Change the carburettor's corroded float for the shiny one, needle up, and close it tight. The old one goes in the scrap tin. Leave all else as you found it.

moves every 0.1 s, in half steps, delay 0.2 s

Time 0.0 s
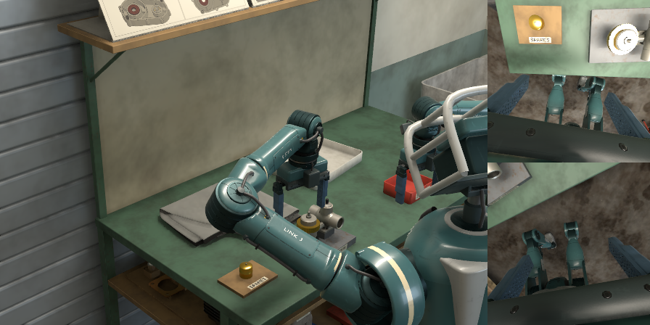C527 R608722637500600500584500554110e679681658 L535721615500600501584499554110e496679551

hold
B502502505
B506506518
B512513536
B517518552
B521522563
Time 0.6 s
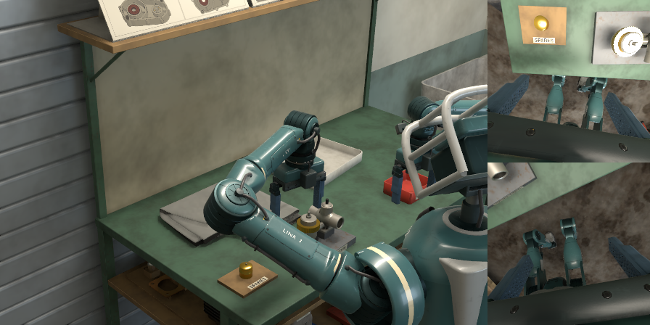C527 R598722637499600500580500560110e670681661 L527721610500600501580500560110e493679545

B522524567
B521524565
B518520557
B514515544
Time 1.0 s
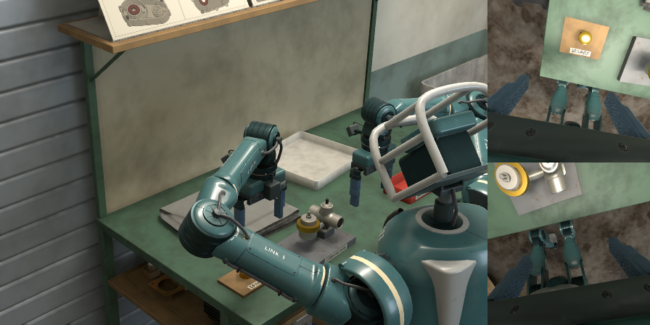C527 R572722635500600500569500572110e636681671 L506721596500600501569499572110e483679524

B508509526
hold
hold
hold
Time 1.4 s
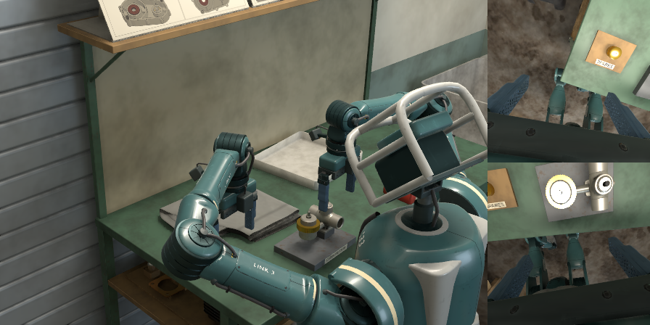C527 R558722631500600500562500578110e619681673 L496721586500600501562499578110e480679513

hold
hold
hold
hold
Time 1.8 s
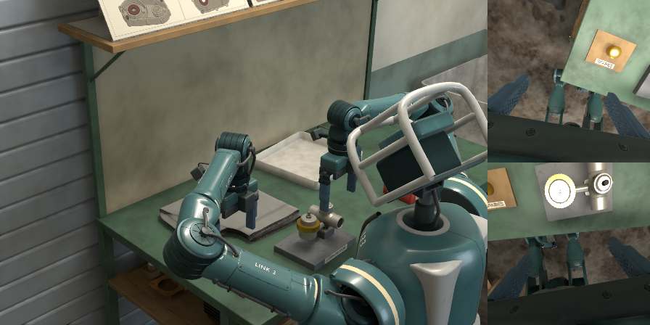C527 R559722631500600500563500578110e620681673 L497721587500600501563499578110e480679514

R486502509500510500490 L495500476
R471502520500520500474 L492500449
R456506530500528500500 L486500421
R448510535500534500472 L486500406
R446516538500536500500 L485500402e509528403
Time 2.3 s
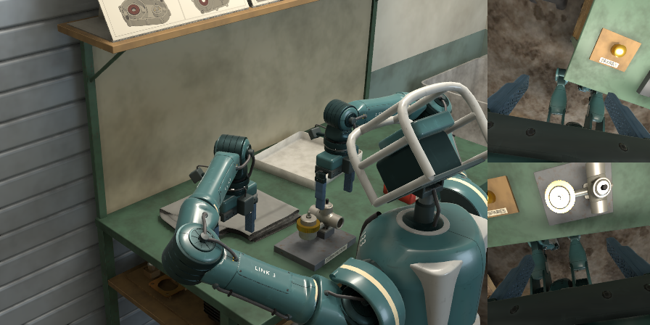C527 R555722634500600500570500572096e617681673 L496721580500600501563499578110e480682504

R448518535502536500500 L484500404e514530407
R463522526502530500500 L488500423e513528427
R478522515502520500500 L492500447e511520453
R490514508500510502500 L496500472
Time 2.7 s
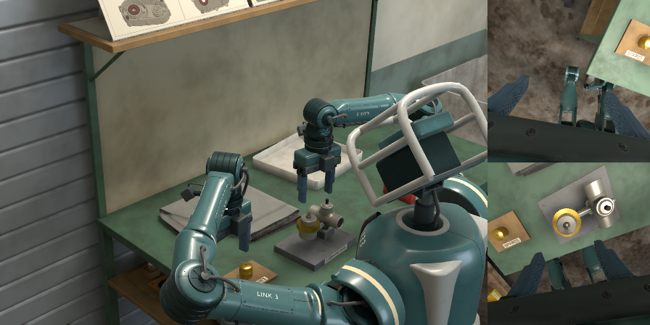C527 R544726641500600500586500552072e611682673 L492721560500600502562499578110e482688486

hold
R500500500500500500500
hold
R502504500500500500495 L500500500
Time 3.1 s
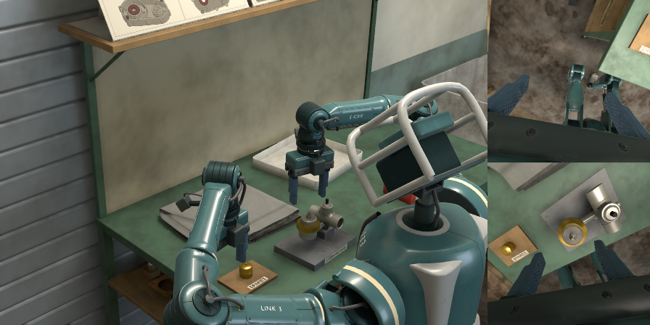C527 R542728643500600500589500546072e610682673 L491721555500600501563499578110e483689483

R507524506
R510550511e514516510
R508574510
R503582503
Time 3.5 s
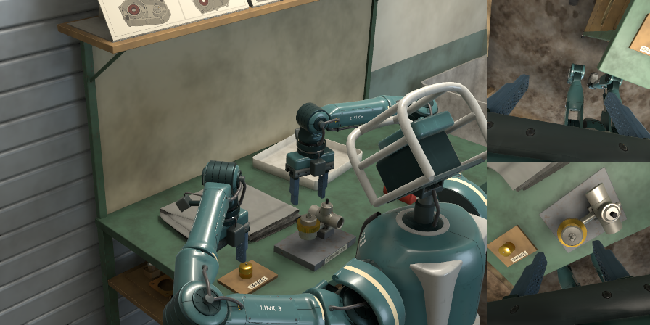C527 R543731643500600500589500546067e612684674 L491721555500600501563499578110e483689483

R502572500
R500550500
R500526500
hold
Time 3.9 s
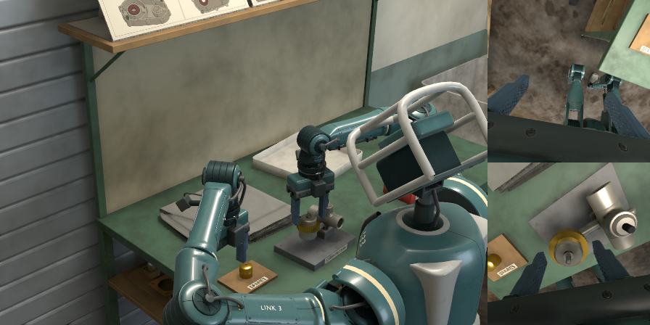C527 R544747644500600500589500546067e611690676 L491721555500600501563499578110e483689483

hold
hold
R500500500500538500500
R500500500500578500500e501484494
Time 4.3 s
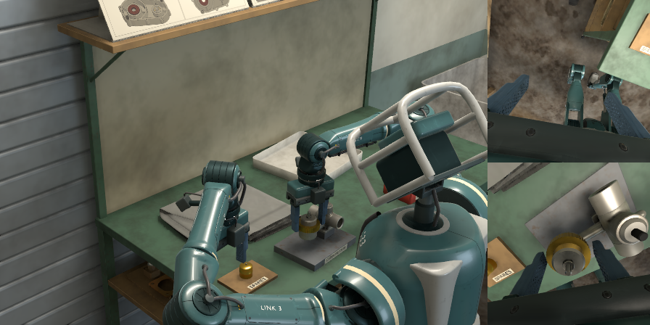C527 R544749644500600500589500546067e611691676 L491721555500600501563499578110e483689483

R500500500500598500500
R500498500500598500500
R500498500500598500500
R500500500502598500500e499482494
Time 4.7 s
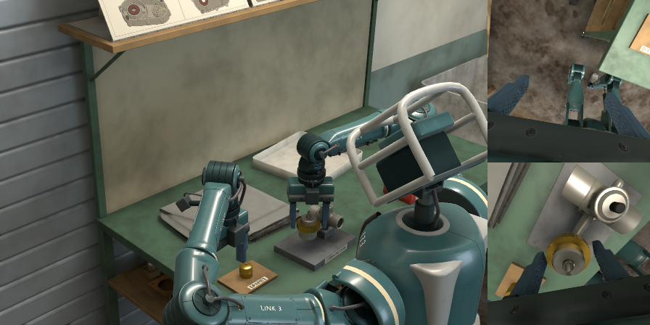C527 R544749644500600500597500477067e612688676 L491721555500600501562499578110e483689483

R500500500502598500500
R500500500500592500500
R500500500500560500500
hold
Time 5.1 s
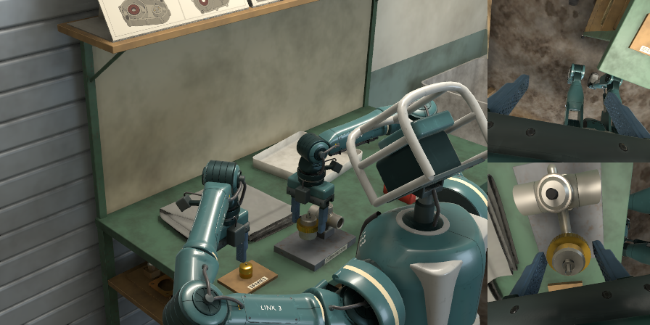C527 R544749644500600500562500422067e611685674 L491721555500600501563499578110e483689483

hold
R500500500500500500480
hold
hold
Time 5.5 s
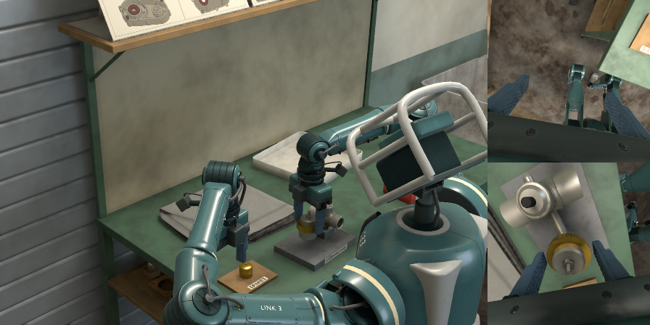C527 R544749644500600501559501419066e611685674 L491721555500600501563499578110e483689483

hold
R500500500500496500500
R500500500500482500500
R500500500500464500500e502500500
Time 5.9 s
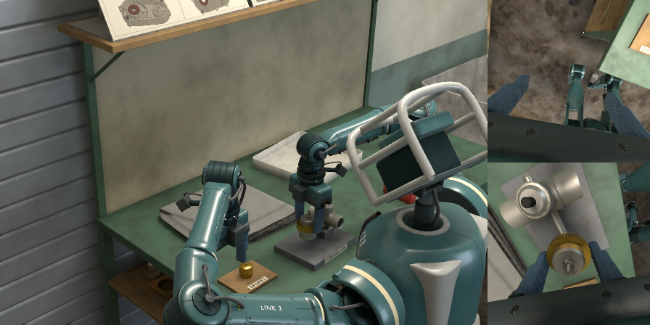C527 R544749644500600501559501419058e611685674 L491721555500600501563499578110e483689483

R500500500500442500500
R500500500500422500500
R500500500498408500500
R500500500498400500500e501512504
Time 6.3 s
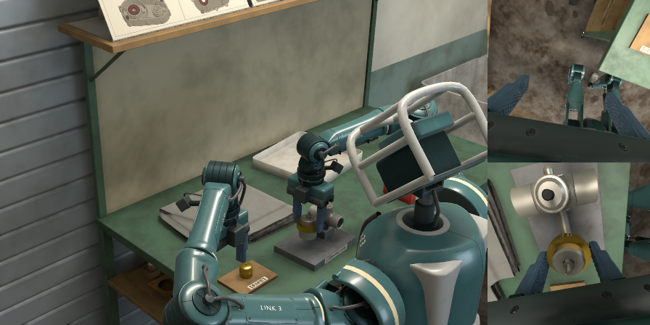C527 R544749644500600501584501446058e611686675 L491721555500600501562499578110e483689483

R500500500498398500500
R500500500500396500500
R500500498500396498500
R502500499500396498500e497510503
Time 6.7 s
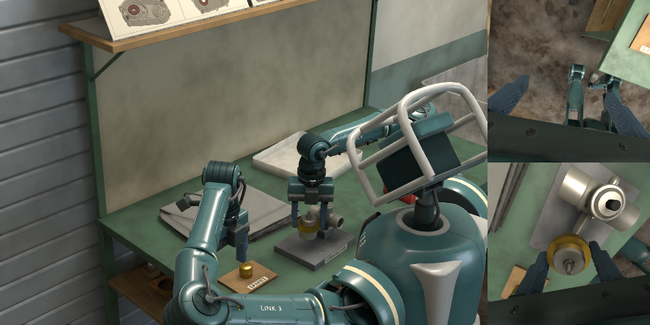C527 R544748644499600500599501516058e612689676 L491721555500600501562499578110e483689483

R502500499500398498500
R502500499500398498500
R502500499500396498500e499512504
R502500499500396498500
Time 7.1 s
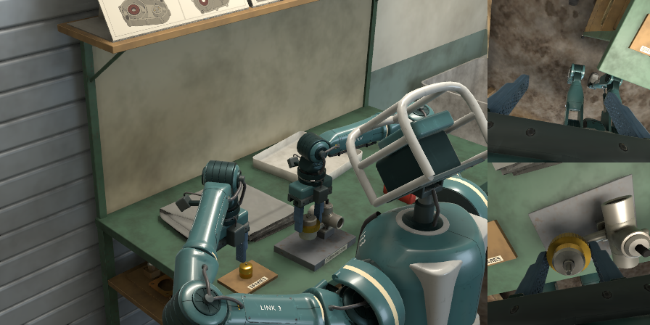C527 R544748644499600500562501578058e611692677 L491721555500600501563499578110e483689483

R502500499500396498500
R502500499500404498500e498506501
R502500499500438498500
hold
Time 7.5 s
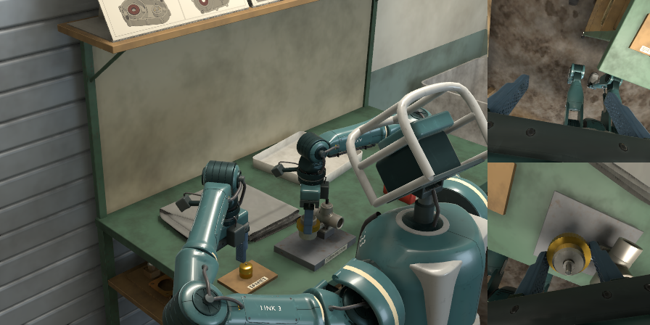C527 R544748644499600500494500600058e611695678 L491721555500600501562499578110e483689483

R502500500500496498500
hold
hold
R502500500500504498510
R502500500500514500509
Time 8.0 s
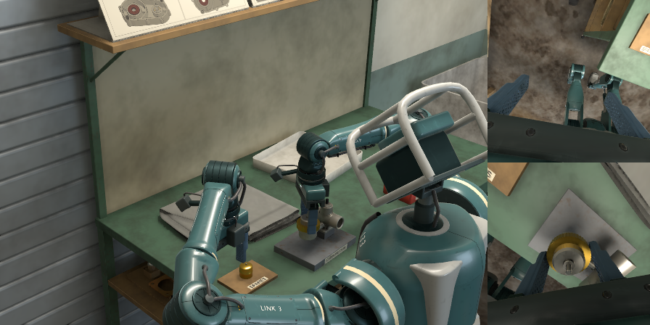C527 R544748644500600500483500599058e611695678 L491721555500600501562499578110e483689483

R500500500500548500500
R500500500500586500500
R500500500500606500500e501486496
R500500500500610500500
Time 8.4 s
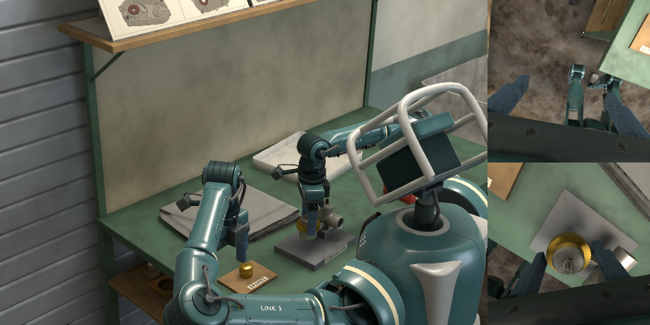C527 R544748644500600500507500600067e611694677 L491721555500600501563499578110e483689483

R500500500500610500500
R500500500500610500500e499482494
R500500500500610500500
R500498500500610500500
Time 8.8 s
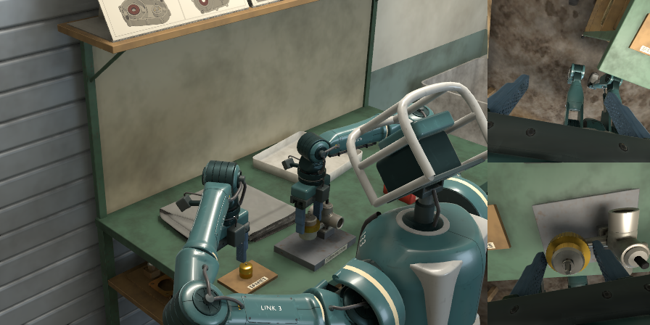C527 R544748644500600500576500565067e611691677 L491721555500600501563499578110e483689483

R500500500500612500500e499484494
R500500500502612500500
R500500500500610500500
R500500500500610500500e501484494
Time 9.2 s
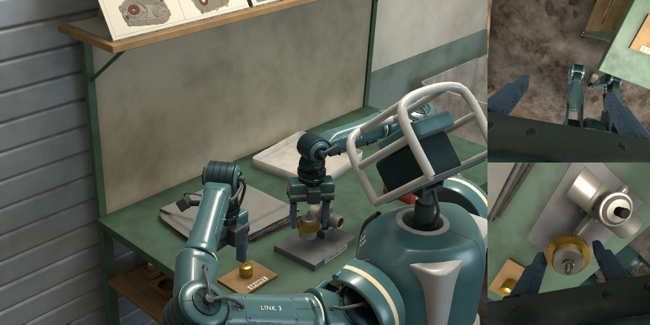C527 R544748644500600500600500491067e611687675 L491721555500600501563499578110e483689483

R500500500500610500500
R500498500500610500500
R500500500500610500500e500480492
R500500500502610500500
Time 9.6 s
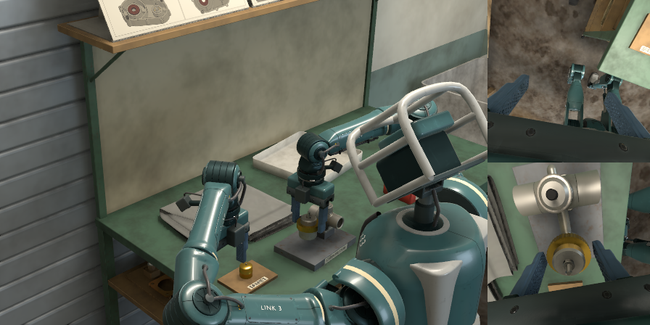C527 R544748644500600500564500423067e612685674 L491721555500600501562499578110e483689483

R500500500502610500500
R500500500500612500500e500480490
R500500502500612500500
R500498500500610500500
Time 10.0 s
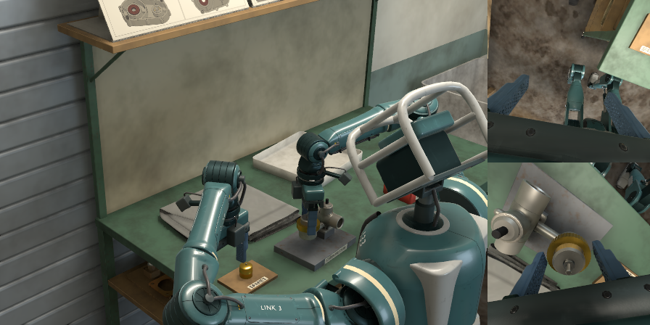C527 R544748644500600500480500402067e612680672 L491721555500600501563499578110e483689483

R500500500502610500500e501478488
R502500500502610500500
R500500500500610500500
R500500500500610500500
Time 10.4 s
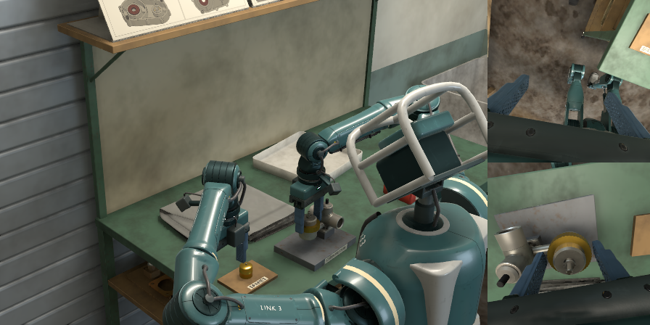C527 R544748644500600500421501438067e612676670 L491721555500600501562499578110e483689483

R500500500500610500500e499490494
R500500500502610500500
R500500500500610500500
R500500500500602500480
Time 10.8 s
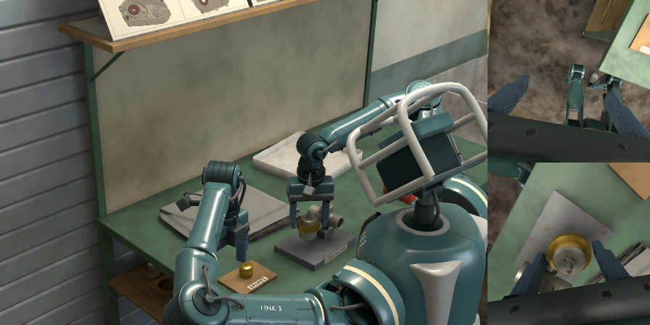C527 R544748644501600500401501512067e611673668 L491721555500600501562499578110e483689483

R500498500500564500500
R500500500500514500500
R500500500500456500500
R500500500500412500500
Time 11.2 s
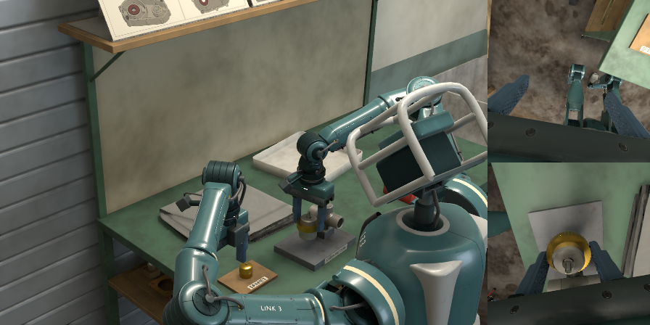C527 R544748644500600500424501564058e611670666 L491721555500600501563499578110e483689483

R500500500500392500500
R500500498500390500500e501522515
R500500498500390500500
R502500499498390500500
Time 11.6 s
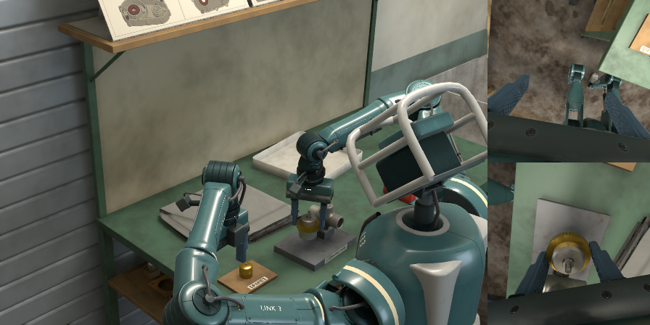C527 R544748644500600500400500499058e611675669 L491721555500600501563499578110e483689483

R502500499498388500500e502520511
R502500499498388500500
R502500499500390500500
R504500499500390498500
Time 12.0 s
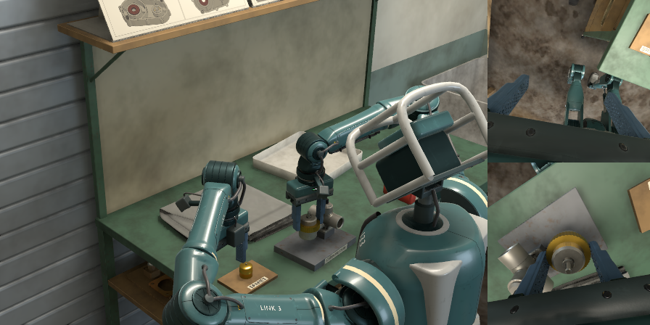C527 R543748644500600500424500435058e611679672 L491721555500600501563499578110e483689483

R504500499500390498500e500518508
R504500499500388498500
R504500501500388498500
R504500501500390498500e501514506
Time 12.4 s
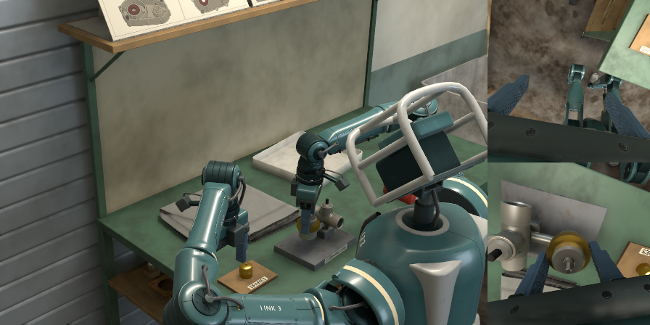C527 R543748644500600501493501400058e611684674 L491721555500600501562499578110e483689483

R504500501500390498500
R504500501500390498500
R503500503500390498500e499514506
R503500503500390498500
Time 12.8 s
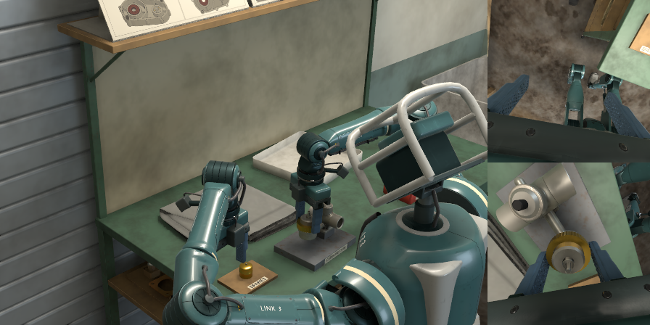C527 R543748644499600500566501425058e611688675 L491721555500600501562499578110e483689483

R503500503500390498500
R501500502500388498500e499512504
R501500502500388498500
R501500502500390498500
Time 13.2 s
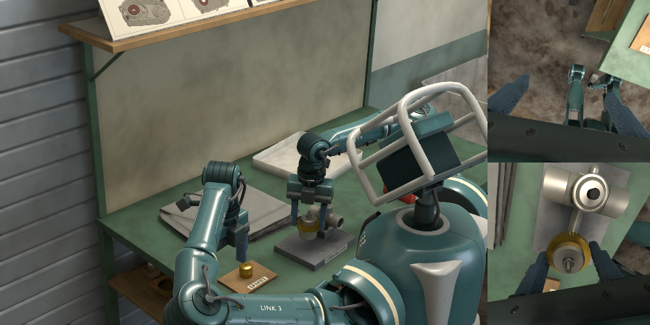C527 R544748644499600500600501505058e611690676 L491721555500600501563499578110e483689483

R501500502500390498500e497512503
R500500502500390500500
R500500502500390500500
R500500502500390500500e496510501
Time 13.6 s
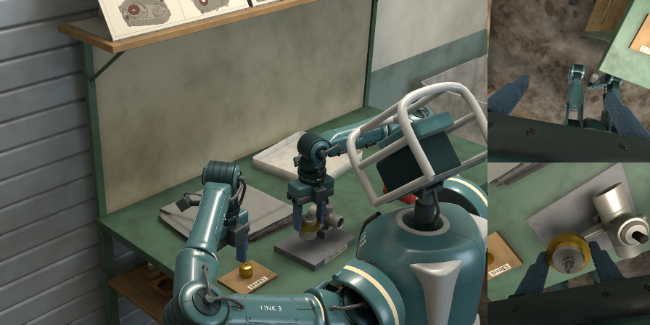C527 R544748644499600500573501568058e611693677 L491721555500600501563499578110e483689483

R498500501500390500500
R498500500500396500500
R498500500500432500500
hold
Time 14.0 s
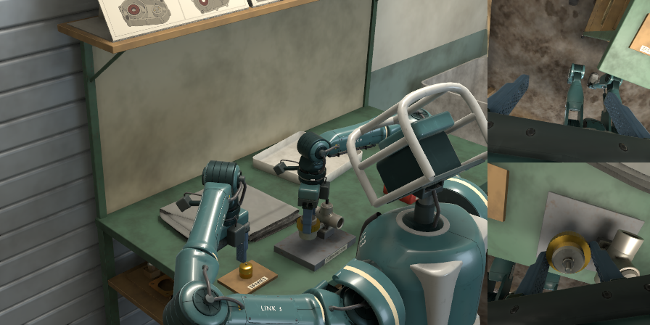C527 R544748644500600499504501600058e611696678 L491721555500600501563499578110e483689483

hold
hold
R498500500500504500510
R498500500500514500509
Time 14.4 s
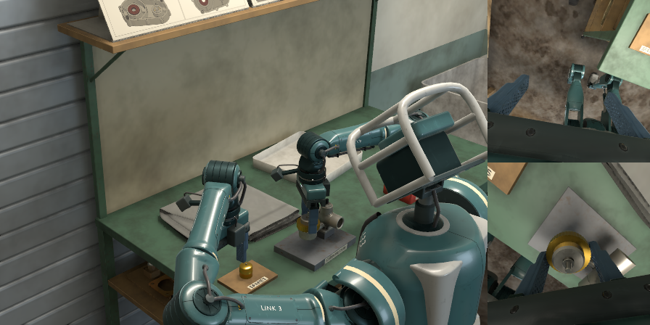C527 R544748644500600500483500599058e611697678 L491721555500600501563499578110e483689483

R498500500502550500500e500488498
R500500500502586500500
R500500498500606500500
R500502500500610500500e503486497
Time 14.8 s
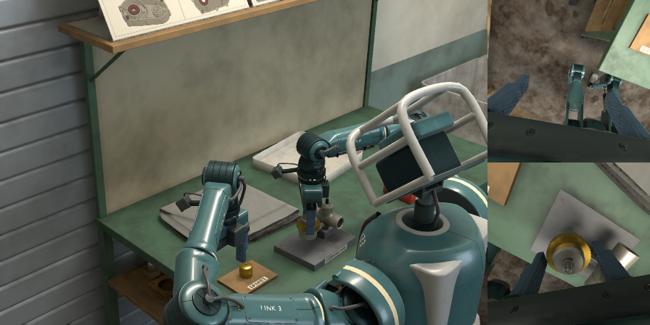C527 R544748644500600500526500597067e611695678 L491721555500600501563499578110e483689483

R500500500500610500500
R500498500500610500500
R500500500500612500500e503484497
R500500500500612500500
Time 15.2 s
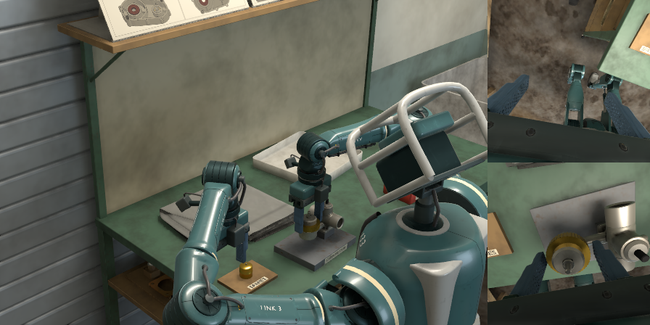C527 R544748644500600500582500558067e611693677 L491721555500600501562499578110e483689483

R500500500500610500500
R500500500500610500500e501484494
R500500500502610500500
R500498500502610500500
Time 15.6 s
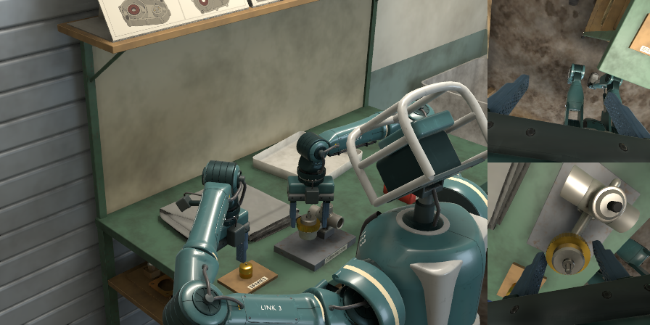C527 R544748644500600500598500482067e611689676 L491721555500600501563499578110e483689483

R500500500500610500500
R500500500500610500500e500480492
R500500500500610500500
R500498500502610500500
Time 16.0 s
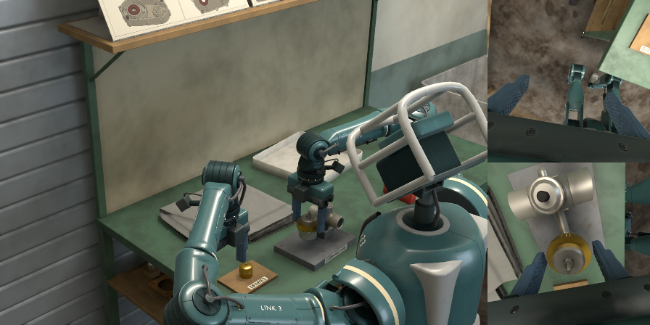C527 R544748644501600500556500417067e611686675 L491721555500600501563499578110e483689483

R502500500502610500500
R500500500502610500500e502480492
R500500500500612500500
R500500500500612500500e502478490
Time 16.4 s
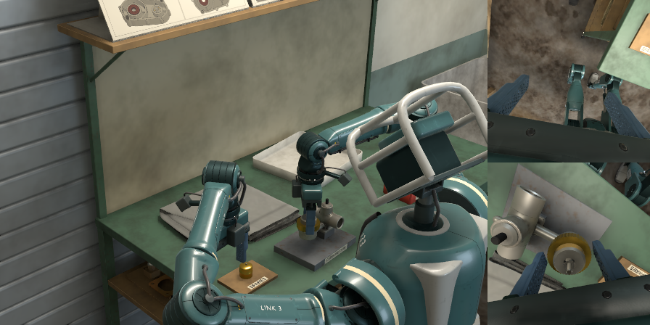C527 R544748644501600501480501402067e611683673 L491721555500600501563499578110e483689483

R500500500500610500500
R500500500502610500500
R500500502502610500500e501476488
R500500500500610500500
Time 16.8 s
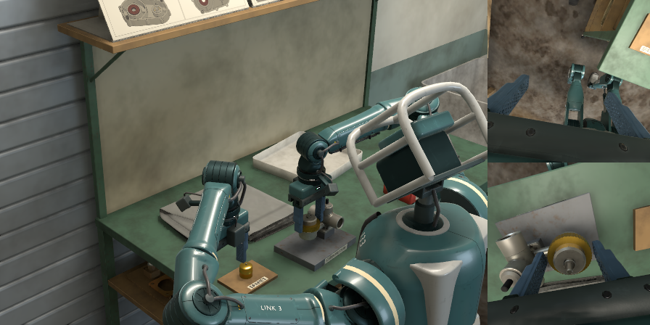C527 R544748644501600500416501446067e612679671 L491721555500600501563499578110e483689483

R500498500500610502500
R500500500502610500500
R500500500500610500500e498472481
R500500500500602500480
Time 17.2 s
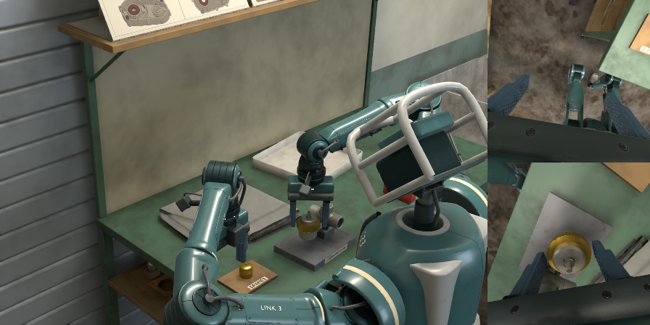C527 R544748644500600500403500522067e612674669 L491721555500600501563499578110e483689483

R500500500500564500500
R500500500500514500500
R500500500500456500500
R500500500500412500500
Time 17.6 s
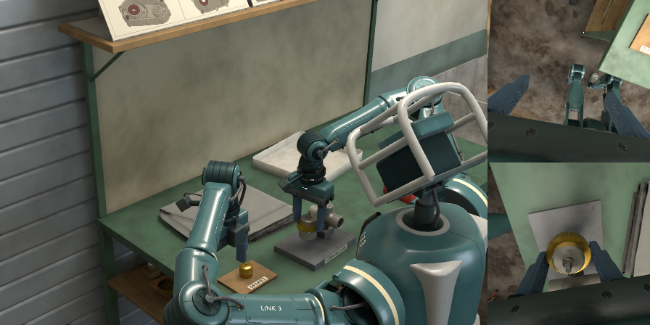C527 R544748644500600500421500561058e611670666 L491721555500600501562499578110e483689483

R500500500500392500500
R500500500500390500500e501522515
R502500499500390500500
R502500499499388498500
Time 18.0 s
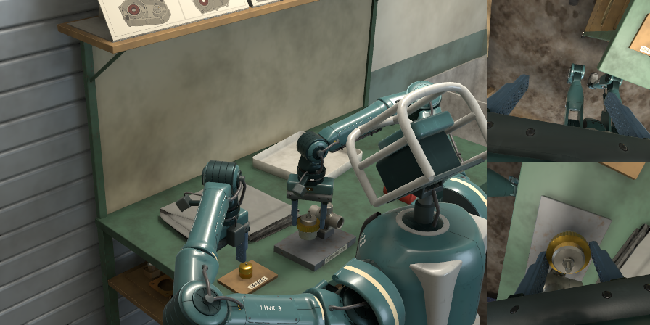C527 R544748644500600500400500500058e612675670 L491721555500600501563499578110e483689483

R502500499499388498500
R502500499500390498500e500518508
R502500499500390498500
R504500499500390498500
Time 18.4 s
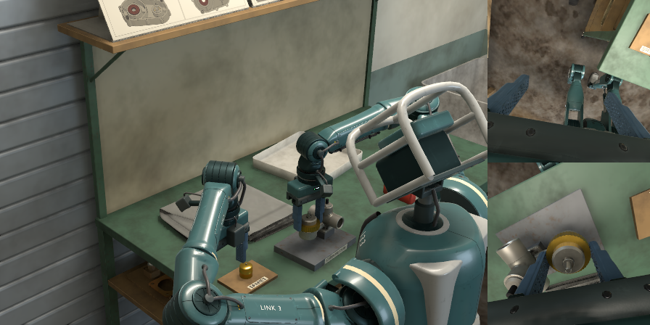C527 R543748644500600500431500428058e612680672 L491721555500600501562499578110e483689483

R504500499500388498500e500516508
R504500499500388498500
R504500501500390498500
R504500501500390498500e498518508
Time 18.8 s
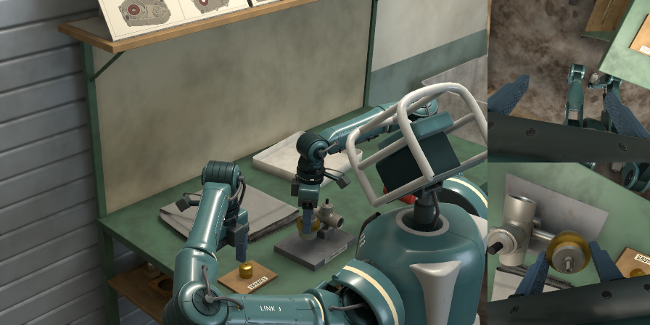C527 R543748644500600500503500400058e612684674 L491721555500600501563499578110e483689483

R504500501500390498500
R504500501500390498500e497510503
R504500501500390498500
R503500503500388498500
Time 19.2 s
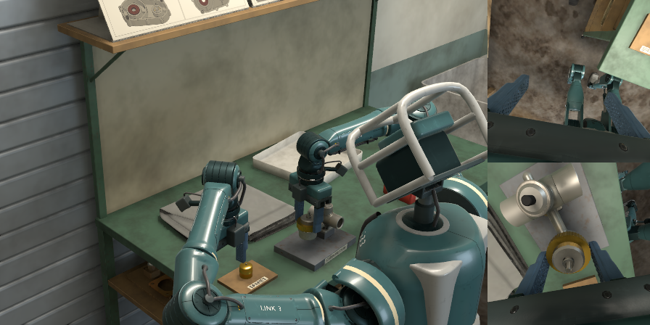C527 R543748644499600500573500432058e611687675 L491721555500600501563499578110e483689483

R503500503500388498500
R501500502500390500500e499512504
R501500502500390500500
R501500502500390500500
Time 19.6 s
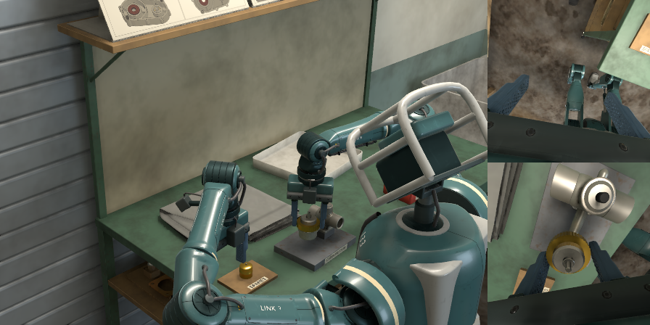C527 R544748644499600500600501505058e611691676 L491721555500600501563499578110e483689483

R501500502500390500500e501514504
R500500502500390500500
R500500502500390500500
R500500502500390500500e498508501
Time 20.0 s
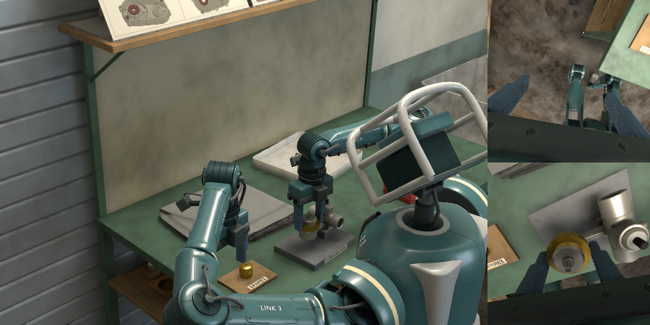C527 R544748644500600500567500575058e611694677 L491721555500600501563499578110e483689483

R500500502500388500500
R498500500500396500500
R498500500500434500500
R498500500500474500500
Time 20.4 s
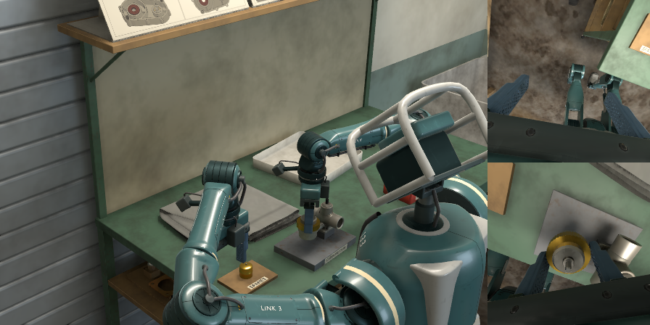C527 R544748644500600500495500600058e611696678 L491721555500600501563499578110e483689483

hold
hold
R498500500500504500510
R498500500500514500509
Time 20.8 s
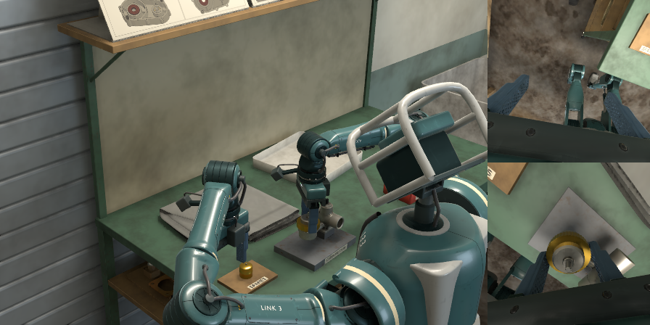C527 R544748644500600500483500599058e611697678 L491721555500600501563499578110e483689483

R498500500500550500500e500490498
R500500500500586500500
R500500500500606500500
R500500498500610500500e503486497
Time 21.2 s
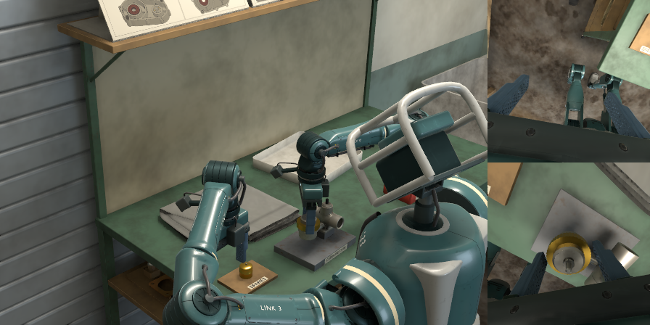C527 R544748644500600500516500599067e611695678 L491721555500600501563499578110e483689483

R500500500500612500500
R500500500500612500500
R500500500500610500500e499482494
R500500500500610500500
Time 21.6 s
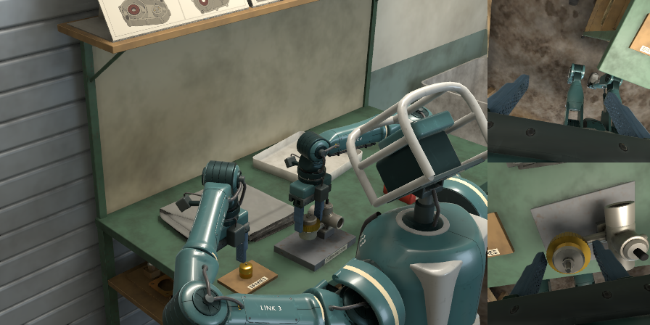C527 R544748644500600500582500557067e611693677 L491721555500600501562499578110e483689483

R500500500502610500500
R500500500500610500500
R500500500500610500500e501482494
R502500500500610500500
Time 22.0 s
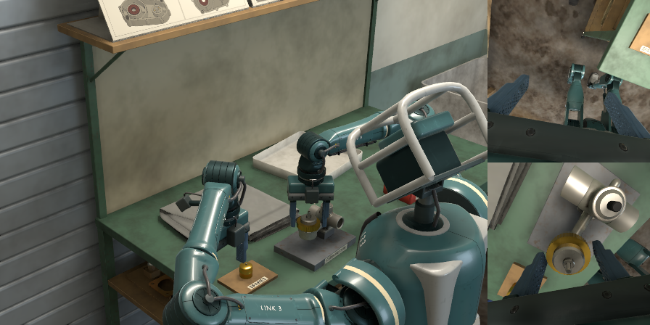C527 R544748644500600500596500472067e611690676 L491721555500600501562499578110e483689483

R500500500502610500500
R500500500500610500500e501484494
R500500500500612500500
R500498500500612500500
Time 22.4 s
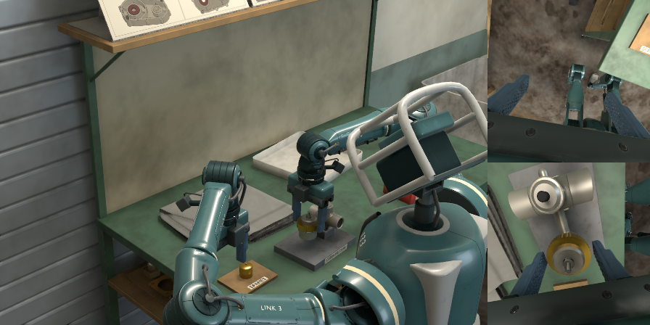C527 R544748644500600500556500417067e611686675 L491721555500600501563499578110e483689483

R500500500502610500500e502480492
R500500500502610500500
R500500500500610500500
R501500502500610500500e502480490
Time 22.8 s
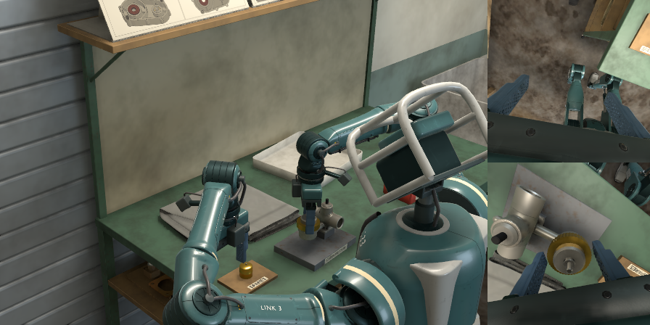C527 R544748644500600501480501402067e611682673 L491721555500600501563499578110e483689483

R500500502500610500500
R500498500502610500500
R500500500502610500500
R500500498500610500500e499474485
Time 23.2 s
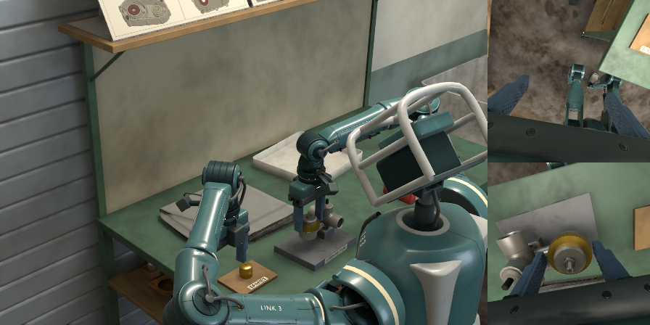C527 R544748644501600500416501446067e612679671 L491721555500600501562499578110e483689483

R500500500500610500500
R500500500500612500500
R500500500500612500500
R500500500502602500480
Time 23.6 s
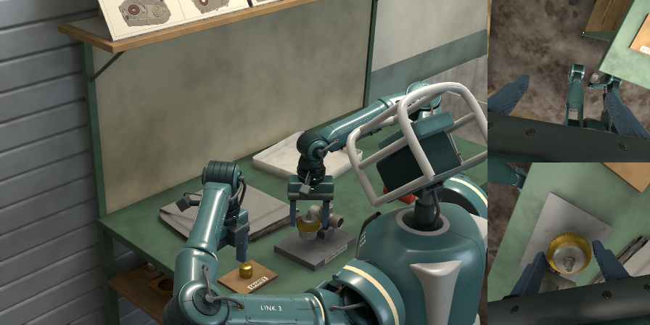C527 R544748644500600500405501532067e612674669 L491721555500600501563499578110e483689483

R500500500502562500500
R500500500500512500500
R500500500498456500500e501506504
R500500500498414500500
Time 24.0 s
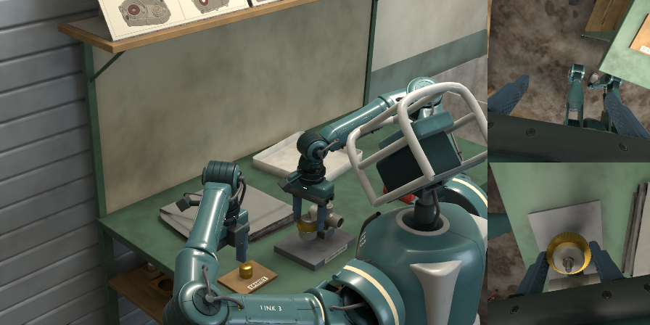C527 R544748644500600500422500563058e612671667 L491721555500600501563499578110e483689483

R502500500500392500500
R502498500500388498500
R502498500500390498500
R502498500499390498500e498518510
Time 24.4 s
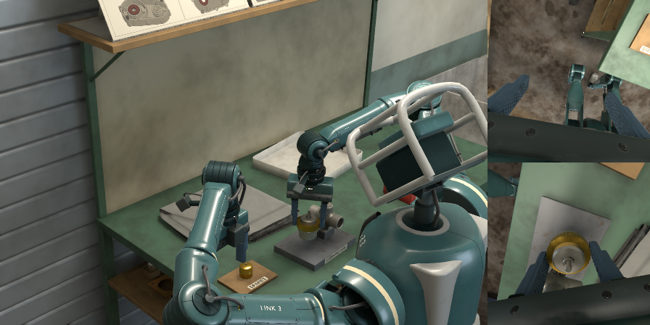C527 R544748644500600500400500499058e612675670 L491721555500600501563499578110e483689483

R502498499500390498500
R502498499500390498500
R502498499500388498500
R502498500500388498500e498516508
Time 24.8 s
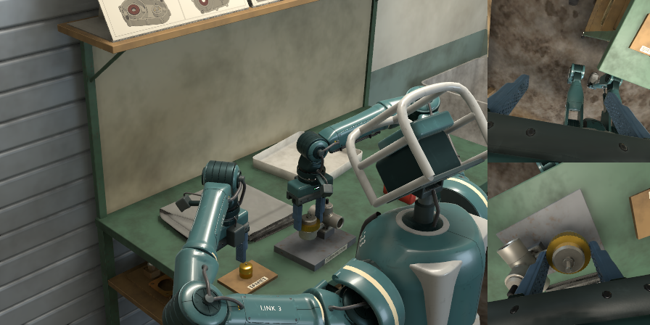C527 R543748644500600500430500428058e612680672 L491721555500600501563499578110e483689483

R504498501500390498500
R504498501500390498500
R504498501500390498500
R504498501500390498500e501514506
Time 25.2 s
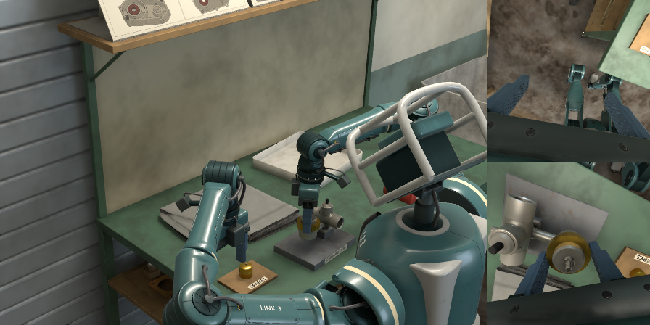C527 R543748644500600500503500400058e612684674 L491721555500600501562499578110e483689483

R504498501500388498500
R504498501500388498500
R502496500500390498500e499514506
R501496502500390498500
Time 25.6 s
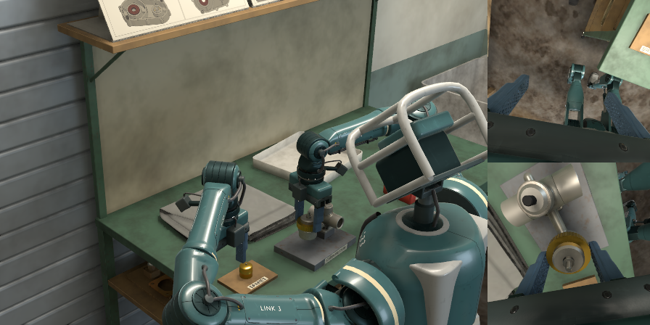C527 R543747644500600500580500440058e611688676 L491721555500600501562499578110e483689483

R501496502500390500500e500508502
R501496502500390500500
R501496502500390500500
R501496502500390500500
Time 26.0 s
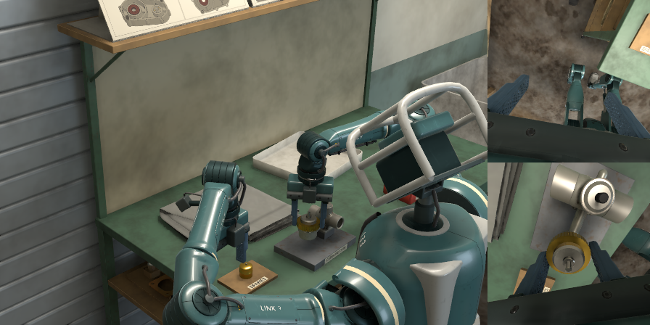C527 R544747644500600500600500505058e611690676 L491721555500600501562499578110e483689483

R500496502500388500500e501510504
R500496502500388500500
R500496502500390500500
R500496500500390500500e498508501
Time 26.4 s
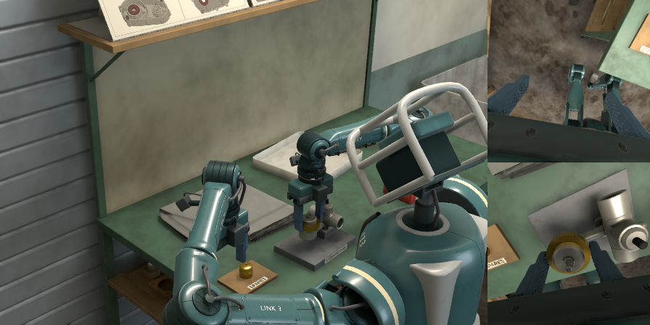C527 R544747644500600500566500575058e611694677 L491721555500600501563499578110e483689483

R500496500500390500500
R500496500500396500500
R500498500500434500500
R500500500500474500500
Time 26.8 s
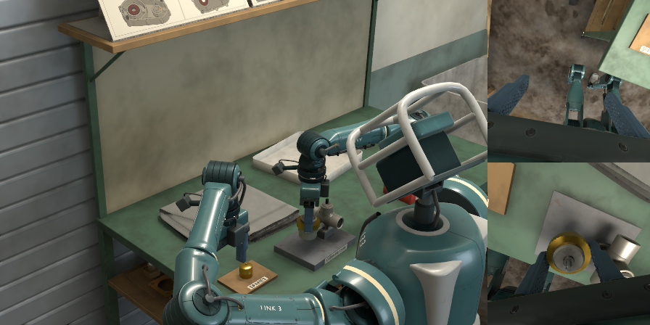C527 R544747644500600500495500600058e611696678 L491721555500600501563499578110e483689483

hold
hold
R500502500
R500502500500500500510
R500502500500500500506
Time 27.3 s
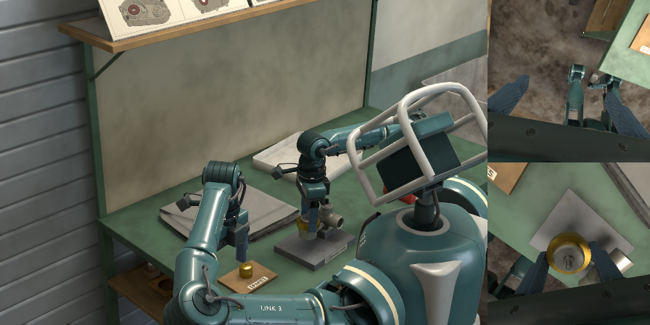C527 R544747644500600500483500599058e610697678 L491721555500600501563499578110e483689483

hold
hold
hold
R500490500
R500480500
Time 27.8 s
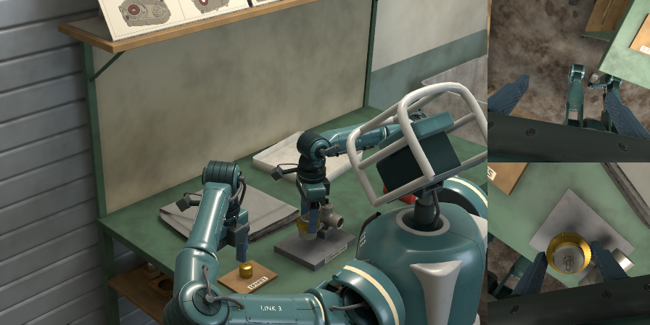C527 R544747644500600500483500599064e610697678 L491721555500600501563499578110e483689483

R500480500
R500488500
hold
hold
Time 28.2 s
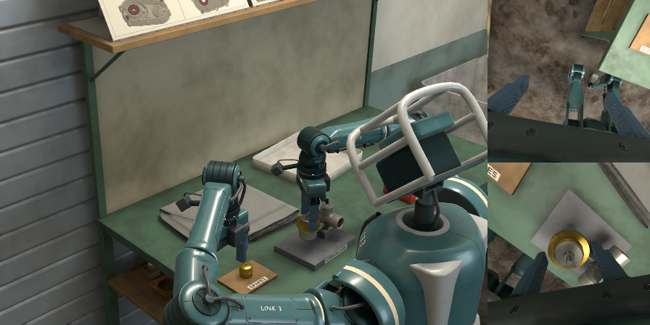C527 R544744644500600500483500599064e611696678 L491721555500600501563499578110e483689483

R500500500500500500465
hold
hold
hold
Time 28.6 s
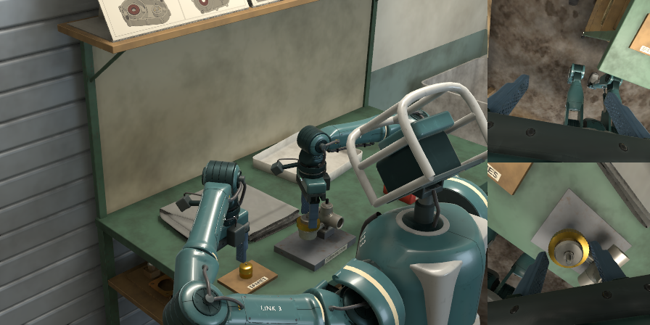C527 R544744644500600500483500599052e610696678 L491721555500600501563499578110e483689483

hold
hold
R500498500
R500480500
R500460498e499476494
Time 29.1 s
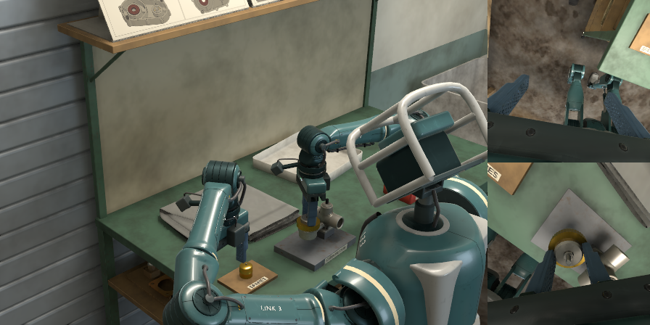C527 R544744644500600500483500599039e610696678 L491721555500600501563499578110e483689483

R498442493
R496436485
R488454456
R482484428
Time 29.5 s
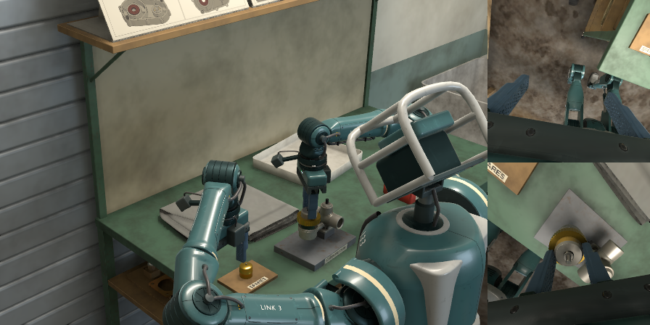C527 R544735643500600500483500599039e609690676 L491721555500600501563499578110e483689483

R481522417500502500500e445486481
R482552422e446498483
R485574433e448514487
R489586444e450526492
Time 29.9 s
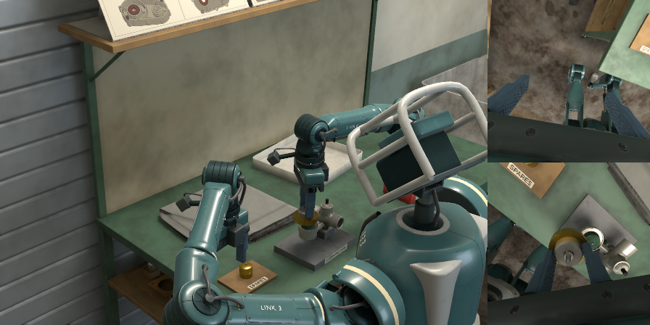C527 R540736628500600500484500599039e599687673 L491721555500600501562499578110e483689483

R491592459e460534496
R494590472e466536496
R497572485
R499552494
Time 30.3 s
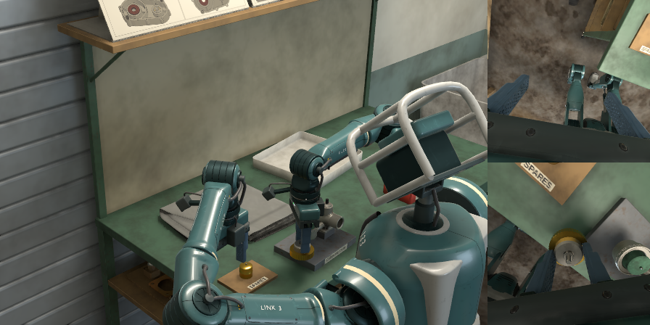C527 R538752619500600500484500599039e590694671 L491721555500600501563499578110e483689483

R500538498
R500530500
R500518500
hold
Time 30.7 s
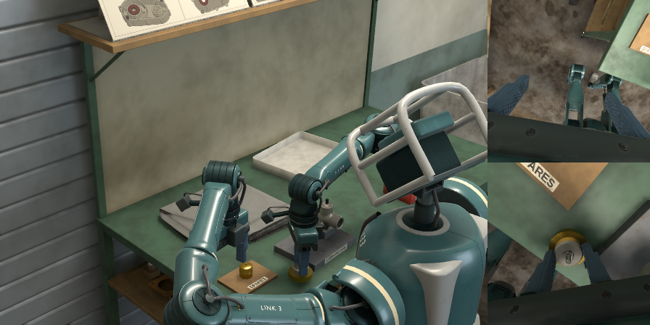C527 R537763617500600500484500599039e588698672 L491721555500600501562499578110e483689483

hold
R500500500
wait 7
R500500500500500500513
hold
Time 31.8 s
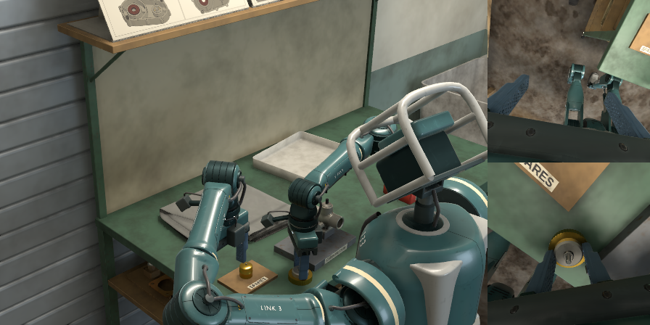C527 R537765617500600500484500599039e588699672 L491721555500600501562499578110e483689483

hold
hold
hold
R500488500
R500472500
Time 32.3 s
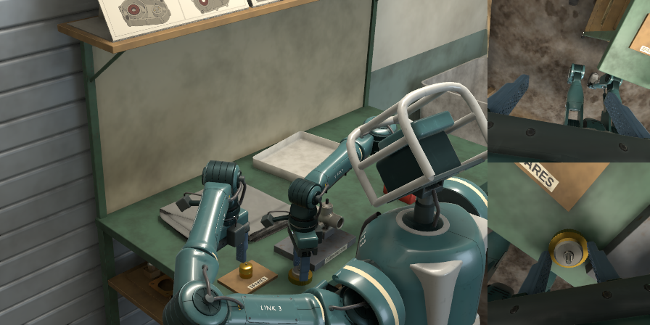C527 R537765617500600500484500599052e588699672 L491721555500600501563499578110e483689483

R501450504500506500500
R503436511500516500497
R506424526500524500500
R510420544500530500497
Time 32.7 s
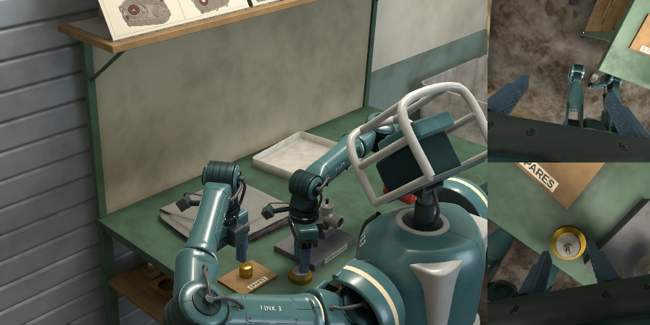C527 R538755618500600500489500599051e590695672 L491721555500600501563499578110e483689483

R513422559500534500500e555468509
R514428569500534498500e557474510
R519442576500534498500e559484510
R519458583500532500500e559492510
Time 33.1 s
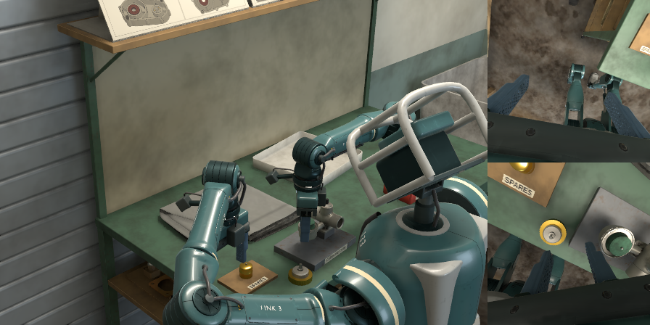C527 R540739630500600500512500599048e601688674 L491721555500600501563499578110e483689483

R516484570500528500500e547504511
R512510546500520500500
R505520522502512499500
hold
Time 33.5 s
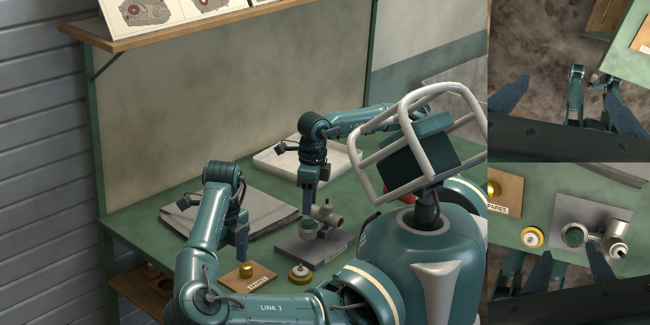C527 R544735643500600499532501595048e611689676 L491721555500600501563499578110e483689483

hold
R500500498500500500500
hold
R500516500
R498542501
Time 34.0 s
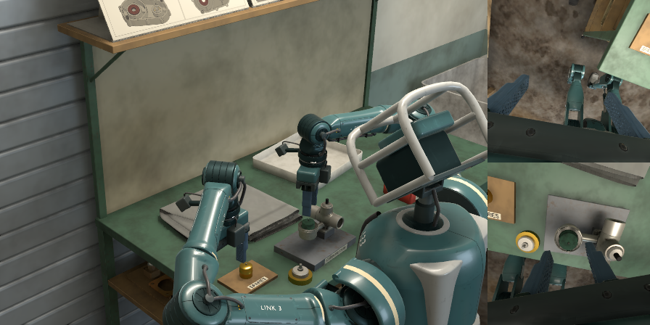C527 R544736644500600500534500594048e611689676 L491721555500600501562499578110e483689483

R498556501
R500550500
R500532498
R500514500
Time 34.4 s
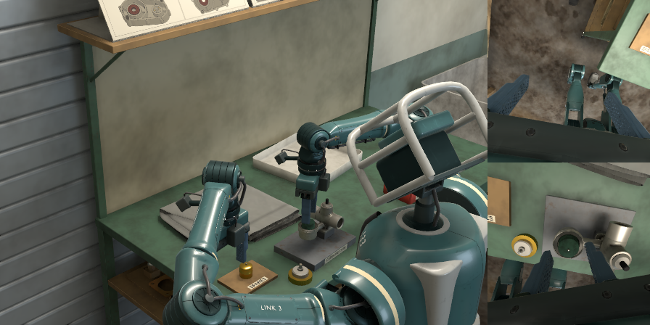C527 R544745644500600500534500594048e611694677 L491721555500600501563499578110e483689483

hold
R500500500
R500500500500500500479
hold
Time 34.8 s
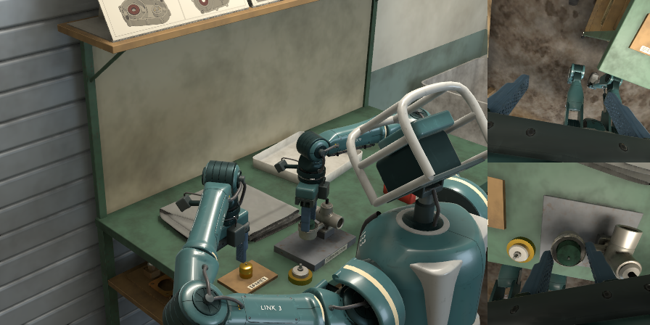C527 R544747644500600500534500594048e611694678 L491721555500600501563499578110e483689483

hold
hold
hold
R500486500
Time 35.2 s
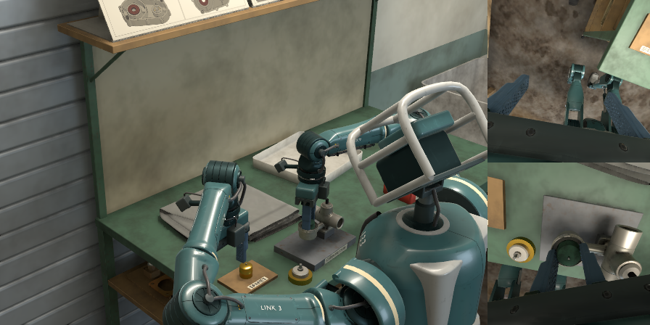C527 R544747644500600500534500594031e611695678 L491721555500600501563499578110e483689483

R500464500500500500495
R501442502500506500500e504470491
R507428506500514500500
R520420519500524500500
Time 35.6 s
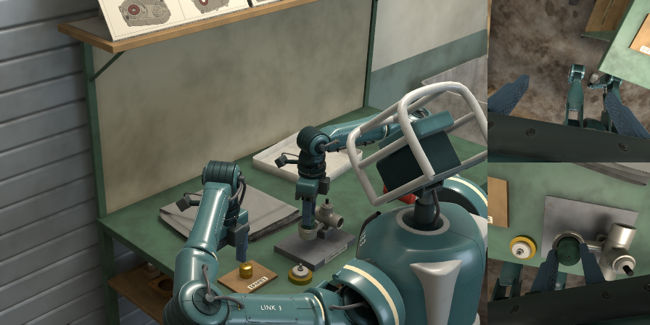C527 R544739645500600500536500593031e611692677 L491721555500600501562499578110e483689483

R538418540500532500500
R556430559500536500500
R569450570500538500500
R578472578500538498500e584514500
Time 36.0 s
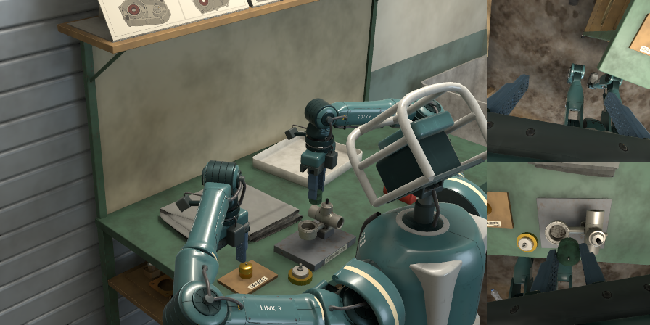C527 R551725652499600500554500584031e620687676 L491721555500600501563499578110e483689483

R581486581500538498500e585522498
R581498581500538500500e581530495
R581506581500536500500
R581512583500536498500
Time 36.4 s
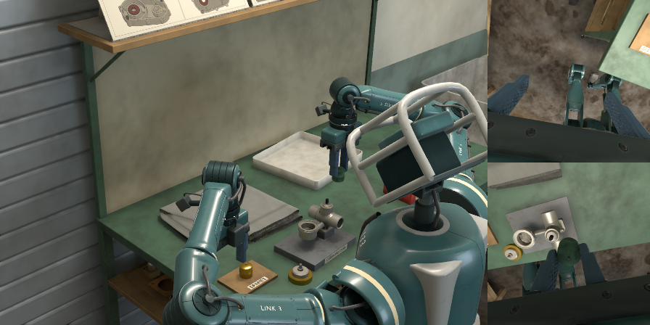C527 R568721668499600500575501566031e638692676 L491721555500600501563499578110e483689483

R581516581500538498500
R579522581502538499500
R579524581502536499500
R579528581500536498500
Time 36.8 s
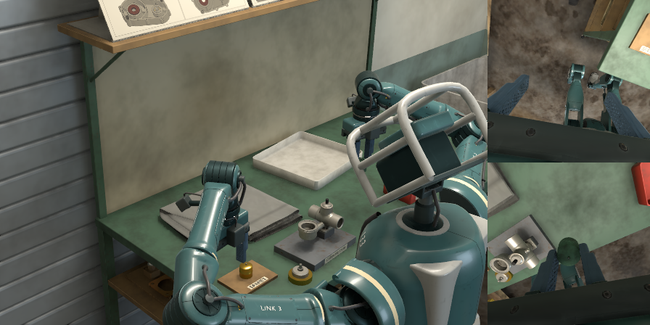C527 R585724685499600500590501544031e651701673 L491721555500600501563499578110e483689483

R580530579500538500500
R578534578502538500500
R576536578502538499500
R576540578502538499500
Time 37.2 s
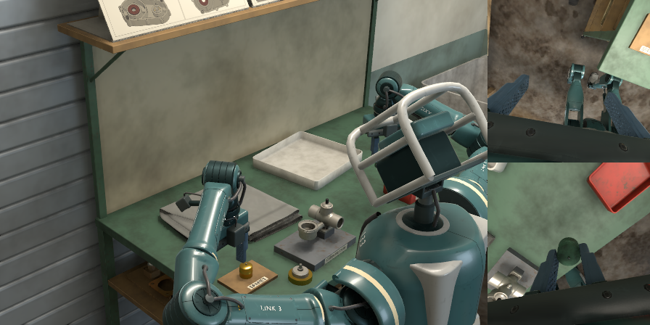C527 R601730702499600499598501518031e660708670 L491721555500600501563499578110e483689483

R574544576502536499500
R573550573502536499500
R569554572502536499500
R558552559502532500500
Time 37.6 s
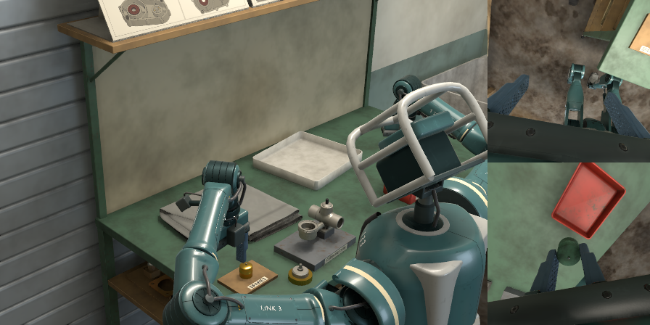C527 R619741719500600500599500488031e665712667 L491721555500600501563499578110e483689483

R538546540502524500500
R518532521502514500500
hold
R500502502
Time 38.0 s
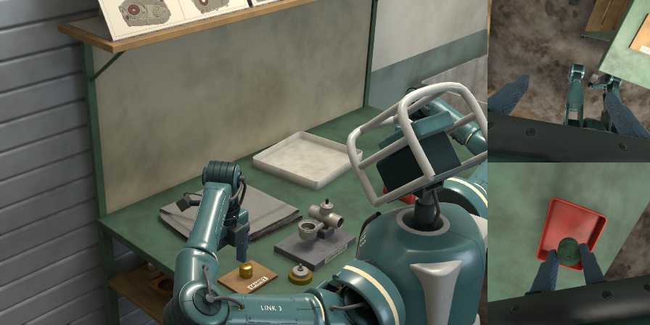C527 R626749726500600500596500473031e666714666 L491721555500600501563499578110e483689483

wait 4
R498500500
hold
hold
R498504500
R497522495
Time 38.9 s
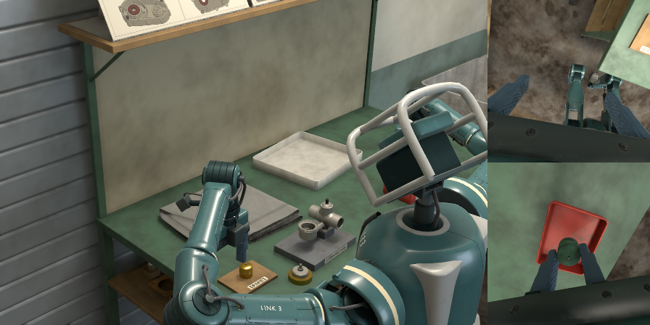C527 R626749726500600500596500473031e666714666 L491721555500600501563499578110e483689483

R498540491
R499552494
R499552498
R500542500
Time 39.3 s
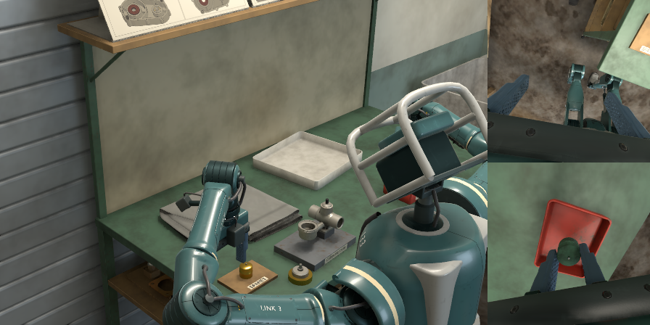C527 R625755725500600500596500473031e668715665 L491721555500600501563499578110e483689483

R500530498
R500516498
hold
hold
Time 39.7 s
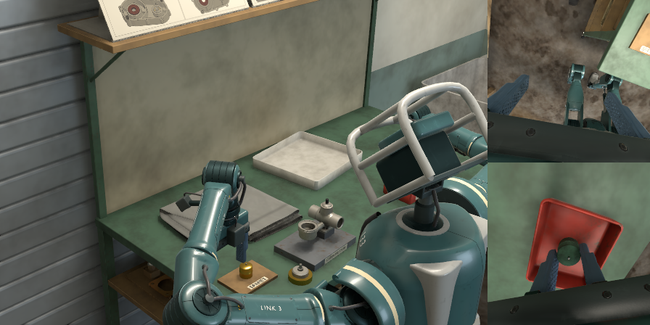C527 R625763725500600500596500473031e669715664 L491721555500600501563499578110e483689483

hold
hold
R500500500500500500512
hold
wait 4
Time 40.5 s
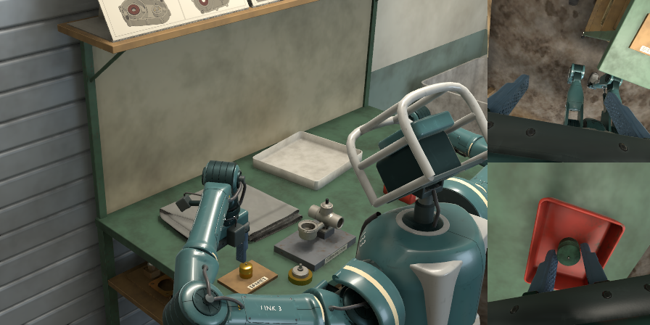C527 R625763725500600500596500473043e669715664 L491721555500600501562499578110e483689483

R500488500
R500466502
R489444493500494500500
R475432477498484500500
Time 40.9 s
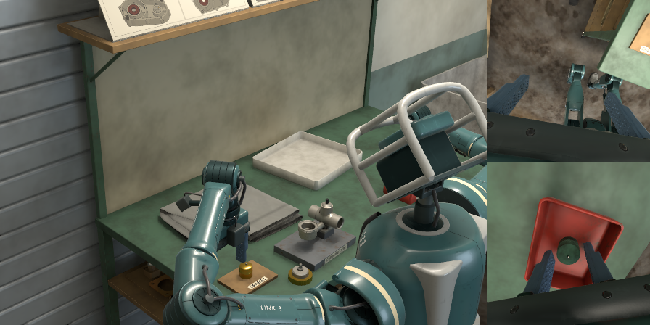C527 R625760725500600500596500473043e668715665 L491721555500600501563499578110e483689483

R456430461500476500500
R437438444500472500500
R424450432500468500503
R418460429498468500500
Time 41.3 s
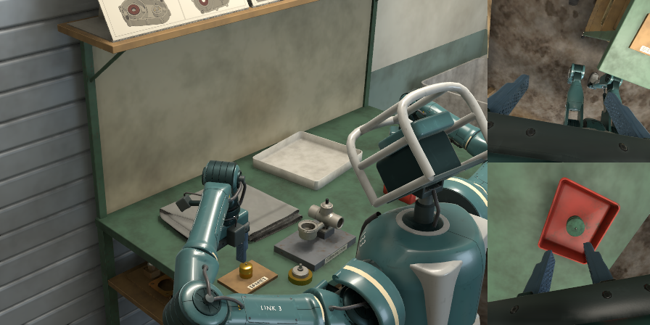C527 R617746717500600501599500488043e667714666 L491721555500600501563499578110e483689483

R417468426498468500500
R415474424498468500500
R414478422498468500500
R414480422498468500500e458474521
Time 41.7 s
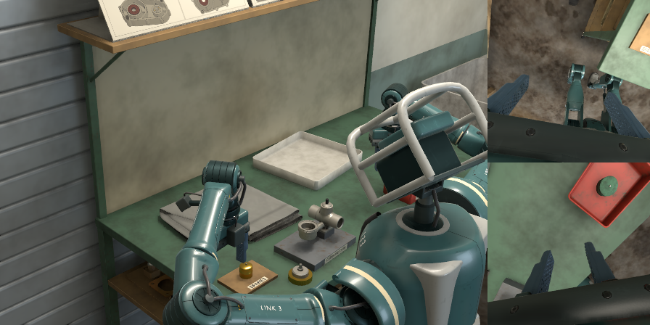C527 R600739702500600501599500511046e661711669 L491721555500600501563499578110e483689483

R413482424500470502500e452468521
R413484424500470502500e448466520
R414488422498468500503
R412490423498468500500
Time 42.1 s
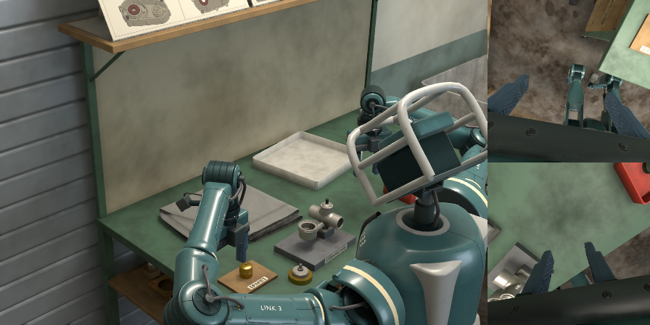C527 R582735686500600501594500533046e651705674 L491721555500600501563499578110e483689483

R413492424500468502500
R414494422500468502500
R414494422498468501500e414468508
R412496423498468500500e407466502
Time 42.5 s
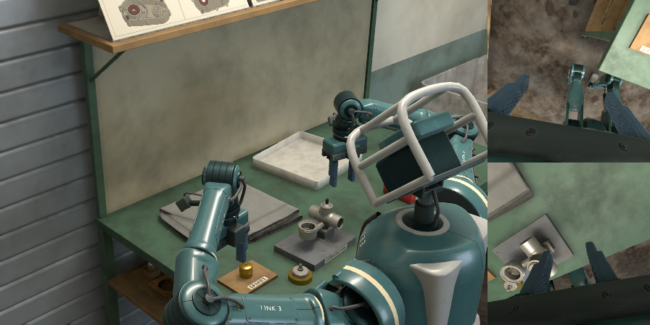C527 R564733670500600501584500554049e635699678 L491721555500600501563500578110e483689483

R413498424500470500503e404472497
R414502422500470502500e401478491
R414504422500468502500e401482484
R413508424500468500500e398486478
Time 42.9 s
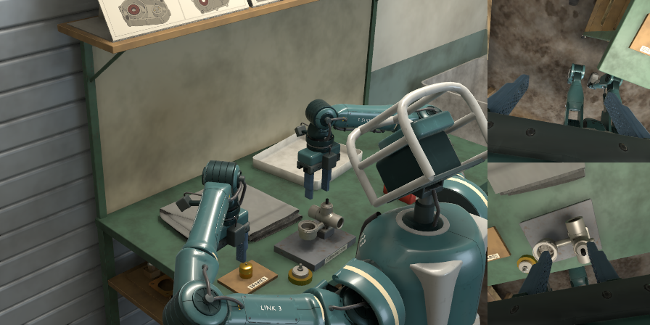C527 R545733654500600500570500572052e614692677 L491721555500600501563500578110e483689483

R413510424500468502500e398490471
R413512424500468502500e402494464
R415518424500468502500e403500458
R415524424500468500500e405506452
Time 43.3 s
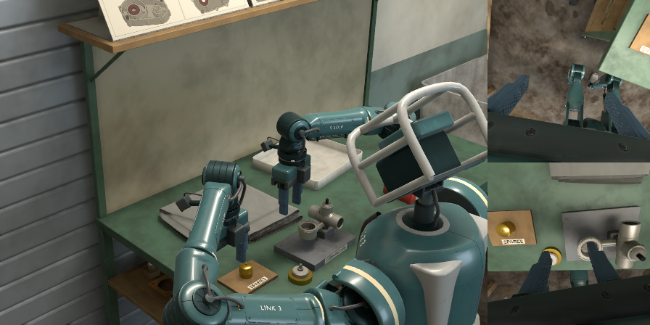C527 R525735636500600500548500587052e593690671 L491721555500600501562500578110e483689483

R419532427500468502500e411512450
R424546430500470502500
R439552446500474502500
R461552466500478502500
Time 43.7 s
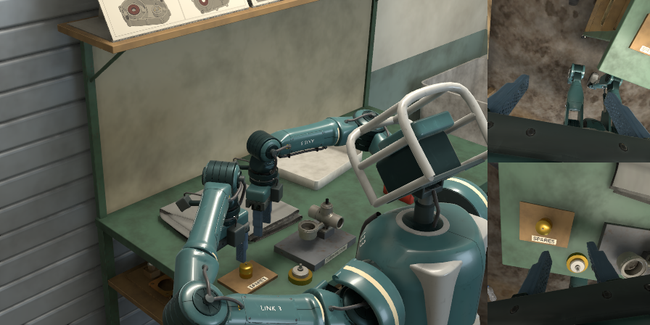C527 R510741622500600500530500595052e574692661 L491721555500600501562499578110e483689483

R483540486500486502500
R495520497
hold
hold
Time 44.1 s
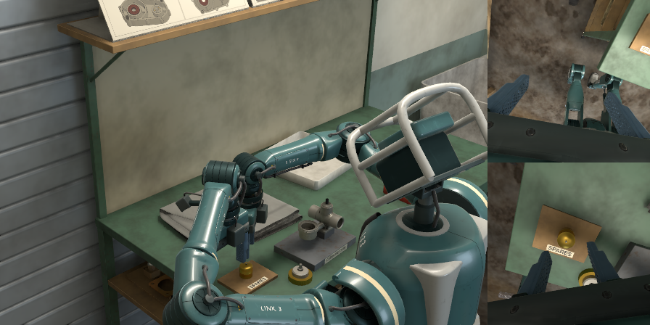C527 R505749618500600500520500598052e568697657 L491721555500600501563499578110e483689483

hold
hold
hold
R502498500
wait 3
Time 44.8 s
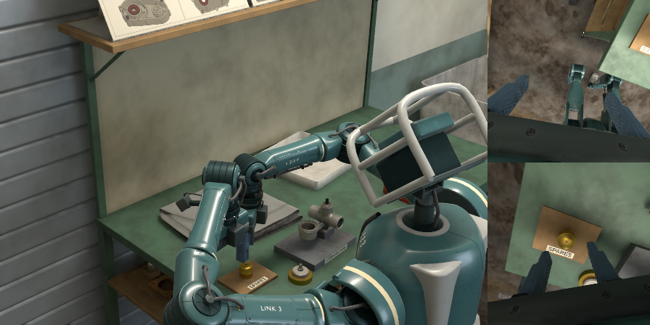C527 R505749618500600500520500598052e568697658 L491721555500600501563499578110e483689483

R497516497
R495534495
R495548495
R499548496
R500542498
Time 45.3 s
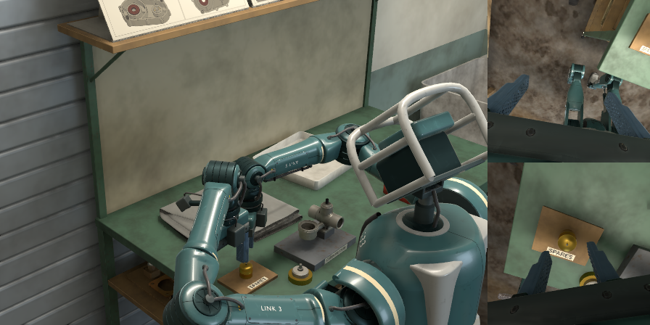C527 R504753617500600500520500598052e567700657 L491721555500600501562499578110e483689483

R502532500
R500516500
R500506500
hold
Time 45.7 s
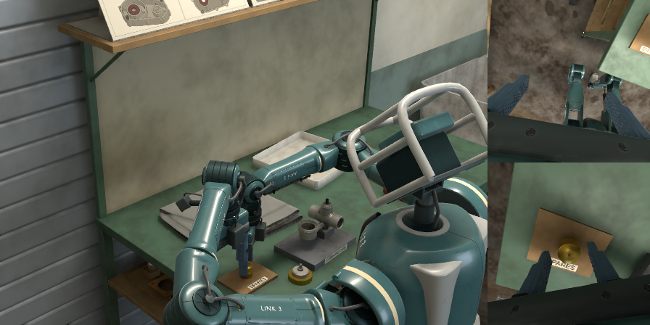C527 R504761617500600500520500598052e567703658 L491721555500600501563499578110e483689483

hold
R500500500500500500475
hold
hold
hold
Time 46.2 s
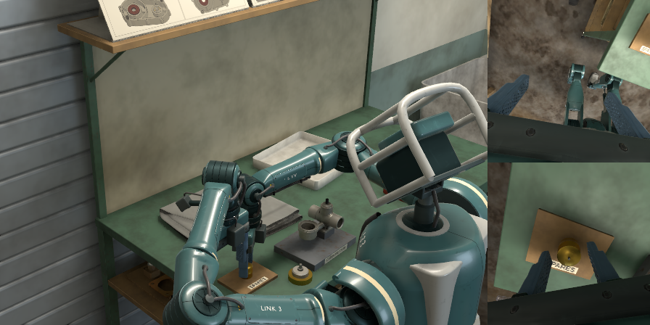C527 R504762617500600500520500598042e567703658 L491721555500600501563499578110e483689483

hold
hold
R500496500
R501478502500500500495
R503456503
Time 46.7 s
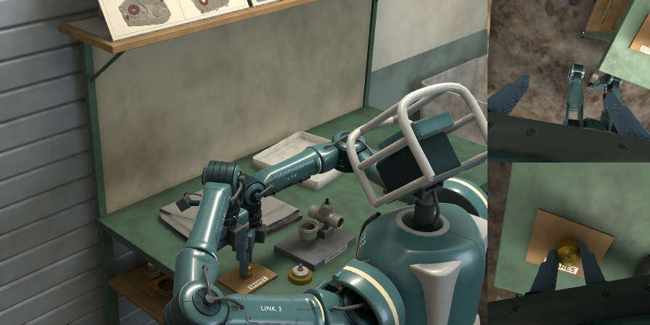C527 R504762617500600500520500598031e567703658 L491721555500600501563499578110e483689483

R518434512
R531420524500502500500
R549424536e552456531
R563434544500502498500
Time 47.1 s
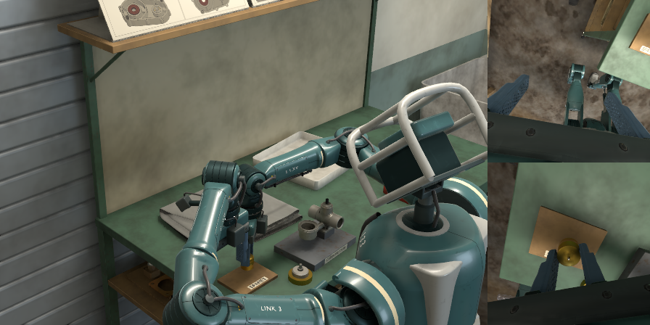C527 R507751618499600500520500598031e571697660 L491721555500600501563499578110e483689483

R572446550500502498500
R575456555499504498500
R579464558
R582474559500502498500
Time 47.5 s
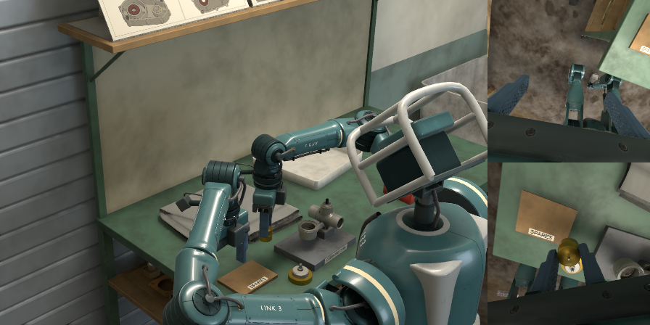C527 R520738628499600500522500598031e585691668 L491721555500600501563499578110e483689483

R583486557500502500500
R580498554e590506528
R558512541500502498500e567512520
R535522525e538514511
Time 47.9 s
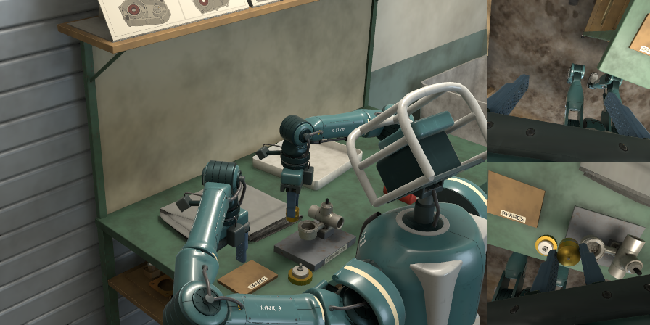C527 R537734640499600500523501597031e604692676 L491721555500600501563499578110e483689483

R516518512
hold
R500500500
hold
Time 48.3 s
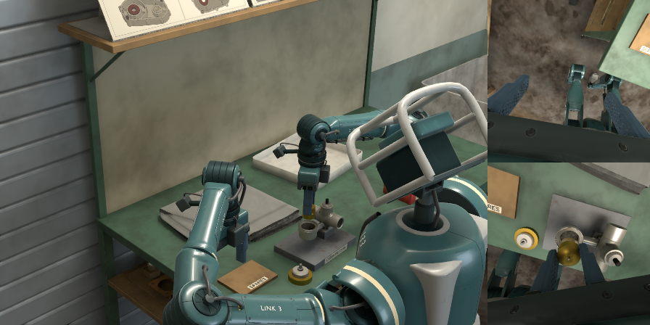C527 R544737644500600500524500597031e610694677 L491721555500600501562499578110e483689483

hold
hold
R500520500
R500538500
R500542500
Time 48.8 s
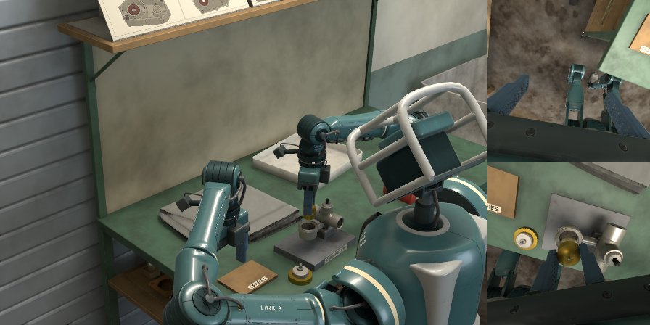C527 R544738644500600500524500597031e610695677 L491721555500600501563499578110e483689483

R500534500
R500528498
R500524500
R500516500
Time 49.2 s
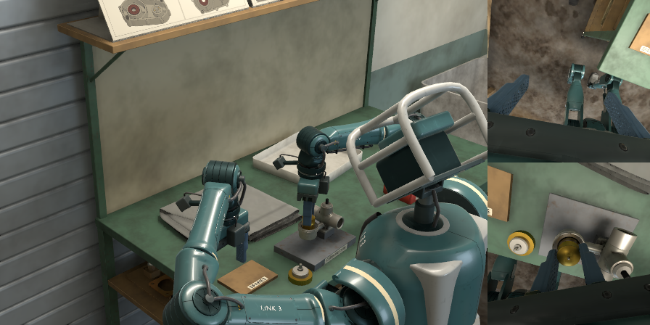C527 R544746644500600500524500597031e610699678 L491721555500600501563499578110e483689483

hold
hold
R500502500500500500511
hold
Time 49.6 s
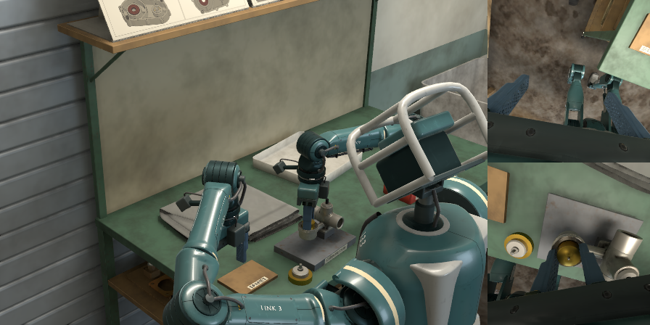C527 R544747644500600500524500597031e610699679 L491721555500600501563499578110e483689483

hold
hold
R500490500
R500470500
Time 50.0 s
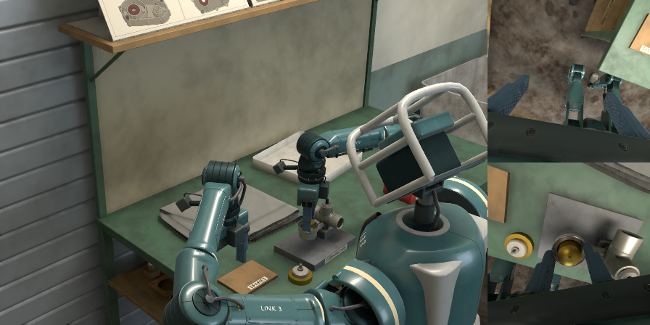C527 R544747644500600500524500597042e610699679 L491721555500600501563499578110e483689483

R496454485500494500506
R489454458500482500500
R482474430500472500505e452474484
R478504412500468500500e437484481
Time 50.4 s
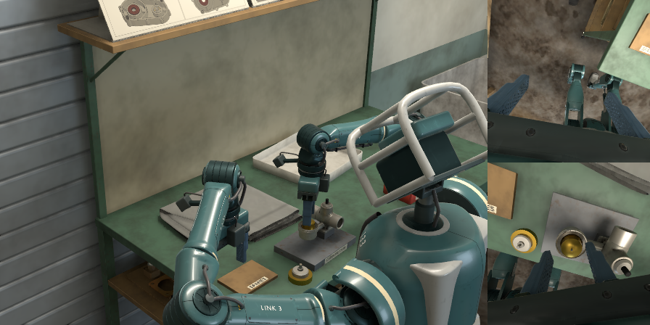C527 R543740640500600500519500598048e607696677 L491721555500600501562499578110e483689483

R479534408498468500504e431498479
R481554415498468500500
R487560435500472500500
R490554463500478500500
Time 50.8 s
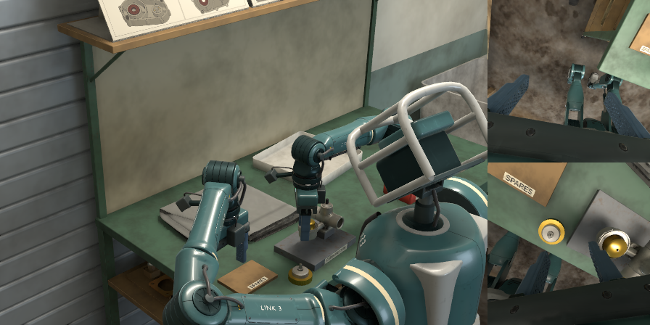C527 R538745623500600500496500600057e593695673 L491721555500600501563499578110e483689483

R496538485500488500500
R499518496
R500504498500498502500
hold
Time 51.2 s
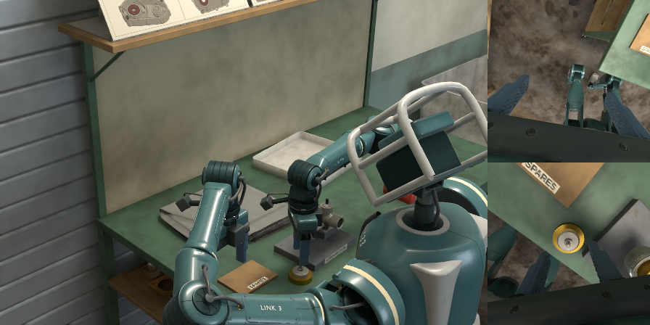C527 R537753617500600500486500599057e588699672 L491721555500600501563499578110e483689483

hold
R500526500
R502552500
R502558500
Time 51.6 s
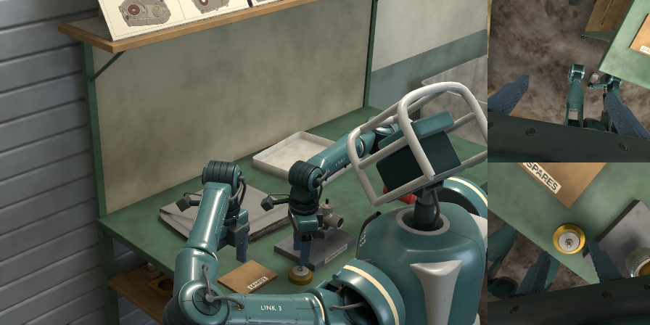C527 R537755617500600500485500599057e588700672 L491721555500600501563499578110e483689483

R502546500
R500526500
hold
hold
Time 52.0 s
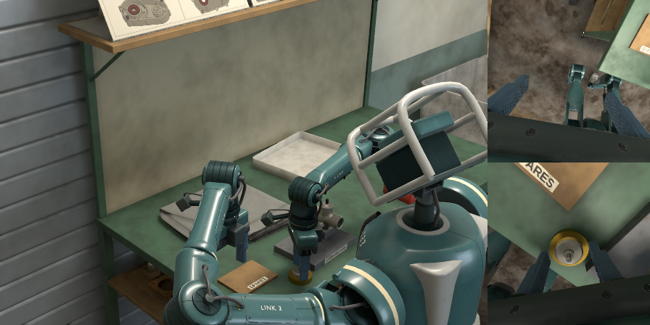C527 R537765617500600500485500599057e588705673 L491721555500600501562499578110e483689483

hold
R500500500500500500472
hold
hold
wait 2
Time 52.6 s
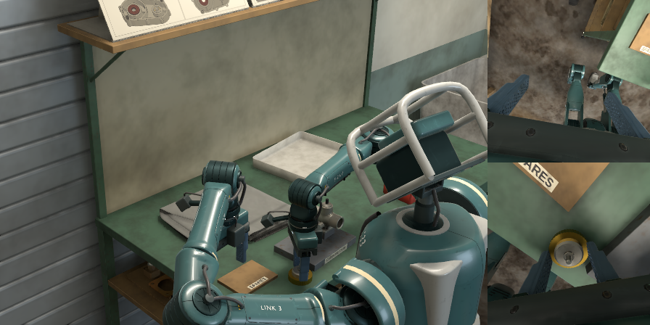C527 R537765617500600500485500599042e588705673 L491721555500600501563499578110e483689483

hold
R500486500
R500464502500502500500e503476497
R500436508500504500500e513462499
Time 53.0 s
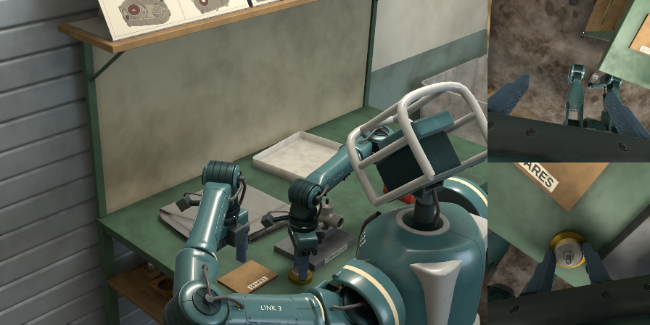C527 R537764617500600500485500599039e588705673 L491721555500600501563499578110e483689483

R502414517500506500500e522456501
R505402530500508500500e532456504
R511400542500510500500e540460505
R512406554500510500500e546466507
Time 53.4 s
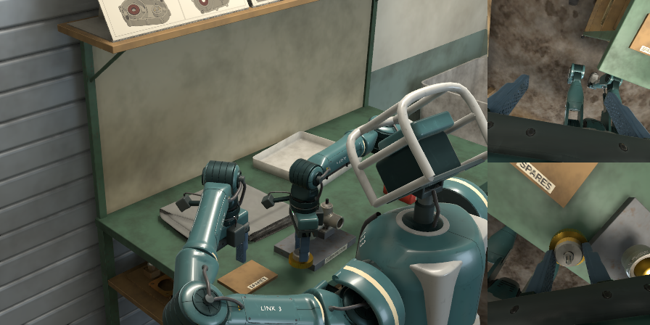C527 R538748621500600500489500599039e592696673 L491721555500600501563499578110e483689483

R515416565500508498500e548472507
R517434576500508498500
R519458585500508500500
R517492574500508500500
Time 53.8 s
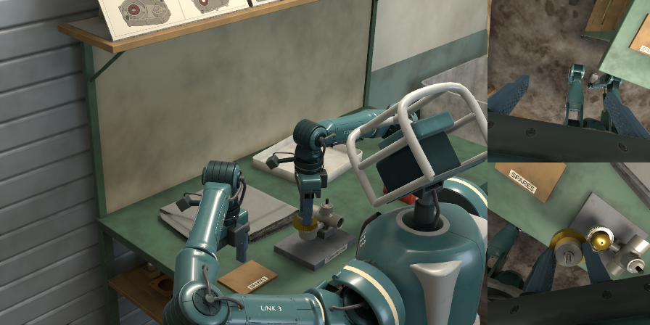C527 R541730634500600500495500600039e602691675 L491721555500600501563499578110e483689483

R512522544
R504532517502504499500
hold
hold
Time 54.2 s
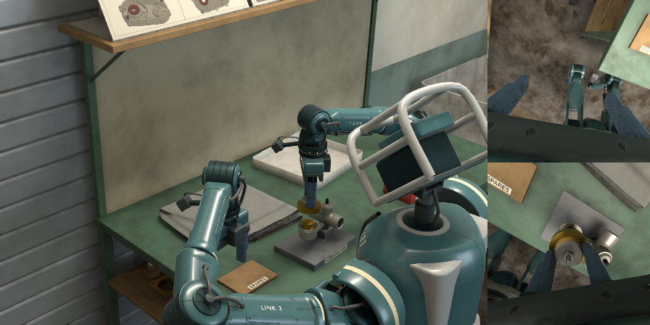C527 R544732644500600500500500600039e609694677 L491721555500600501563499578110e483689483

hold
hold
R500500500
hold
R500502500
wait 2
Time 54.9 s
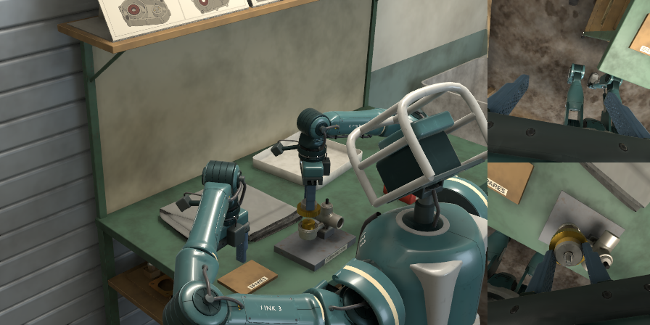C527 R544733644500600500500500600039e609694677 L491721555500600501563499578110e483689483

hold
R502520499
R502540499
R502544500
R500534500e505510503
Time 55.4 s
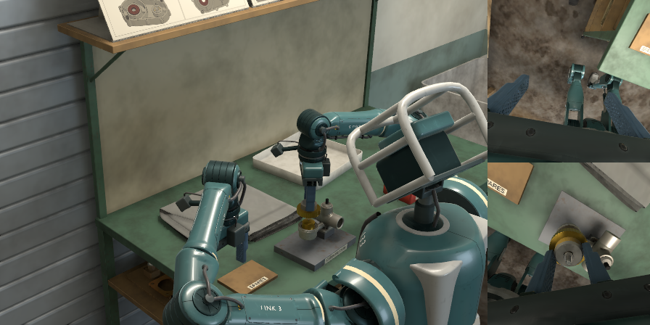C527 R544736644500600500500500600039e609696678 L491721555500600501563499578110e483689483

R500526500e505508503
R500522498e503506503
R500514498
hold
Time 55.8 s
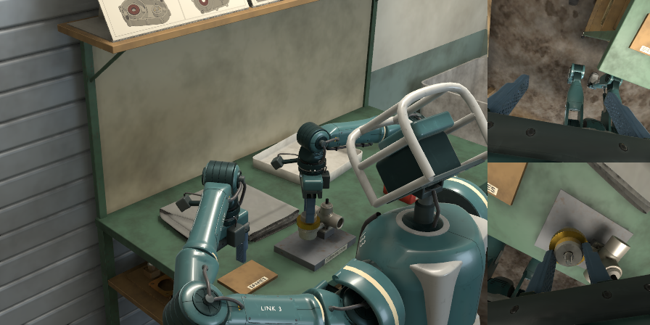C527 R544743644500600500500500600039e609699678 L491721555500600501563499578110e483689483

hold
R500502500498500500528
hold
hold
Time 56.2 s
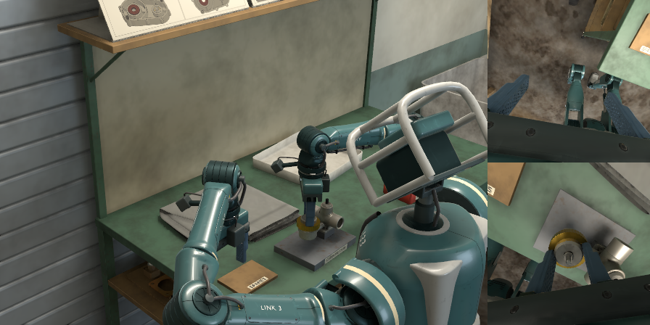C527 R544744644500600500500500600040e609699678 L491721555500600501563499578110e483689483

hold
hold
hold
R500502500
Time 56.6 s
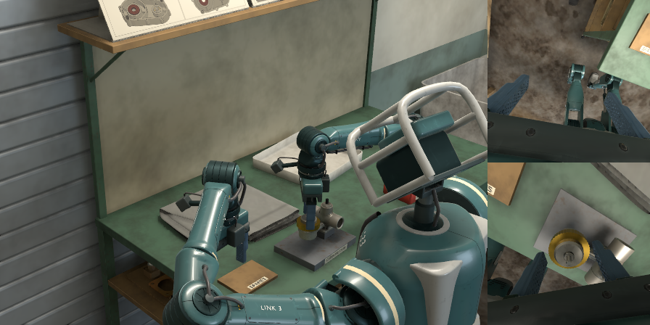C527 R544744644500600500500500600067e610699678 L491721555500600501562499578110e483689483

R500512500
R500522500500500500480
R500518500
hold
hold
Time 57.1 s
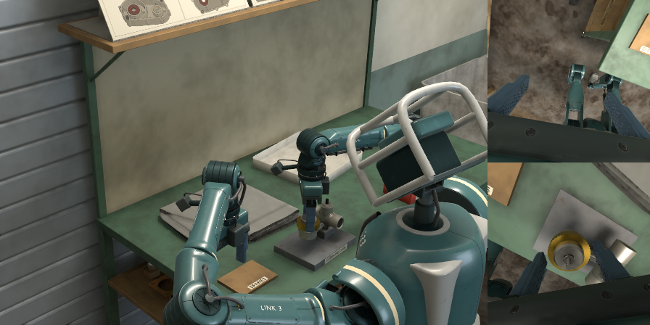C527 R544747644500600500500500600062e610700679 L491721555500600501563499578110e483689483

R500500500500506500500
R500500500500546500500
R500500500500588500500
R500502500500610500500e503486497
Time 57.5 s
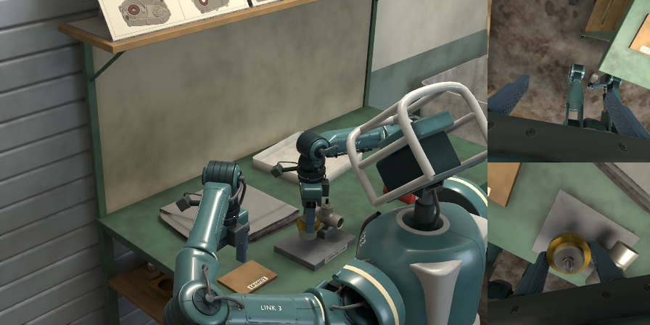C527 R544747644500600500513500599058e610700679 L491721555500600501563499578110e483689483

R500502500500614500500
R500500500500616500500
R500500500500616498500
R500500500500616498500e499482496
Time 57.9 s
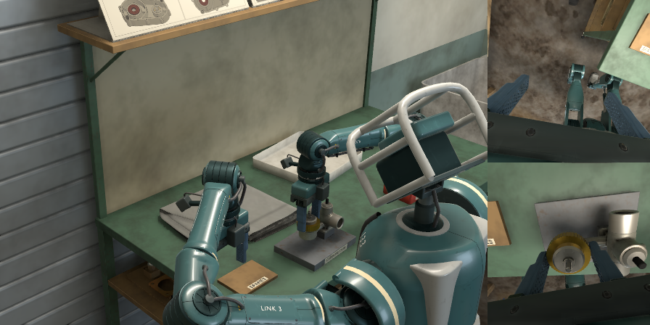C527 R544747644500600499574501568058e610698678 L491721555500600501562499578110e483689483

R500500500500616498500
R500500500500616498500
R500500500500616498500
R500500500500614498500e499484496
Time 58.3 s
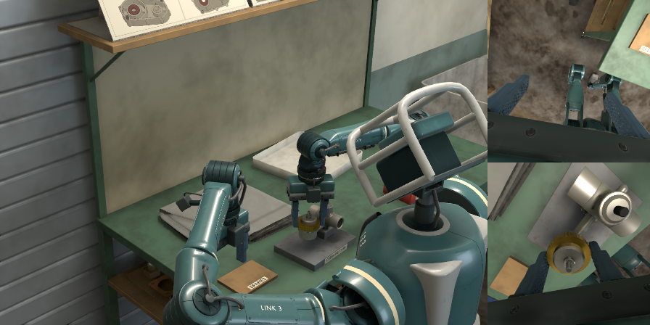C527 R544747644499600499600501491058e611695678 L491721555500600501563499578110e483689483

R500500500500614498500
R500500500500616498500
R502500500499616498500e499482494
R502500500499616498500
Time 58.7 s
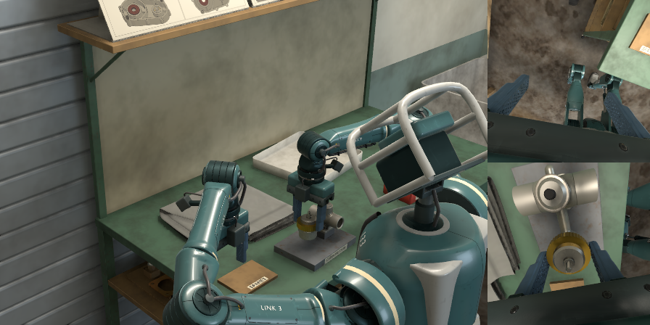C527 R544747644499600500561501421058e611693677 L491721555500600501563499578110e483689483

R502500500499616498500
R500500500498616500500
R500500500498616500500
R500500500498616500500e501484494
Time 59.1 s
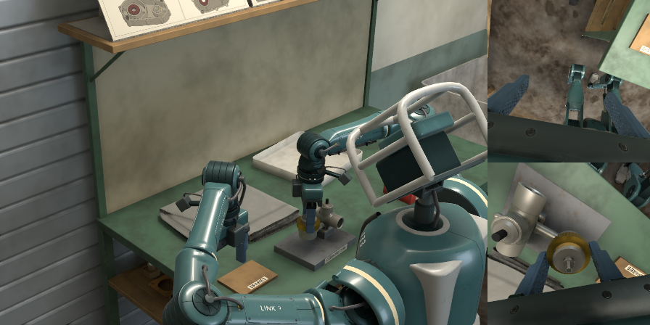C527 R544747644500600500472500404058e611689676 L491721555500600501562499578110e483689483

R502500500498616500500
R502500500498614500500
R502500500500614500500e504480493
R500500500500616500500
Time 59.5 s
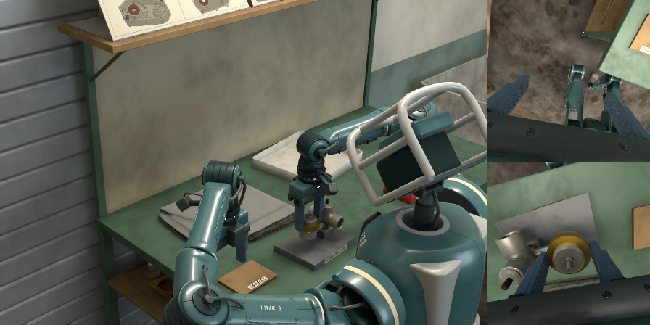C527 R544748644500600500415500447058e612686675 L491721555500600501562499578110e483689483

R500500500500616500500
R500500500500616500500e502480490
R502500500500608500500
R501500502500570500500
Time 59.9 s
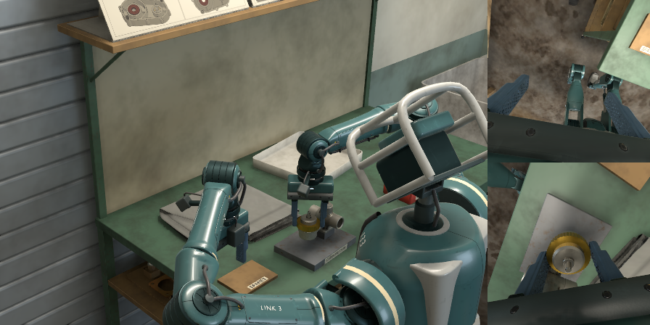C527 R544748644500600500404500527058e612682673 L491721555500600501563499578110e483689483

hold
hold
hold
R500500500500496500510
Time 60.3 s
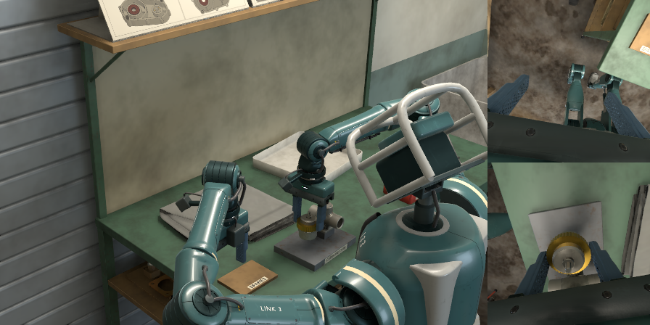C527 R544748644500600499422500563058e612681672 L491721555500600501562499578110e483689483

R500500500500486500509
R500500500500452500500
R500500500500416500500
R500500500500398500500e500514508
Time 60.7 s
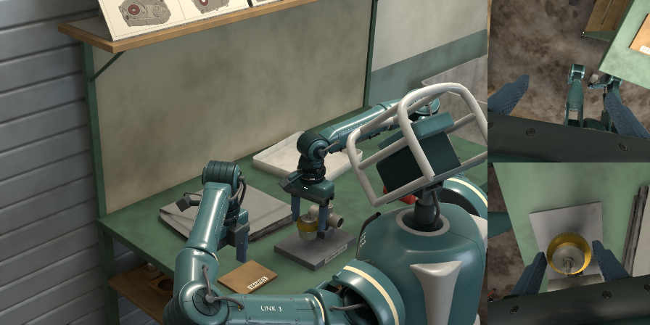C527 R544748644500600499418500557067e612681673 L491721555500600501563499578110e483689483

R500500500500394500500
R500500500500394500500
R500502500500394500500
R500500500500394502500e501514504
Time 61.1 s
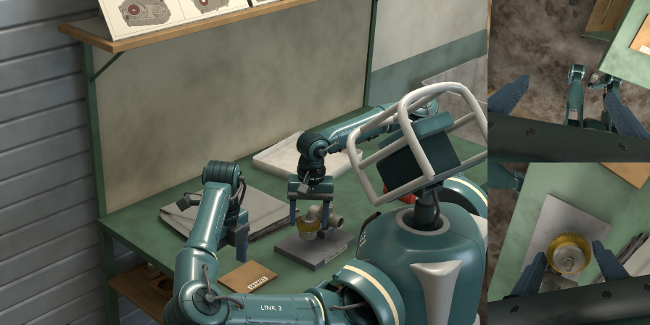C527 R544748644500600500401500488067e612685674 L491721555500600501563499578110e483689483

R500500500500392502500
R500500500500394500500
R500500500500394500500
R500500500500394500500e499510504
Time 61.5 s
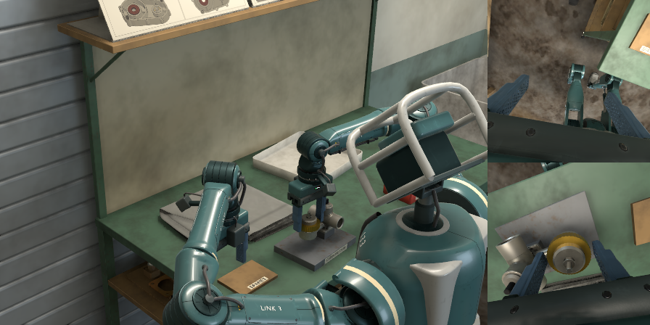C527 R544748644500600500437500423067e612688676 L491721555500600501562499578110e483689483

R500500500500394500500
R500500500500394500500
R500500500498394500500
R500500500500394500500e499512504
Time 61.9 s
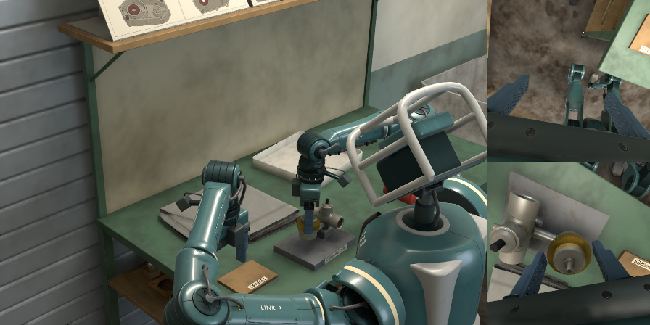C527 R544748644500600500508500400067e611691677 L491721555500600501563499578110e483689483

R500500500500394500500
R500500500500392500500
R500502500500394500500e498508501
R500502500500394500500
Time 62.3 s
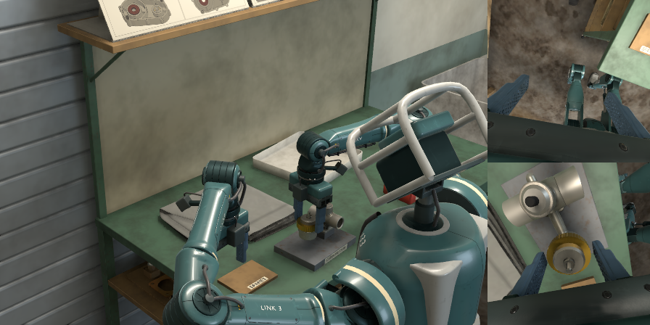C527 R544747644500600500575500433067e611694677 L491721555500600501563499578110e483689483

R498500500498394500500
R500500500498394500500
R500500500500394502500e500510502
R500500500500394502500
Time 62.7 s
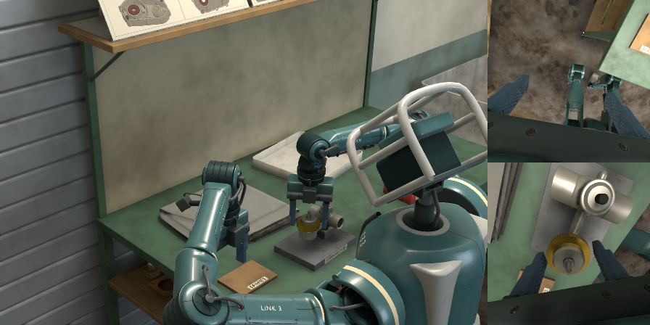C527 R544748644500600500600500504067e610697678 L491721555500600501562499578110e483689483

R500500500500400500480
R500500500500438500500
R500500500500488500500
R500500500500544500500e502492499
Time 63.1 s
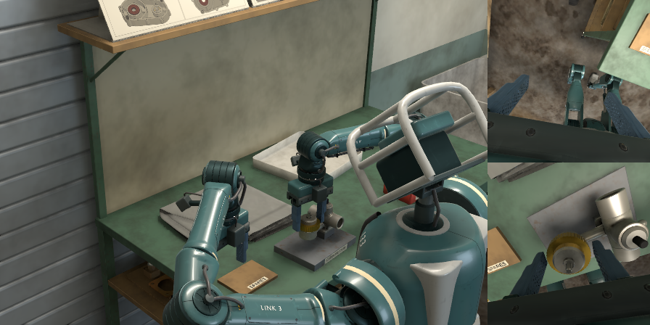C527 R544748644500600500573500569060e610699678 L491721555500600501563499578110e483689483

R500500500500584500500
R500500500500604500500
R500500500500606498500e501482496
R500500500500606498500
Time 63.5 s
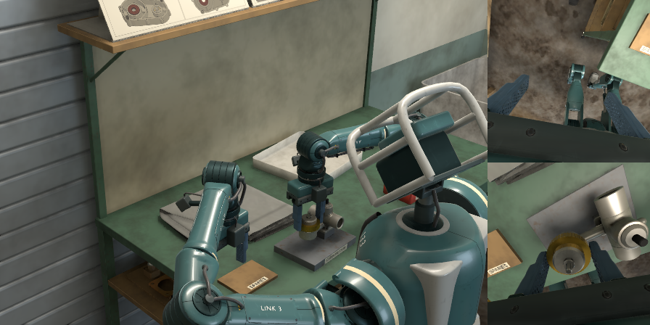C527 R544748644500600500593500538058e610697678 L491721555500600501562499578110e483689483

R500500500500606498500
R500500500500606498500
R500500500500606498500
R500500500500608498500e501484496
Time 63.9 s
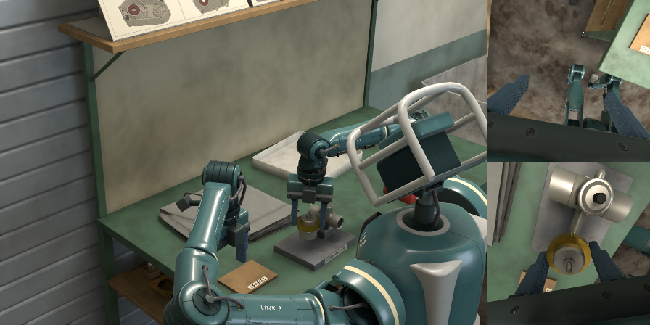C527 R544748644499600500593500463058e611695678 L491721555500600501563499578110e483689483

R500500500500608498500
R500500500500606498500
R500500500498606500500
R500500500498606500500e503482495
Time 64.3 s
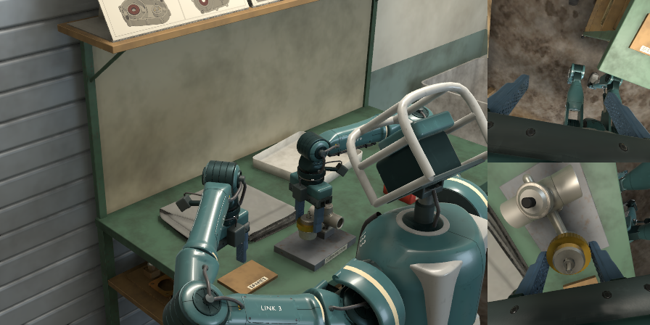C527 R544748644500600500541500409058e611692677 L491721555500600501563499578110e483689483

R500500500500606500500
R500500500500608500500
R500500500500608500500
R500500500500606500500
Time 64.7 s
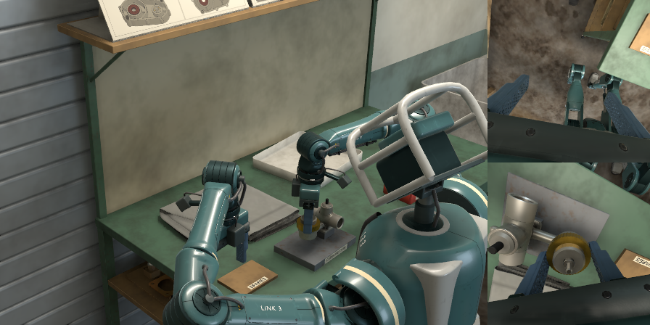C527 R544748644500600500467500406058e611689676 L491721555500600501563499578110e483689483

R500500500500606500500e501484494
R500500502500606500500
R500500502500606500500e502480492
R500500502500606500500
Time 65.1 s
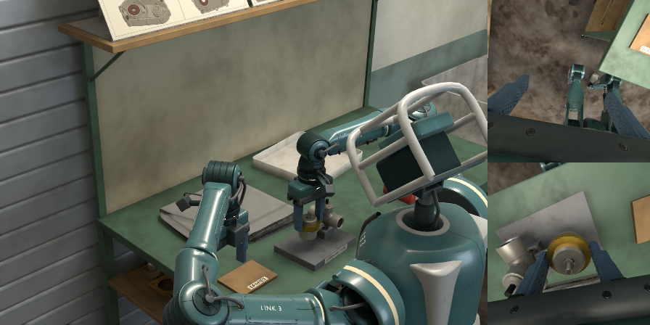C527 R544748644500600500411500455058e612686675 L491721555500600501563499578110e483689483

R501500502500606500500
R501500502500608500500
R501500502500600500500e502480490
R501500502500564500500
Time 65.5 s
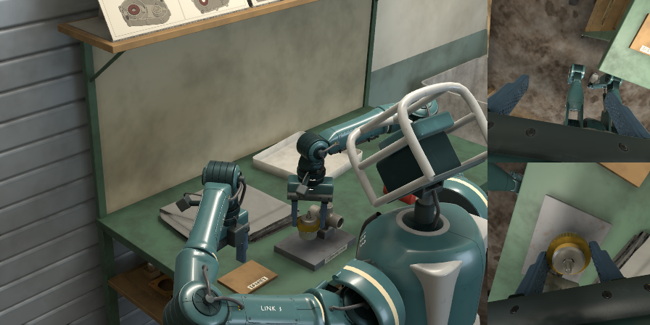C527 R544748644500600500408500539058e612683673 L491721555500600501562499578110e483689483

R501500502500526500500
hold
hold
R500500500500500500500
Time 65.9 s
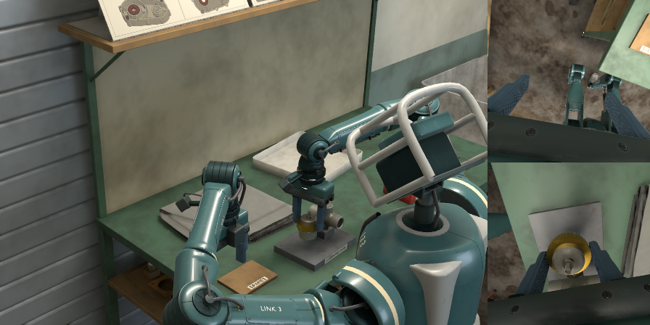C527 R544748644500600500423500564058e612681672 L491721555500600501562499578110e483689483

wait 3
R501500502500496500510
R501500502500484500509
R502500500500450500500
R500500500500416500500
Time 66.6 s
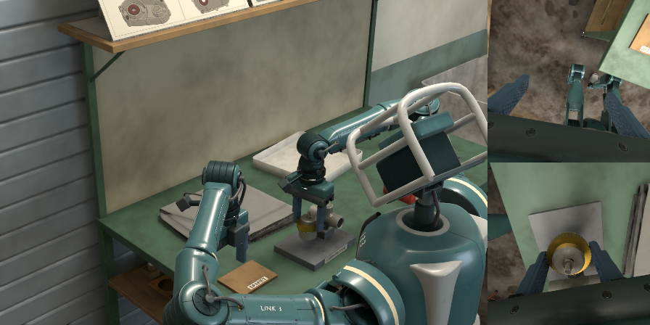C527 R544748644500600500422500562064e612681673 L491721555500600501563499578110e483689483

R500500500500398500500
R498500500500394500500e499514506
R500500500500394500500
R500500498500394500500
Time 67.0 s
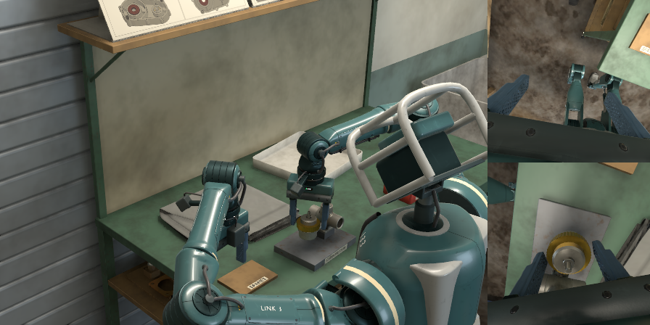C527 R544748644500600500400500498067e612684674 L491721555500600501563499578110e483689483

R500500500500394500500
R500500500500394500500e499512506
R500500500500394500500
R500500500500392500500
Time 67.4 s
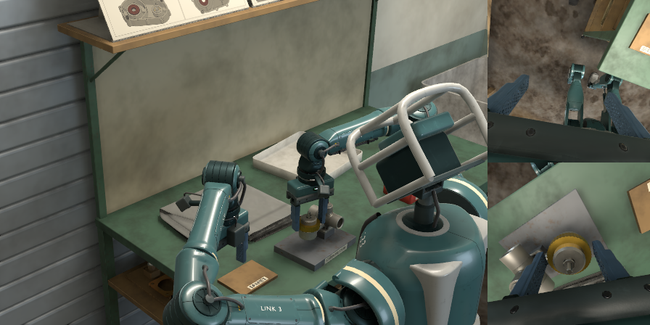C527 R544748644500600500429500429067e611688675 L491721555500600501563499578110e483689483

R500500500500394500500
R500500500498394500500e501512504
R500500500498394500500
R500500500500394502500
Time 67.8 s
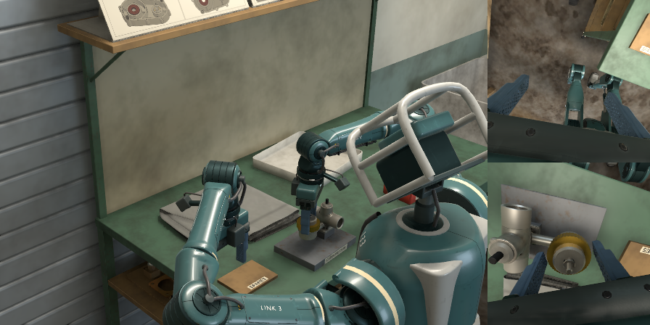C527 R544748644500600500488500401067e611691676 L491721555500600501563499578110e483689483

R500500500500394502500
R500500500500394500500e498508501
R498500500500394500500
R500500500500394500500
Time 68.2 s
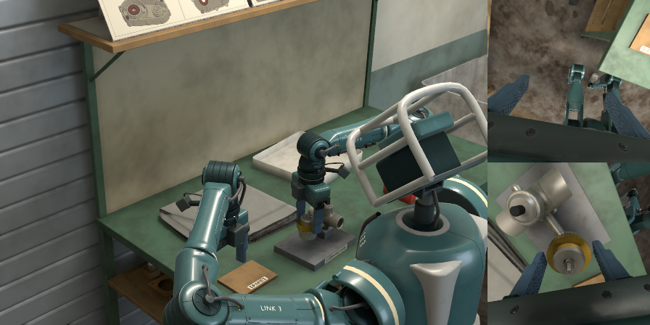C527 R544748644500600500561500420067e611694677 L491721555500600501562499578110e483689483

R500500500500394500500
R500500500500394500500e498508501
R500500500500392500500
R500500500500392500500
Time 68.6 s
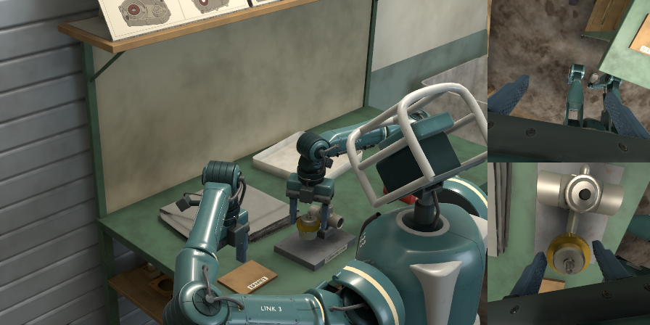C527 R544748644500600500599500485067e610696678 L491721555500600501563499578110e483689483

R500500500500394500500
R500500500498402500480e500506502
R500500500500440500500
R500500500500488500500
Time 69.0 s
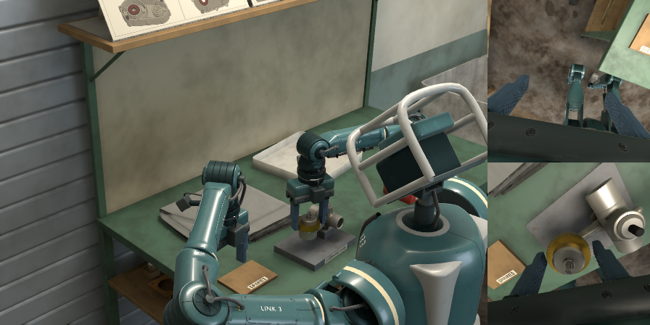C527 R544748644500600500577500564062e610699678 L491721555500600501563499578110e483689483

R500500500500544500500
R500500500500584500500
R500500500500602500500
R500500500500606500500e501486496
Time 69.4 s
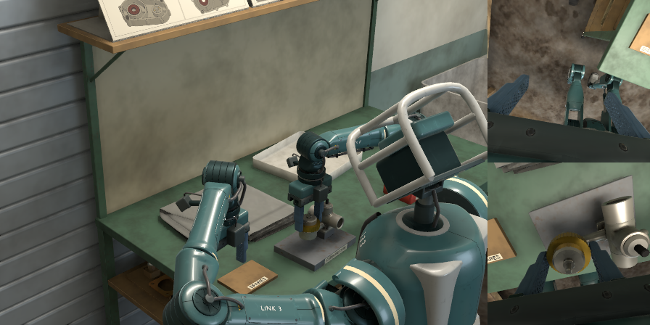C527 R544748644500600500584500554058e610698678 L491721555500600501563499578110e483689483

R500500500500608498500
R500500500500606498500
R500500500500606498500e499484496
R500500500500606498500
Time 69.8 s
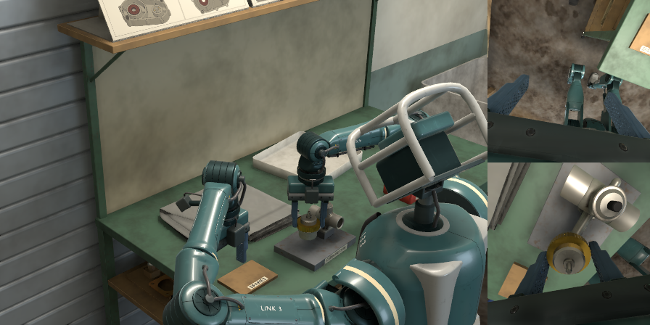C527 R544748644500600500598500481058e611696678 L491721555500600501562499578110e483689483

R500500500500608498500
R500500500500606498500
R500500500500606498500e501486496
R500500500500606500500
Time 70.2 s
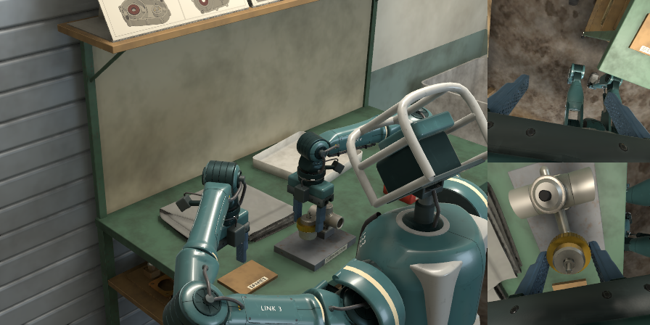C527 R544748644500600500558500418058e611693677 L491721555500600501562499578110e483689483

R500500500500608500500
R500500500500606500500e501486496
R500500500500606500500
R500500500500606500500e503482495
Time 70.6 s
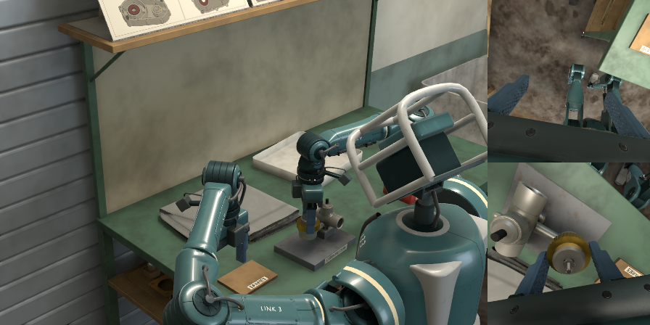C527 R544748644500600500485500401058e611690676 L491721555500600501562499578110e483689483

R500500500500608500500
R500500500500608500500
R500500500500606500500e501484494
R500500502500606500500
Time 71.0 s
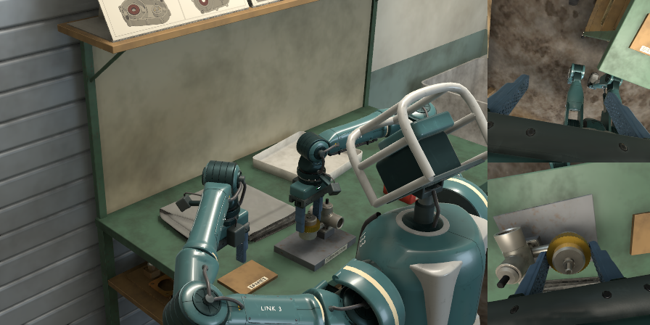C527 R544748644500600500421500439058e611687675 L491721555500600501563499578110e483689483

R501500502500606500500
R501500502500606500500e502482492
R501500502500606500500
R501500502500600500500
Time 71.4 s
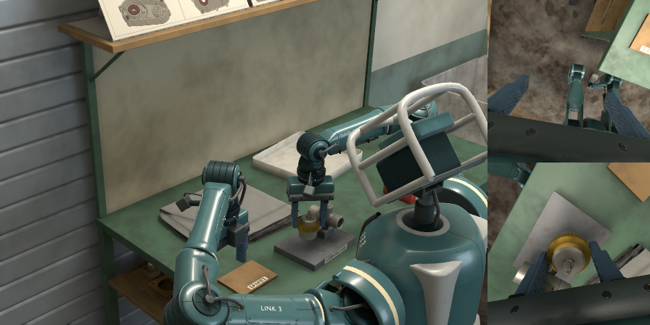C527 R544748644500600500401500511058e612684674 L491721555500600501562499578110e483689483

R501500502500564500500
R501500502500526500500
hold
hold
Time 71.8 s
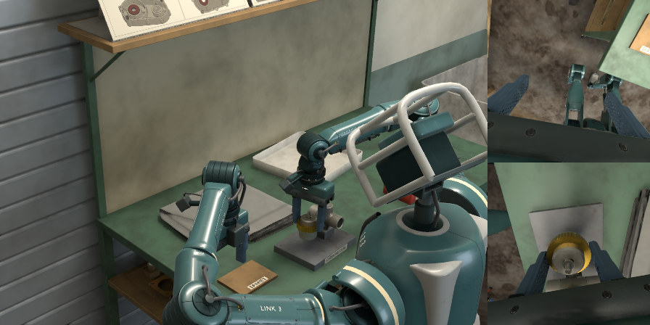C527 R544748644500600500422500563058e612682673 L491721555500600501563499578110e483689483

R501500502500496500510
R501500502500486500509
R500500500500450500500
R500500500500412500500e499510504
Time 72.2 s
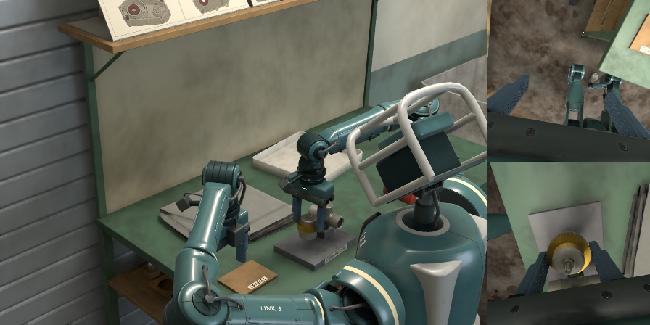C527 R544748644500600500422500562067e612682673 L491721555500600501563499578110e483689483

R500500500500392500500
R500500500500388500500
R500500500500388500500
R500502500500390500500e499514506
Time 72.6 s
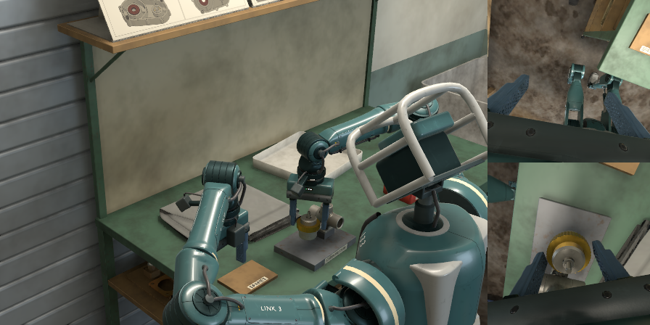C527 R544748644500600500400500505067e612685674 L491721555500600501562499578110e483689483

R500500500500390500500
R499500498500388500500
R500500500500388500500
R500500500498390500500e499512504
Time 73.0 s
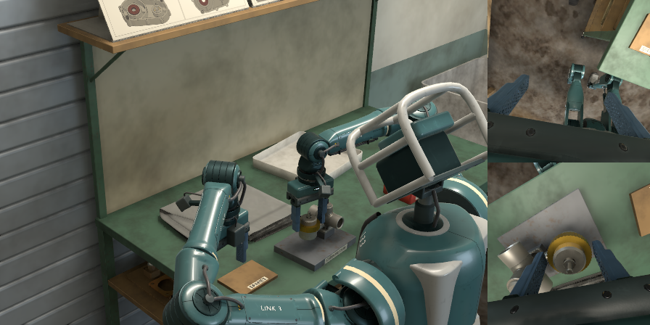C527 R544748644500600500427500432067e611688676 L491721555500600501563499578110e483689483

R500500500498390500500
R500500500500388502500
R500500500500388502500
R500500500500390500500e499510504
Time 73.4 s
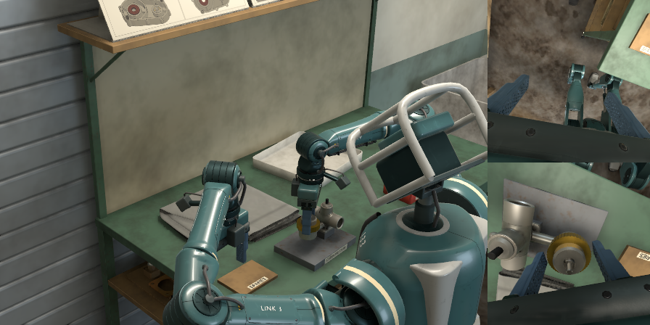C527 R544748644501600500498500400067e611692677 L491721555500600501562499578110e483689483

R500500500500390500500
R500500500500388500500
R500500500500388500500
R500502500500390500500e498510501
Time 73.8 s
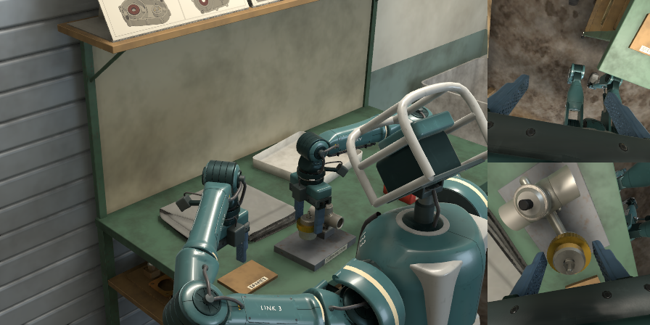C527 R544748644500600500570500429067e611694677 L491721555500600501563499578110e483689483

R500500500500390500500
R500500500500390500500
R500500500498388500500e498508501
R500500500498388500500
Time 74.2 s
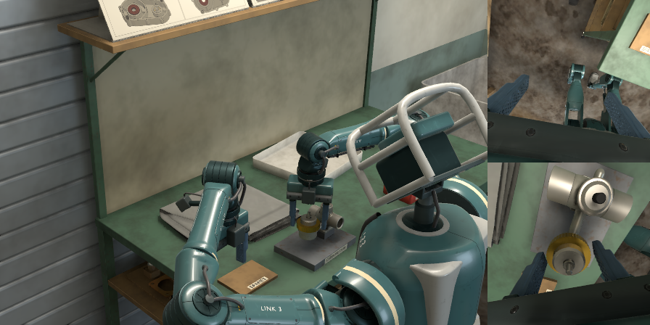C527 R544748644500600500600500501067e610697678 L491721555500600501562499578110e483689483

R500500500500390500500
R500500500500390500500
R500500498500390500500e498508501
R500500500500396502485
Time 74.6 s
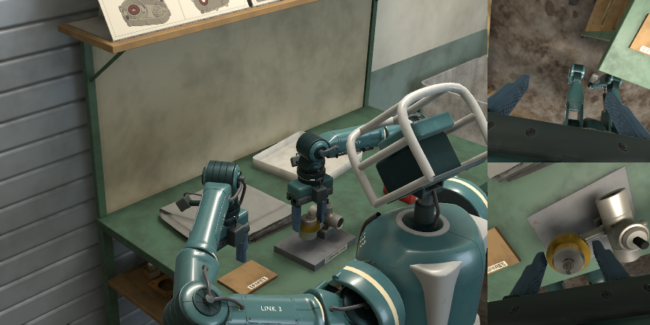C527 R544748644500600500569500572067e610699679 L491721555500600501563499578110e483689483

R500500500500436502500
R500500500500486500500
R500500500500542498500
R500500500500584498500
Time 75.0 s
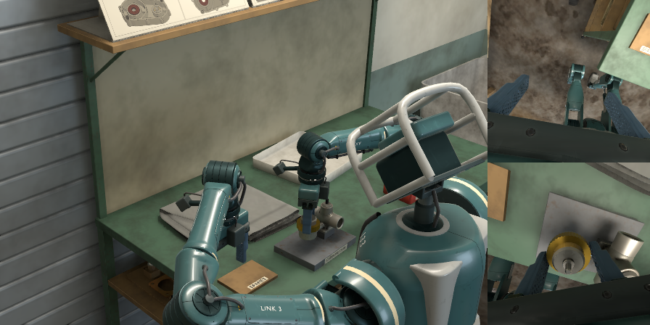C527 R544748644499600500519500598058e610701679 L491721555500600501563499578110e483689483

R500502500500604500492e501484496
R500502500500606500500
R500502500500606498500
R500502500500606498500
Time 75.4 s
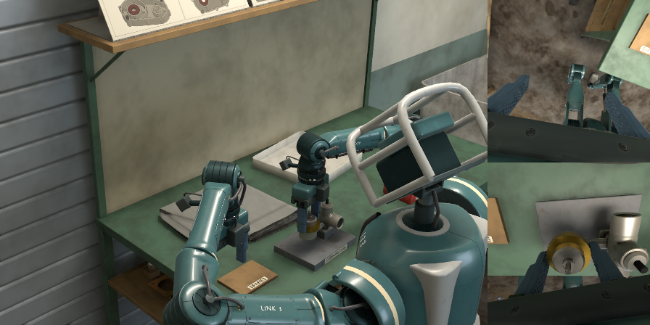C527 R544748644500600500570501572058e610698678 L491721555500600501563499578110e483689483

R500502500500606498500
R500502500500606498500e501484496
R500500500500606498500
R500500500500606498500
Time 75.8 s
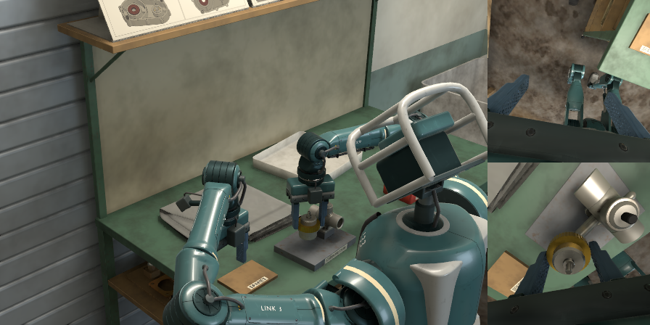C527 R544748644499600499600501504058e611696678 L491721555500600501563499578110e483689483

R502500500500606498500
R502500500500606498500e499486496
R502500500500606498500
R502500500499606498500
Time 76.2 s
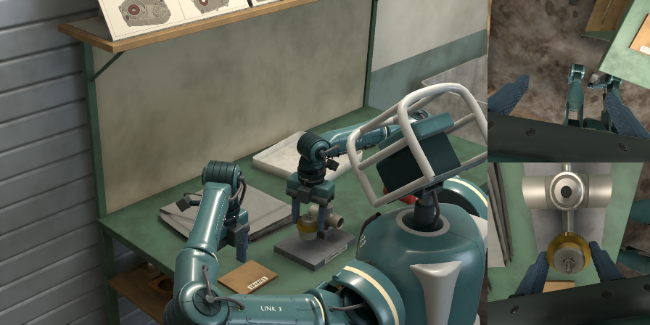C527 R544748644499600500575501434058e611694677 L491721555500600501562499578110e483689483

R502500500499606498500e499484496
R502500500499606498500
R502500500499606498500
R502500500498606500500
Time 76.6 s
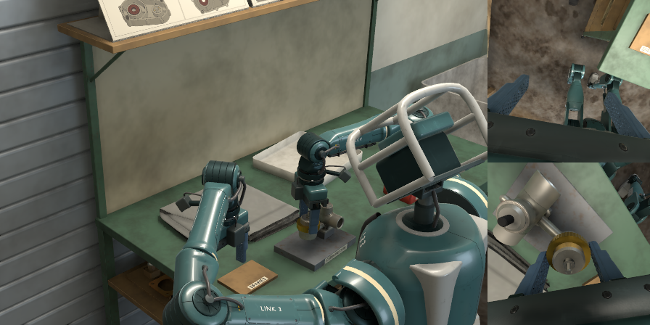C527 R544748644499600500499500400058e611691677 L491721555500600501563499578110e483689483

R502500500498606500500e503484495
R502500500498606500500
R502500500498606500500
R502500500498604500500
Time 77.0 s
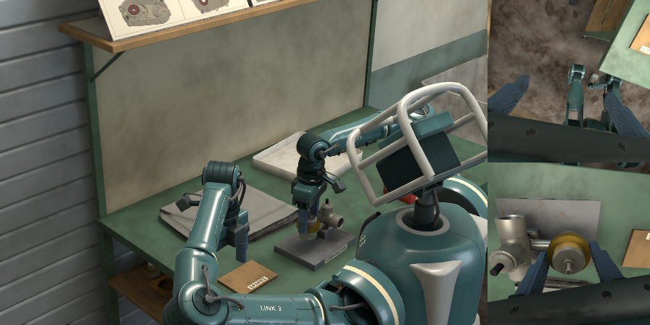C527 R544748644500600500437500422058e611688676 L491721555500600501563499578110e483689483

R502500500500592500500e503486495
R502500500500578500500
R500500500500562500500
R500500500500550500500
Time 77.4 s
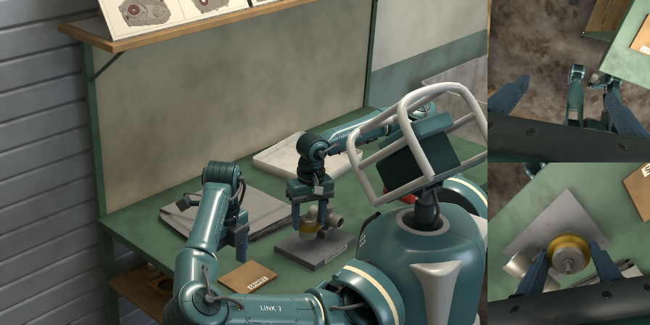C527 R544748644500600500402500479058e612686675 L491721555500600501562499578110e483689483

R501500502500532500500
hold
R502500500
hold
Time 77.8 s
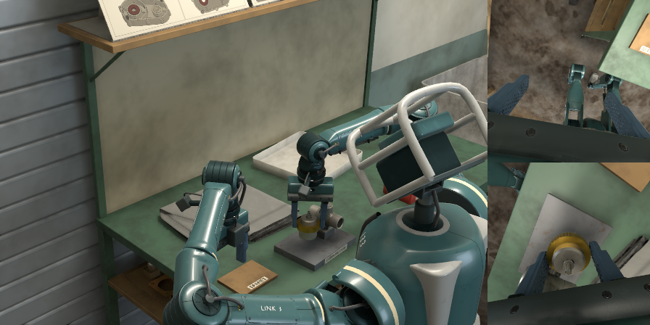C527 R544748644500600500400500506058e612685674 L491721555500600501562499578110e483689483

R500500500500504500514
hold
hold
R500500500
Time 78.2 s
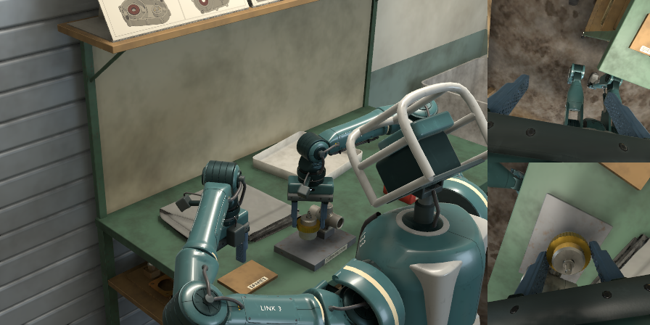C527 R544748644500600500400500507068e612685674 L491721555500600501563499578110e483689483

R500496500500502500504
R500474500
R500448500500500500509
R507420496e513468487
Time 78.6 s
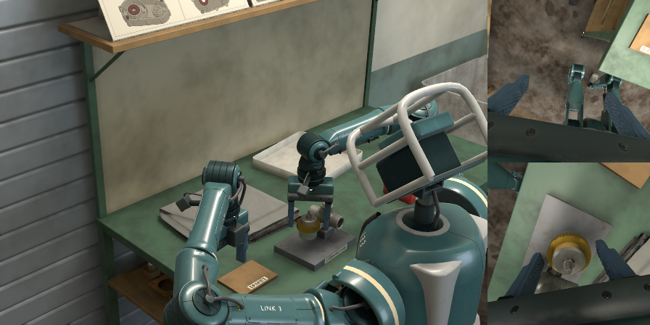C527 R544748644500600500400500509076e612684674 L491721555500600501563499578110e483689483

R519410490e523462483
R545426474
R569454463
R568478465
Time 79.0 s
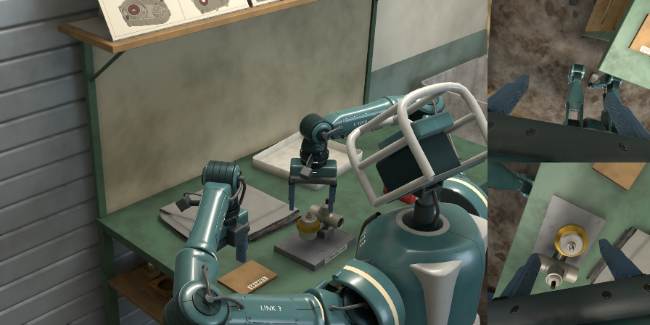C527 R546732643499600500400499508085e617678671 L491721555500600501562499578110e483689483

R549490475
R526498486
hold
hold
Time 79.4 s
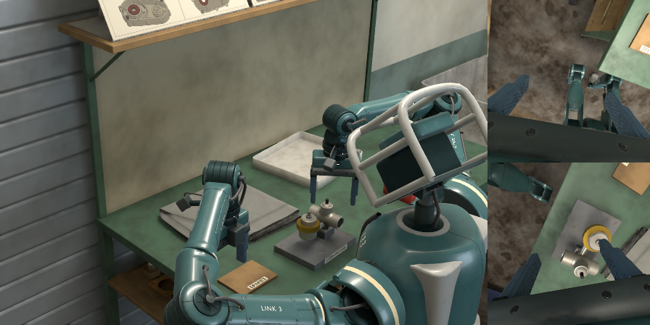C527 R559727636499600500400499508085e625678671 L491721555500600501563499578110e483689483

hold
hold
hold
hold
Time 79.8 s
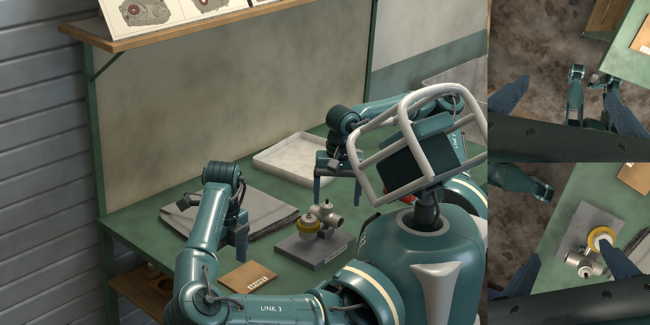C527 R559727636500600500400500508085e625678671 L491721555500600501563499578110e483689483

hold
hold
hold
hold
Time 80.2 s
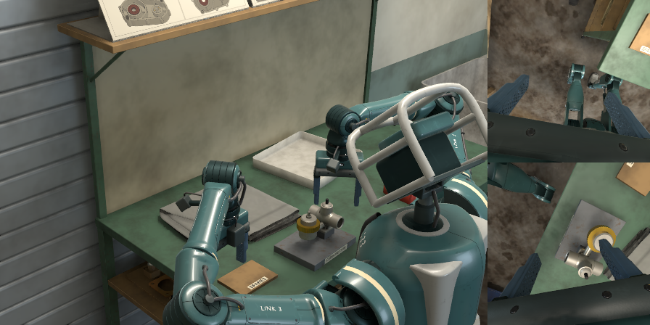C527 R559727636500600500400500508085e625678671 L491721555500600501563499578110e483689483

hold
hold
hold
hold
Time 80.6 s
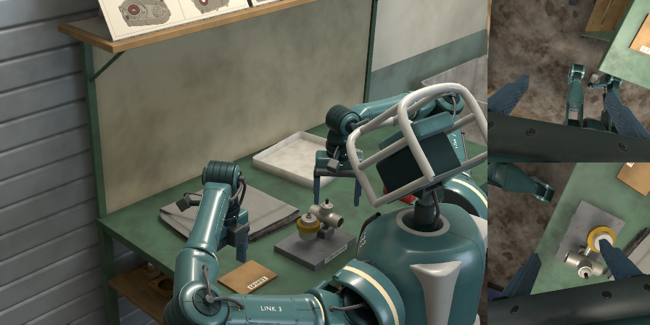C527 R559727636500600500400500508085e625678671 L491721555500600501563499578110e483689483

done
